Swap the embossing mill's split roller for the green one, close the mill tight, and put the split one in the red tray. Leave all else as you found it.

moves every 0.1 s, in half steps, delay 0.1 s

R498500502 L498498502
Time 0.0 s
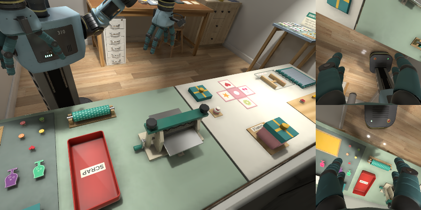C545 R423569353500600500565500576112t519434631i519566631m481566631r481434631e350536355 L514573412500600500435500424111t519566631i519434631m481434631r481566631e472544471

L498500502
hold
Re500492496 Le504492504
Re498486494 Le506484508
Re496480492 Le506478510
Re496478492 Le508476512
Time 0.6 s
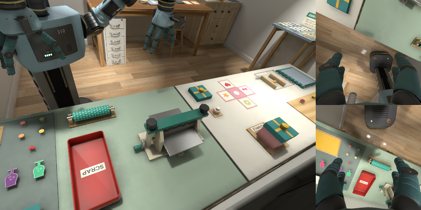C545 R423569353500600500565500576112t519434631i519566631m481566631r481434631e349535355 L514573412500600500435500424111t519566631i519434631m481434631r481566631e472543472

Re496474490 L498500502e508472514
R498500500e494470488 Le510468514
Re494466488 Le510466514
Re496464488 Le512464514
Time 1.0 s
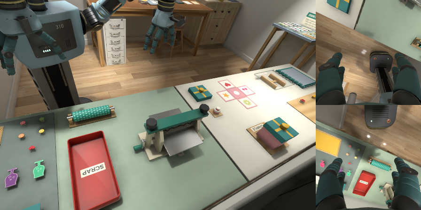C545 R423569353500600500565500576112t519434631i519566631m481566631r481434631e348530353 L514574412500600500435500424111t519566631i519434631m481434631r481566631e473538475

Re496462488 Le512462514
Re498462486 Le512460512
Re498460488 Le512460510
R498500502e498460488 Le512460510
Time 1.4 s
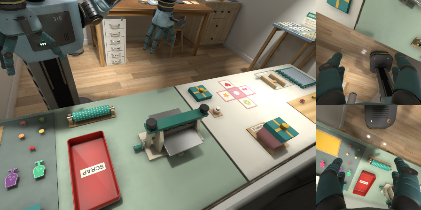C545 R423570353500600500565500576112t519434631i519566631m481566631r481434631e347524351 L514574412500600500435500424111t519566631i519434631m481434631r481566631e475531478

Re500460488 Le512460508
Re502460488 Le512460506
Re502460488 Le512462506
Re502460488 Le510462504
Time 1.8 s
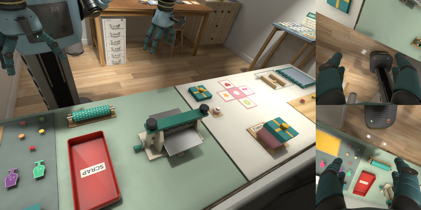C545 R423570353500600500565500576112t519434631i519566631m481566631r481434631e347514348 L514574412500600500435500424111t519566631i519434631m481434631r481566631e477521480

R498498500e504460490 Le510462502
Re504462490 Le510464502
Re506466492 L496498502e508470500
R498498502e504472492 Le508474500
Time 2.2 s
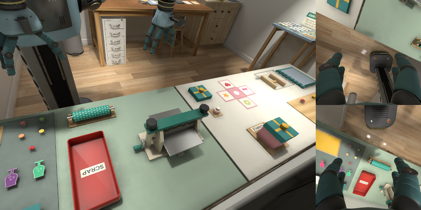C545 R423570353500600500565500576112t519434631i519566631m481566631r481434631e347509347 L514574412500600500435500424111t519566631i519434631m481434631r481566631e479516481

Re504478494 Le506480498
Re504482494 Le504484498
L498496500
R498496500e504490498 Le502492496
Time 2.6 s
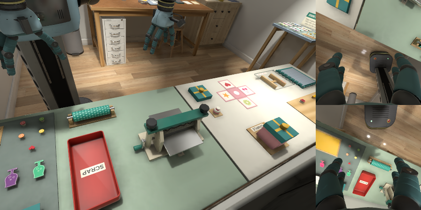C545 R423570353500600500565500576112t519434631i519566631m481566631r481434631e347504346 L514574413500600500435500424111t519566631i519434631m481434631r481566631e480512481

hold
L498498502
hold
hold
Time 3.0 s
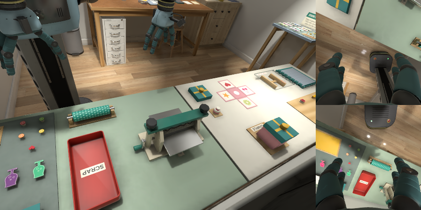C545 R423569353500600500565500576112t519434631i519566631m481566631r481434631e348503346 L514574412500600500435500424111t519566631i519434631m481434631r481566631e480511481

R498498502
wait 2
B503504497
B508511492
B514519486
B519527481
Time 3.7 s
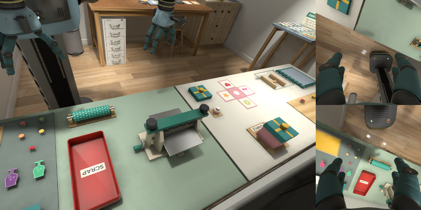C545 R424569352500600500566500575112t519434631i519566631m481566631r481434631e351503348 L516573411500600500434500425111t519566631i519434631m481434631r481566631e486511480

B524534476
B528539471
B532544467
B536548464
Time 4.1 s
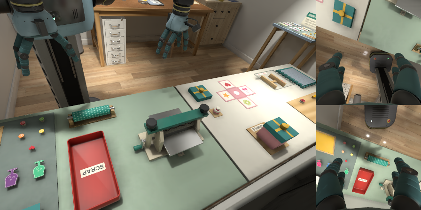C545 R436569353500600500572500569112t519434631i519566631m481566631r481434631e362503354 L531573404500600500428500431111t519566631i519434631m481434631r481566631e508511475

B539552462
B540554461
B540554460
B540554460
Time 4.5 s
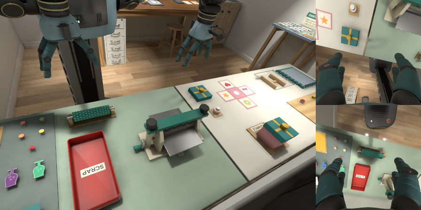C545 R452569352500600500580500560112t519434631i519566631m481566631r481434631e379503362 L553574391500600500420500440111t519566631i519434631m481434631r481566631e538511464

B540553461
B538551462
B535547465
B532543468
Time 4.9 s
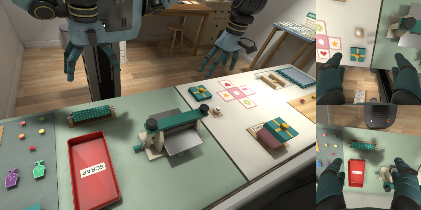C545 R466569349500600500586500552112t519434631i519566631m481566631r481434631e392503366 L570574378500600500414500448111t519566631i519434631m481434631r481566631e560511453

B528537472
B523531477
B517525482
B512518488
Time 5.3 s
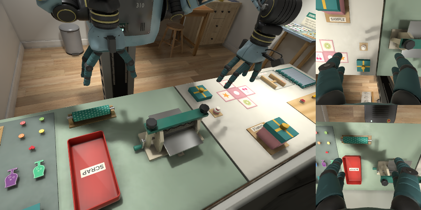C545 R477569346500600500590500544112t519434631i519566631m481566631r481434631e404503369 L584574365500600500410500456111t519566631i519434631m481434631r481566631e579511442

B506510493
hold
hold
hold
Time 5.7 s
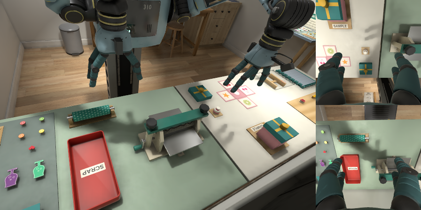C545 R480569345500600500591500542112t519434631i519566631m481566631r481434631e408503370 L588574361500600500409500458111t519566631i519434631m481434631r481566631e585511438

hold
hold
hold
hold
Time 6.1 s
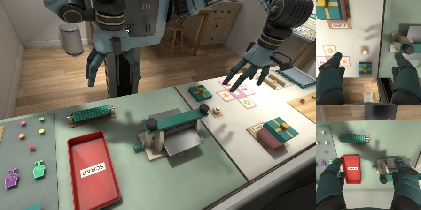C545 R480569345500600500591500542112t519434631i519566631m481566631r481434631e408503370 L587573361500600500409500458111t519566631i519434631m481434631r481566631e585511438

hold
hold
hold
R504500498500496500500t500504500i500496500m500496500r500504500 L494500500500504500500t500495500i500505500m500505500r500495500
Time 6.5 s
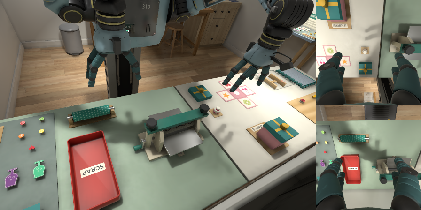C545 R480569345500600500591500542112t519434631i519566631m481566631r481434631e408503370 L587573361500600500409500458111t519566631i519434631m481434631r481566631e585511438

R508502496500492500500t500512500i500488500m500488500r500512500e508512484 L488502496500508500500t500488500i500512500m500512500r500488500e502510492
R518506488500484500500t500512500e516520474 L478504492500516500500t500488500i500512500m500512500r500488500e506518486
R526510481500478500500t500511500i500489500m500489500r500511500e527522471 L468506485500524500500t500489500i500511500m500511500r500489500e506524482
R539514473500468500500t500511499i500490499m500490499r500510499 L456508479500532500500t500489500i500511500m500511500r500489500e502526474
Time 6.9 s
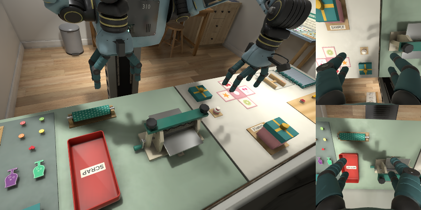C545 R482570343500600500588500548094t519446631i519555632m481555632r481445632e409505368 L584574360500600500407500464093t519554631i519445631m481445631r481555631e585512437

R547518467498462498500t500511500i500489500m500489500r500511500 L448508475500540500500t500489500i500511500m500511500r500489500e499526468
R551518465498458498500t500511500i500489500m500489500r500511500 L443510473498542500500t500489500i500511500m500511500r500489500e497526466
R551518463498458498500t500512500i500488500m500488500r500512500 L441510471498544500500t500489500i500511500m500511500r500489500
R551518463500458500500t500512500i500489500m500489500r500511500 L441512473498544502500t500489500i500511500m500511500r500489500
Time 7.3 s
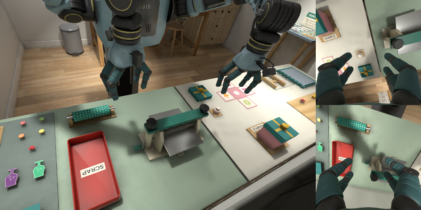C545 R490573337500600500575500566069t519459631i519544631m481544631r481456631e417508363 L575576355501600500401501487068t519541631i519457631m481457631r481543631e586516432

R551518463498456500500t500512500i500489500m500489500r500511500 L443510473500546502500t500489500i500511500m500511500r500489500
R551518465498456498500t500505500i500488500m500488500r500512500 L443510473500546502500t500490500i500512500m500512500r500488500
R549520467498456498500t500505500i500495500m500495500r500505500 L445510473500544500500t500495500i500505500m500505500r500495500
R545520469500456498500t500504500i500495500m500495500r500505500 L448514477498544500500t500496500i500506500m500506500r500494500
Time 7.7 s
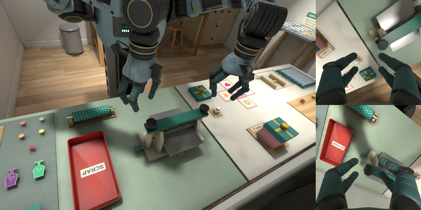C545 R500577330500600500554500584044t519470631i519531631m481531631r481469631e428512359 L565578350500600500401500516043t519529631i519469632m481469632r481531632e582519426

R539522473498458500500t500505499i500494499m500494499r500506499 L454516479498542500500t500496499i500506499m500506499r500494499
R530526479498464498500t500514496i500478494m500478494r500522494 L462520483500538500500t500489497i500517496m500517496r500483496
R526532483498468498500t500505499i500492498m500492498r500508498 L470526485500534500500t500500499i500502500m500502500r500498500
R518542486498474498500t500497501i500503501m500503501r500497501 L476540490500528500500t500503500
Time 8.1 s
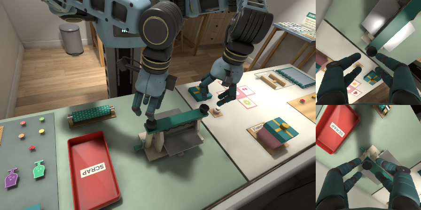C545 R507582325500600500530500595019t519481629i519517629m481517629r481483629e437518356 L557582346500600500409500542024t519521630i519480630m481480630r481520630e578521420

R514552490498478500500 L480550492498524500500
R508548496500484500500r500493502 L488548498500518500500t500502501
R504536498500488500500 L494536500500514502500
R500520500i500501500m500501500 L498522502
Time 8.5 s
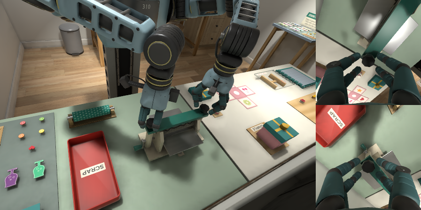C545 R509590323500600500519500598035t519474631i519525631m481525631r481475631e440522354 L555590344500600500415500553035t519526631i519475631m481475631r481525631e578524417

hold
hold
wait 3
R498498504 L498498504
R498496504
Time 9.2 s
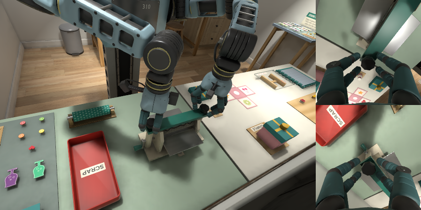C545 R509592323500600500518500598036t519474631i519526631m481526631r481475631e440523354 L555592344500600500416500555035t519526631i519475631m481475631r481525631e578526417

L498496504
hold
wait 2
R500502502t500501500i500499500m500499500r500501500 L500502502t500499500i500501500m500501500r500499500
Rt500508498i500487497m500487497r500513497 L502502502t500492498i500513496m500513496r500487496
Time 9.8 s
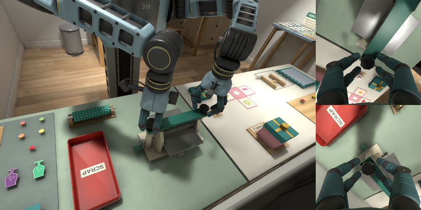C545 R509591323500600500518500598036t519474631i519526631m481526631r481475631e440523354 L554591345500600500416500555035t519526631i519475631m481475631r481525631e578526417

R500504504t500504500i500497500m500497500r500503500 L502504502t500497500i500503500m500503500r500497500
R500504504t500510498i500485496m500485496r500515496 L502504502t500491498i500515496m500515496r500485496
R500502502500498500500t500502501i500498501m500498501r500502501 L500502502498498498500t500498501i500502501m500502501r500498501
R498500502500496500500t500507500i500494500m500494500r500506500 L500500502498496498500t500490501i500508501m500508501r500492501
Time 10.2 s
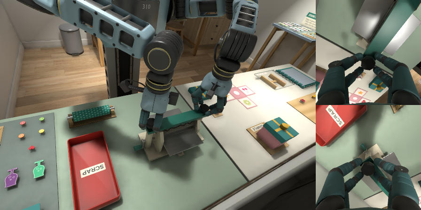C545 R509592323500600500518500598023t519480630i519519630m481519630r481482630e440523354 L555592345500600500416500555022t519521630i519482630m481482630r481518630e578526417

R498498502500494500500t500509497i500486495m500486495r500516494 L500498502500494500500t500493498i500512496m500511496r500489496e494496498
R498500502500490500500t500520490i500470483m500470483r500531482 L500498504500490500500t500484492i500526486m500524487r500476487
R498500502500466500500t500523485i500465474m500463473r500538472 L500500502500464500500t500484490i500528483m500525484r500474484
R498498502498436500500t500518489i500470479m500468478r500534477 L498498502500432500500t500480490i500531482m500525486r500473484
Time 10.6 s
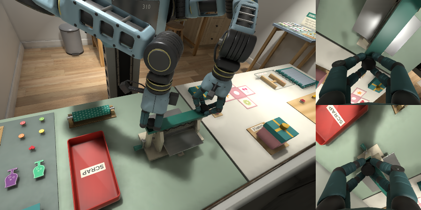C545 R509592323500600500514500599006t519488628i519510629m481513629r481486630e440524354 L555592344500600500414500552012t519515630i519487630m481490629r481511629e578525417

R498496502498406500500t499515493i500474484m500471483r500530482 L498496502500400500500m500522488r500474486
R498496502500390500500t499516492i500471481m500469480r500533479e500512496 L498496502500382500500t499480491i500531482m500524487r500472484e486484498
R498496502500382500500t499519490i500468477m500465476r500537475 L498496502500372500500t499478489i500534478m500527483r500469480
R498496502500378500500t499520489i500466476m500464474r500538473 L498496502500368500500t499476487i500537474m500532476r500465475
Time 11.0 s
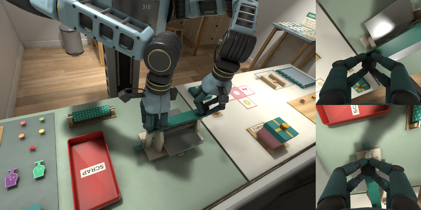C545 R509592323500600500465500594002t520491627i519509628m481511629r481487629e439526353 L555592345500600500400500502008t520513629i519488629m481492628r481510629e577524417

R500496502500378500500 L500496502500368500500t499475486i500538472m500534474r500464473
R500496502500378500500 L500496502500368500500
R500496504500378500500 L500496502500368500500i500538472e492494498
R500496504498378500500 L500496502500368500500e498502496
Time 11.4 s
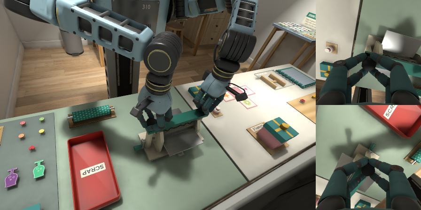C545 R509592323500600500411500545000t520492627i519509628m481510628r481488629e438528352 L555592345500600500430500429005t520511628i519489629m481493628r481509629e575521417

R500496504498376500500 L502496502500370498500
R500496504500376500500 L502496502500370498500e498504496
R500496504500378500500 L502496502498368498500e500506496
R500496506500378500500 L502496502498368500500
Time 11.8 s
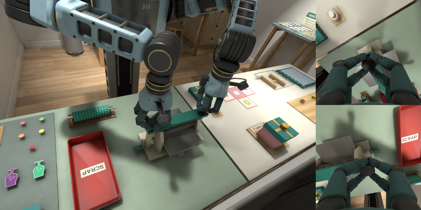C545 R509592323500600500407500463000t520492627i519509628m481510628r481488629e438531351 L554592344500600500513500401005t521510628i519489629m481493628r481509629e574520417

R500496506500378500500 L504496502500368500500e500504500
R500496506500378500500 L504496504500368500500
R498496506500378500500e502506498 L504496504500368500500e500506496
R498496506500376500500 L504496504500368500500
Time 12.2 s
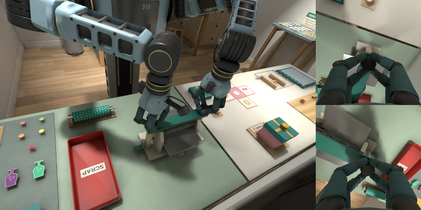C545 R509592323500600500457500409000t520492627i519509628m481510628r481488629e437533350 L554592344500600500581500441005t521510628i519489629m481493628r481509629e574520417

R498496506500376500500 L504496506500368500500e502508496
R498496506500378500500 L504496506500368500500
R496496506500378500500 L502496506500368500500e496502496
R496496506500380500500m500466475r500537474 L502496506500370500500
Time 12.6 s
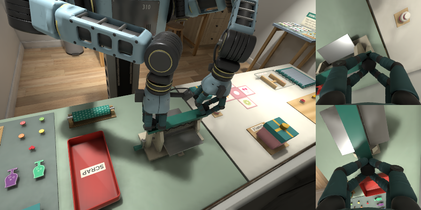C545 R510592323500600500531500405000t520492627i519509628m481510628r481488629e437535350 L555592344500600499598500518005t521510628i519489629m481493628r481509629e574519417

R496496506500388500500t498511494i500476485m500475485r500528484 L502496506502380500500t498485492i500529482m500524484r500474483
R496496506500404500500t498495501i500498498m500497498r500506497 L502496508502396500500t498502500i500506496m500501498r500497497
R496496506500436502500t498483504i500515503m500514502r500488502 L500496508500432500500t498514503i500488501m500483503r500514502
Rt499482504i500518503m500516502r500486502 Lt498516503i500485502m500481503r500518503
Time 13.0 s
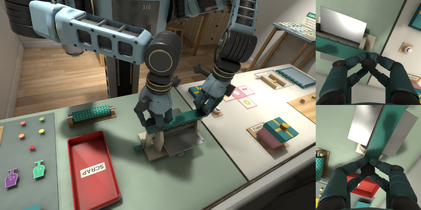C545 R510592323501600500579500439003t520491627i519510628m481511629r481487629e437536350 L555592344500600500568500574007t520511628i519488630m481492628r481510629e573518417

R496498504500490500500t499482503i500518502m500517502r500484502 L500498506500490500500t499516503i500485502m500480503r500520503
Rt500493501i500510501m500510501r500491501 Lt500507501i500491501r500511501
Rt500499500i500503500m500503500r500497500 L500500500t500501500i500497500m500497500r500503500
R500500500500506500500t500502500i500499500m500499500r500501500 L500500500500506500500i500501500r500499500
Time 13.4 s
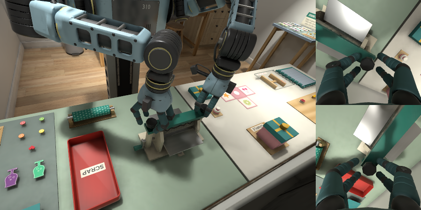C545 R509592324500600500587500451040t519472631i519527631m481528631r481473631e437536349 L555592345500600499556501583038t519528632i519473631m481472631r481528631e572517418

R500500502500534500500t500502500m500498500 L498498502500534500500m500503500r500498500
R500498504500568500500e506490502 L498498504500568500500m500502500
R500498504500598500500i500499500 L498498504500598500500
R500498502500616500500 L500500502500616498500
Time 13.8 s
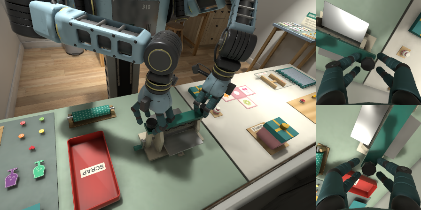C545 R509592323500600500577500436037t519474631i519527631m481527631r481474631e437536350 L555592345500600500570500571037t519527631i519474631m481473631r481527631e573518417

R498498502500626500500 L500500502500626498500
R498498502500630500500 L500498502500630500500
R498498502500630500500 L498498502500630500500
R498498502500630500500e506488504 L500498502500630500500
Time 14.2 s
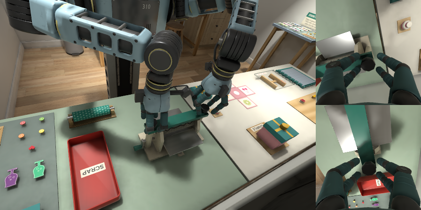C545 R509592324500600500503500400036t519474631i519526631m481526631r481474631e437534350 L555592345500600500600500495036t519527631i519474631m481474631r481526631e576523417

R500498502498630500500 L500500502498628500500
R500498502500630500500 L500500502498630500500e506514498
R500498502500630500500 L498500502500630500500
R498500502500630500500 L498498502500630500500
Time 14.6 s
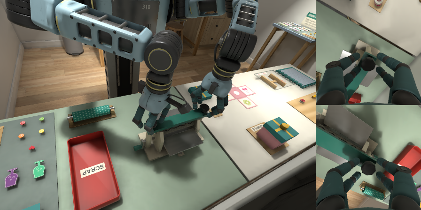C545 R509592323500600500438500422036t519474631i519526631m481526631r481474631e437532351 L555592344500600500573500432036t519527631i519474631m481474631r481526631e578525417

R498500502500630500500 L498498502500630500500
R498500502500630500500t500504500i500496500m500496500r500504500e506484506 L500498504498630500500t500496500i500504500m500504500r500496500
R500498502500630500500t500504499i500494499m500495499r500506499 L500498504498630500500t500496499i500506499m500506499r500494499
R500496502500630500500t500503500i500497500m500497500r500503500 L500500504500630498500t500496500i500503500m500504500r500497500
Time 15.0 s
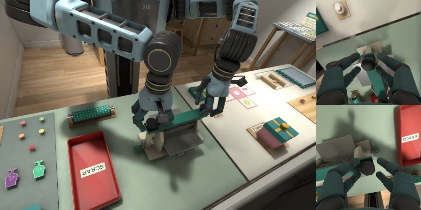C545 R509592323500600500400500491035t519475631i519526631m481526631r481474631e438530351 L555592344500600500502500400035t519526631i519475631m481474631r481526631e579528417

R498498502500630500500t500504499i500494499m500494499r500506499 L500500502500628498500t500495499i500507498m500507498r500493498
R498498502500630500500t500499500i500500501m500501500r500501500 L500500500500628500500t500499500i500499500m500500501r500500501
R498500502500630500500t500500501m500500501r500499500 L498498502500630500500i500499500m500499500r500501500e502512498
R500498502500630500500t500499501 L498498502498630500500
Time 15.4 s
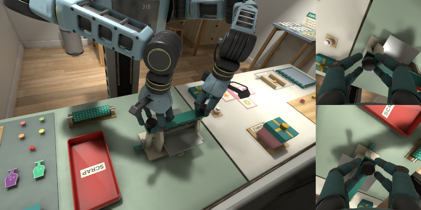C545 R509592323500600500424500565026t519479630i519521631m481521630r481480631e438527352 L555592345500600500430500429024t519521631i519480630m481480630r481520630e580531417

R500498504500630500500i500501500 L500498504500630500500
R498498502500630500500e512482508 L500500502500630500500
R498498502500630500500 L500500502500630500500
R498498502500630500500 L498500502500630500500
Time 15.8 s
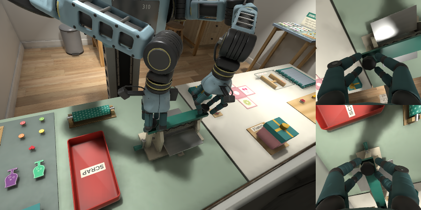C545 R509592323500600500494500600028t519478631i519522631m481522631r481478631e439524353 L555592345500600500400500501027t519522631i519478631m481478631r481522631e581533417

R498498502500630500500 L498498502500630500500
R500500502500630500500 L498498502500630500500e498508496
R500500502500630500500 L500498502500630500500
R498498502500628500500t500507500i500494500m500493500r500505501 L500500502500628500500t500495500i500505500m500505500r500495500
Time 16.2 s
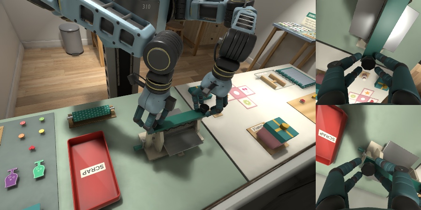C545 R509592323500600500568500574028t519478631i519522631m481522631r481478631e441521355 L555592345500600500432500573027t519522631i519478631m481478631r481523631e582535417

R498498502500618500500t500503499i500497499m500497499r500502500e516482512 L500498502500618500500t500497500i500502500m500502500r500498500
R498498502500602500500t500506498i500491497m500491497r500508498 L498498502500602500500t500496499i500507498m500508498r500492498
R498498502500568500500t500506500i500495500m500494500r500506500 L498498502500566500500t500496500i500504500m500504500r500496500
Rt500504500m500496500r500504500 L498500502500532500500m500504500
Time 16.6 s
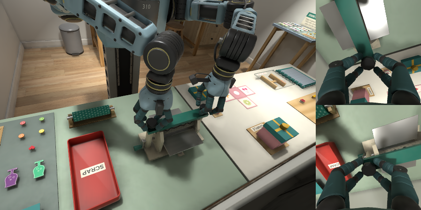C545 R509592323500600500600500509020t519482631i519518630m481518631r481481631e443518357 L555592345500600500498500600021t519518631i519481631m481481631r481519631e582536417

Rt500503501m500502501r500503501 L500500502500510500500t500497501i500498501m500503501r500498501
R498500502t500501499i500499499m500497498r500502499 Lt500496501m500503501r500497501
Rt500505498i500492497m500489496r500509497 Lt500501500m500504500r500496500
R498500502500494498500t500507497i500489495m500486495r500512495 L498500502500494500500t500499500i500501500m500501500r500499500
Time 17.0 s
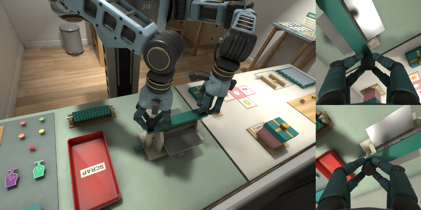C545 R509592323500600500600500495013t519486631i519515631m481517631r481485631e443517358 L555592345500600500513500599017t519515631i519482631m481485631r481515631e582536417

R498500502500468500500 L498500502500466500500t500494497i500509497m500508496r500494497
R498498502500434500500 L498498502500434500500t500489496i500515495m500513494r500488495
R498498502500404500500r500510496 L498498502500404500500t500491497i500512496m500512495r500490496
R498498502500386500500i500491496m500488495r500511495 L498496502500386500500e494486500
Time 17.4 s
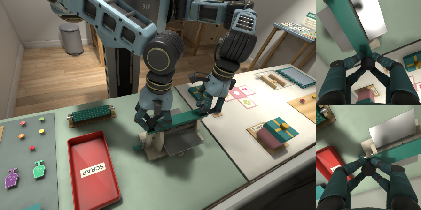C545 R509592323500600500598500520007t519489630i519512630m481514630r481486630e442518357 L555592345500600500487500599013t519513631i519484630m481488630r481510629e582536417

R498498502500376500500t499506497i500489495m500486494r500513494 L498496502500376500500t499490496i500512495m500510496r500492496
R498498502500372500500t499507497i500487495m500485494r500515494 L498496502500372500500t499489496i500514495m500512495r500490496
R498498504500372500500i500487494m500484493r500515493 L500496502500372500500t499488495i500516494m500513494r500488495
R498498504500372500500t500507497 L500496502500372498500i500515494
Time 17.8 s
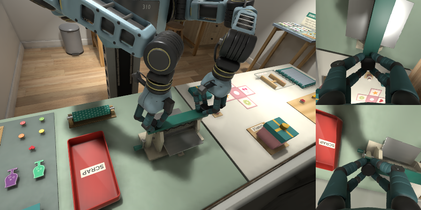C545 R509592323500600500558500582006t519489629i519512629m481514630r481486630e440522354 L555592345500600500423499563012t519513631i519485630m481489630r481510629e581534417

R498498504500372500500e498516492 L500496502500372498500
R498498504500372500500 L500496502500372498500m500512495
R498498504500372500500 L500496502498372500500
R498498504500372500500 L502496502498372500500
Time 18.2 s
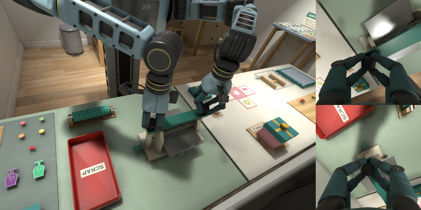C545 R509592323500600500493500600005t519490629i519511629m481513630r481486630e439524353 L555592345500600500400500500011t519513631i519485630m481490630r481510630e581532417

R498498502500372500500 L502496502500372500500e492486498
R498498502500372500500 L502498502500372500500
R498496504498372500500 L502498502500370500500
R498498504498372500500 L502496502500370500500
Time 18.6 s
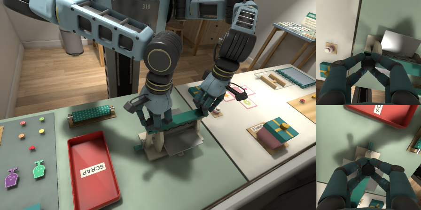C545 R509592323500600500424500565005t520490629i519511629m481512630r481486630e438528352 L554592344500600500429500429011t519513631i519485630m481490630r481510630e580530417

R500498504500372500500e502510498 L504496504502372500500
R500496504500372500500 L504496504502372500500
R500496504500372500500 L504498504500372500500e488482498
R498496504500372500500 L502496504500372498500
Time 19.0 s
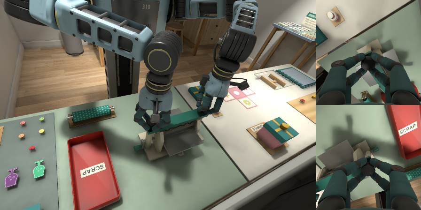C545 R509592323500600500402500482005t520490629i519511629m481512630r481486630e438530351 L554592344499600500511500401011t519513631i519485630m481489630r481510630e579527417

R498496504498372500500 L502496506500372498500
R498498506498372500500 L502498506500372500500
R498498506500372500500 L502498506500372500500
R498496506500372500500 L502498506500372500500
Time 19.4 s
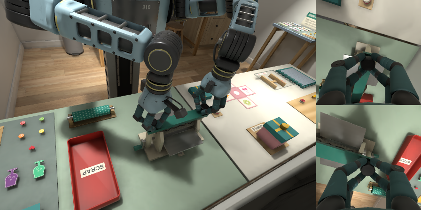C545 R509592323500600500443500418005t520490629i519511629m481512630r481487630e437533350 L555592344500600499578499437011t519513631i519485630m481489630r481510630e577524418

R498496506500372500500 L502496506502370500500
R498496506500372500500e504508498 L500496506500370500500e484484496
R498496506500372500500 L500496508500372500500
R498496506500374500500i500488495r500514494 L500498508500374500500t500491497i500512496m500510496r500492497
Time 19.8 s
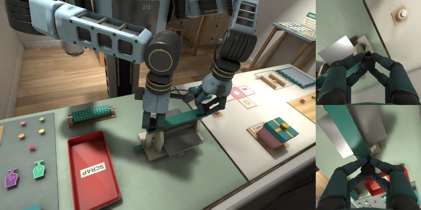C545 R510592323500600500508500400005t520490629i519511629m481512630r481487630e437534350 L555592344500600500600500502011t519513631i519485630m481489630r481509629e576522417

R496496504500384500500t499501499i500494498m500493497r500508497 L500498506500384502500t500497499i500504499m500503499r500497499
R496498504498400500500t499492501i500506501m500505500r500497500 L498498506500398500500t500501500i500499500m500499500r500501500
R496498504498434500500t499485502i500513502m500513501r500488501 L498498506500434500500t500503500i500497500m500497500r500503500
R498498504500466500500t499484502i500515501m500514501r500487501 L498498504500468500500t500505500i500496500m500496500r500505500
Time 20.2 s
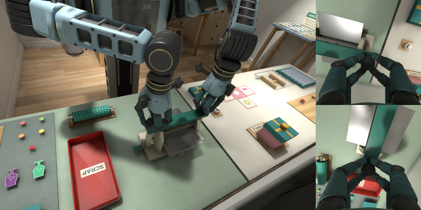C545 R510592323500600500572500431008t520489629i519513629m481513630r481486630e437536350 L555592344500600499574500567014t519514631i519484631m481488631r481510630e574519418

Ri500514501m500513501r500488501 L498498504500490500500t500513500i500488500m500487500r500516501
Rt500496500i500506500m500506500r500495500 Lt500511500i500486500m500485500r500518501
Ri500501500m500501500r500498500 Lt500507500i500493500m500486500r500514501
Li500499500m500495500r500505500
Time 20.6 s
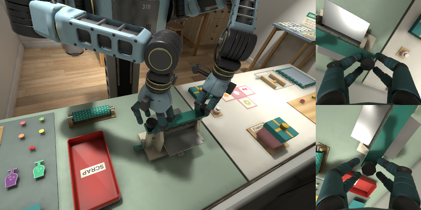C545 R509592324500600500582500442038t519473631i519527631m481527631r481474631e437536349 L555592345500600500563500578034t519524631i519474631m481478631r481522631e573518418

R498498502500522500500 L498500502500522500500i500503500m500500501
R498498502500554500500 L498500502500554500500m500502500r500498500
R498498502500586500500e504490502 L498498502500586500500m500502500e504512496
R500498502500608500500 L500500502500610500500
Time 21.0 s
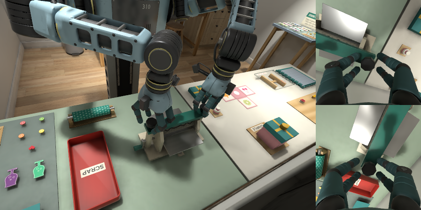C545 R509592323500600500573500432037t519474631i519527631m481526631r481474631e437536350 L555592345500600500572500569037t519526631i519473631m481473631r481527631e574519417

R500498502498622500500 L500498502500622500500
R498500502500626500500 L500498502500626500500
R498500502500628500500 L500498502500628500500
R498498502500628500500 L500500502500628500500
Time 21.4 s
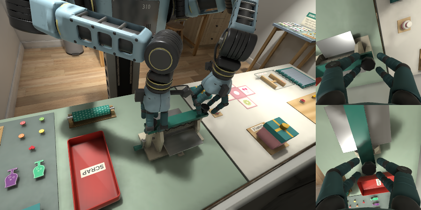C545 R509592324500600500512500401037t519473631i519526631m481526631r481474631e437534350 L555592344500600500600500505036t519526631i519474631m481474631r481526631e576522417

R500498502500628500500e506488504 L500500504500628500500
R500498502500628500500 L498500504498628500500
R498498502500628500500 L498500504498628500500
R498498502498628500500 L498498502498628500500
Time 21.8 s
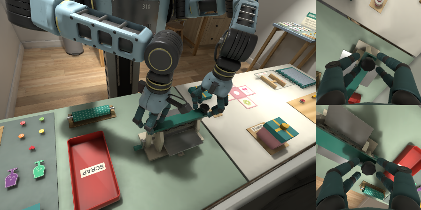C545 R509592323500600500438500422037t519473631i519526631m481526631r481474631e438532350 L555592345500600500574500433036t519526631i519474631m481474631r481526631e578525417

R498498502498628500500e506486506 L500498502500628498500e502512496
R500500502500628500500t500501500m500499500 L500498500500628498500t500499500i500501500m500501500
R500498502500626500500i500497500m500497500r500502500 L500500502500628500500t500498500i500503500m500503500r500497500
R500498502500626500500t500506499i500491498m500491498r500509498 L498500502500628500500t500494499i500509498m500509498r500491498
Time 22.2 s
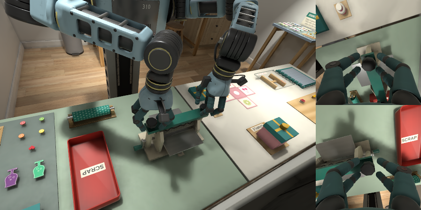C545 R509592323500600500400500499036t519474631i519526631m481526631r481474631e438529351 L555592344500600500494500400035t519526631i519474631m481474631r481526631e579528417

R498498502500628500500t500502500i500497500m500497500r500503500 L498498502498628500500t500498500i500503500m500503500r500497500
R498498502500628500500t500506499i500491498m500491498r500509498e508484506 L498498502498628500500t500494499i500510498m500510498r500491498
R498498502500628500500t500501500i500498500m500498500r500502500 L500498504500628500500t500498500i500503500m500503500r500498500
R500498504500628500500t500506499i500491498m500491498r500509498 L500498502500628500500t500500501i500498501m500498501r500502501
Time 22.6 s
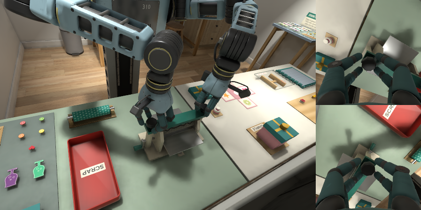C545 R509592323500600500422500563027t519477630i519521630m481520630r481479630e438528352 L555592344500600500432500427026t519522631i519480630m481480630r481520630e580530417

R500498504500628500500t500499501i500504502m500504502r500497502 L500500502500628500500e500510498
R498500502500628500500 L498500502500628500500
R498500502500628500500i500506502r500493502 L498498502498628500500
R498498502500628500500r500496500e512482510 L498498502500628500500
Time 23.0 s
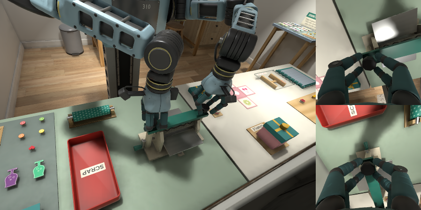C545 R509592324500600500489500599024t519479631i519519631m481519631r481481631e439525353 L555592345500600500400500497027t519522631i519479631m481479631r481521631e581532417

R498498502500628500500m500502500r500498500 L500498502500628500500
R500498502500628500500 L500500502500628500500
R500500502500628500500 L500500502498628500500
R498498502500626500500t500501500i500498500m500498500r500501500 L498500502500628500500t500498500i500501500m500501500r500499500
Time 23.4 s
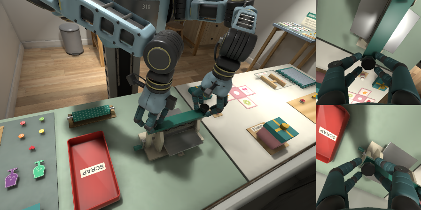C545 R509592323500600500571500571027t519478631i519522631m481522631r481477631e441520356 L555592344500600500435500576027t519522631i519478631m481478631r481522631e582535417

R498498502500620500500t500511500i500489500m500489500r500512500 L500498502500622500500t500494500i500511500m500511500r500489500e498506496
R498498502500610500500t500504499i500494498m500494498r500505499 L500498502500612500500
R498500502500582500500t500504500i500495500m500495500r500504500 L498498502500582500500t500494500i500506500m500505500r500495500
Rt500504500i500495500m500499500r500505500 L498500504500546500500t500494500i500500499m500504500r500496500
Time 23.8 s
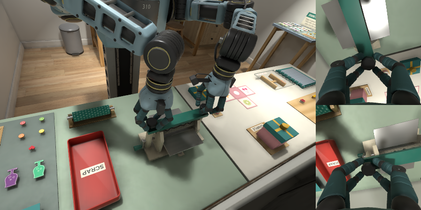C545 R509592323500600500599500514015t519485631i519516631m481517631r481483631e442518357 L555592344500600500494500600017t519517632i519484632m481485631r481515631e582536417

R498498502500516500500t500504500i500501500m500500501r500504500 Lt500496498i500507497m500505498r500495498
Rt500504500m500501500r500502500 Lt499493497i500515494m500512495r500488495
Rt500503498i500493497m500492497r500506497 Li500518494m500514494r500488495
Rt500506497i500485495m500484494r500512495 Lt499493496i500519492m500515493r500488494
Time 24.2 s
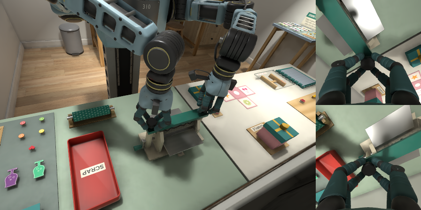C545 R509592323500600500600500494012t519487631i519515631m481518632r481485631e443517357 L555592344500600500515500599013t519514631i519484631m481487631r481511630e582536417

R500498502498480498500m500485494 L498498504500478500500t500491496i500519492m500516493r500486494
R498498504498448500500i500488496m500489496r500510496 L498498504500446500500i500519491r500486493
R498498504500414500500t499505498 L498496504500412500500t500490496i500519492r500486494
R498498504500390500500 L498496504500390500500m500515493
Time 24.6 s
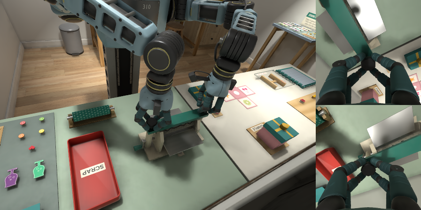C545 R510592323500600500600500506008t519488630i519512630m481513630r481487630e442518357 L555592344500600500503500600011t519514630i519486631m481489630r481510630e582536417

R498496504500378500500t499506497i500488495m500489496r500512495 L498496504500376500500i500518492e494488498
R498496504500374500500t499508497i500486494m500487495r500514494 L498496504500372500500
R498498504500372500500t500509496i500484493m500486494r500515493e498518492 L500496504500372500500
R498498502500372500500 L500496504500372500500
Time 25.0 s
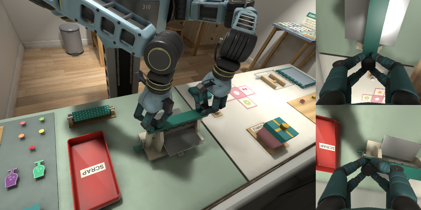C545 R509592323500600500572500570007t519488630i519512630m481513630r481487630e441521355 L555592344500600500436500577010t519513630i519487631m481490630r481510630e582534417

R498496504500372500500i500485493 L500496502500372500500
R498496504500372500500 L500496502500370500500
R498496504500372500500 L500496502500370500500e492488496
R498496502500372500500 L500496502500370500500
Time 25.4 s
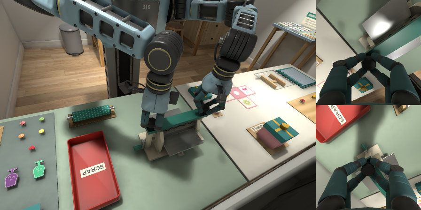C545 R509592323500600500501500600007t519489630i519511630m481512630r481487630e440524354 L555592344500600500400500509010t519513630i519487631m481490630r481511630e581533417

R498496502498372500500 L500496502500372498500
R498496504498372500500 L500498502500372498500
R498496504500372500500 L500498502500372500500
R498498504500372500500e500512496 L500496502500370500500e492486498
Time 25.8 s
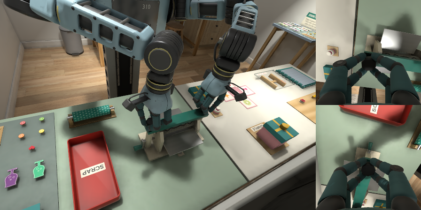C545 R509592323500600500430500571006t520489630i519511630m481512630r481487630e439527352 L555592345500600500424500435010t519513630i519487631m481490630r481511630e580531417

R498496504500372500500 L502496502500370500500
R498496504500372500500 L502498502500372498500
R498496504500372500500 L502498502500372498500
R498496504500372500500 L502496502500372500500
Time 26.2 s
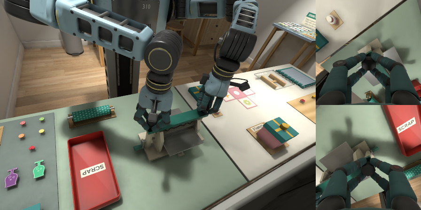C545 R509592323500600500400500490006t520489630i519511630m481512630r481487630e438530351 L555592344500600500502500400009t519513630i519487631m481490630r481511630e579528417

R498496504500372500500 L502496504500370500500e488484498
R498496504500372500500 L502498504500370500500
R498496504500372500500 L502498504500372498500
R498496504500372500500e502510498 L502496504500372500500
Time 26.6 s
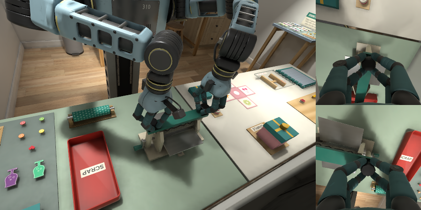C545 R509592323500600500429500429006t520489630i519511630m481512630r481487630e437532350 L554592344500600500566500425009t519513630i519487631m481490630r481511630e578525417

R498496506500372500500 L502496504500372500500
R498496506500372500500 L502498506500370500500
R498496504500372500500 L502498506500370500500
R498496504500372500500t499507497m501488495 L502496506500372500500r500485493e482482496
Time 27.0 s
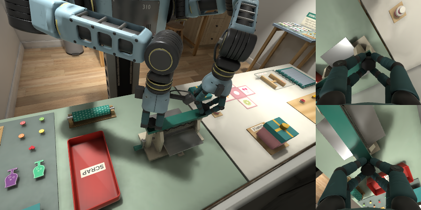C545 R510592323500600500510500401006t520489630i519512630m481512630r481487630e437535350 L555592344500600500600500504009t519513630i519487631m481490630r481510630e576522418

R498496504500378500500t499504499i500493497m500494498r500507497 L502496506500378500500t499493497i500514493m500511494r500489494
R496496504500390500500t500499500i500501500m500501500r500499500e502504500 L500498506500390500500t499502499i500503497m500500498r500500498
R496496504498418500500t500498500i500502500m500502500r500498500 L500498506500418500500t499510501i500491500m500488501r500512501
R498498504498454500500t500496500i500504500m500504500r500496500 L500496506500454500500t499513501i500488500m500485501r500515501
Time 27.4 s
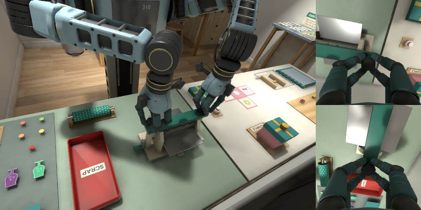C545 R510592323500600500569500427008t520488630i519513631m481513631r481486630e437536350 L555592344500600499577500564011t519513630i519486631m481489630r481511630e574519418

R498498504t499488500i500512500m500511500r500488500 Lt500512502i500487501m500484502r500517502
Rt499485501i500513500m500513500r500488501 Lt500506501m500489501r500510501
Rt499490501i500511500m500513500r500492501 Lt500501500i500497500m500496500r500504500
Ri500504500m500505500
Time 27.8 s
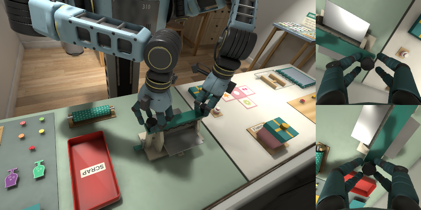C545 R509591324500600499582499442033t519476630i519524631m481524631r481476631e437536350 L555591345500600499563500578037t519527631i519473631m481473631r481527631e573518418

R500498502500522500500m500501500 L498500502500522500500m500501500r500499500
R498498502500554500500i500499500m500498500 L498500502500554500500m500501500
R498498502500586500500 L498500502500586500500
R500500502500608500500 L500498502500610500500
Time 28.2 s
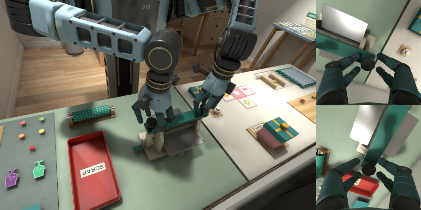C545 R509591323500600500569500428037t519474631i519527631m481527631r481474631e437535350 L555591344500600500577500564036t519526631i519474631m481473631r481526631e574519418

R500500502500620500500 L500498502500622500500
R498498502500626500500e506486504 L500498502500626500500
R498498502500628500500 L500500504500628498500
R498498502500628498500 L500500502500628500500
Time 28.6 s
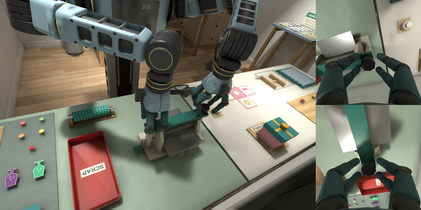C545 R509592323500600500513500401037t519474631i519526631m481526631r481474631e437534350 L555591344500600500600500506036t519526631i519474631m481473631r481526631e576522417

R500498502500628498500 L500500504500628500500e506516496
R498500502500628500500 L498498502500628500500
R498498502500628500500 L498498502498628500500
R500498502500628500500 L498498502498628500500
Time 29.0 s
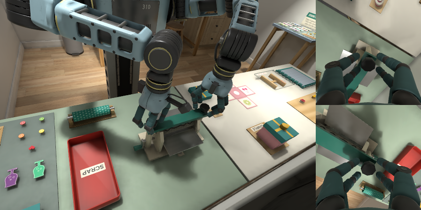C545 R509591323500600500438500421037t519474631i519526631m481526631r481474631e437532351 L555591345500600500574500433036t519526631i519474631m481473631r481526631e578525417

R500498502500628500500 L500500502498628500500
R500498502500628500500t500501500i500499500m500499500r500501500e508484506 L500500502500628498500t500499500i500501500m500501500r500499500
R498498504500628500500t500502500i500497500m500497500r500503500 L500498502500628498500t500498500i500503500m500504500r500497500
R498498504500628500500t500506499i500491498m500491498r500510498 L498498502500628500500t500494499i500509498m500510498r500491498
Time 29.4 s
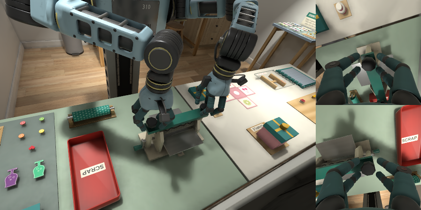C545 R509591323500600500401500488036t519474631i519526631m481526631r481474631e438530351 L555591344500600500504500400036t519526631i519474631m481474631r481526631e579528417

R498500502500628500500t500502499i500497499m500497499r500504499 L498498504500628500500t500498499i500503499m500504499r500496499e502510498
R498500502500628500500t500506499i500490498m500491498r500510498 L500500502500628500500t500494499i500509498m500510498r500490498
R500500502500628500500t500502500i500498500m500498500r500502500 L500500502498628500500t500499500i500502500m500503500r500497500
R498498502500628500500t500506499i500491498m500491498r500509498 L500500502500630500500t500495499i500509498m500509498r500492498
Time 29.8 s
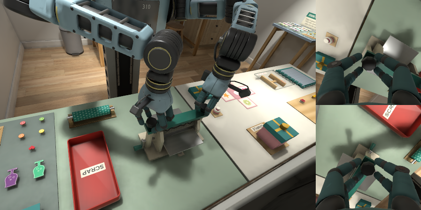C545 R509591323500600500422500562026t519478630i519520630m481520630r481481630e438527352 L555591345500600500432500427026t519521630i519479630m481480630r481520630e580530417

R498498502500628500500t500498501i500504501m500504501r500494501 L500498502500630500500t500503501i500496501m500495501r500505501
R498498502500626500500i500505502m500505502r500492502 L498498502500628500500
R498498502500626500500r500490502e514480510 L498498502498628500500i500494502r500508502
R498498502500628500500r500495501 L498500504500628500500m500496501r500504501
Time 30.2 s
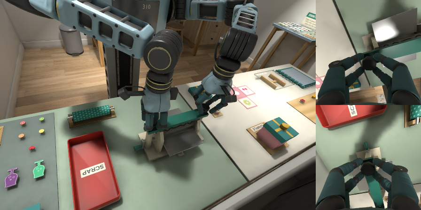C545 R509591323500600500489500599023t519480630i519519630m481519630r481481630e439525353 L555591344500600500400500497024t519521630i519481630m481482630r481519630e581533417

R500498502500628500500r500499500 L500500504500628500500e500508498
R500498502500628500500i500501500r500501500 L500498502500628500500
R500498502500628500500 L500498500500628500500
R498498502500628500500t500501500i500498500m500498500r500502500 L498498502500628500500t500499500i500501500m500501500r500499500
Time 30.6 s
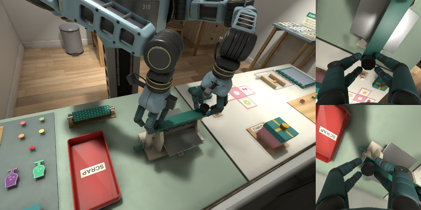C545 R509591323500600500563500578028t519478631i519522631m481522631r481476631e441521355 L555591345500600500428500569028t519522631i519478631m481478631r481523631e582534417

R498500502500620500500t500511500i500489500m500489500r500512500 L498500502500622500500t500489500i500511500m500511500r500488500
R498498502500610500500t500503499i500494498m500494498r500506498 L500500502500612500500t500497500i500505499m500505499r500495499
R498498502500580498500t500504500i500495500m500495500r500505500 L500498502500582500500t500496500i500504500m500505500r500496500
R498498502500546498500t500504500i500495500m500500499r500505500 L500500502500544500500t500495500i500499500m500505500r500495500
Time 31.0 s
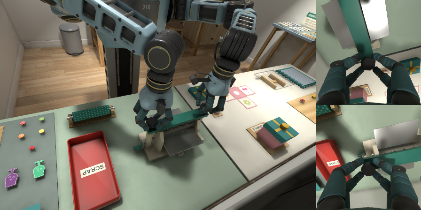C545 R509591323500600500599500515015t519484631i519516631m481516631r481483631e442518357 L555591344500600500495500600017t519516631i519483631m481484631r481516631e582536417

Rt500505499i500494498m500492498r500507498 Lt500495500m500504500r500496500
R498500502500504500500t500508497i500487495m500486495r500513495 Lt500501500m500504500r500495500
Rt500508496i500486493m500483493r500514493 L498498502t500497498i500507498m500505498r500496498
Rt500505498i500489495m500488495r500511495 Lt500493497i500513496m500511496r500491496
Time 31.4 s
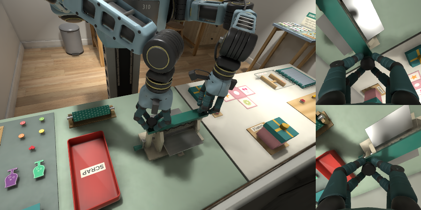C545 R509591323500600500600500494009t519488630i519513630m481514631r481487630e443518357 L555591344500600500514500599017t519516631i519482631m481486631r481513631e582537417

Ri500490496m500489496r500510496 Lt500491497i500514495m500512495r500490495
Lr500491496
Ri500490496r500511496 L496496504t500492497
Rm500488495 Lr500493497
Ri500489495r500512495 Lt500491497i500513495m500511495r500492497
Rt500505498 Lt500490496i500515494m500513494r500491496
Rm500488495r500513495 Lt500489496i500517493m500514493r500489495
Rt500506498i500488495 Li500518493m500515493r500488495
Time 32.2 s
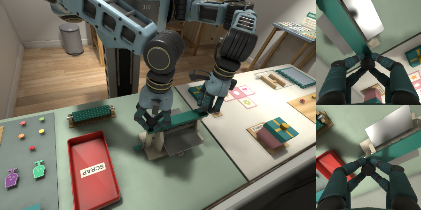C545 R510592323500600500600500495008t519488630i519512630m481513630r481487630e442518357 L555592344500600500514500599012t519513630i519485631m481489630r481510629e582537417

R496498504500492500500m500487495r500514494 L496496504500494500500t499489496
R498498504500464500500 L496496504500464500500i500518492m500515493e496492498
R498498504500430500500i500487495 L496496504500432500500i500517493r500487494
R496498504500400500500t499506497m500486494 L496496504500400500500
R496498504500384500500t499507497i500486494r500515493 L496496504500384500500
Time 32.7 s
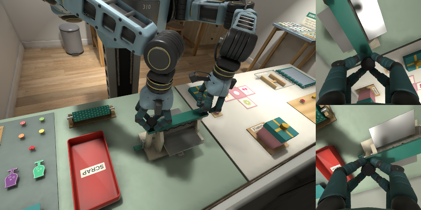C545 R510591323500600500598500521007t519488630i519512630m481513630r481487630e442519356 L555592345500600500488500599011t519512630i519485631m481489630r481509629e582535417

R498498502500376500500m500485494r500516493 L498496504500374500500
R498498502500372500500 L498496502500372500500
R498498502500372500500 L498496502500372500500e492486498
R498498502500372500500e498516494 L498496502500372500500
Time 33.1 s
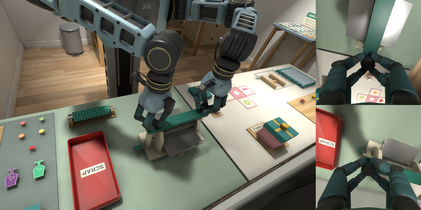C545 R509591323500600500564500577007t519489629i519512630m481513630r481487630e440522355 L555592345500600500429500571011t519512630i519485631m481489630r481509629e582535417

R498498504500372500500 L498496502500370498500
R498498504500372500500 L498496502500370498500
R498498504498372500500 L500496502500372500500
R498498504498372500500 L500496502500372500500
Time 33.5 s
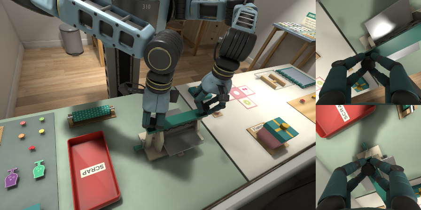C545 R509591323500600500481500598007t519489629i519511630m481512630r481487630e439525353 L555591345500600500401500489011t519512630i519485631m481489630r481509629e581532417

R498498504500372500500 L500496504500372500500
R498498504500372500500 L500496504500372500500
R498498504500372500500 L500496504500372500500e492486498
R498498504500372500500 L502496504500370500500
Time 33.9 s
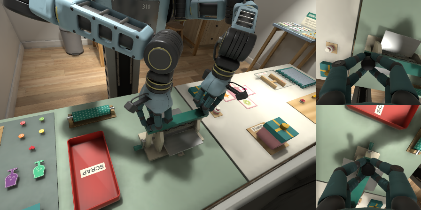C545 R509591323500600500423500563007t519488630i519511630m481512630r481487630e438528352 L554591344500600500430500429011t519513630i519486631m481489630r481509630e581531417

R498498504500372500500 L502496504500370500500
R498498504500372500500e502510498 L502496504500372500500
R498498504498372500500 L502496504500372500500
R498498504498372500500 L502496506502372500500
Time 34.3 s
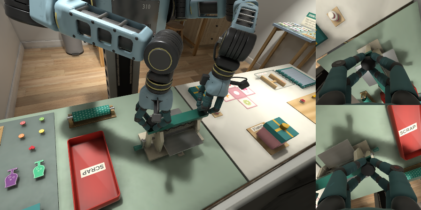C545 R509591323500600500401500490007t519488630i519511630m481512630r481487630e438530351 L554591344500600499502499400010t519513630i519486631m481490630r481509630e580528417

R498498504500372500500 L502496506502372500500e486484496
R498498506500372500500 L500496506500372500500
R498498506500372500500 L500496506500370500500
R498498506500372500500 L500496508500370500500
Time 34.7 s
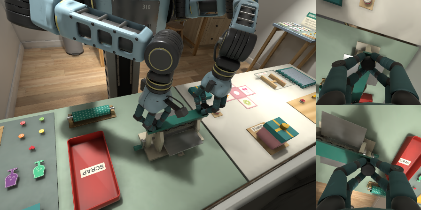C545 R509591323500600500437500422007t519488630i519511630m481512630r481487630e437532350 L555591344500600500572500431010t519513630i519486631m481490630r481509630e578525417

R498498506500372500500 L500496508500372500500
R498498504500372500500e506510498 L500496508500372500500
R496498504498372500500 L498496508500372502500
R496498504500374500500t499505498i501491496m501490495r501512495 L498496508500374502500t500492497i500511496m500510496r500491496e482482496
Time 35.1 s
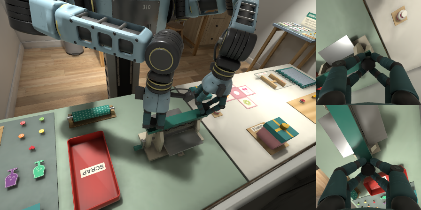C545 R510591323500600500521500402007t519488630i519511630m481512630r481487630e437534350 L555591344501600500599499513010t519513630i519486631m481490630r481509630e576521418

R496498504500384500500t500501500i500497499m500497499r500503499 L498496508500384500500t500498499i500503499m500503499r500497499
R496498504500400500500t500499500i500501500m500501500r500499500 L498496506500402500500t500501500i500499500m500499500r500501500
R496498504500436500500t500496500i500503500m500503500r500496500 L496498506500436500500t500504500i500497500m500497500r500504500
Rt500494500i500506500m500506500r500495500 L496498506t500506500i500496500m500494500r500507500
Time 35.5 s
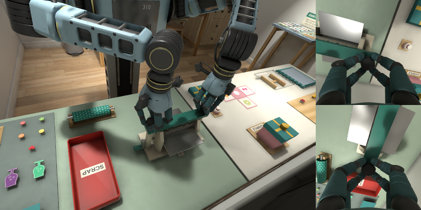C545 R510591323500600500574500432009t519488630i519513630m481514631r481486630e437536350 L555591344500600499573500568013t520513631i519484631m481488631r481510630e574518418

Rt499486501i500513500m500513500r500488500 Lt499513500i500488500m500486500r500516501
Ri500514500m500514500r500490500 Li500487500m500484500r500518501
Rt500493501i500510500m500509500 Lt499507501i500493500m500486500r500512501
Ri500503500m500503500r500497500 Li500499500m500496500r500504501
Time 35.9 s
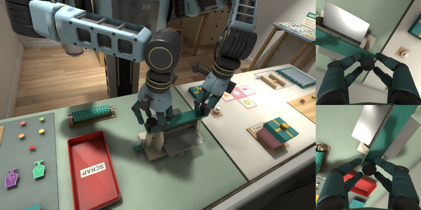C545 R509591324500600500582500443035t518475631i519526631m481526631r481476631e437536350 L555591345500600500564500577036t519526631i519473631m481474631r481525631e573518418

Rm500499500 Lm500501500r500499500
Ri500498500 L500500502t500499500m500503500
R500498502 L500500502
hold
hold
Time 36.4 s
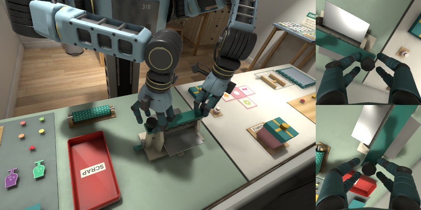C545 R509591323500600500582500442036t519474631i519526631m481526631r481474631e437536350 L555591345500600500564500577036t518526631i519474631m481473631r481526631e573518418

R500500502500532500500 L500500502500530500500
R500500502500566500500 L500498502500562500500
R500500502498598500500e506492502 L500498502500592500500
R498498502498614500500 L500500502500608500500
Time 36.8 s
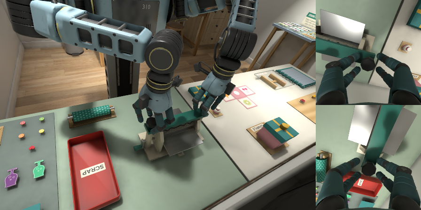C545 R509591323500600500565500424035t519474631i519526631m481526631r481474631e437536350 L555591344500600500580500560036t518526631i519474631m481473631r481526631e574519418

R498498502498622500500 L500500502500614500500
R498498502500626498500 L500500502500616500500
R500498502500626498500e504488504 L500498502500618500500
R500498502500626498500 L500498502500618500500
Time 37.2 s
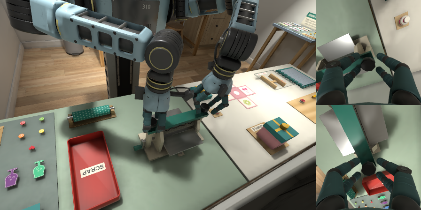C545 R509591323500600500496500400035t519474631i519526631m481526631r481474631e437534350 L555591344500600500600500495036t518526631i519474631m481473631r481526631e576522417

R498498502500626500500 L498498504500618500500
R498498502500628500500 L498500502498618500500e504512496
R498498502500628500500 L498500502498618500500
R500498502500626500500 L500498502498618498500
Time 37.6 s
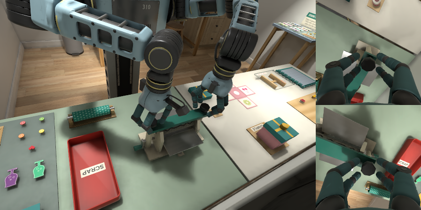C545 R509591323500600500421500439035t519474631i519526631m481526631r481474631e438532351 L555591344500600500564500423036t518526631i519474631m481473631r481526631e578526417

R500500502500626500500 L500498504500618498500
R500500502500626500500t500503500i500496500m500496500r500504500 L500500502500618500500t500496500i500504500m500504500r500496500
R498498502500626500500t500503499i500495499m500495499e508484506 L498500502500618500500t500496499i500506499m500505499r500495499
R498498504500626500500t500503500i500497500m500497500 L498500502500618500500t500497500i500503500m500504500r500497500
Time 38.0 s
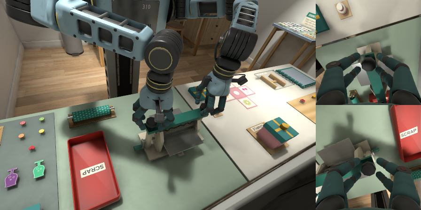C545 R510591323500600500400500503033t519476631i519524631m481525631r481475631e438531351 L555591344500600500506500400032t518524631i519475631m481475631r481525631e579528417

R498498502500626500500t500504499i500495499m500495499r500505499 L498498502498618500500t500495499i500506499m500506499r500494499
R498498502500628500500t500499501i500501501m500501501r500499501 L500498502500618500500t500500501i500500501m500501500r500500501
R500500502500628500500t500504499i500494499m500494499r500506499 L500500502500618500500t500501500i500499500e502510498
R500498502500626500500t500499501i500501501m500501501r500499501 L500498502500618500500i500498500
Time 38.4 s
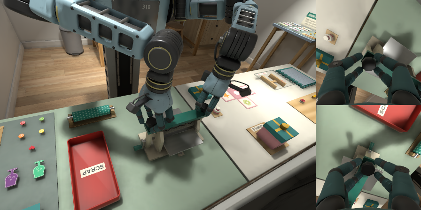C545 R509591323500600500431500573027t519478631i519521630m481522630r481478631e438527352 L555591344500600500438500422025t518521631i519479631m481479630r481521631e580530417

R498498502500626500500 L500498504498618500500r500501500
R498498504500626500500i500503501 L500500504498618500500
R500500502500626500500 L498500502500618500500
R500498502500626500500e514484510 L498498502500618500500
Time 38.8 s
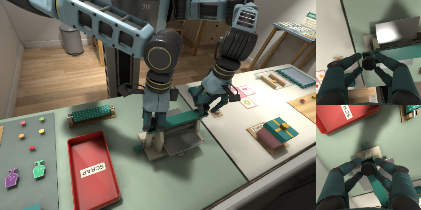C545 R509591323500600500512500599028t519478631i519522631m481522631r481478631e439524353 L555591345500600500400500492028t518522631i519478631m481479631r481522631e581533417

R498500502500626500500 L498498502500618500500
R498498502500626500500t500507500i500494500m500494500r500506500 L500498502500616500500t500494500i500505500m500505500r500494500e498504498
R498498502500616500500t500502499i500497499m500497499r500503499 L500498502500608500500t500497500i500502500m500501500r500498500
R498498502500600500500t500506498i500491497m500491497r500509497 L500498502500594500500t500495499i500508498m500507499r500492498
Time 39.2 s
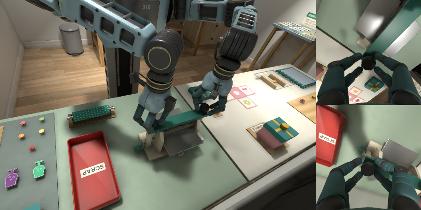C545 R509591323500600500571500570023t519481631i519520631m481520631r481480631e441522355 L555591345500600500415500552024t518520631i519479631m481480631r481520631e581534417

R498500502500566500500t500505500i500495500m500495500r500505500 L498500502498562500500t500495500i500504500m500504500r500495500
Rt500504501i500497501m500497501 Li500504500
Rt500503501i500498501m500503501r500497501 Lt500502501i500498501m500503501r500497501
Rt500501500i500499500m500499500r500501500 Lt500503500m500503501r500496501
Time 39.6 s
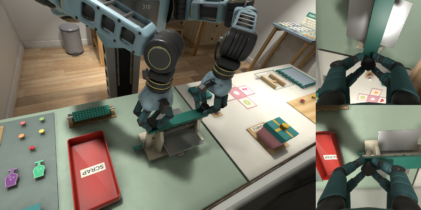C545 R509591323500600500592500539013t519486631i519515631m481516631r481485631e441520356 L555591345500600499438500579017t519516631i519483631m481485631r481515631e582534417

Rt500505498i500493497m500492497r500508497 Lm500504501
Rt499508496i500487494m500485494r500515494 Lt500495499i500505499m500503499r500496499
Ri500489496m500488496r500512496 Lt500490497i500511496m500508496r500491495
R498498502t500505498m500489496r500511496 Lt500487495i500517493m500514492r500485492
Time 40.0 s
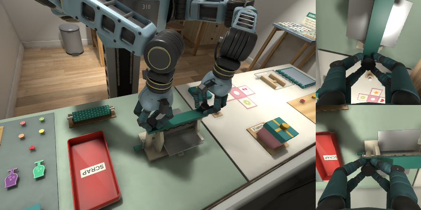C545 R509591323500600500592500539007t519489630i519512629m481514630r481486630e441520356 L555591345500600499438500579017t519517631i519483631m481487631r481512631e582534417

Ri500492497 Lt500492497i500512496m500510495r500489495
Lr500491496
Lm500508497
hold
Li500511496
hold
R498498502500484500500 L498496502500484500500
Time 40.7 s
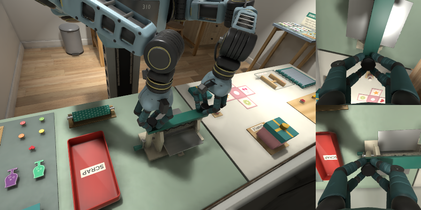C545 R509591323500600500592500539006t519489630i519512630m481514630r481486630e441520356 L555591345500600499438500578013t519514630i519485630m481489630r481510630e582534417

R498496502500452500500 L498496502500456500500
R498496502500418500500 L498496502500424500500
R498496502500392500500 L500496502500400500500
R498498502500380500500i500491496m500489496r500512495 L500496502502388500500t500493497i500512495r500491496
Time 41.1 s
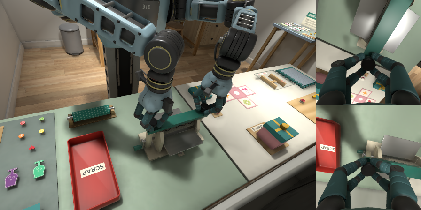C545 R509591323500600500574500567006t519489630i519512630m481514630r481485631e441521355 L555591345500600499417500556013t519514630i519485630m481489630r481510630e582534417

R498496502500374500500t499506497i500489495m500487494r500514494 L500496502502384500500t500491497i500513495m500510496r500489495
R498496504500374500500t499507497i500488495m500485494r500516494e498514494 L500496502500382500500t500490496i500515494m500512495r500487494e492486496
R498496504500372500500i500487494m500485493r500517493 L500496502500382498500m500512494r500486493
R498496504500372500500 L500496502500382498500t499490496
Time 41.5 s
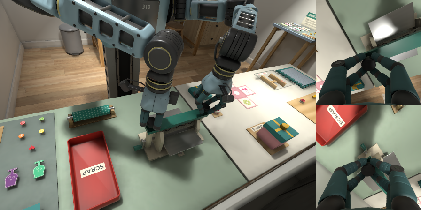C545 R509591323500600500507500600005t519490629i519511629m481513630r481486631e439524354 L555591345500600500401500488011t519514630i519486630m481490630r481510630e581533417

R498496504500372500500 L500496502500382500500
R500496504500374500500 L500496502500380500500
R500496504500374500500 L502496502500380500500i500515493m500511495r500487494
R500496504500372500500 L502494502500380500500
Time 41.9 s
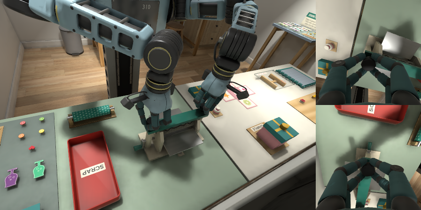C545 R509591323500600500435500576005t519490629i519510629m481513630r481486631e438527352 L555591345500600500434500425011t519514630i519486630m481490629r481510630e581531417

R500496504500372500500e500512496 L502494502500382500500e490484498
R498496506498372500500 L502494502500382500500
R498496506498372500500 L502494502500382500500
R498496506500372500500 L502494504500380500500
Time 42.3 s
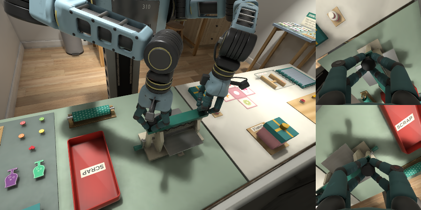C545 R509591323500600500400500507005t519490629i519510629m481513630r481486631e438529351 L554591344500600500501500400011t519514630i519486630m481490630r481510630e580528417

R498496506500372500500 L502494504500380500500
R498496506500372500500 L504494504500382498500
R498494506500372500500 L502494504500382498500
R498494506500374500500e504508500 L502494506500382500500e488484498
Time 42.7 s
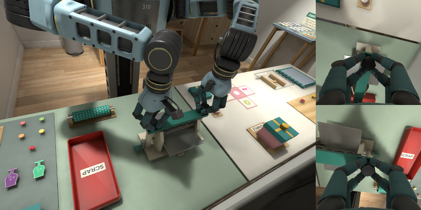C545 R509591323500600500425500434005t519490629i519510629m481513630r481486631e437532350 L555591344500600500567500426011t519513630i519486630m481489630r481510630e579526417

R498494506498374500500 L502494506500380500500
R498494506498372500500 L502494506500382500500
R496494506498372500500 L502494506500382500500
R496494506500372502500 L500496506500382500500
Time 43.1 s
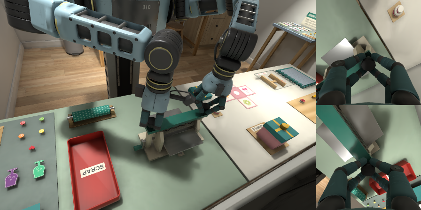C545 R510591323500600500493500400004t519490629i519510629m481513630r481486631e437533350 L555591344500600500599500490011t519513630i519486630m481490630r481510630e577523418

R498498504500372502500 L500498504500382500500
R498500504500378502500 L500498504500386500500
R498500504500390500500e504506500 L500498504500396500500e482484496
R498498502500416500500 L500498504500422500500
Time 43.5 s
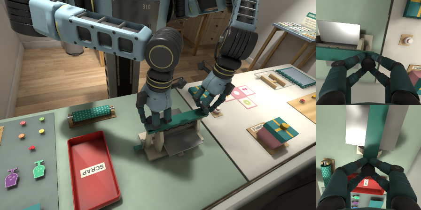C545 R509590323500600500564500423004t519490629i519510629m481513630r481486631e437535350 L555591344500600499582500558011t519513630i519486630m481490630r481510630e575520418

R498496502500452500500 L500494504500456500500
R498494504
Rt499505498i500491496m500488495r500513494 L498494504t499492497i501513494m501509496r501490496
Rt499503499i500493498m500491497r500511496 Lt499494498i501511496m501506498r501493497
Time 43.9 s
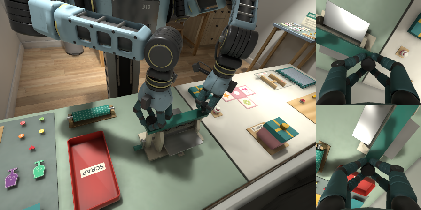C545 R509590324500600500583500445004t519490629i519510629m481513630r481486631e437535350 L555590345500600499563500577011t519513630i519486630m481490630r481510630e573518418

Li501511496m501506498r501493497
Ri500493497 Li501511496m501506498r501493497
Li501511495m501507497r501493497
hold
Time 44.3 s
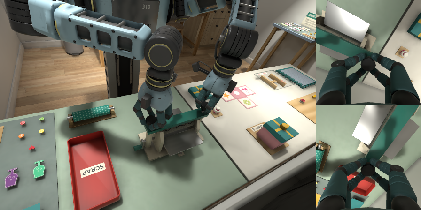C545 R509590324500600500583500445005t519489630i519511630m481513630r481486631e437535350 L555590345500600500563500577012t519514630i519485630m481489630r481510630e573518418

hold
hold
hold
R498490502 L498488504
R498482506 L496478508i501511495m501506497r501493497
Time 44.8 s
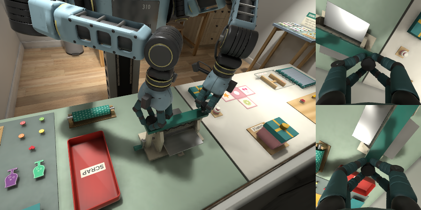C545 R509590324500600500583500445005t519489630i519511629m481513630r481486631e437535350 L555590345500600500563500577012t519514630i519486630m481489630r481510630e573518418

R490480520500504500500 L494476516500508500500
R479484540500510500500 L489484528500516500500
R467496565500518500500 L483494544500528500500
R456508585500526500500t499504498i500492497m500489496r500512495 L477504556500538500500
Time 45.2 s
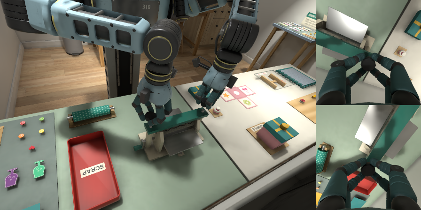C545 R508587326500600500582500443005t519489630i519511629m481513630r481486631e434534350 L554587347500600500567500575012t519514630i519485630m481489629r481510630e574516420

R448524597500530500500t499505498i500490496m500488495r500514494 L473508563500542500500t499492497i501512495m501507498r501492497
R448538597502534500500t499507497i500489495m500486494r500516493 L471510567500544500500t499491497i501514495m501509497r501490496
R454560585502536500500i500488494m500485493e456510501 L473514565502544500500t499490496i501516493m501511496r501488495
R465582569502538500500 L475518562502546500500i501517493m501512495r501488495
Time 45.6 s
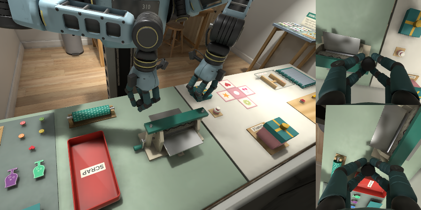C545 R499592344501600499569499428005t519490629i519511629m481513630r481486630e421534350 L549588358501600499585500553011t519513630i519485630m481489630r481510630e580513428

R477600546502538500500 L477524556502546500500i501517493m501511495r501488495
R485606528502536500500 L479528550500544500500i501517493m501511495r501488495
R492596516502530500500 L483534542500544500500t499492497i501514494m501508497r501491496
R496580512502524500500 L485540536500544500500t499493497i501511495m501506498r501494497
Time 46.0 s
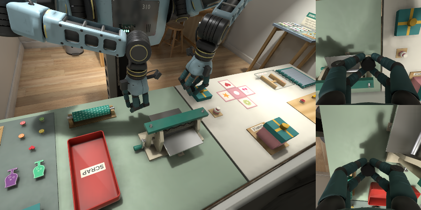C545 R495609351500600499551499414004t519490629i519510629m481513630r481486630e420540349 L545593368501600499596500528011t519513630i519486630m481489630r481510630e583514431

R498558508500516500500 L487546530502546500500i501511495m501506498r501494497
R498542504 L490550524502544500500i501511495m501506497r501493497
R498530502 L494556518502544500500i501512495m501506497r501493497
R498522502t499503499i500494498m500491497r500511496 L494562512500544500500i501512495m501506497r501493497
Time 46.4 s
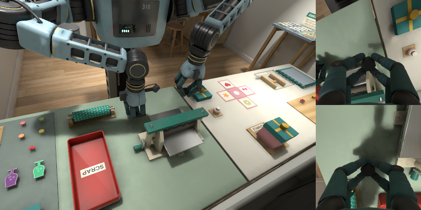C545 R494620352500600500543500410004t519490629i519510629m481513630r481486631e421544348 L543601373500600500600500500012t519513630i519485630m481489630r481510630e585518430

R500514502 L496564510500546500500i501512496m501506498r501493498
L496564508500544500500i501513495m501507497r501492497e498526478
Ri500493497 L498556508500540500500t499491497i501514494m501509497r501491496
R498498502t499504498i500492496m500489495r500512495 L498546506498534500500t499490496i501516493m501511496r501489495
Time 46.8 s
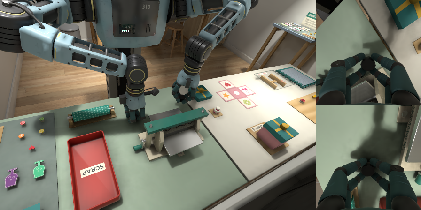C545 R494622352500600500543500410005t519490630i519511629m481513630r481486631e421545348 L543612374500600500597500476012t519513630i519485630m481489630r481510630e585522427

Ri500493497m500490496r500511496 L498536504498524500500i501517492m501512495r501488495
L498530504500514500500t499492497i501515494m501509497r501491497e506526490
L500526502t499493498i501512496m501506498r501494498e508530492
L500522502i501512496m501506498r501494498e510532494
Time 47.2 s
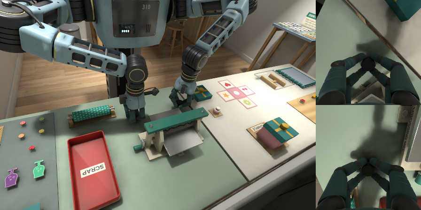C545 R494622352500600500543500410005t519490629i519511629m481513630r481486631e421545348 L542619375500600500592500460011t519513630i519486630m481489630r481510630e585525425

L500516502i501512495m501506497r501493497e506520496
L500506502498500500500i501512495m501506498r501493497
Li501512495m501506498r501493497
Li501512495m501506498r501493497
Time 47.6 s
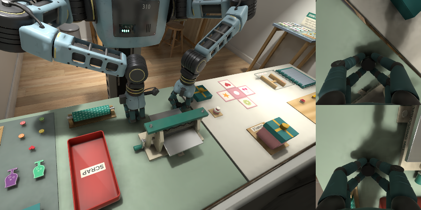C545 R494622352500600500543500410005t519490629i519511629m481513630r481486631e421545348 L542623375500600500591500459012t519514630i519486630m481489630r481510630e587529424

Li501512495m501506498r501493497
Rm500491496 Lt500495498i501509496m501505498r501495498
Rt499499500i500498499m500496498r500506497 Lt500498499i500503499m500502499r500498499
Rt499491501i500508501m500505500r500496499 Lt500501500i500499500m500499500r500501500
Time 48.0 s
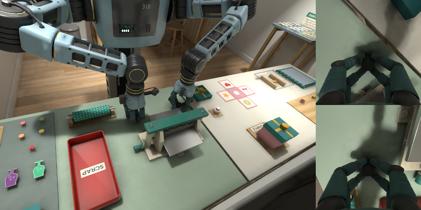C545 R494622352500600500543500410006t519489629i519511629m481514630r481486631e421545348 L542622375500600499591500459012t519514630i519485630m481489630r481510630e587529425

Rt499485502i500514502m500512501r500489501 Lt500503500i500497500m500497500r500503500
Rt500485502i500515502m500513501r500488501 Lt500505500i500495500m500495500r500505500
Rt500491501i500512501 Lt499512500i500488500m500485500r500516500
Rt500497500i500505500m500505500r500496500 Lt499513500i500487500m500485500r500518500
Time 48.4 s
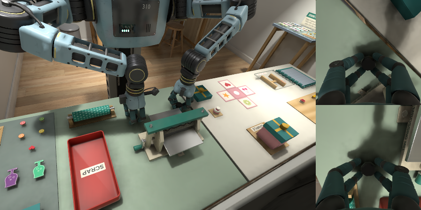C545 R494622352500600500543500410034t519474631i519525631m481525631r481475631e421545348 L542622375500600499591500459024t519520630i519479630m481483630r481516631e587529425

Rm500501500 Lt500507500i500494500m500490500r500512500
Lm500497500r500504500
Lt500498500r500499500
Li500502501
Lm500500501
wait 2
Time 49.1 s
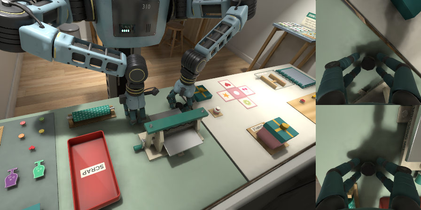C545 R494622352500600500543500410036t518474631i519526631m481526631r481474631e421545348 L542622375500600499591500459035t518526631i519474631m481474631r481526631e587529425

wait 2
R500498502
R500490502 L498490500
R500476502 L498478500
R496450500 L498458500
R494428498t500494500i500506500m500506500r500494500 L498440500500502500500t500506501i500494500m500494500r500506501
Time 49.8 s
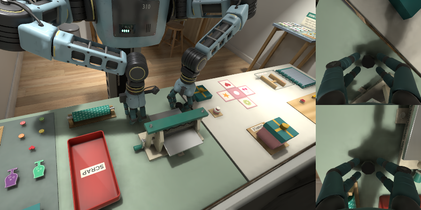C545 R494619352500600500543500410036t518474631i519526631m481526631r481474631e420543348 L542619374500600499591499459035t518526631i519474631m481474631r481526631e587528426

R488416490e478462508 L496426496500512500500
R480416482e474464510 L494424492500522498500r500505500
R473424473e466468511 L492420486500532498500t500502500
R467434467 L490418482500538500500
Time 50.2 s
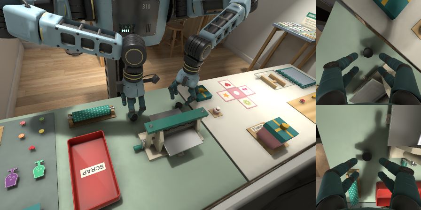C545 R492606350500600499543499410047t518468631i519531631m481531631r481469631e417538349 L542608373501600499588499452046t518531631i519469631m481469631r481531631e587524428

R465440463 L490420476502542500500
R463444463 L489426468502542500500
R463444463 L485434450500542500500i500499500
R463448463 L481444432500540500500
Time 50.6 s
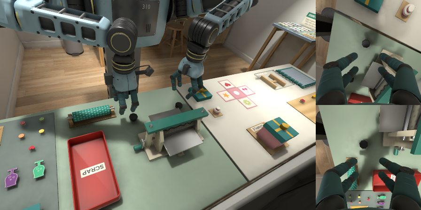C545 R486595343501600500543499410048t518468631i519532631m481532631r481469631e410535352 L540594368500600500573500431047t518532631i519469631m481468631r481532631e585521428

R471458469 L478462412500536500500
R478470480 L476480396500534498500
R488482490 L474492389498530500500
L476500392498528500500
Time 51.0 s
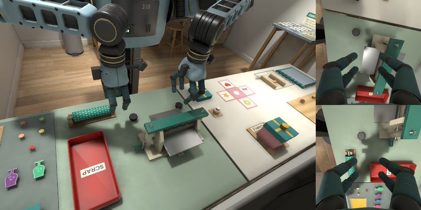C545 R481588338500600500543500410048t518468631i519532631m481532631r481469631e405533354 L535587349500600501553501415047t518532631i519468631m481468631r481532631e574523415

L480512410496522500500
L485526434496518498500
L491540460
L496550478
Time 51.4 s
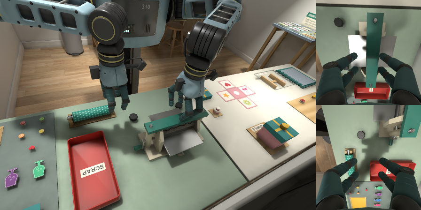C545 R480587338500600500543500410048t518468631i519532631m481532631r481469631e405533354 L532590336500600501543500410047t518532631i519468631m481468631r481532631e564528407

L500548490
L502536498498500500500
L502520502
hold
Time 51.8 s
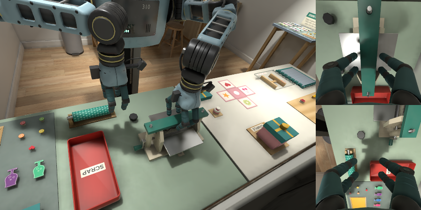C545 R480587338500600500543500410048t518468631i519532631m481532631r481469631e405533354 L532597334501600500542499409047t518532631i519468631m481468631r481532631e562533404

hold
Lt500494500i500506500m500506500r500494500
L500498502t500488500i500512500m500512500r500488500
Lt500491500i500509500m500509500r500491500
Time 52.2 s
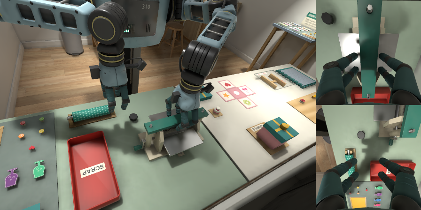C545 R480587338500600500543500410048t518468631i519532631m481532631r481469631e405533354 L532598334501600499542499409042t518529631i519470631m481470631r481530631e562533404

Lt500492498i500512497m500512497r500488497
Lt500485494i500525490m500525490r500476491
Lt500475488i500538480m500538480r500463481
Lt500475488i500538479m500538479r500462480
Lr500463480
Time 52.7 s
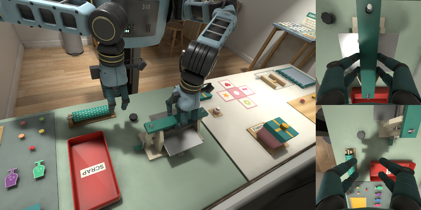C545 R480587338500600500543500410048t518468631i519532631m481532631r481469631e405533354 L532598334501600499542499409029t518523630i519477631m481477631r481523631e562533404

hold
Lt500476490
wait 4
R502498502 L502496504
hold
hold
hold
L502488504
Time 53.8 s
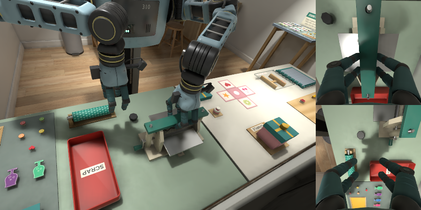C545 R481587338500600500543500410048t518468631i519532631m481532631r481469631e406533354 L532598334501600499542499409029t518522630i519477631m481477631r481522630e562533405

L500478504
L500464504
L500452504
L504436508
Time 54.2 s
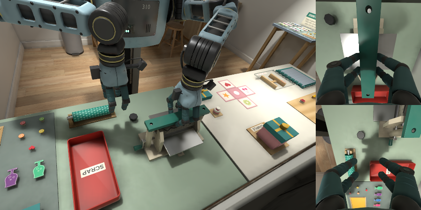C545 R481587338500600500543500410048t518468631i519532631m481532631r481469631e406533354 L532594334501600499542499409029t518522630i519477631m481477631r481522630e562532405

L512426520
L529438549e541458537
L548460581e573458559
L562478601e591466578
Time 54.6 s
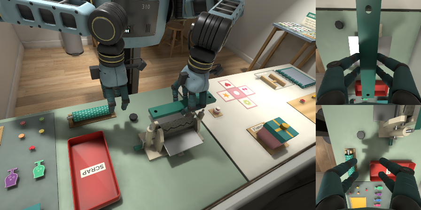C545 R480587337500600500543500410048t518468631i519532631m481532631r481469631e406533354 L536583341501600499542498409029t518522630i519477631m481477631r481522630e569524411

R504498504 L568488609e590478586
R510498504 L570490611e584486592
R522500502 L568492611e578494596
R544500499 L568492611e570500599
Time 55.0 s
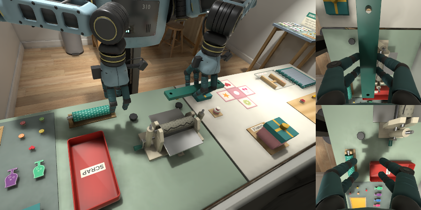C545 R482587338500600500543500410048t518468631i519532631m481532631r481469631e406533354 L547581357501600498542498409029t518522630i519477631m481477631r481522630e581521424

R566500497 L566492607e562506599
R592500496 L560492595
R610502494 L548494581
R620502492500502498500 L535496561
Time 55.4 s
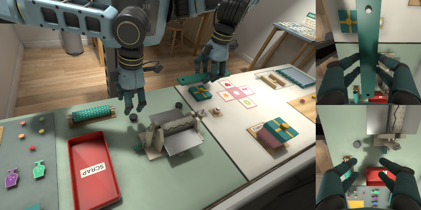C545 R497587337499600500543500410048t518468631i519532631m481532631r481469631e422532350 L560580377501600498542498409029t518522630i519477631m481477631r481522630e595522445

R624502492 L521496540
R624500492 L510498522
R620504492
R606512494 L500498504
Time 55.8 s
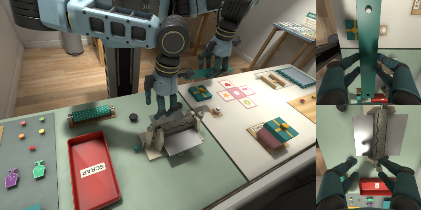C545 R519588335499600501542501409048t518468631i519532631m481532631r481469631e444533351 L563580382501600499542499409029t518522630i519477631m481477631r481522630e597523450

R586524496
R558542497
R532558499
R514566498e520528504
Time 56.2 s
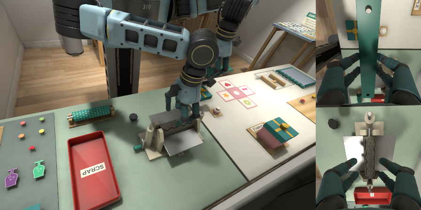C545 R531593334499600501542501409048t518468631i519532631m481532631r481469631e457537355 L563580382501600499542499409029t518522630i519477631m481477631r481522630e597523450

R502568500
R498554500
R498538502
R498520502
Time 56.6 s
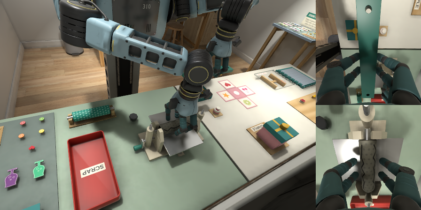C545 R532604334500600500542500409048t518468631i519532631m481532631r481469631e459541355 L563580382501600499542499409029t518522630i519477631m481477631r481522630e597523450

R496508502
hold
Rt500506500i500494500m500494500r500506500
Rt500512500i500488500m500488500r500512500
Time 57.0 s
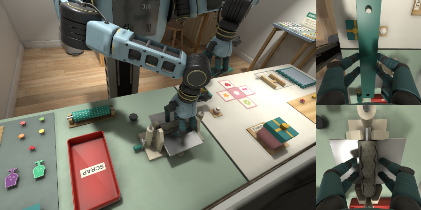C545 R532606334500600500542500409048t518468631i519532631m481532631r481469631e459543355 L563580382501600499542499409029t518522630i519477631m481477631r481522630e597523450

Rt500512500m500488500 Lt500477491i500538479r500463480
Rt500507499i500490498m500490498r500511498
Rt500514494i500478491m500478491r500523491
Rt500524489i500465482m500464481r500536481
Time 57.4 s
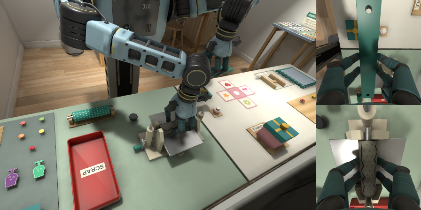C545 R532606334500600500542500409030t518477631i519523631m481523631r481477631e459543355 L563580382501600499542499409029t518522630i519477631m481477631r481522630e597523450

Rt500525488i500463480m500462479r500538479
Rm500463480
hold
hold
hold
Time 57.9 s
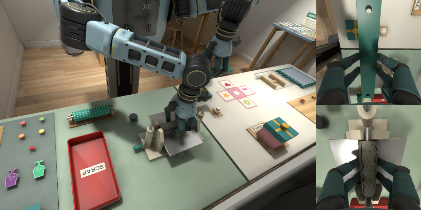C545 R532606334500600500542500409028t518478630i519522630m481522630r481478631e459543355 L563580382501600499542499409029t518522630i519477631m481477631r481522630e597523450

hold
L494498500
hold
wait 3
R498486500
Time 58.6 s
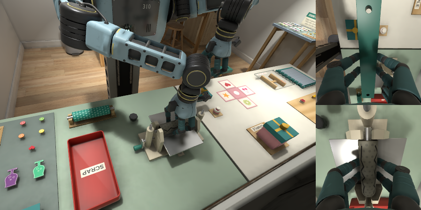C545 R532606334500600500542500409028t518478630i519522630m481522630r481478631e459543355 L563580381501600499542499409029t518522630i519477631m481477631r481522630e597523450

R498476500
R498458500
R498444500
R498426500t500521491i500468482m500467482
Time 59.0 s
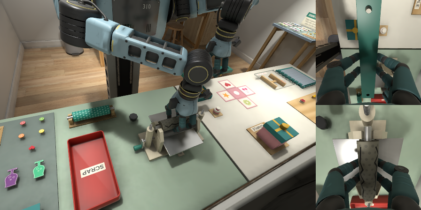C545 R533602334500600500542500409000t518491625i519506624m481507625r481493625e459541355 L563580381501600499542499409029t518522630i519477631m481477631r481522630e597523450

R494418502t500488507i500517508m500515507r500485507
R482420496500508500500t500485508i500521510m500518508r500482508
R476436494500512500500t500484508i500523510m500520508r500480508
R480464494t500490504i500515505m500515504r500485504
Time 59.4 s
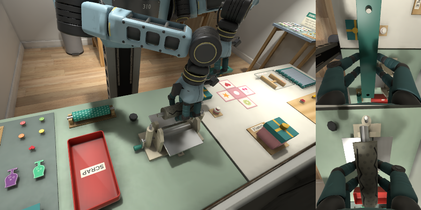C545 R531588333501600500539500408025t518478632i519520632m481520632r481480632e457534356 L563580382501600499542499409029t518522630i519477631m481477631r481522630e597523450

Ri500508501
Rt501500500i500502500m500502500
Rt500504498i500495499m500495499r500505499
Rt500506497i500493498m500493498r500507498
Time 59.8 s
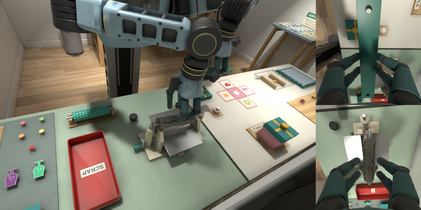C545 R530586332500600500537500407035t519476633i519526633m481527633r481473633e456534356 L563580381501600499542499409029t518522630i519477631m481477631r481522630e597523450

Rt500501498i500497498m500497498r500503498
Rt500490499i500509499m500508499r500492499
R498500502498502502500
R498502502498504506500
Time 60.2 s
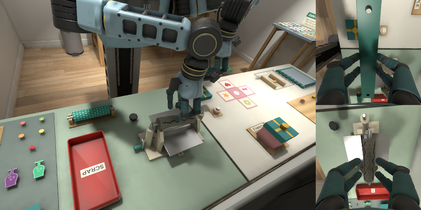C545 R530586332500600500537500407037t519473631i519526632m481526631r481474631e456534356 L563580381501600499542499409029t518522630i519477631m481477631r481522630e597523450

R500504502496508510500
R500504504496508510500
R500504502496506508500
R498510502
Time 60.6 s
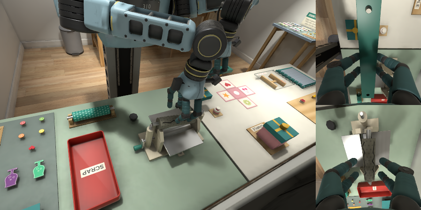C545 R530587332495600498533500406048t519468631i519532631m481531631r481469631e459534357 L563580381501600499542499409029t518522630i519477631m481477631r481522630e597523450

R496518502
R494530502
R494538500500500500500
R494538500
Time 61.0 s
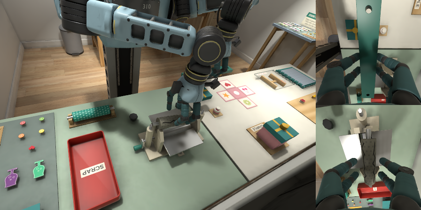C545 R530591332493600497533499405048t519468631i519532631m481531631r481469631e460535357 L562580381501600499542499409029t518522630i519477631m481477631r481522630e597523450

R494532500
R494520502
hold
R496502502
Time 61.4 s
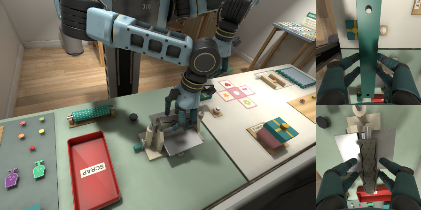C545 R530596332493600497532500405048t519468631i519532631m481531631r481469631e460538356 L563580381501600499542499409029t518522630i519477631m481477631r481522630e597523450

Rt500504500i500496500m500496500r500504500
Rt500512500i500487500m500488500r500512500 Lt500478492m500538479r500463479
Rt500512500
Rt500506499i500490498m500490498r500509498
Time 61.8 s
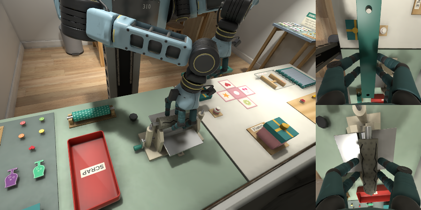C545 R530596332493600497532500405035t519475631i519526632m481527632r481474631e460538356 L563580381501600499542499409029t518523630i519477631m481477631r481522630e597523450

Rt500511495i500480492m500478492r500519493
Rt500521490i500466483m500465482r500531484
Rt500524489i500463480m500462479r500536480
Ri500465481m500463480
Rr500535481
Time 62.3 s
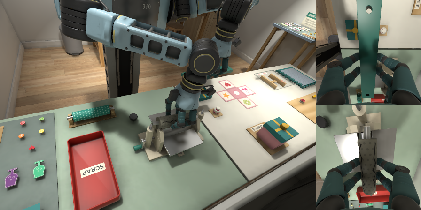C545 R530597332493600497533500405029t519478630i519523631m481523631r481478630e460538356 L563580381501600499542499409029t518523630i519477631m481477631r481522630e597523450

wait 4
R494496500
hold
hold
R494486502
R494472502
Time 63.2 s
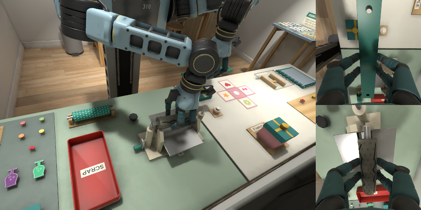C545 R529596332493600497533500405029t519478630i519523631m481523631r481478630e459538356 L563580381501600499542499409029t518523630i519477631m481477631r481522630e597523450

R494454502
R492440500500502500500
R484438496500508500500
R472446489500518498500
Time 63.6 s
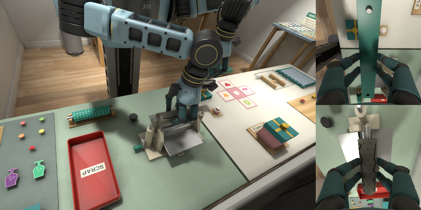C545 R529589332493600498532500405029t519478630i519523631m481523631r481478630e459534357 L562580381501600499542499409029t518523630i519477631m481477631r481522630e597523450

R454464479500528498500
R441484471500538496500
R433496467500544496500
R431500467500546496500
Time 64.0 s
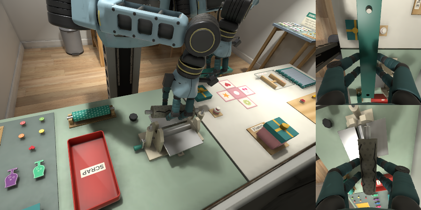C545 R523583328494600498518499402029t519478630i519523631m481523631r481478630e453532355 L563580381500600499542499409029t518523630i519477631m481477631r481522630e597523450

R431500467500544496500
R431500467500544496500
R431500467500544496500
R433502467500546496500
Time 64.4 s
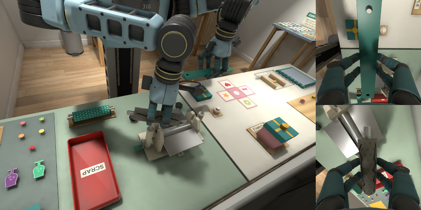C545 R511584322497600500490499401029t519478630i519523631m481523631r481478630e441532351 L563580381501600499542499409029t518523630i519477631m481477631r481522630e597523450

R435504469500546498500e448498497
R437508469500544498500e454500497
R437512469498544498500e452502499
R435516469498544498500e454510497
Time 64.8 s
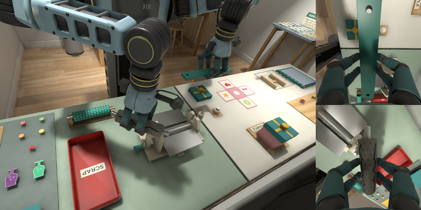C545 R499585316499600500462500407029t519478630i519523631m481523631r481478630e431532350 L562580381501600499542499409029t518523630i519477631m481477631r481522630e597523450

R433524467500544498500e454512499
R431532467500544498500
R431538465500546500500
R433542467500546500500
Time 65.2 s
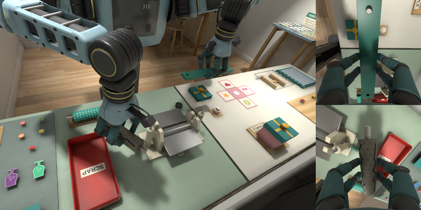C545 R488590310501600500439500421029t519478630i519523631m481523631r481478630e422534350 L562580381501600499542499409029t518523630i519477631m481477631r481522630e597523450

R435546469500544500500
R437546471500544502500
R443540473498540502500
R452534477500534500500
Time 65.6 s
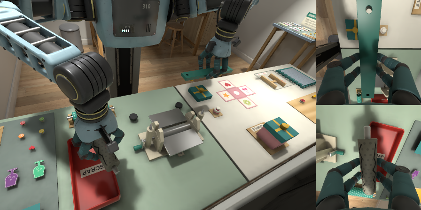C545 R476598303501600500419501441029t519478630i519523631m481523631r481478630e415537350 L562580381501600499542499409029t518523630i519477631m481477631r481522630e597523450

R464524483500524500500
R478514490500516500500
R488506496
Rt500522491i500464481
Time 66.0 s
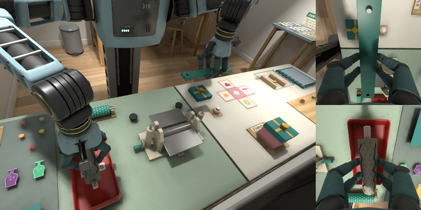C545 R469604299500600500410500456029t519478630i519523631m481523631r481478630e412540350 L562580381501600499542499409029t518523630i519477631m481477631r481522630e597523450

R498498502498500500500
hold
hold
R502504502
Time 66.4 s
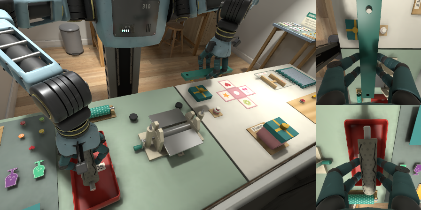C545 R468605299500600500410500457029t519477630i519522631m481523631r481478630e411540350 L562580381501600499542499409029t518523630i519477631m481477631r481522630e597523450

R506514498
R510534494
R512550490
R508560494
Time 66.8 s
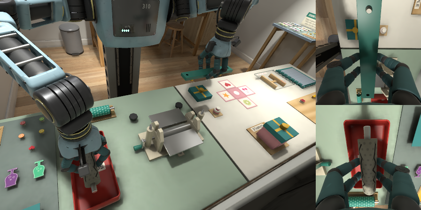C545 R469608298500600500410500457029t519477630i519522631m481523631r481478630e413541350 L562580381501600499542499409029t518523630i519477631m481477631r481522630e597523450

R504558498
R500544502
R498530504
R498514504
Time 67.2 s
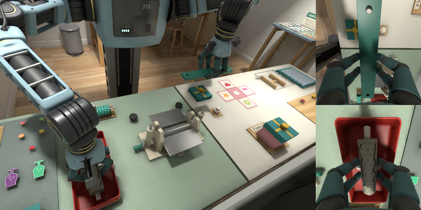C545 R471618297500600500410500457029t519477630i519522631m481523631r481478630e416546349 L562580381501600499542499409029t518523630i519477631m481477631r481522630e597523450

hold
hold
R500496502500502500500
hold
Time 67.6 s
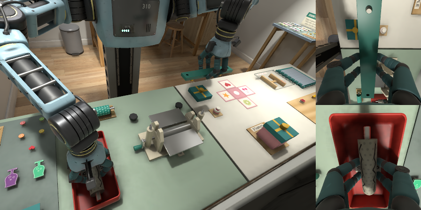C545 R470621297500600500410500457029t519477630i519522631m481523631r481478630e416547349 L562580381501600499542499409029t518523630i519477631m481477631r481522630e597523450

hold
hold
R498498502
R498502502
R498504502
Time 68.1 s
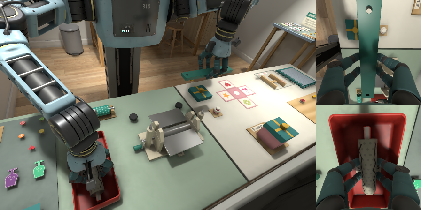C545 R471621297500600500409500458029t519477630i519522631m481523631r481478630e416547349 L562580381501600499542499409029t518523630i519477631m481477631r481522630e597523450

R500504504
R500496502
hold
R498496502
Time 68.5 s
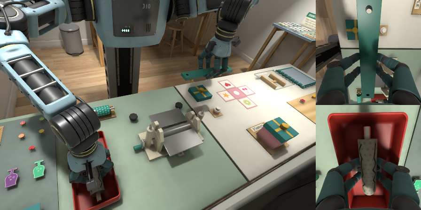C545 R471621297500600500409500458029t519477630i519522631m481523631r481478630e416547349 L562580381501600499542499409029t518523630i519477631m481477631r481522630e597523450

hold
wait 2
R500498502t500518494i500470486m500469485r500529486
Rt500507498i500488496m500487496r500512496 Lt500479493i500538478m500538478r500463478
Rt500499500i500501500m500501500r500499500
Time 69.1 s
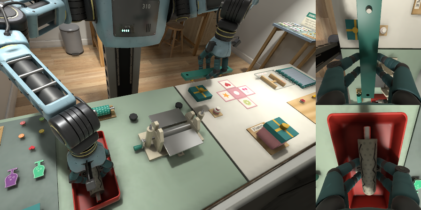C545 R471621297500600500409500458029t519477630i519523631m481523631r481478630e416547349 L562580381501600499542499409029t518523630i519477631m481477631r481522630e597523450

Rt500497500i500503500m500503500r500497500
Rt500497500i500504500m500504500r500497500
hold
hold
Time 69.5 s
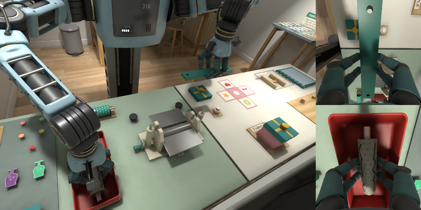C545 R471621297500600500409500458036t519474630i519526631m481527631r481475631e416547349 L562580381501600499542499409029t518523631i519478630m481478630r481523630e597523450

Ri500502500r500497500
Rt500499500m500501500 Lt500477492i500537479m500537479r500462478
Rt500498501
Ri500501500
R498490504
R498478504
R498454502
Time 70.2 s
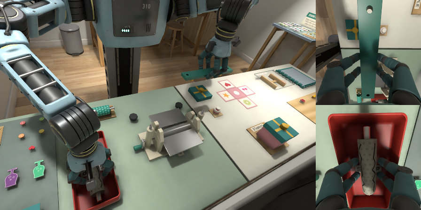C545 R471621297500600500409500458041t519471631i519528631m481529631r481472631e416547349 L562580381501600499542499409029t518523631i519478630m481478630r481523630e597523450

R498434504500498500500t500495500i500505500m500505500r500495500
R496426514500492500500r500494500
R493430528500486500500i500505500
R489450538500474500500t500498500
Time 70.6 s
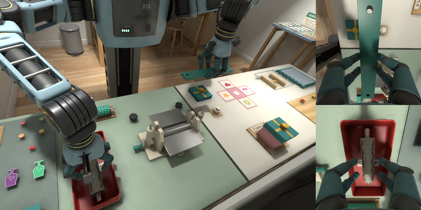C545 R470611298500600500410500457047t519468631i519531631m481531631r481469631e414543349 L562580381501600499542499409029t518523631i519478630m481478630r481523630e597523450

R487472542500464500500
R485490546500458500500m500501500
R485496550502456500500
R485498552502456500500
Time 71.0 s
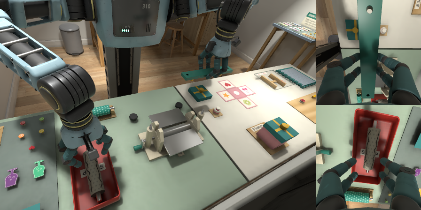C545 R468605306500600499422500437051t519466631i519534631m481533631r481466631e406541352 L562580381501600499542499409029t518523631i519478630m481478630r481523630e597523450

R483496554502456500500
R483496554500456500500
R483498556500456500500
R485498556500456502500
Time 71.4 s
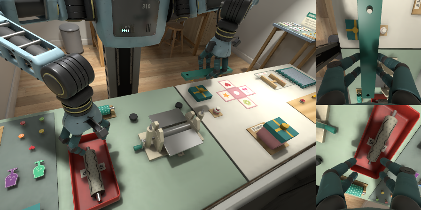C545 R465604315501600499442500418052t519466631i519534631m481534631r481466631e399541355 L562580381501600499542499409029t518523631i519478630m481478630r481523630e597523450

R485498554502454502500e472494515
R483498554502456500500
R483498554502456500500
R483498554500456500500
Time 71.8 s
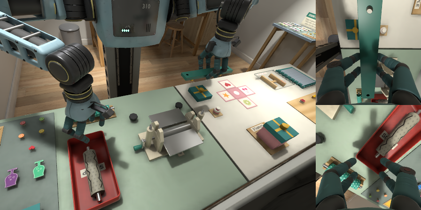C545 R463604323500600499464499407052t519466631i519534631m481534631r481466631e394541357 L562580381501600499542499409029t518523631i519478630m481478630r481523630e597523450

R485498554500456500500
R485498554502456500500
R483496556502456502500
R483496556502456502500
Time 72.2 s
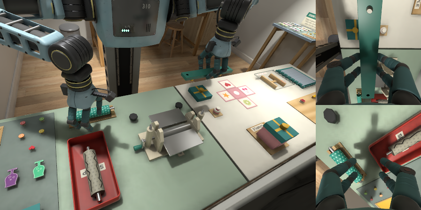C545 R460604333501600499491499400052t519466631i519534631m481534631r481466631e389542361 L562580381501600499542499409029t518523631i519478630m481478630r481523630e597523450

R483498554500456500500
R485498554500456500500
R485498552500456500500
R487498548502460500500
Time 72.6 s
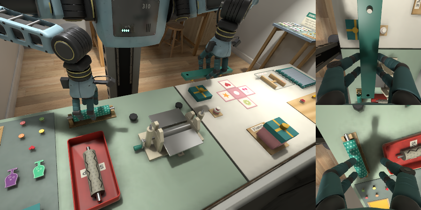C545 R457604342500600499518499402052t519466631i519534631m481534631r481466631e384543364 L562580381501600499542499409029t518523631i519478630m481478630r481523630e597523450

R487498542502466500500
R489498532502476502500
R494498522500484502500
R496498512500492500500
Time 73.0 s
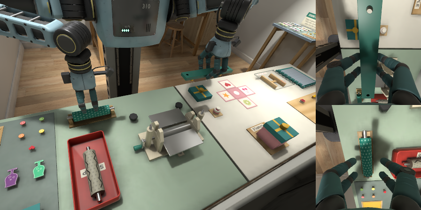C545 R455603349500600500539499408052t519466631i519534631m481534631r481466631e381544367 L562580381501600499542499409029t518523631i519478630m481478630r481523630e597523450

R498500506500496500500
hold
hold
hold
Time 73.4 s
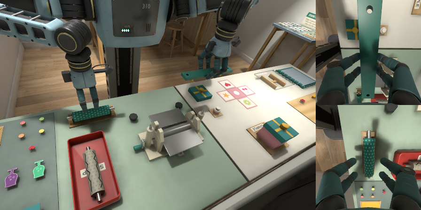C545 R455604351500600499543499410052t519466631i519534631m481534631r481466631e380544368 L562580381501600499542499409029t518523631i519478630m481478630r481523630e597523450

R500498502
hold
R502498502
R502500502 Li499536480
R502500502
hold
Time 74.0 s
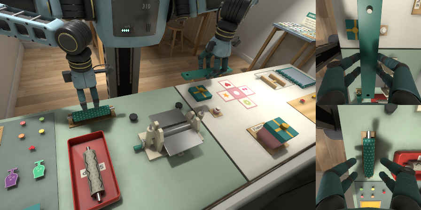C545 R455603351500600500543500410052t519466631i519534631m481534631r481466631e381544367 L562580381501600499542499409029t518523631i519478630m481478630r481523630e597523450

hold
R500508502t500503500i500496500m500496500r500504500
R500518502t500509499i500486498m500486498r500514498
R500536500500502500500t500505499i500493499m500493499r500507499
R500552500t500499500i500502500m500502500r500498500
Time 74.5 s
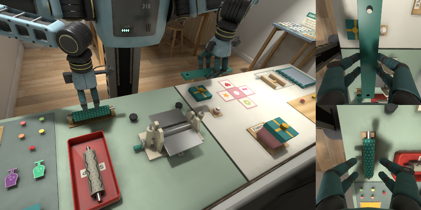C545 R455605351500600500543500410045t519469631i519530631m481530631r481470630e381544367 L562580381501600499542499409029t518523631i519478630m481478630r481523630e597523450

R502560500r500493501e506508492
R500562502m500506501e506506492
R500548502
R500534502
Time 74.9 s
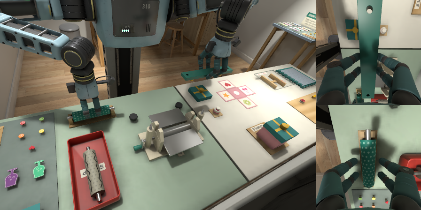C545 R456615350500600500542500409046t519469631i519531631m481531631r481469630e382546366 L562580381501600499542499409029t518523631i519478630m481478630r481523630e597523450

R500518502
hold
hold
Rt500506500i500494500m500494500r500506500
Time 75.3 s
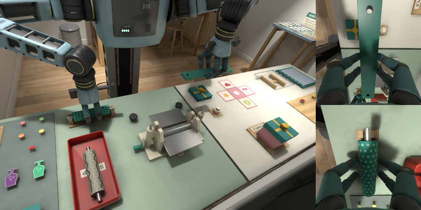C545 R456620350500600500542500409047t519468631i519532631m481532631r481468631e383547365 L562580381501600499542499409029t518523631i519478630m481478630r481523630e597523450

Rt500512500i500488500m500488500r500512500
Rm500488500
Rt500503499i500495499m500494499r500505499
Rt500510496i500484495m500483494r500515495
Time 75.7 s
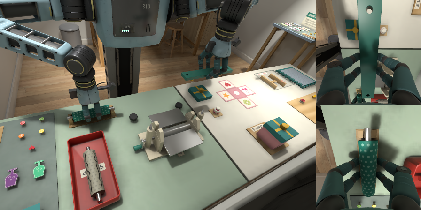C545 R456620350500600500542500409032t519476631i519524631m481524631r481476631e383547365 L562580381501600499542499409029t518523631i519478630m481478630r481523630e597523450

Rt500520491i500470486m500469485r500530486
Rt500526488i500463480m500463479r500537480
Rt500524489i500464481m500464480r500536481
Rr500535482
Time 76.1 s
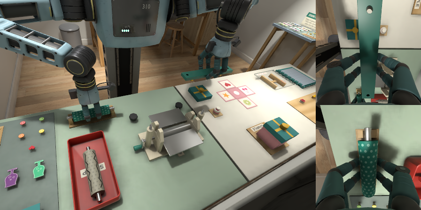C545 R456620350500600500542500409027t519478629i519522630m481522630r481478630e383547365 L562580381501600499542499409029t518523631i519478630m481478630r481523630e597523450

Rt500523490m500464481 Li499536480m499537479r499461477
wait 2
R498488502
R498474502
R500454502
R504436502
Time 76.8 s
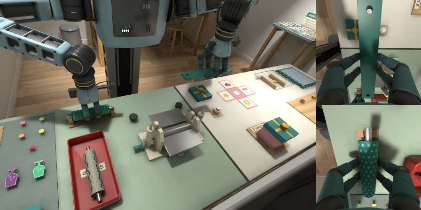C545 R456617350500600500542500409027t519478629i519522630m481522630r481478630e382546366 L562580381501600499542499409029t518523631i519478630m481478630r481523630e597523450

R520420500
R544412499
R576418495
R600432496e591452444
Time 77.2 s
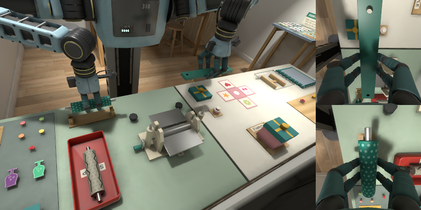C545 R460604350500600500542500409027t519478629i519522630m481522630r481478630e387541362 L562580381501600499542499409029t518523631i519478630m481478630r481523630e597523450

R614442494e609454444
R618444494e611454454
R618448492500500498500
R620454488
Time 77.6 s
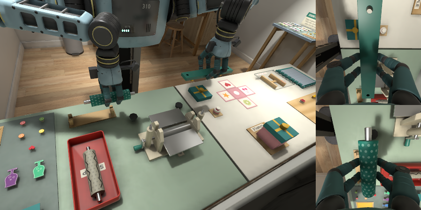C545 R480593348499600500542500409027t519478629i519522630m481522630r481478630e407533353 L562580381501600499542499409029t518523631i519478630m481478630r481523630e597523450

R620464482
R623474474
R623484466
R623492462
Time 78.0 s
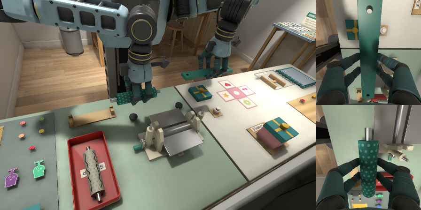C545 R499588345499600501542501409027t519478629i519522630m481522630r481478630e423531350 L562580381501600499542499409029t518523631i519478630m481478630r481523630e597523450

R619498460
R613500458
R597502464
R577508471
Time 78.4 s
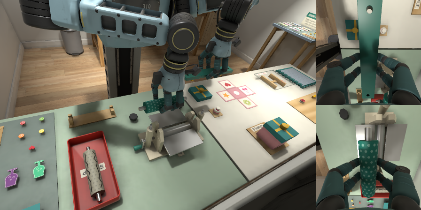C545 R521587338499600501542501409027t519478629i519522630m481522630r481478630e446532352 L563580381501600499542499409029t518523631i519478630m481478630r481523630e597523450

R546522481
R522532488
R504534494
R496526498
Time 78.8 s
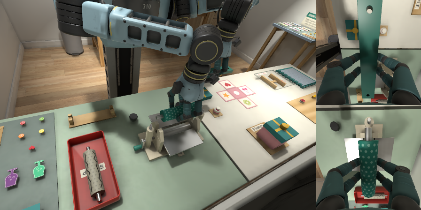C545 R532590334500600501542501409027t519478629i519522630m481522630r481478630e458536356 L563580381501600499542499409029t518523631i519478630m481478630r481523630e597523450

R496514500
hold
hold
hold
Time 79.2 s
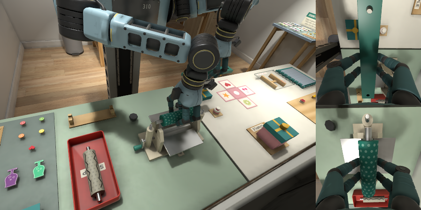C545 R532594334500600500542500409027t519478629i519522630m481522630r481478630e458538356 L563580381501600499542499409029t518523631i519478630m481478630r481523630e597523450

Lt501477492i499536481m499537480r499461477
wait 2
R494496502
hold
R494498502
hold
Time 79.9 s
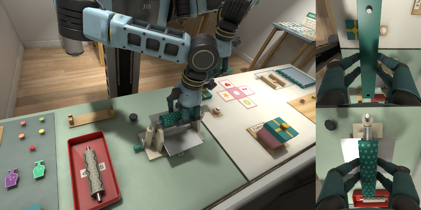C545 R532594334500600500542500409027t519478629i519522630m481522630r481478630e458538355 L563580381501600499542499409029t519523631i519478630m481478630r481523630e597523450

hold
hold
hold
R498498502500498502500
R498500504
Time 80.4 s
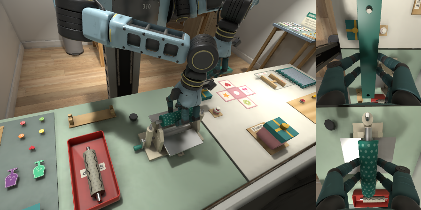C545 R532595334500600500542500409027t519478629i519522630m481522630r481478630e458538355 L563580381501600499542499409029t519523631i519478630m481478630r481523630e597523450

R498504504
R498508502
R498510502t500522491i500464480m500464480
R496510502
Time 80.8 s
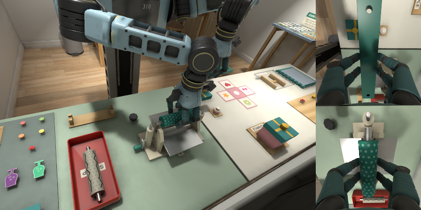C545 R532596334499600500543500410027t519478629i519522630m481522630r481478630e459538356 L563580381501600499542499409029t519523631i519478630m481478630r481523630e597523450

R496510502
R496508502
R498508502
R498510502
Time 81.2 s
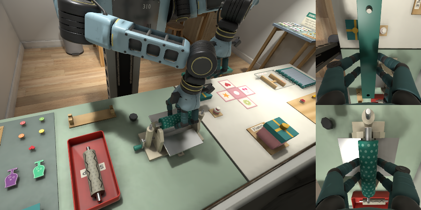C545 R532598334499600500543500410027t519478629i519522630m481522630r481478630e459539355 L563580381501600499542499409029t519523631i519478630m481478630r481523630e597523450

R496510502
R496510502
R496510502
R496510502
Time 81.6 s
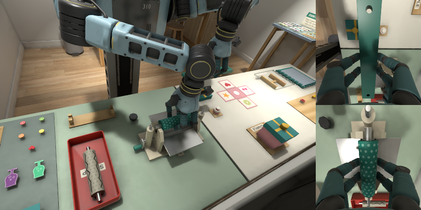C545 R532601334499600500543500410027t519478629i519522630m481522630r481478630e459541355 L563580381501600499542499409029t519523631i519478630m481478630r481523630e597523450

R496510502
R496508502
R498508502
R498510502
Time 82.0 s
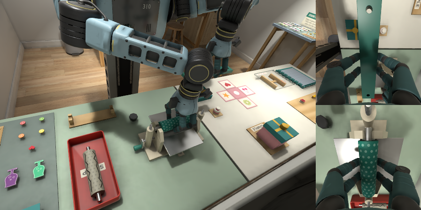C545 R532603334499600500543500410027t519478629i519522630m481522630r481478630e459542355 L563580381501600499542499409029t519523631i519478630m481478630r481523630e597523450

R498510502
R496510502
R496510502e504500502
R496510502
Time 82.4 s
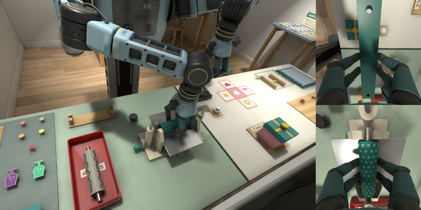C545 R532606334499600500543500410027t519478629i519522630m481522630r481478630e459543355 L563580381501600499542499409029t519523631i519478630m481478630r481523630e597523450

R498508502
R496508502
R496496502
hold
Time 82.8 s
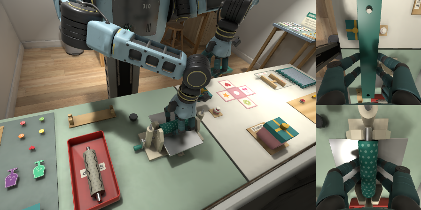C545 R532607334499600500543500410027t519478629i519522630m481522630r481478630e459543355 L562580382501600499542499409029t519523631i519478630m481478630r481523630e597523450

hold
hold
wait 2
R498498502t500518494i500470486m500470486r500529487
Rt500507498i500488496m500488496r500512496
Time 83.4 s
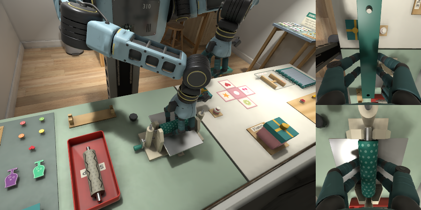C545 R532607334499600500543500410028t519478630i519522630m481522630r481478630e459543355 L563580381501600499542499409029t519523631i519478630m481478630r481523630e597523450

Rt500499500i500501500m500501500r500499500
Rt500497500i500503500m500503500r500497500
Rt500496500i500504500m500504500r500496500
Rt500494500i500506500m500507500r500494500
Rt500494501i500506501r500494501
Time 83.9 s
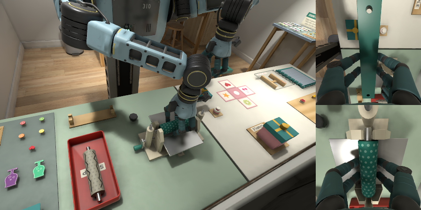C545 R532607334499600500543500410037t519473630i519526630m481527630r481473630e459543355 L563580381501600499542499409029t519523631i519478630m481478630r481523630e597523450

Rt500496501m500504501r500496501
hold
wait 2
R496490502
R496478502
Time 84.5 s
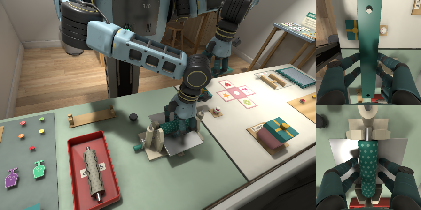C545 R532607334499600500543500410045t519469631i519531631m481531631r481469631e459543355 L563580381501600499542499409029t519523631i519478630m481478630r481523630e597523450

R496454502
R494432504
R474422513
R447426529
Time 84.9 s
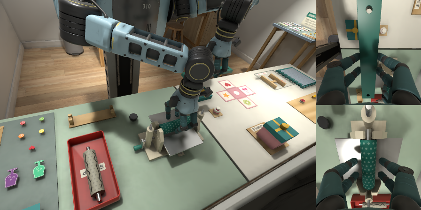C545 R532598334499600500543500410045t519469631i519531631m481531631r481469631e457538355 L563580381501600499542499409029t519523631i519478630m481478630r481523630e597523450

R417450544
R395478556500500500500
R385498562 L490498494
R383510564t500504500i500495500m500495500r500505500 L484498482
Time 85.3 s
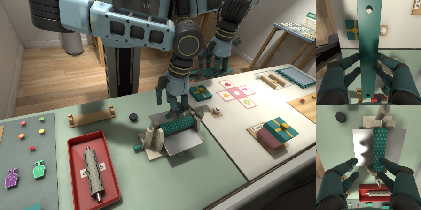C545 R520590340500600499543499410046t519469631i519531631m481531631r481469631e444533351 L563580381500600499542499409029t519523631i519478630m481478630r481523630e597523450

R389530558t500505500e396500494 L473500461
R399554548502500500500t500502500i500496500r500503500 L461502441
R423572531t500510498i500484496m500483496r500516496 L446506419
R450578517t500504499i500493498m500493498r500507498 L436508403t499477491r500461476
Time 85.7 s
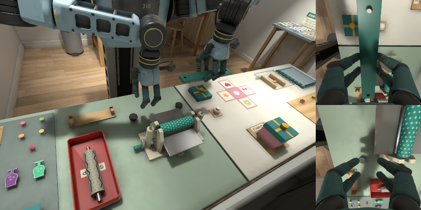C545 R501595350500600498543498410038t519473631i519527631m481527631r481473631e425532350 L559580376501600500542500409029t519523631i519478630m481478630r481523630e594522443

R472566505t500500501i500502500m500502500r500499500 L430508395
R486546502i500507502r500493502 L428508393
R494524502t500497501 L426506391
L426508393
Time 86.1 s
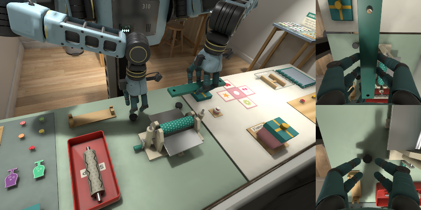C545 R495607352500600499543499410032t519475631i519523630m481523630r481477630e419537349 L547582357501600501542500409029t518523631i519478630m481478630r481523630e583521425

L432508401
L440508413
L457518437
L475532464
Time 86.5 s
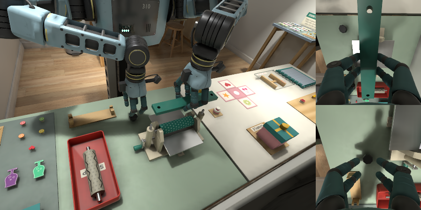C545 R494608352500600499543499410035t519474631i519525631m481526631r481474631e419538349 L535584339501600501542500409029t518523631i519478630m481478630r481523630e566526409

L490534486
L498528498
L500514502
hold
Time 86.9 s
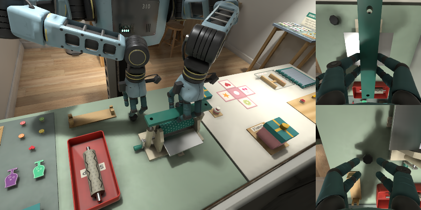C545 R494608352500600499543499410035t519474631i519525631m481526631r481474631e419538349 L532590334501600500542500409029t518523631i519478630m481478630r481523630e561530405

hold
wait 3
L502496504
R502500504
R504500504 L502496504
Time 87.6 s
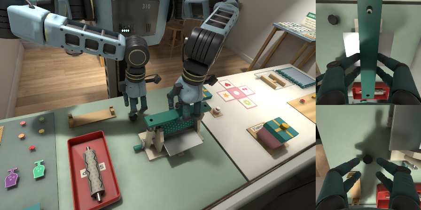C545 R494608352500600499543499410035t519474631i519525631m481526631r481474631e419538349 L532591334501600499542499409029t518523631i519478630m481478630r481523630e562530405

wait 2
R500498502
hold
L502498504
L502502504502498500500
L502504504
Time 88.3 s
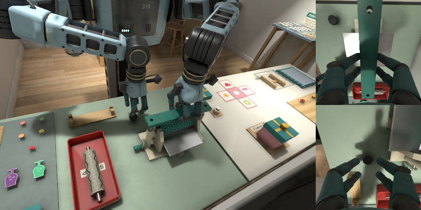C545 R495608352500600499543499410035t519474631i519525631m481526631r481474631e420538349 L532591334501600499542499409029t518523631i519478630m481478630r481523630e562530405

L500506504
L500508504
L500510504
L500510502
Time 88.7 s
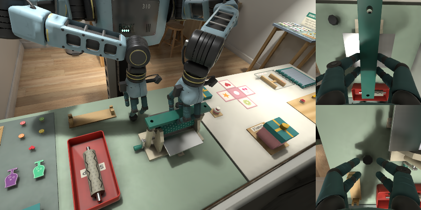C545 R495608352500600499543499410035t519474631i519525631m481526631r481474631e420538349 L532592334501600500543500410029t518523631i519478630m481478630r481523630e562531405

L500510502
L500510502
L500510504
L500510504
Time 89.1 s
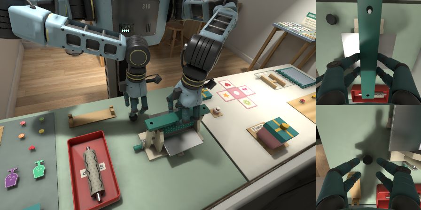C545 R495608352500600499543499410035t519474631i519525631m481526631r481474631e420538349 L532595334501600500543500410029t518523631i519478630m481478630r481523630e562532404

L502510504e496500498
L502510504
L500508504
L500508504
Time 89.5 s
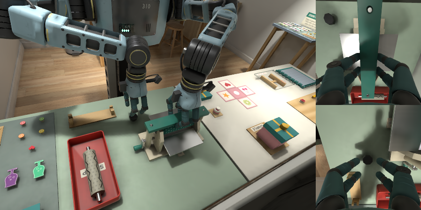C545 R495608352500600499543499410035t519474631i519525631m481526631r481474631e420538349 L532597334501600500543500410029t518523631i519478630m481478630r481523630e562532404

L500510502
L500508502
L500496504
hold
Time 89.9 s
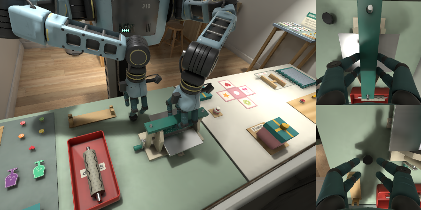C545 R495608352500600499543499410035t519474631i519525631m481526631r481474631e420538349 L532598334501600500543500410029t518523630i519478630m481477630r481523630e562533404

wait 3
L500498502
Lt501479492i500533484m500534483r500464479
Lt500490498i500516495m500516495r500482494
Lt500501500i500499500m500499500r500501500
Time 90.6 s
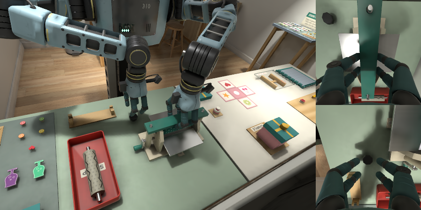C545 R495608352500600499543499410035t519474631i519525631m481526631r481474631e420538349 L532598334501600500543500410029t518523630i519477630m481477630r481523630e562533404

Lt500503500i500498500m500498500r500503500
Lt500505500i500496500m500496500r500504500
Lt500506500i500494500m500494500r500506500
Lt500505500m500494500r500506500
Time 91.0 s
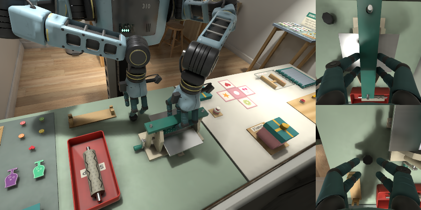C545 R495608352500600499543499410035t519474631i519525631m481526631r481474631e420538349 L532598334501600500543500410037t518527631i519474631m481474631r481526630e562533404

Lm500496500r500504500
Lr500502501
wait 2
L500494504
L500484504
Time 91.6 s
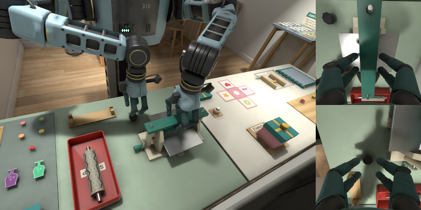C545 R495608352500600499543499410035t519474631i519525631m481526631r481474631e420538349 L532598334501600500543500410045t518531631i519470631m481469631r481531631e562533404

L502466508
L504448516
L507450544
L515466578
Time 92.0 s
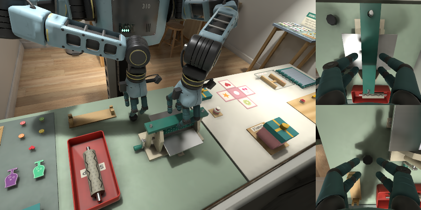C545 R495608352500600499543499410035t519474631i519525631m481526631r481474631e420538349 L532593335501600500543500410045t518531631i519470631m481469631r481531631e562530405

L520486604
L522498618500500502500
L524508622
L522514622t500498500i500502500m500502500r500497500
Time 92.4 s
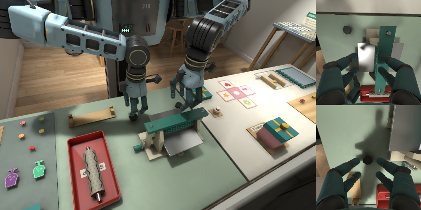C545 R495608352500600499543499410035t519474631i519525631m481526631r481474631e420538349 L536590353501600499543499410045t518531631i519469631m481469631r481531631e579523419

L522534610t500496500i500504500m500505500r500495500
L522558592t500496500e547510553
L519576566t500496499i500506499m500506499r500493498
L515578538t500499500i500501500m500501500r500498500
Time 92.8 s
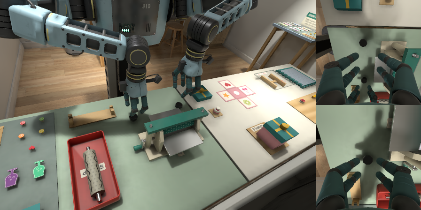C545 R495608352500600499543499410035t519474631i519525631m481526631r481474631e420538349 L540595370500600499543499410040t518528631i519472631m481472631r481528631e587523428

L510564518t500493499i500511498m500511498r500489497
L506546508t500500501i500500501m500499501r500501501
L502526506
hold
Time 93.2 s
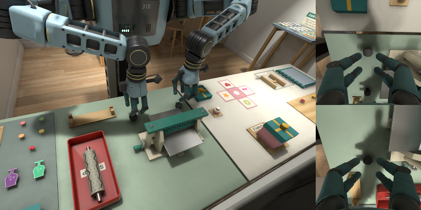C545 R495608352500600499543499410035t519474631i519525631m481526631r481474631e420538349 L542607374500600500543500410028t518523630i519479630m481479630r481521630e589527429

hold
Lm500499500
Li500499500
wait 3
L498500500
hold
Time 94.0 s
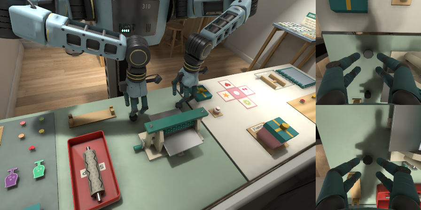C545 R495608352500600499543499410035t519474631i519525631m481526631r481474631e420538349 L542608375500600500543500410036t518526631i519474631m481474631r481525631e590528429

hold
L500498500
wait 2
R498506502t500502500i500498500m500498500r500502500 L500506502t500498499i500503499m500502499r500497499
R498516502t500505499i500492498m500493499r500508498 L500516504500502500500t500495499i500508498m500508498r500492498
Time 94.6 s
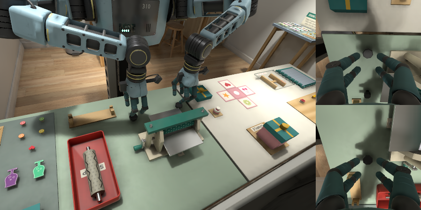C545 R495608352500600499543499410035t519474631i519525631m481526631r481474631e420538349 L542608374500600500543500410036t518526631i519474631m481474631r481525631e589528429

R498532504t500502499i500497499m500497499r500503499 L500532506t500498499i500503499m500503499r500496499
R498544504t500505499i500492498m500492498r500508498 L502544506t500496499i500507498m500507498r500493498
R498550504500502500500t500499501i500502501m500502501r500498501 L502550504t500501501i500498501m500498501r500503501
R500550504t500499501i500503501r500497501 L502550504
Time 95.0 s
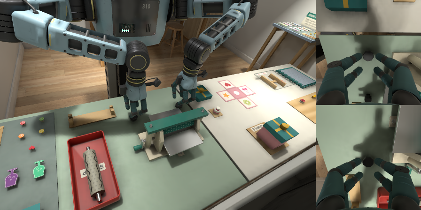C545 R495613352500600499543499410027t519478630i519521630m481521630r481479630e420540349 L542613375500600500542500409027t518523630i519479630m481479630r481520630e590530428

R500542502 L500542504498500500500
R500530502 L498528502
R498516502 L500516502
Li500499500
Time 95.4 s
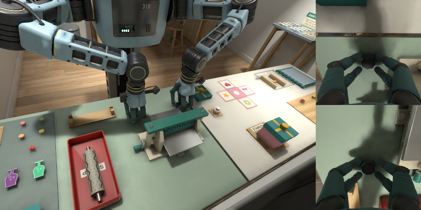C545 R495621353500600500542500409030t519477631i519523631m481523631r481477631e422544348 L542621375500600500542500409030t518524631i519477631m481477631r481523631e590533426

hold
Rt500506500i500494500m500494500r500506500 Lt500494500i500506500m500505500r500494500
Rt500512500i500488500m500488500r500512500 Lt500488500i500512500m500511500r500488500
Lt500488500m500512500
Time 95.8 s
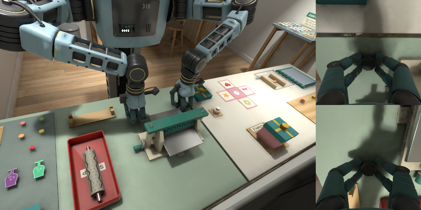C545 R495622353500600500542500409028t519478631i519522631m481523631r481477631e422544348 L543622375500600499542500409029t518523631i519477631m481477631r481523631e590534426

Rt500504499i500495499m500494499r500505499 Lt500496499i500505499m500505499r500495499
Rt500505497i500492496m500490495r500509496 L498498502t500495497i500509496m500509496r500491496
Rt500506497i500490496m500489495r500510496 Lt500493496i500513494m500512494r500487494
Ri500491496r500510496 Li500511495m500512495r500488495
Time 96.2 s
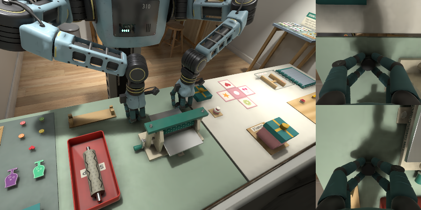C545 R495622353500600500542500409011t519486631i519514631m481515631r481485631e421544348 L543622375500600499542500409012t518514631i519486631m481485631r481514631e590534426

Ri500492497 Li500510496m500510496
hold
hold
R500490502i500492497m500490496r500510496 L500488502
R500476502 L500474502
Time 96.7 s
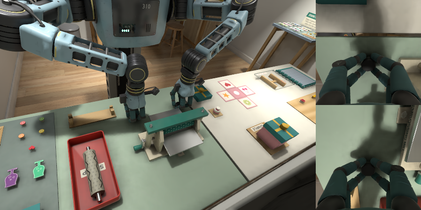C545 R495622353500600500542500409009t519488630i519512630m481513630r481486630e421544348 L542622375500600499542500409009t519513630i519487630m481487630r481513630e590533426

R500452500500498500500t499505498i500491497 L500454500500498500500e500476510
R500432498500494500500r500511496 L500438500500492500500
R502408494500484500500m500489496 L502428498500480500500
R504392490500472500500e496454508 L502426496500468500500
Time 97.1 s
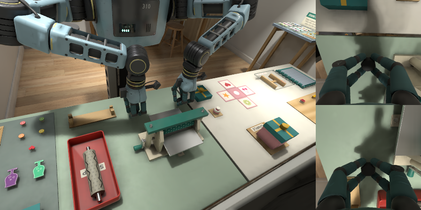C545 R495613352500600500544499410008t519488630i519512630m481513630r481486630e420541348 L543614375500600499545499411009t519513630i519487630m481487630r481513630e590530428

R510382478500462500500 L504426494502458500500
R519384464500458502500 L504424490502454500500
R529404443500458502500 L506426486500454500500
R542428421500458502500 L506430480500454500500
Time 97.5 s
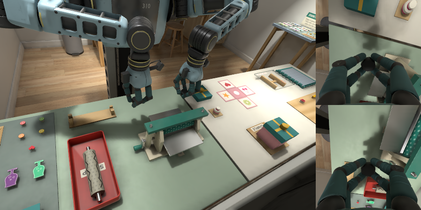C545 R497593347500600500563499422008t519488630i519512630m481513630r481486630e420534350 L543600373500600500566500425009t519513630i519487630m481487630r481513630e590525431

R550456403500460500500 L511438472500454500500
R550476399500464500500 L515446464500454500500
R544490413498472500500 L517458456500454500500
R533500435498478500500 L521466446500454500500
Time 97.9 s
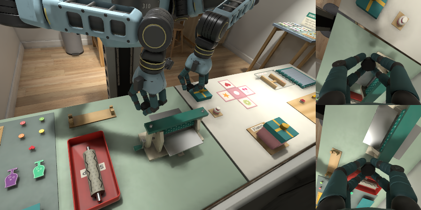C545 R506585331500600501580501440008t519488630i519512630m481513630r481486630e430532350 L546590368500600500584500446009t519513630i519487630m481487630r481513630e588520431

R519512460 L523476438500454500500
R508520478498494498500 L525484430500454500500e467500459
R502518492 L527490427500456500500e465506455
L527492429498458500500e463508455
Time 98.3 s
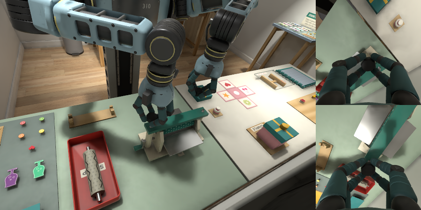C545 R509587323500600501584500446008t519488630i519512630m481513630r481486630e437534350 L550585356500600501596501472009t519513630i519487630m481487630r481513630e583520426

R500502502498500500500 L523496440498464500500
L517502458498472498500
L510512476498482498500
L504518488
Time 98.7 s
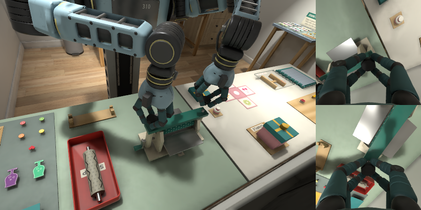C545 R509588323500600500584500446008t519488630i519512630m481513630r481486630e437535350 L554585346500600501600500493009t519513630i519487630m481487630r481513630e578521419

R498498502 L502514494
L500508498
hold
hold
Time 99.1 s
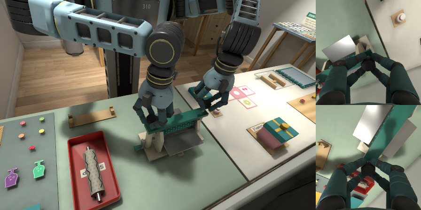C545 R509588323500600500584500446008t519488630i519512630m481513630r481486630e437535350 L555588344500600500600500496009t519513630i519487630m481487630r481513630e577522418

hold
R500504502 L500504504
R500508502e506500500 L500508504
R500510504e504500500 L500510502
R500510504e504500500 L500510502
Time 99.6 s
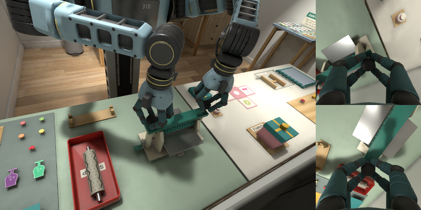C545 R509589323500600500584500446008t519488630i519512630m481513630r481486630e437535350 L555589344500600500600500496009t519513630i519487630m481487630r481513630e577523418

R498510502 L500510502
R498510502500506500500 L498510504500506500500
R498506502500532500500 L498506502500528500500
R500502502500566500500 L498502502500556500500
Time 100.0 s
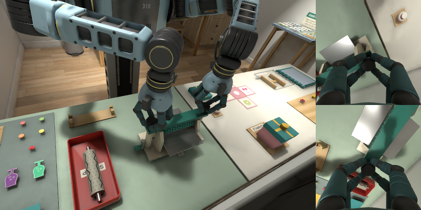C545 R509591323500600500583500444008t519488630i519512630m481513630r481487630e437535350 L555591344500600500600500493009t519513630i519487630m481487630r481513630e577523417

R500500502500598500500 L500500502500582500500
R498498502500616500500 L500498504498598500500
R498498502500624500500 L500498504498604500500
R498498502500628500500 L498498502498608500500t500496498m501510496r501489495
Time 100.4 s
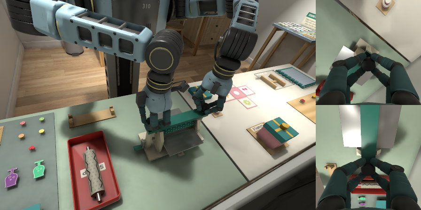C545 R510591323500600500537500407008t519488630i519512630m481513630r481487630e438535350 L555591344500600500584500446008t519512630i519488630m481487630r481513630e578525417

R498498502498630500500e504488504 L498500502500608500500
R498498502498630498500 L498498502500608498500
R498498502500630498500 L500500502500608498500
R498498502500628498500 L500498502498608500500
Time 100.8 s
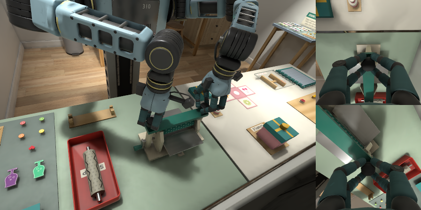C545 R510591323500600500460500408008t519488630i519512630m481513630r481487630e438533350 L555591344500600500533500406008t519513629i519488630m481487630r481513630e580528417

R498498502500628500500 L500500502500608500500e502508500
R500498502500628500500t500506498i500491496m500491497r500510496 L500500504500608500500
R500498502500630500500e508484506 L498498504498608500500
R500498502500630500500 L498496504498608500500
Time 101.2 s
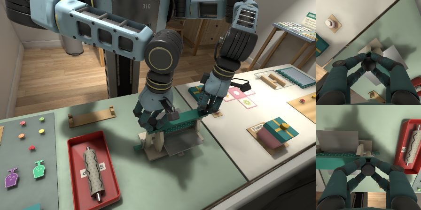C545 R509591323500600500404500474008t519488630i519512630m481513631r481487630e438531351 L555591344500600500459500409008t519513629i519488630m481487630r481513630e580530417

R500498502500630500500 L498498504498610500500
R500498502500630500500 L498498502500610498500
R498498502500628500500i500490496m500490496 L498498502500608498500
R498498502500628500500 L498498502500608500500
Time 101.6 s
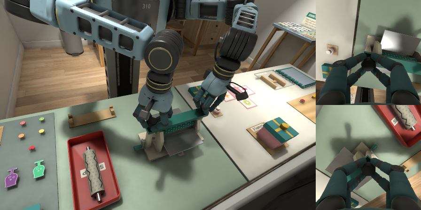C545 R509591323500600500409500542008t519488630i519512630m481513631r481487630e438529351 L555591344500600500415500447008t519513629i519488630m481488630r481513630e581532417

R500498502498628500500e510486506 L498498504498608500500t499496499i501509496m501509496r501488495
R500498502498630500500 L498498504498610500500i501509496m501509496r501488495
R500498502500630500500 L498498504498610500500i501509496m501509496r501488495
R500498502500630500500 L498498504500608500500t499496499i501509496m501509496r501488495e498506496
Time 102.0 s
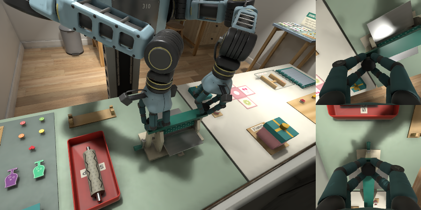C545 R509591323500600500466500594008t519488630i519512630m481513631r481487630e439526352 L555591344500600499401500511008t519513630i519488630m481487630r481513630e582534417

R500498502500630500500 L500498504500608500500i501509496m501509496r501489495
R500498502500630500500e512482510 L500498504500608498500i501510496m501510496r501489495
R500498502500628500500 L500498504500608498500i501510496m501510496r501489495
R500498502500628500500 L500498504500608500500i501510496m501510496r501489496
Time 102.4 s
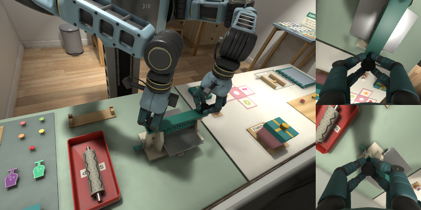C545 R509591323500600500544500590008t519488630i519512630m481513631r481487630e440523354 L555591344500600499429500570008t519512630i519488630m481487630r481513630e582535417

R498498502500628500500 L500498504500610500500i501510496m501510496r501489496
R498498502500628500500 L500498504500608500500i501510496m501510496r501489496
R498498502498618500500 L500498504500600500500i501510496m501510496r501489495
R500498502500602500500 L500498504500586500500i501510496m501510496r501489495
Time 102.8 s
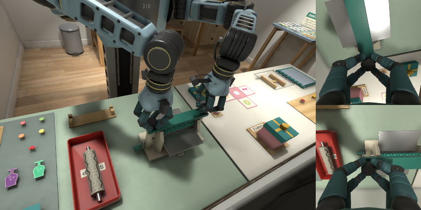C545 R509591323500600500597500524008t519488630i519512630m481513630r481487630e442519356 L555591344500600500494500600008t519512630i519487630m481487630r481513630e582537417

R500498502500568500500 L500498504500556500500i501510496m501510496r501489495
Li501510496m501510496r501489496
Li501510496m501510496r501489496
Li501510496m501510496r501489496
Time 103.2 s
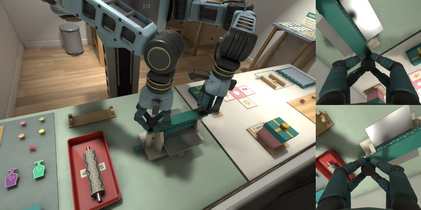C545 R510591323500600500600500495008t519488630i519512630m481513630r481487630e442518357 L555591344500600500519500598008t519512630i519487630m481487630r481512630e582538417

Li501510496m501510496r501489495
Rt499504498i500492496m500493497r500507497 L500498504500500500500t500497499i501508497m501508497r501492496
R498498502t500501499i500497499m500498499r500502499 Lt500499500i500503499m500503499r500497499
R498498502500498500500t500499500i500501500m500501500r500499500 L500498504500498500500t500501500i500499500m500499500r500501500
R498498502500496500500t500497500i500503500m500503500r500497500 L500496504500496500500t500503500i500497500m500497500r500503500
Rt500495500i500505500m500505500r500495500 L500496502500494500500t500506500i500495500m500495500r500505500
R498498502500496500500t499487500i500513500m500513500r500487500 Lt500513500i500488500m500488500r500513500
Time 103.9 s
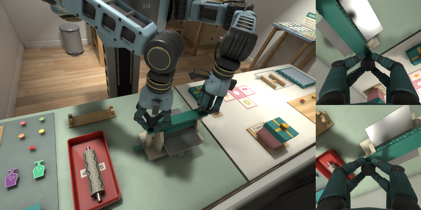C545 R510591323500600500600500495011t519486630i519514630m481514631r481485630e442518357 L555591345499600500519500598012t519513630i519485630m481485630r481514630e582538417

R498498502500490500500t499486500i500514500m500514500r500487500 L498498502500490500500t500511501i500487501m500487501r500512501
R498498502500464500500t499492501i500509501m500508501r500492501 L498500502500464500500m500492501r500508501e496490500
R500498502500432500500t500498501i500503501r500498501 L498500502500432500500i500497501m500498501
R498498502500402500500 L498498502500400500500
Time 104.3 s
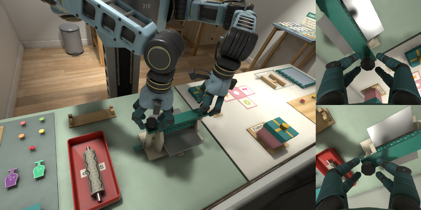C545 R509591323500600500600500509038t518473631i519527631m481527631r481473631e442519356 L555591345499600500505500600036t519526631i519473631m481473631r481525631e582536417

R500498502498384500500m500499500r500501500e496516492 L498498502500382500500m500501500
R498500502498376500500 L500498502500374500500i500501500
R498500502500372500500 L500498502500372500500
R498498502500372500500 L500498502500370500500
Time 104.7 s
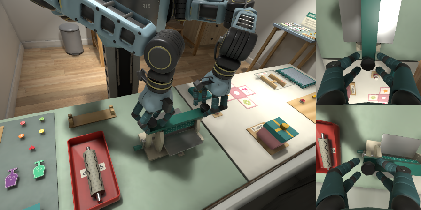C545 R510591323500600500577500564036t519474631i519526631m481526631r481474631e441521355 L555591344500600500446500584036t519526631i519474632m481474631r481526631e582535417

R500498502500370500500 L498498502500370500500
R500498502500370500500 L498498502500370500500
R498500502500372500500e500514494 L498498502500370500500e494488498
R498500502500372500500 L500500502500370500500
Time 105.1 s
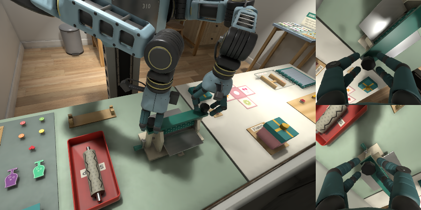C545 R510591323500600500508500600036t519474631i519526631m481526631r481474631e439525353 L555591344500600500402500520036t519526631i519474632m481474631r481526631e582534417

R500500502498372500500 L500500504500370500500
R500500502498370500500 L498498504500370500500
R498498502500370500500t500501500i500499500m500499500r500501500 L498498502500370500500t500496500i500504499m500504500r500496500
R498498502500370500500t500504499i500493499m500493499r500506499 L498498502500370500500t500497499i500507498m500506499r500495499
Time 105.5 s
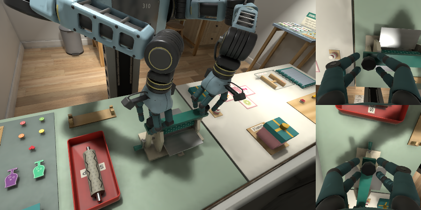C545 R510591323500600500434500575036t519474631i519526631m481526631r481474631e439527352 L555591345500600500417500444036t519526631i519474632m481474631r481526631e581532417

R498498502500372500500t500504500i500496500m500496500r500503500 L500498502500370500500t500497500i500504500m500503500r500497500e492488498
R498498502500372500500t500505499i500493498m500493498r500507498 L500500502500370500500t500497500i500506499m500506499r500494499
R498500502500372500500t500499500i500499500m500499500r500500501e502510498 L498498502500370502500t500501500i500499500m500500501r500501500
R500498502500372500500t500500501i500501500m500501500 L498498502500370502500t500500501i500499500m500499500r500501500
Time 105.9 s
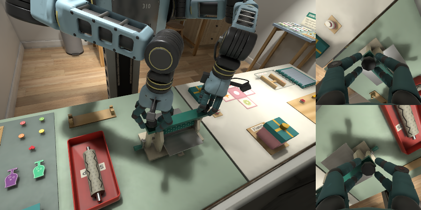C545 R509591323500600500400500506027t519478631i519521631m481522631r481478631e438530351 L555591345500600500483500401027t519522631i519479631m481479631r481522631e580530417

R500500504500370500500t500499501r500498501 L500498502500370500500
R500500504500370500500 L500500502502370500500e488486496
R498500502500370500500 L500498502500370500500
R498498502500372498500 L498498502500370500500
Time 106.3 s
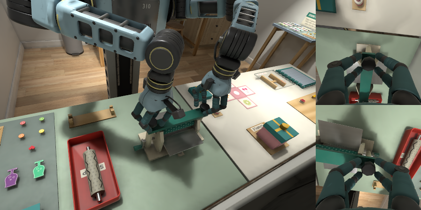C545 R510591323500600500426500432028t519477632i519522631m481522631r481478631e438532351 L555591344500600500559500419028t519523632i519478631m481478631r481522631e579528417

R498498502500372500500 L498498504500370500500
R498498502500372500500 L498498502500370502500
R498498500500370500500 L500500502500370502500e488484498
R500500502500370500500 L500500502500370500500
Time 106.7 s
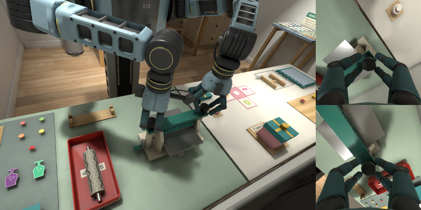C545 R509591323500600500496500400029t519477632i519522631m481522631r481478631e438534350 L555591344500600499599500486028t519522632i519478631m481478631r481522631e578525417

R498500502500372500500t500507499i500495500m500495500r500507499e500506500 L500498502500372500500t500494499i500505500m500505500r500495500
R498500502500382500500t500504499i500498500m500498500r500503499 L498498502500380500500i500511500m500511500r500489500
R498498502500398500500t500506498i500492498m500493498r500509498 L498498502500396502500t500494499
R500498502500434500500t500505500i500496500m500496500r500504500 L500498502500432502500t500495500i500504500m500504500r500496500
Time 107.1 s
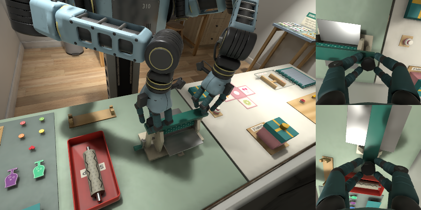C545 R509591323500600500568500426022t519482631i519520631m481520631r481481631e437535350 L555591344500600499580500560020t519518631i519482631m481481631r481519631e576521417

R500498502500468500500t500503501 Lt500496500i500499500m500498500r500502500
Rt500498501i500497501m500498501r500503501 L500500504500490500500t500496500i500498500
Ri500496501m500497501r500504501 Lt500499499i500505498m500506498r500495498
Ri500498500m500496500r500499500 Lt500496498i500512496m500514495r500488496
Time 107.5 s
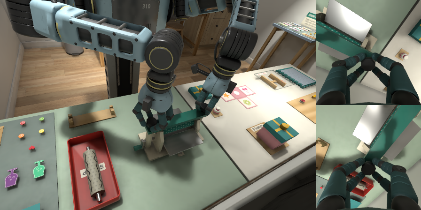C545 R509591323500600500586500449016t519484631i519516631m481516631r481485631e437536349 L555591345500600499558501581012t519514631i519485631m481483631r481516631e575520418

Rt500501500m500498500r500501500 Lt500495497i500515494m500517494r500485495
Rt500506498i500492497m500494497r500508497 Lt500494498i500513495m500514495r500487496
R498500504500508500500t500510496i500486494m500488494r500515494 L500498504500508500500
R498500504500536500500t500512496i500482492m500484493r500519492 L500498504500538500500t499494498i500513495m500514495r500486495
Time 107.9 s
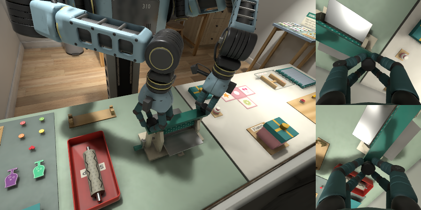C545 R510591323500600500586500449015t519484631i519515631m481514631r481486631e437536350 L555591344500600499558501581008t519512630i519488630m481487631r481514630e575520417

R500498502500570500500t500510496r500516492 L500498504500570500500t499493497i500514494m500516493r500484493
R500498502500600500500t500508498i500485494m500489496r500512495 L500498504500600500500t499492497i500515493m500516493
R500498502498618500500t500506498i500488495m500491496r500510495 L500498504500618500500i500516492m500517492r500483492
R500498504498626500500t499507497i500486494m500490495r500512494e504486504 L500498504500628500500i500516493
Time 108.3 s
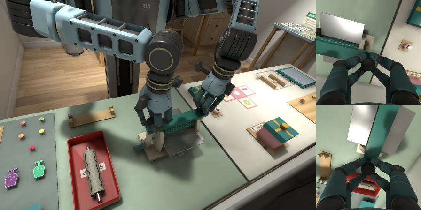C545 R509591323500600500563500422011t519486630i519513630m481511630r481489630e437536350 L555591344500600500583500556006t519512630i519489630m481487631r481513631e576522417

R500498504498630500500t499509497i500484493m500488495r500515494 L500498502498630498500
R500498502500630498500t499509496i500483492m500487494r500516493 L500498502498630500500e504514496
R500498502500630498500 L500498502498630500500
R500498502500630500500i500484493r500515493 L500498502500630500500
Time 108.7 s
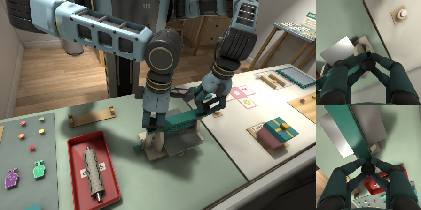C545 R509591323500600500490500401010t519487630i519513630m481511630r481489630e437533350 L555591344500600499598500481006t519511630i519489630m481487630r481513631e578525417

R500498502500630500500 L500498502500630498500
R500498502500630500500 L498498502500630498500
R500498502500630500500e506488504 L498498502498630500500
R500498502500630500500 L498498502498630500500
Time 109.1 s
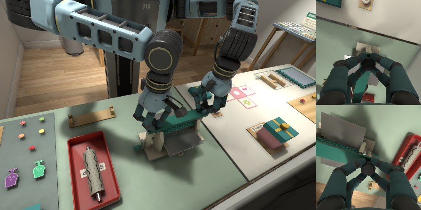C545 R509591323500600500422500438010t519487630i519513630m481511630r481489630e438532350 L555591344500600500554500416006t519511630i519489630m481487630r481513631e579528417

R500498500498628500500 L498498504498630500500
R500498500498628500500 L498498504500630500500
R500498500500630500500 L498498502500630500500
R500498500500630500500e508486506 L498498502500630500500e498508496
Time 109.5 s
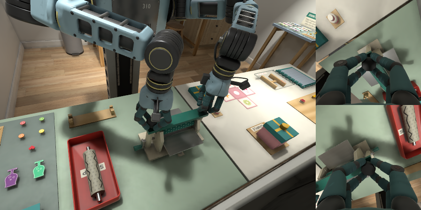C545 R509591323500600500401500512010t519487630i519513630m481511630r481489630e438530351 L555591344500600500478500403006t519512630i519490630m481488630r481514631e581531417

R498498500500630500500 L498498504498630500500
R498498500498630500500 L498498504498630500500
R498498500498630500500 L498498504500632498500
R498498500498630500500 L498498504500632498500
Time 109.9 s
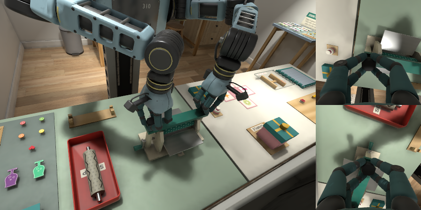C545 R510591323500600500440500580010t519487630i519513630m481511630r481489630e439527352 L555591344499600499414499448006t519512630i519490630m481488630r481514631e581532417

R498498500500630500500e510484508 L498498504500630500500
R498498502500630500500 L498498504500630500500
R498498502500630500500 L498498504500630500500
R498498502500630500500 L498498504500630500500
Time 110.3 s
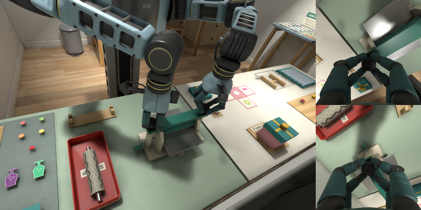C545 R510591323500600500515500599010t519487630i519513630m481511630r481489630e440524353 L555591344500600500403500526006t519512630i519489630m481488630r481513631e582534417

R498498502500630500500 L498498506500630500500
R498498502500630500500 L498498506500630500500e498504498
R498498502500626500500t500506498i500488495m500491496r500510495 L500498506500628500500i500514493m500516493r500484493
R498498502498618500500t500502500i500496499m500497499r500503499e514482512 L500498504498618500500t499498498i500507496m500508496r500491496
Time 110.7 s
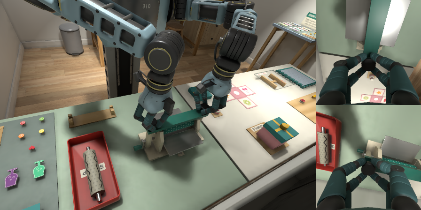C545 R510592323500600500582500558010t519487630i519513630m481511630r481489630e441521355 L555591344500600500451500587006t519511630i519489630m481488630r481513630e582536417

R498498502498600500500t500499500i500501500m500501500r500499500 L500498504500600500500t499508501i500494500m500495500r500504500
R498498502500564500500t500497500i500503500m500503500r500497500 L500498504500564498500t500514501i500486501m500487501r500512501
Rt500495500i500506500m500506500r500494500 Lt500514502i500485501m500486501r500513501
Rt499488500i500512500m500514500r500485500 Li500486501m500488501
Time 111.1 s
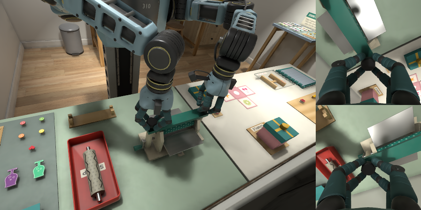C545 R510591323500600500600500499014t519485630i519515631m481513630r481487630e442518357 L555591344500600500511500599018t519518630i519484630m481483631r481517631e582537417

Rt499487501i500513500m500515501r500484500 L498498502500502500500t500503500i500494500m500495500r500505500
Rt500493501i500508500m500509501r500490500 Li500499500
Rt500499501i500502500m500503501r500497500
Lm500501500
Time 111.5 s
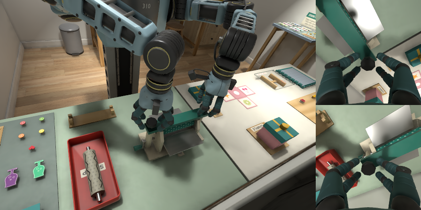C545 R509591323500600500600500496038t518473631i519527631m481526631r481473631e442518357 L555591344500600500516500599037t519526631i519472631m481473631r481526631e582537417

Rt500501500
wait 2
R498498502500468500500 L500498502500466500500
R498498502500432500500 L500500502500432500500
R496500502500400500500 L498500502500400500500
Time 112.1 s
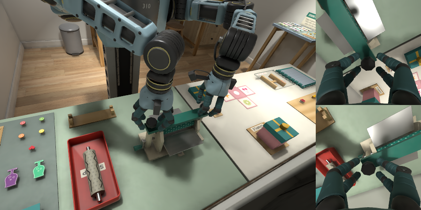C545 R510591323500600500600500507036t519474631i519526631m481526631r481473631e442518356 L555591344500600500505500600036t519526631i519473631m481474631r481526631e582537417

R498500502498384500500 L498498502500384500500
R498500502498376500500 L498498502500374500500
R498498502500372500500 L500498504500370500500e496490500
R498498502500372500500 L500500504500370500500
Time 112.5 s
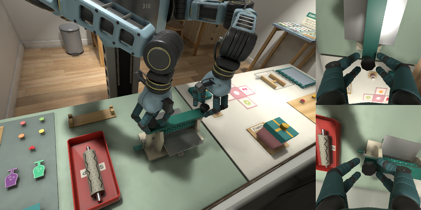C545 R509591323500600500572500570036t519474631i519526631m481526631r481473631e440521355 L555591344500600500438500579036t519526631i519473631m481474631r481526631e582536416

R500500502500372500500 L498498502498372500500
R500498502500372500500e500514494 L498498502500372500500
R498500502500372500500 L498498502500370500500
R498498502498372500500 L500500502500370500500
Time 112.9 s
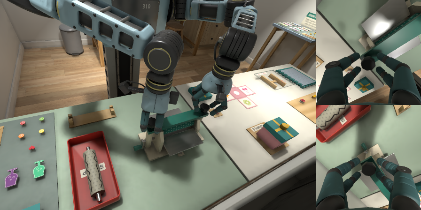C545 R509591323500600500500500600036t519474631i519526631m481526631r481473631e439525353 L555591344500600500401500511036t519526631i519473631m481474631r481526631e582534417

R498500504498372500500 L500500502500370500500
R500498502498372500500 L498498502500372500500e494488500
R500498502500372500500t500504500i500496500m500496500r500504500 L498498502500372500500t500496500i500504500m500503500r500496500
R498500502500372500500 L498498502500372500500i500506499m500506499r500494499
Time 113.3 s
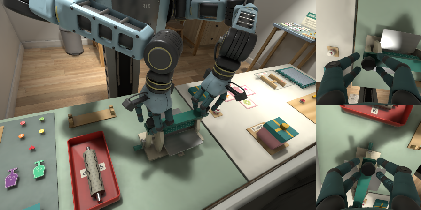C545 R509591323500600500423500563035t519475631i519525631m481526631r481474631e438528352 L555591344500600500429500429035t519525631i519474631m481475631r481526631e581532417

R498500502500372500500t500502499m500496499r500503500 L500498502500370500500i500504500m500503500r500496500
R498500502500370500500t500506498i500491497m500490497r500509498 L500498502500370500500t500496499i500506498m500507498r500494498
R500498502500370500500t500501500i500499500m500499500r500501500e502510498 L500500504500370500500t499500500i500500501m500499500r500500501
R500498502500372500500t500500501i500501501m500501501r500500501 L500500504500370500500t500501500i500499500m500499500r500501500
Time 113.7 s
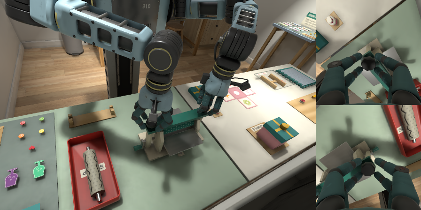C545 R509591323500600500400500499024t519479630i519520630m481519630r481480630e438530351 L555591344500600500492500400025t519521631i519479630m481480630r481521630e580530417

R500498502498372500500 L498498502500370500500i500498501r500502501e490484498
R498500502498372500500i500502501 L498498502500372500500
R498500502500372500500 L498498502500372500500
R498498502500372500500m500501500 L500498502500372502500
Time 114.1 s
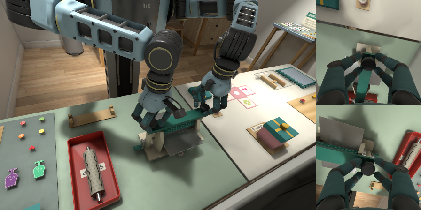C545 R509591323500600500431500428028t519478631i519522631m481522631r481478631e438532350 L555591344500600499565499424028t519522631i519478631m481478631r481522631e579528417

R498498502500372500500 L500500502500370502500
R498498502500370500500 L500498502500370502500e488484498
R498500502500370500500 L498498502500370500500
R500500502500372500500e504506500 L498498502502372500500
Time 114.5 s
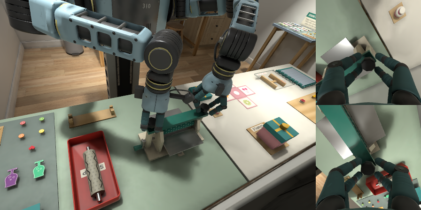C545 R509591323500600500503500400028t519478631i519522631m481522631r481478631e437534350 L555591344500600499600500494029t519523631i519478631m481478631r481522631e578525417

R498498502500374500500t500506500i500494500m500494500r500507500 L498498502500372500500t500495500i500506500m500505500r500494500
R500498502500382500500t500502499i500497499m500497499r500503499 L500498502500382500500i500504499m500504500r500496499
R500498502500398500500t500506498i500491497m500491497r500509497 L500498504500398500500t500496499i500507498m500506499r500493498
R500500502500434500500t500505500i500495500m500495500r500505500 L500500502500434502500t500497500i500505500m500503500r500495500
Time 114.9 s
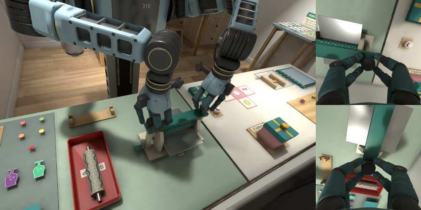C545 R509591323500600500571500429021t519481631i519518631m481519631r481482631e437535350 L555591344500600500576500564021t519518631i519481631m481481631r481519631e576522417

R498500502500468500500t500503501m500497501 L500500502500468500500t500496501m500504501
Rt500497501i500503501m500498501r500502501 L500498502500490500500t500497501i500503501m500503501r500497501
R498500502m500496500r500498500 Lt500496500i500498500m500504500r500501500
Rt500504499i500494498m500496499r500504499 L498500502t500498499i500504499m500504499r500496499
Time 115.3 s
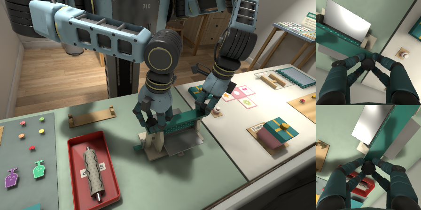C545 R509591323500600500584500446018t519483631i519517631m481515631r481486631e437536349 L555591344500600500561500579014t519515631i519485631m481484632r481515631e575521417

Rt500510497i500487496m500490496r500511496 Lt500494497i500511496m500510496r500490496
R500498504500520500500t500514495i500481493m500485493r500517493 L498500504500522500500t500490496i500517493m500516493r500483493
R498498504500552500500t500508497i500487495m500490495r500510496 L500498504500554500500t500490496i500517493m500517493r500483493
R500498504500586500500m500492496 L500498504500586500500i500515493m500515493r500484493
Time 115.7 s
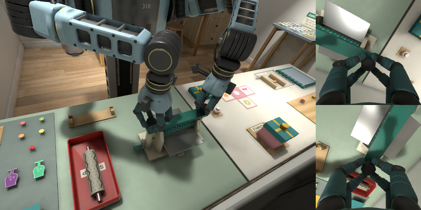C545 R509592323500600500580500440012t519486630i519515631m481511630r481490630e437536349 L555591344500600500566500575008t519512630i519488630m481487630r481513630e576521417

R500498504500610500500m500493497r500507497 L500498504500610500500
R500498502498622500500t500508498i500487495m500492497r500508497e506488504 L498498504498622500500
R500498502498628500500t500509497i500485494m500490496r500510496 L498498504498628500500e506514496
R500498502500630500500t499510496i500484493m500489495r500512494 L498498504500630500500
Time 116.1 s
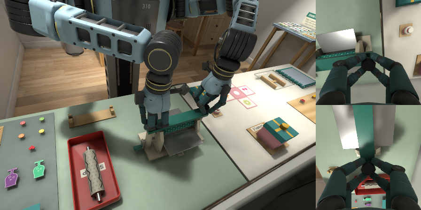C545 R509592323500600500526500404012t519486631i519514630m481510629r481489630e437535350 L555592344500600500598500518007t519511630i519488630m481487630r481513630e577524417

R500498502500630500500t499511496i500484493m500488495r500513494 L498498504500630500500
R500498502500628500500i500484493 L498498504500630500500
R500496502498628500500 L500498504498630500500
R500498500498628500500 L500498504498630500500
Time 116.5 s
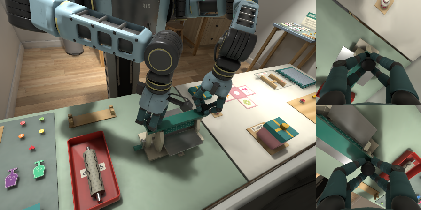C545 R509592323500600500450500414011t519486630i519514630m481510629r481490630e437533350 L555592344500600500581500442007t519511630i519488630m481488630r481513630e579526417

R500498500500630500500 L498498504500630498500
R500498500500630500500e504488506 L498498504500628498500
R498498500500630500500 L498498504500628500500
R498498500498628500500 L500498504500630500500e502510498
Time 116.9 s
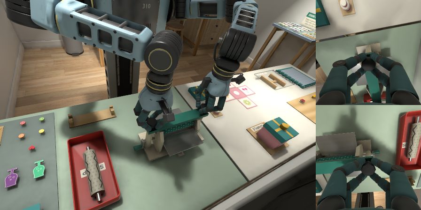C545 R509592323500600500401500485011t519486630i519514630m481510630r481490630e438531351 L555592344500600500506500400007t519512630i519488630m481488630r481513630e580530417

R498498498498628500500 L500498502500630500500
R498498498498628500500 L498498504498630500500
R498498498500630500500 L498498504498630500500
R496498498500630500500 L498498504500630500500
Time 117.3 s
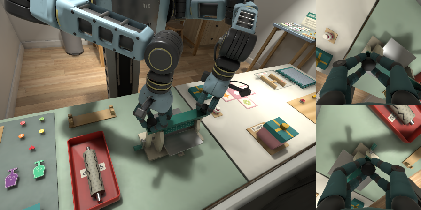C545 R510592323500600500414500552011t519486630i519514630m481510630r481490630e438529351 L555592344500600499440499420007t519512630i519488630m481488630r481513630e581531417

R496498500500630500500e508484508 L498498504500630498500
R496498500500628500500 L498498504500628498500m500512495
R496498500500628500500 L498498504500630500500e500508498
R496498500500628500500 L498498504500630500500
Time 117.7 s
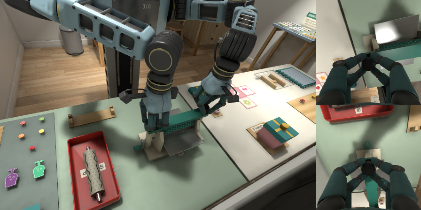C545 R510592323500600500477500597011t519486630i519514630m481510630r481490630e439526352 L555592344500600499401500487007t520512630i519488630m481488630r481513630e582534417

R496498500500630500500 L498498504500630500500
R494498502500630500500 L498498504500628500500
R494498502500630500500 L498496504500628500500
R496498502500628500500 L498498504498630500500
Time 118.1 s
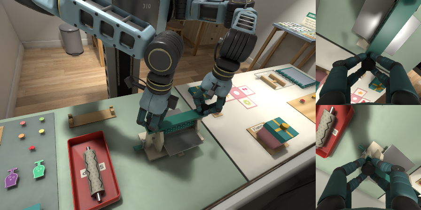C545 R510592323500600500561500579011t519486630i519514630m481510630r481490630e440523354 L555592344500600500428500569007t520511630i519488630m481488630r481512630e582536417

R496498502500628500500m500489495r500511495 L498498504498630500500t499493497i501514494m501512495r501485493
R496498502500622500500t500505498i500492497m500495498r500505498e514482512 L500498504498624498500t499497498i500507497m500506497r500493497
R496498504500612500500t500499500i500501500m500501500r500499500 L500498504500612498500t500501500i500499500m500499500r500501500e496502496
R496498504500582500500t500497500i500502500m500502500r500498500 L500498504500582498500t500503500i500498500m500498500r500503500
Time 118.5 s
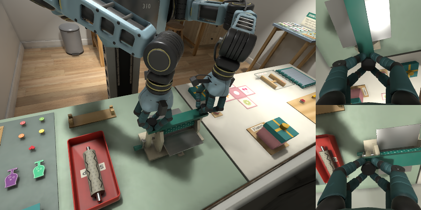C545 R509592323500600500597500524012t519486630i519515631m481511630r481490630e441521355 L555592344500600499488501599008t519512630i519487630m481487630r481513630e583537417

R498498504500546500500t500496500i500504500m500504500r500496500 L498498502500544500500t500504500i500496500m500496500r500504500
R498498504t500489500i500511500m500513500r500486500 L498498502t500512501i500489500m500489500r500512500
Rt499489501i500512500m500515501r500483501 L498498502500504500500t499514501i500487500m500487500r500513500
Rt499493501i500509500m500515501 Lt499510501i500490501m500489501r500509501
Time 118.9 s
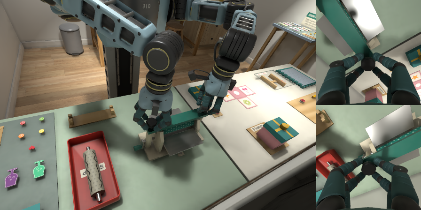C545 R509592323500600500600500495031t519476631i519524631m481521630r481479630e442518356 L555592344500600499516501599028t519522630i519478631m481478630r481522630e582537417

Rt500498500i500503500m500506501r500494501 Li500496501m500495501
Rm500501500 Lm500499500
R498500502500478500500i500499500r500501500 L500498502500478500500t500499500i500501500m500501500
R498498502500446500500r500501500 L500498502500446500500
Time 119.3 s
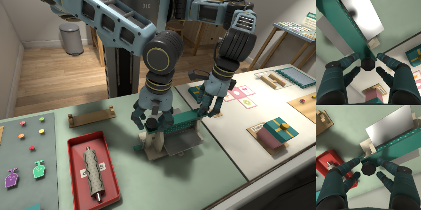C545 R509592323500600500600500496036t519474631i519527631m481527631r481473631e442518356 L555592344500600500515500599037t519526631i519473631m481473631r481526631e582537417

R498498502500414500500m500499500 L500498502500414500500
R498498502498390500500 L498498502500390500500
R500500502498378500500 L498498502500378500500
R500500502500372500500 L498500502500372500500
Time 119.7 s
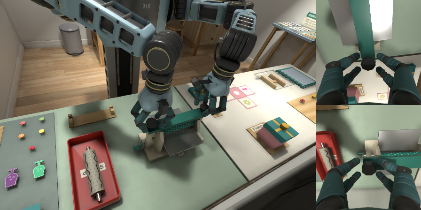C545 R509592323500600500588500548036t519474631i519527631m481526631r481474631e441520355 L555592344500600500462500593035t519526631i519474631m481474631r481526631e582537417

R498498502500372500500 L498500502500372500500e496490502
R498498502500372500500 L500500504500370500500
R498498502498372500500 L498498504500370500500
R498500502498372500500 L500498502500370500500
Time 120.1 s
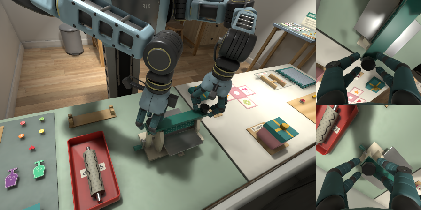C545 R509592323500600500528500596036t519474631i519527631m481526631r481474631e439524353 L555592345500600500407500538035t519526631i519474631m481474631r481526631e582535417

R500500502498370500500e502514494 L498498502498372500500
R500500502500370500500 L498498502500372500500
R500498502500372500500 L498498504500372500500
R498498502500372500500t500501500i500499500m500499500r500501500 L500498502500370500500t500499500i500501500m500501500r500498500e492486498
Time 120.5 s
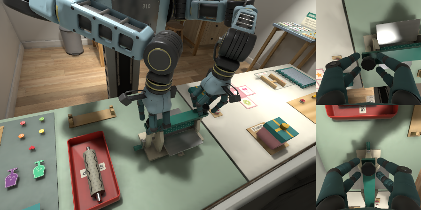C545 R509592323500600500442500582036t519474631i519527631m481526631r481474631e438527352 L555592345500600500412500452035t519526631i519474631m481474631r481526631e581533417

R498500502498372500500t500502500i500497500m500497500r500503500 L500500502500370500500i500503499m500503499r500496499
R498498502498372500500t500506499i500491498m500491498r500509498 L498500502500370500500t500494499i500510498m500509498r500490498
R498498502500372500500t500502500i500497500m500497500r500503500 L498498502500370500500t500498499i500504499m500504499r500496499
R498500502500370500500t500506499i500491498m500491498r500510498 L498498502500372500500t500493499i500510498m500509498r500490498
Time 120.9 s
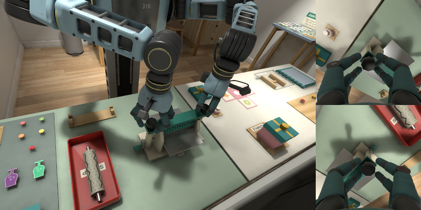C545 R509592323500600500403500526028t519478630i519522630m481522630r481478630e438530351 L555592344500600500464500407027t519522630i519479630m481479630r481521630e581531417

R500500502500370500500t500502500i500497500m500497500r500503500e502510498 L500498502500372500500t500499500i500502500m500502500r500498500
R500500502498370500500t500499501i500502501m500502501r500498501 L500498502500372500500t500494499i500508498m500508498r500492498
R500498502498372500500 L500498502500370502500t500503501i500495502m500495502r500506502e492484500
R498498502500372500500 L500500504500370502500
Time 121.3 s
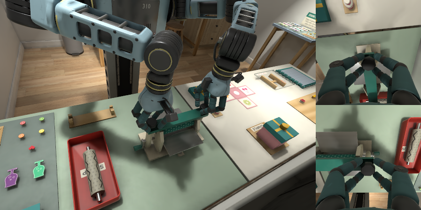C545 R509592323500600500414500449024t519479631i519520630m481519630r481481630e438532351 L555592344500600500542500409017t519518630i519485629m481484629r481515629e580529417

R498498502500372500500 L500498502500370500500i500493502r500508502
R498500502500372500500 L498498502500370500500r500504501
R498500502500372500500 L498498502500370500500r500501500
R498498502500370500500 L498500502500372500500
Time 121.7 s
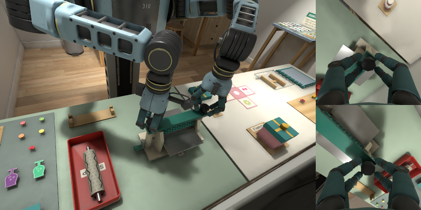C545 R509592323500600500476500403028t519478631i519522631m481522631r481478631e437534350 L555592344500600499594500467027t519522631i519478631m481478631r481523631e579526417

R500498502500370500500e504506500 L500500502502372502500
R500498502500372500500t500502500i500499500m500499500r500501500 L500498502500372502500t500499500i500501500m500501500r500498500
R500498502500378500500t500511500i500489500m500489500r500511500 L500498502500378502500t500489500i500511500m500511500r500489500e486482498
R498500502500390500500t500504499i500494499m500494499r500506499 L500498504500388500500t500497499i500506498m500506498r500494498
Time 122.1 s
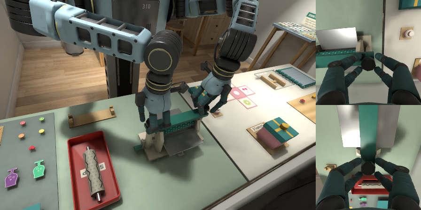C545 R509592323500600500552500415027t519479631i519522631m481522631r481479631e437535350 L555592344500600499590501544027t519522631i519478631m481478631r481522631e577524417

R498500502498418500500t500505500i500495500m500495500r500505500 L500498502500418500500t500496500i500505500m500505500r500495500
R498500502498454500500i500498500m500495500r500505500 L498498502500454500500t500496500i500505500m500501500r500495500
Rt500506498i500493498m500494498r500506498 L498498502t500497501i500499501m500499501r500497501
Rt499509497i500487496m500489496r500511496 Lt500496500m500499500r500501500
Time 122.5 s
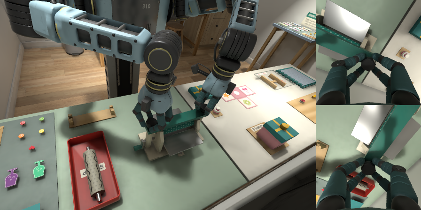C545 R509592323500600499585499447015t519485631i519516631m481514631r481487631e437536349 L555591344500600499561501579012t519514631i519485631m481483631r481514631e575521417

Rt499509496i500487494m500489495r500511495 Lt500498499i500505498m500506498r500495498
Ri500488495 Lt500494497i500514495m500513495r500488495
R498498502500522500500t500507497m500491496r500509496 L498500502500522500500t500490495i500520491m500519492r500482492
R498498502500554500500 L498500502500554500500i500518492m500516493
R498498502500588500500r500508497 L500498504500586500500m500514494r500483492
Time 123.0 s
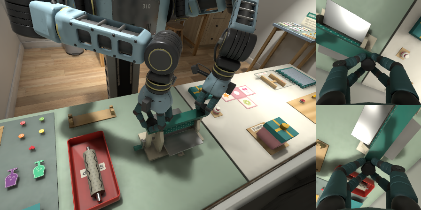C545 R509592323500600500583500444011t519487630i519514630m481512630r481488630e437536349 L555592344500600499564501577008t519512630i519488630m481487630r481513631e576521417

R498498502500610500500 L500498504500610500500i500515493
R498498502500622500500t499508497i500488495m500491496r500509496 L500498504500622498500
R498498502500626500500t499509496i500486494m500489495r500511495e506486504 L498498504498628498500
R498498502500628498500t499510496i500485494m500488495r500512495 L498498504500630500500
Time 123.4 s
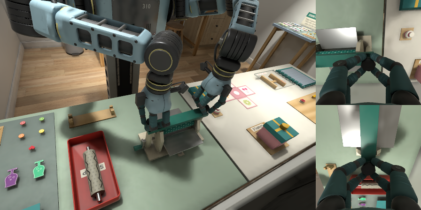C545 R509592323500600500527500404011t519487630i519514630m481512630r481489630e437535350 L555592344500600500598500517007t519511629i519488630m481487630r481513630e578525417

R498496502500630500500t500511496i500484493m500487494r500513494 L498498504500630500500
R498496502500630500500 L498498504500630500500
R498496502500630500500m500488495 L498498504498630500500
R498498500498630500500 L498498504498630500500e502512496
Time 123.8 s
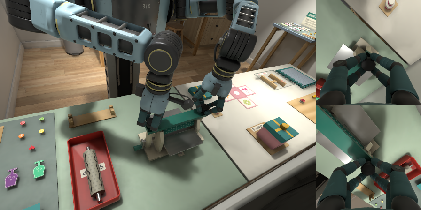C545 R509592323500600500459500409011t519487630i519513630m481511629r481489630e437533350 L555592344500600500587500450007t519511629i519488630m481487630r481513630e579527417

R498498500498628500500 L498498504498628498500
R498496500498628500500 L498498504500628498500
R498496500500630500500m500487494r500514494e508486504 L498498504500630498500
R498496500500630500500 L498498502500630500500
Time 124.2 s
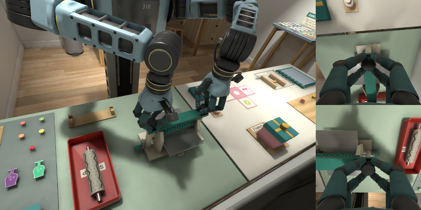C545 R509592323500600500406500465009t520488630i519513630m481511630r481489630e437532351 L555592344500600499525500403007t519512630i519488630m481488630r481513630e580529417

R498496500500630500500 L498498504500630500500
R498496500498628500500 L498498504498630500500
R498496500498628500500 L498498504498630500500
R498498500498630500500 L498498504500630500500
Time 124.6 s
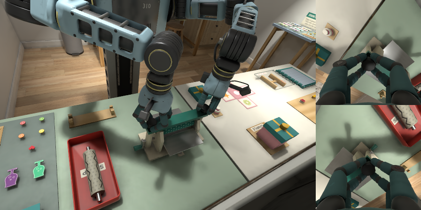C545 R509592323500600500409500543009t520488630i519513630m481511630r481489630e438529351 L555592344500600500448500415007t519512630i519488630m481488630r481513630e581532417

R498498500500630500500e510488506 L498498504500628498500
R496496500500630500500 L498498504500628498500
R496496500500628500500 L498498504498630500500e500506498
R496496500500628500500 L498498504500630500500
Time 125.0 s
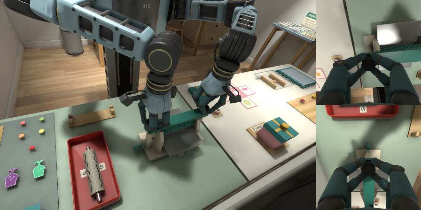C545 R510592323500600500467500594009t520488630i519513630m481511630r481489630e439527352 L555592344500600500403500477007t519512630i519488630m481488630r481513630e582534417

R496496500500630500500 L498498504500630500500
R496496502500630500500e512482508 L498498504500630500500
R496496502500630500500 L498498504500630500500
R496496502498628500500 L500498504498630500500
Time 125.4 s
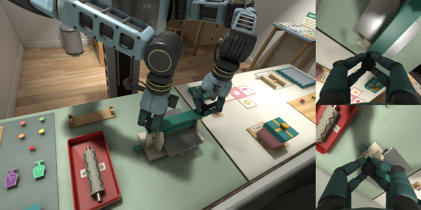C545 R510592323500600500544500590009t520488630i519513630m481511630r481489630e440524353 L555592344500600500416500554007t519512629i519488630m481488630r481513630e582535417

R496496502500628500500 L500498504498630500500t499493497i501515493m501512495
R496496502500622500500t499506497i500488495m500490495r500510495 L500498504500622500500t500497499i500507497m500506498r500492497
R496496502500612500500t499497499i500498498m500500499r500499499 L500498504500610498500t500501500i500499500m500499500r500501500
R496496502500582500500t499488501i500509501m500511501r500488501 L500498504500582498500t500502500i500498500m500498500r500503500
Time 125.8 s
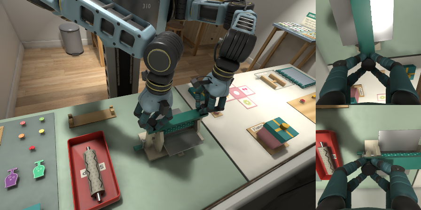C545 R509592323500600500595500532009t520488630i519513630m481511630r481489630e441521355 L555592344500600500479500598007t519512630i519488630m481487630r481513630e582537417

R498496502500546500500t499486502i500512501m500514502r500485502 L500498504500546500500t500504500i500496500m500496500r500504500
Rt499487501i500513501m500515501r500484501 Lt499512501i500489500m500489500r500511500
Rt500494501i500508501m500509501r500491501 Lt499514501i500488500m500486500r500511500
Rt500499500i500503500m500503500r500497500 Lt499510501i500489500m500487500
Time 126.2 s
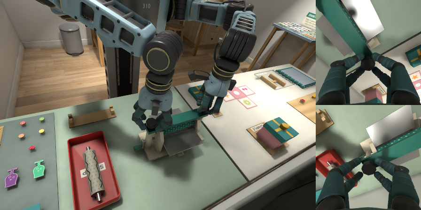C545 R509592323500600500600500496035t519474631i519525631m481525631r481475631e442519356 L555592345500600500516500599023t519520630i519480631m481480630r481520631e583538417

Lt500504500i500495500m500495500r500504500
R498500502500482500500i500499500m500499500 L498498502500478500500i500499500m500500501
R498500504500454500500 L498498502500446500500
R498500502500426500500 L498498502500414500500e496490500
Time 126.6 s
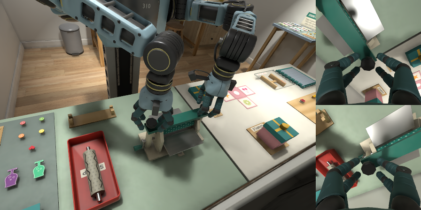C545 R509592323500600500600500498037t519474631i519527631m481527631r481474631e442520356 L555592345500600500513500599037t519526631i519473631m481472630r481525631e583538417

R498500502500406500500 L498498502500390500500
R498498502500396500500 L498500502500378500500t500500501
R498498502500390500500e498514494 L498498502500372500500
R500498502500390500500 L500498502500372500500
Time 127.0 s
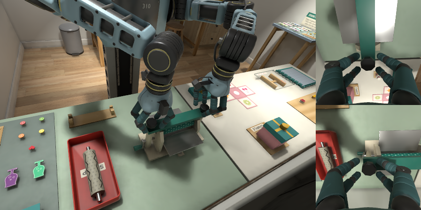C545 R509592323500600500588500548036t519474631i519526631m481526631r481474631e440522354 L555592344500600500454500589036t519526631i519473631m481474631r481525631e582536417

R500498502498390500500 L500498502500372500500
R500498502498390500500 L500500502500370500500
R498500502500390500500 L498500502500370500500e494488498
R498500502500390500500 L498498502500370500500
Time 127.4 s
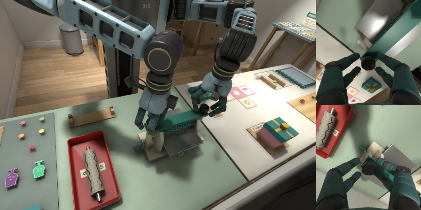C545 R509592323500600500537500593036t519474631i519526631m481526631r481474631e440524353 L555592344500600500404500529036t519526631i519473631m481474631r481525631e582535417

R498500502500390500500 L498498502500372500500
R498500502500390500500 L498498504500372500500
R500498502500390500500t500502500i500498500m500499500r500501500 L500498502500372500500t500498500m500502500
R500498502500390500500t500504499i500494499m500494499r500506499 L500498502500370500500t500496499i500504500m500506499r500496500
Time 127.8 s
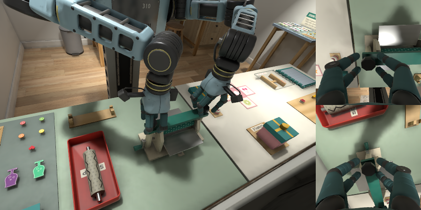C545 R509592323500600500471500596036t519474631i519526631m481526631r481474631e439527352 L555592344500600500412500452036t519526631i519473631m481474631r481525631e581533417

R498498502500390500500t500514496i500479494m500479494r500520494e500510498 L498500502500370500500t500486496i500519495m500520494r500481495e492488498
R498500502498390500500t500506498i500491498m500491498r500508498 L498500502500370500500t500495499i500506499m500507498r500494499
R498498504498390500500t500514495i500480492m500480492r500520493 L498498502500372500500t500487496i500519493m500519493r500481493
R498498502500390500500t500494503i500510503m500508503r500492503 L500498502500372500500t500506502i500494503m500491503r500508503
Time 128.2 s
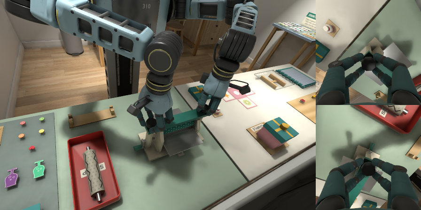C545 R509592323500600500413500549014t519484629i519514629m481515629r481484629e438529351 L555592344500600500483500401017t519517629i519484629m481486628r481515629e580530417

R498498500500390500500t500493503i500512503m500511503r500491503 L500498502500370500500t500507502i500493503m500489503r500510503
R498498500500390500500t500490503i500514503m500514503r500488503 L500498502500370500500t500509503i500490504m500486504r500513504
R500500502500390500500t500496501i500507502m500507502r500494502 L500500502500370502500t500504501i500494502m500493502r500507502e490484498
R500500504500390500500t500499500i500501500m500501500r500499500 L500498502500372502500t499500500i500498500m500499500r500501500
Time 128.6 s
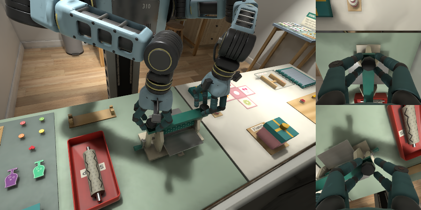C545 R509592323500600500400500491028t519478631i519522631m481522631r481478631e438531351 L555592344500600499550499414027t519522631i519479631m481478631r481522631e580529417

R498498504500390500500i500498500m500498500r500502500e502506498 L500498504500372502500t500499499
R498498502500390500500r500502499 L498498504502372500500r500498499
R498500502500390500500 L498498502502370500500m500501500
R500500502500390500500 L498500502500370500500m500501500
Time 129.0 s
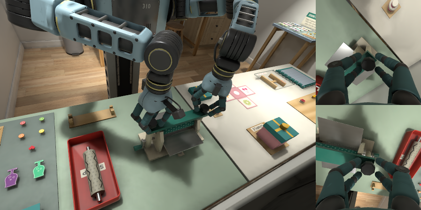C545 R509592323500600500428500431030t519477631i519523631m481523631r481477631e437533350 L555592345500600499597500475029t519523631i519478631m481477631r481523631e579525417

R498500502500390500500t500502500i500498500m500498500r500501500 L500500502500370500500i500501500r500499500
R500498502500396500500t500512500i500488500m500488500r500512500 L500498502500378500500t500489500i500512500m500512500r500488500
R498498502500406500500 L500498502500390500500
R500498502500430500500t500504499i500494498m500494498r500505499 L498498502500418500500t500494500i500505500m500506500r500494500
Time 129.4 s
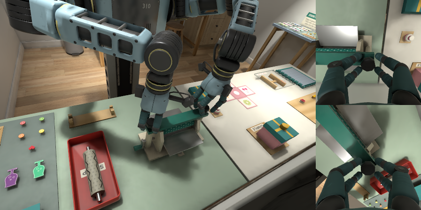C545 R509592323500600500487500401024t519480631i519520631m481520632r481479631e437535350 L555592345500600500586500551025t519521631i519480631m481479631r481521631e577523417

R498500500500462500500t500511494i500481491m500481491r500517492 Lt500495497i500511495m500512495r500489495
R498500502t500520489i500468481m500470482r500529482 L500498502500482502500t500486492i500524486m500525486r500476486
Rt499518491i500473485m500475486r500526485 Lt500483491i500528484m500529483r500472484
L500496504
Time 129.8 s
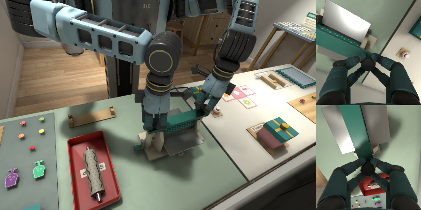C545 R509592323500600500518500402008t519487630i519512630m481510629r481488630e437536350 L555592344500600500562500579007t519512629i519488630m481487630r481513630e576522417

Rt499516492i500475485m500476486 Lt499485492i500527483m500528483r500472483
R498496504500516500500t499519490i500471482m500473482r500528483 L500496504500520498500t499483491i500531479m500532479r500468479
R498496504500542500500t499517491i500473484m500475484r500526485 L500496504500552498500t499481489i500534475m500535475r500465475
R498496504500568500500t499518490i500472482m500473482r500528483e502490504 L500494504500584500500t499482489
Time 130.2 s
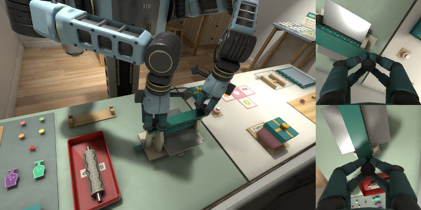C545 R509592323500600500515500401006t520488629i519511629m481510629r481488629e437535349 L555592344500600500563500577003t520509628i519490629m481488630r481512630e576522417

R498494504500586500500t499520489i500469479m500470480r500531480 L500494504500604500500i500533476
R498494504498596500500t498522487i500466475m500467476r500534476 L500494504498616500500m500534476
R498494504498600500500 L500494504498620500500
R498494504500602500500 L500494504500622500500
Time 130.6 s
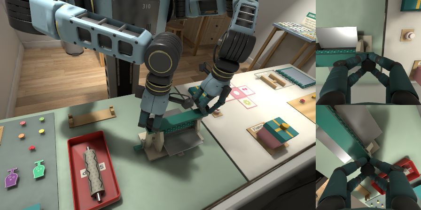C545 R509593323500600500469500405004t520490628i519510629m481509629r481489629e437534350 L555592344500600500595500530001t520507627i519490629m481489629r481512629e578524417

R500494502500602498500 L500494504500622500500e500512494
R500494502500602498500 L500494504500622498500
R500494502498602500500 L500494502498622498500
R500494502498602500500e508486504 L500494502500622498500
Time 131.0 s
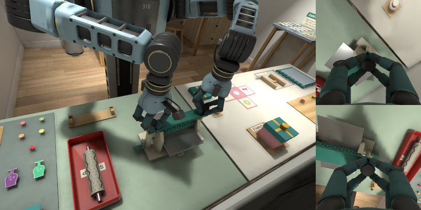C545 R509593323500600500419500441004t520490628i519510629m481509629r481489629e437533350 L555593344500600500590500457001t520507627i519490629m481489629r481512629e579527417

R500494502498602500500 L500494502500620500500
R500494500500600498500 L500494502500620500500
R500494500500600498500 L500494502498622500500
R500494500498602500500 L498494502498622498500
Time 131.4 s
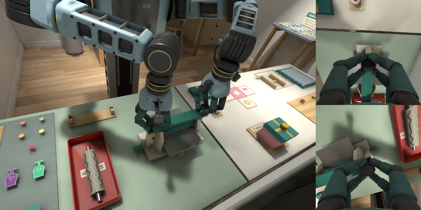C545 R509593323500600500400500508004t520490628i519510629m481509629r481489629e437531351 L555593344499600500528500404001t520507627i519490629m481489629r481512629e580530417

R500494500498602500500 L498494502498622498500
R500494500498602500500 L498494502500622498500
R498494500500600500500e508486506 L498494504500622500500
R498494500500600500500 L498494504500622500500
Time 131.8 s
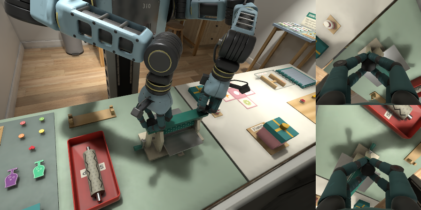C545 R509593323500600500419500559004t520490628i519510629m481509629r481489629e438530351 L555593344500600500464500407001t520507627i519490629m481489629r481512629e581532417

R498494498498602500500 L498494504498622500500
R498494498498602500500 L498494504498622500500e500506498
R498494498498602500500 L498494504498622500500
R498494498498602500500 L498494504498620498500
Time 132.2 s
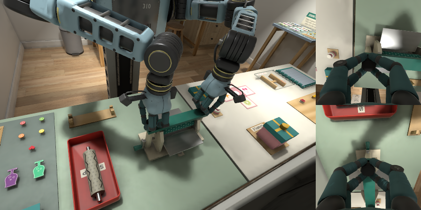C545 R510593323500600500476500597004t520490628i519510629m481509629r481489629e439527352 L555593344500600500406499465001t520507627i519490629m481489629r481512629e582534417

R496494500498602500500 L498494504498620498500
R496494500500596500500 L498494504500614500500
R496494500500588500500 L498494504500606500500
R496494500500578500500 L498494504498594500500
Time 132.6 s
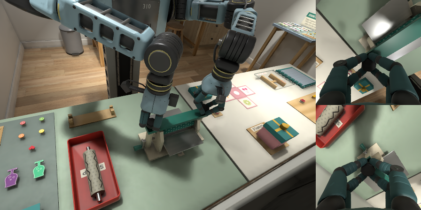C545 R510593323500600500535500594004t520490628i519510629m481509629r481489629e439525353 L555593344500600500407500536001t520507627i519490629m481489629r481512629e582536417

R496494500498568500500e512488506 L498494506498582500500
R496494500498558500500t499522487i500465475r500534476 L498494506500568500500
R496494500500546500500 L498494506500554500500
R496494500500530500500 L498494506500536500500
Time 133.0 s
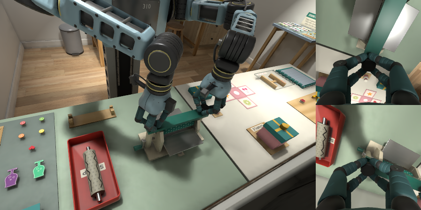C545 R510593323500600500566500575004t520490628i519510629m481509629r481490629e440523354 L555593344500600500431500573001t520507627i519490629m481489629r481512629e582537417

R496494500500516500500
hold
hold
L498494506500502500500
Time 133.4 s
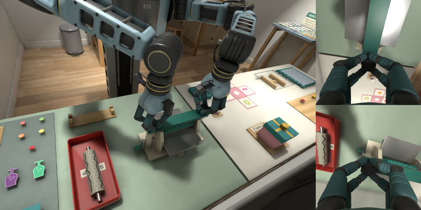C545 R510593323500600500575499566003t520491628i519510629m481509629r481490629e440523354 L555593344500600500444500583001t520507627i519490629m481489629r481512629e582537416

L498494506500522500500e496494498
L500494506500546500500
L500494506500568500500
L500494506500580500500
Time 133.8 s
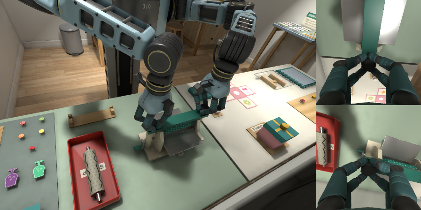C545 R510593323500600500575499566003t520491628i519510629m481509629r481490629e440523354 L555593344500600500454500589001t520507627i519490629m481489629r481512629e582536416

L500494506500580500500
L500494506500576502500
L500494506500566502500
L500494506500556500500
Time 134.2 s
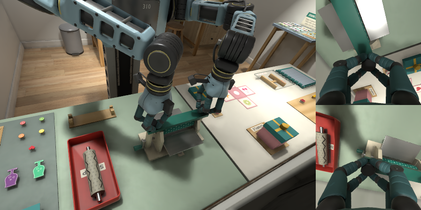C545 R510593323500600500576499565003t521491628i519510629m481509629r481490629e440523354 L555593344500600500501500600001t520507627i519490629m481489629r481512629e582538417

L500494506500538500500
hold
hold
hold
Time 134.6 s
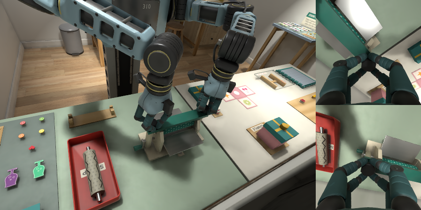C545 R510593323500600500576499565003t521491628i519510629m481509629r481490629e440523354 L555593344500600500527500596001t520507627i519490629m481489629r481512629e582538417

hold
L498498504500500500500
hold
hold
hold
L498498502500500500500
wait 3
Lt499484491i500532477m500533477r500466477
L500496504t498493496i500521487m500522486r500477486
L500494506t498508502i500500498m500501498r500498498
Lt498518504i500485502m500486501r500513501
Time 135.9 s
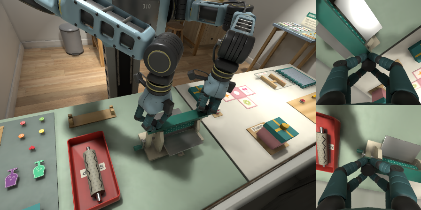C545 R510593323500600500576499565003t521491628i519510629m481509629r481490629e440523354 L555593344500600499528501596002t520508627i519490629m481489629r481512629e582538416

Lt499519504i500483502m500484502r500514502
L500494504t499517503i500483502m500484502r500515502
L498496502500498500500t500506501i500490501m500492501r500508501
Lt499500500i500498500m500498500r500502500
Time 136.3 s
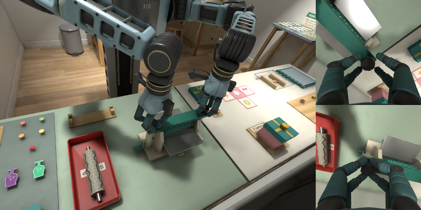C545 R510593323500600500576500565003t521491628i519510629m481509629r481490629e440523354 L555592345500600499528501596034t519526631i519476631m481475631r481524631e583538417

Lt500498500m500501500
Lt500498500i500502500
Lr500499500
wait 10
L496498504
hold
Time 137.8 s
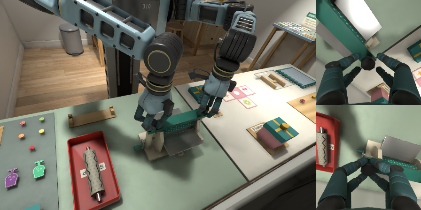C545 R510593323500600500576500565003t521491628i519510629m481509629r481490629e440523354 L555592344500600499527501596036t519526631i519474631m481474631r481526631e583538417

hold
hold
L498498502500472500500
L498498502500440500500
L498498502500410500500
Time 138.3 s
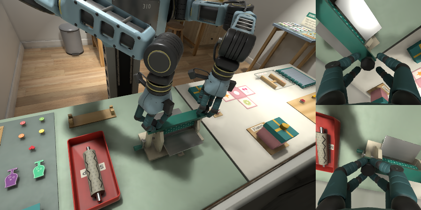C545 R510593323500600500576500565003t521491628i519510629m481509629r481490629e440523354 L555592345500600499523501597036t519526631i519474631m481474631r481526631e583538417

L498498502500394500500
L498498502500388500500
L498498502500384500500t500496500i500504500m500504500r500496500
L496498502500384500500t500492498i500511497m500511497r500489497
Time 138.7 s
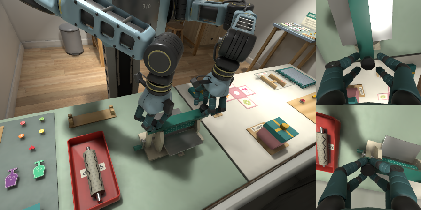C545 R510593323500600500576500565003t521491628i519510629m481509629r481490629e440523354 L555592345500600500464500593036t519526631i519474631m481474631r481526631e582537417

L496498502500384500500t500497500i500503500m500503500r500497500e496492500
L498498502500384500500t500491497i500514496m500514496r500486496
L498498502500384500500t500502501i500498501m500498501r500503501
L498498504500384500500i500497501m500497501r500503501
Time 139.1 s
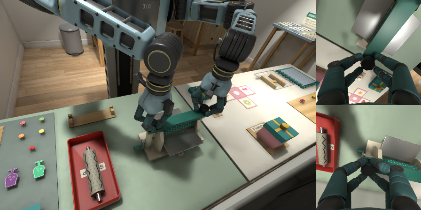C545 R510593323500600500576500565003t521491628i519510629m481509629r481490629e440523354 L555592345500600500411500546023t519520630i519481630m481481630r481519630e582536417

L496498504500386500500t500498502i500495502m500501502r500499502
L498498504500394500500t500490500m500508501r500492501e496490500
L498498502500408500500t500490496i500516495m500515495r500485495
L498498502498440500500t500499500i500504500m500503500r500497500
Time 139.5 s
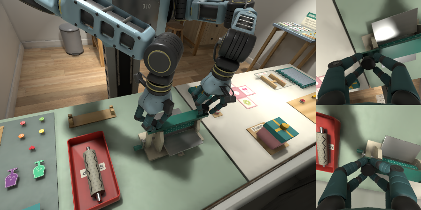C545 R510593323500600500576500565003t521491628i519510629m481509629r481490629e440523354 L555592345500600500402500479021t519517631i519479631m481483631r481517631e582535417

Lt500496499i500505499m500503499r500497499
Lt500485495i500515494m500518492r500483493
Lt500474487i500530483m500533480r500469481
Lt500471483i500535477m500536474r500465475
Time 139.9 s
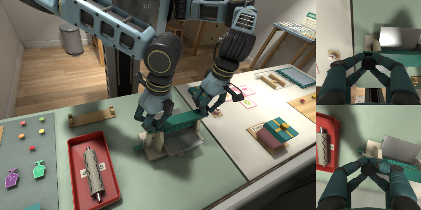C545 R510593323500600500576500565003t521491628i519510629m481509629r481490629e440523354 L555592345500600499411499454013t519515631i519485630m481489630r481511630e582534417

L500496502500504500500i500536477m500534476
L500496502500532500500i500535476r500469477
L500496500500564500500t498474485m500531477r500470478
L498496500500586500500i500536476m500530478
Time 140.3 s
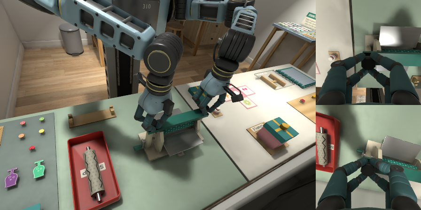C545 R510593323500600500576500565003t521491628i519510629m481509629r481490629e440523354 L555592345500600499409499459009t521511629i519486629m481494628r481506628e582534417

L498494500500592498500
L498494500500584500500
L498494500498570500500
L498494500498546500500
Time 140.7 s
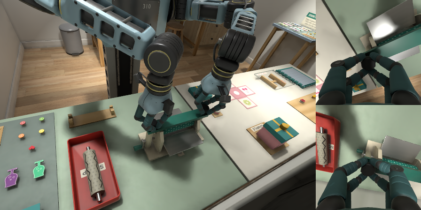C545 R510593323500600500576500565003t521491628i519510629m481509629r481490629e440523354 L555592345500600500400500509008t521510629i519486629m481495628r481506628e582536417

hold
Li501536475m501529479r501469478
L496494500500504500500
Lt496477486i501536474m501528479r501469477
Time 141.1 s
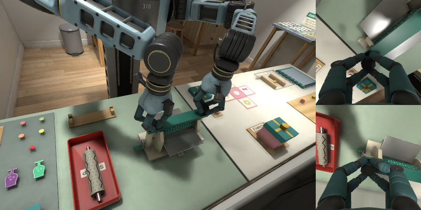C545 R510593323500600500576500565003t521491628i519510629m481509629r481490629e440523354 L555592345500600500404500527007t521510629i519486629m481495628r481506628e582536417

L498498502500500500500
hold
Li501536474m501528479r501469477
Li501536474m501528479r501469478
Rt498521488m500467476 Lt497479488i501532479m501525483r501473482
Rt498515492i500472482m500474483r500526483 Lt499491496i501515493m501511494r501488494
Rt498499499i500493495m500495496r500506496 Lt500501500i500499500m500499500r500501500
Rt498484503i500513502m500515502r500486502 Lt500503500i500498500m500497500r500503500
Rt499481503i500518502m500519502r500482502 Lt499504500i500496500m500495500r500505500
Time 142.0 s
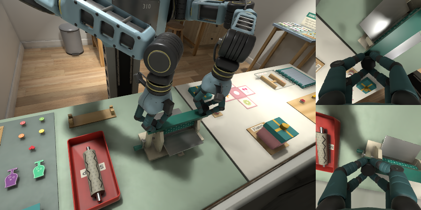C545 R510593323500600500576500565004t520490628i519511629m481510629r481489629e440523354 L555592345500600500404500527010t522511629i519484629m481494628r481507629e582536417

Rt499480503i500520502m500521502r500480502 Lt499515501i500486501m500479502r500518502
Rt499491501i500513501m500513501r500487501 Lt498518501i500482501m500475502r500522502
Rt499498500i500504500m500504500r500496500 Lt497516501i500483501m500473502
Rt500502500 Lt498505501i500496501m500489501r500508501
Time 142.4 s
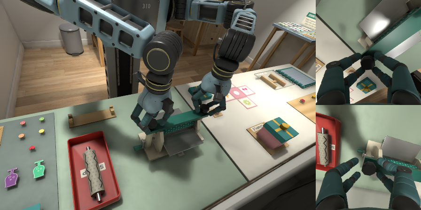C545 R509592323500600500576500565043t519470631i519529631m481529631r481471631e440523354 L555592345500600500404500527034t521524630i519474630m481480630r481521630e582536417

Ri500498500m500498500 Li500503500m500499500r500501500
Li500506500m500504500
Lr500499500
Lt500499500
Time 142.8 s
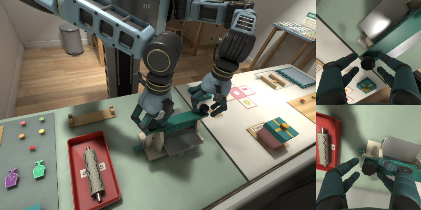C545 R509592323500600500576500565041t519472631i519528631m481529631r481471631e440523354 L555592345500600500404500527043t519529631i519470631m481470631r481528631e582536417

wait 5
R498498502 L498498502
R498492502 L498490502
R498482502 L498480502500502500500
R498462504 L498460502
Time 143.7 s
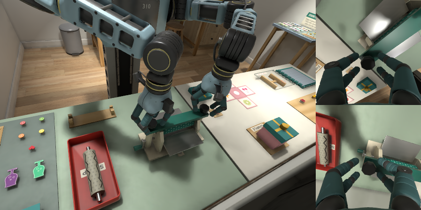C545 R509592323500600500576500565040t519472631i519528631m481528631r481471631e440523354 L555592345500600500404500527040t519528631i519472631m481472631r481528631e582536417

R496444506 L498442506
R486430514500496500500 L498428518500496500500
R476424524500492500500 L497424534500492500500
R463432533500482500500 L497434550500482500500
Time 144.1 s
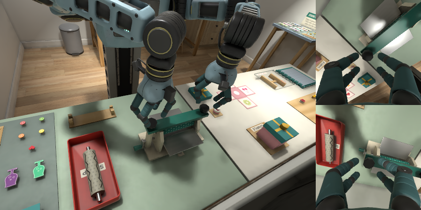C545 R507580325501600500575500567040t519472631i519528631m481528631r481471631e437518356 L554580347500600499403500526040t519528631i519472631m481472631r481528631e583531419

R455446541500470502500 L497448562500470500500
R445458549500462502500 L497458572500462500500
R439464555500458502500 L496464582502460500500
R435466559500458500500 L494466586502460500500
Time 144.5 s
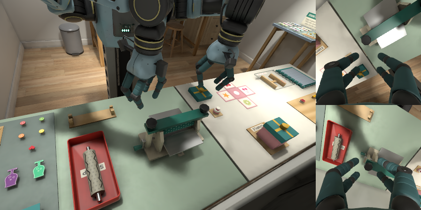C545 R500572331500600499562500578040t519472631i519528631m481528631r481471631e429514357 L554572357500600499400500509040t519528631i519472631m481472631r481528631e587528425

R435468561502460500500 L494468588502460500500e529482559
R443470555502464502500 L494470580502462500500
R451476547502470502500 L497476568502468500500
R463482533502478502500 L499482550502476500500
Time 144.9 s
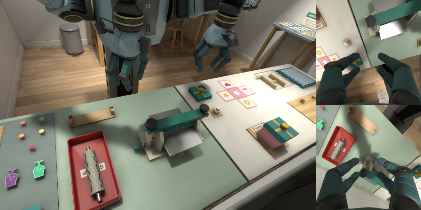C545 R489567341501600499542501591040t519472631i519528631m481528631r481471631e416512360 L553567372500600499401500486040t519528631i519472631m481472631r481528631e592525436

R476488522502484502500 L499488534502484502500
R486494512 L498494518
R494498508500496500500
L498498504
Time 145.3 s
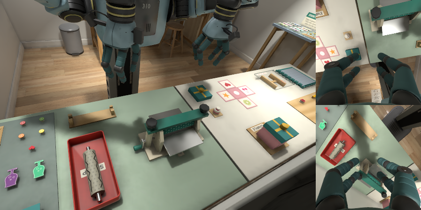C545 R485565345500600500533500594040t519472631i519528631m481528631r481471631e410512361 L553565377500600499403499476040t519528631i519472631m481472631r481528631e595524441

hold
hold
hold
L500500502
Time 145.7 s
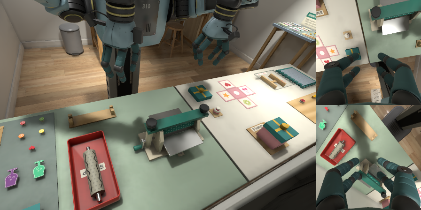C545 R485565345500600500534500594040t519472631i519528631m481528631r481471631e410512361 L553564377500600500403499476040t519528631i519472631m481472631r481528631e594524441

hold
hold
hold
hold
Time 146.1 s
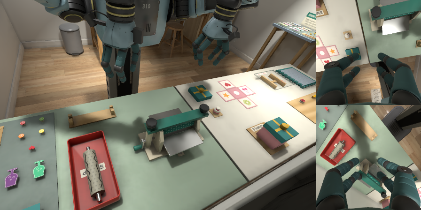C545 R485565345500600500534500594040t519472631i519528631m481528631r481471631e410512361 L553565377500600500403499477040t519528631i519472631m481472631r481528631e595524441

done
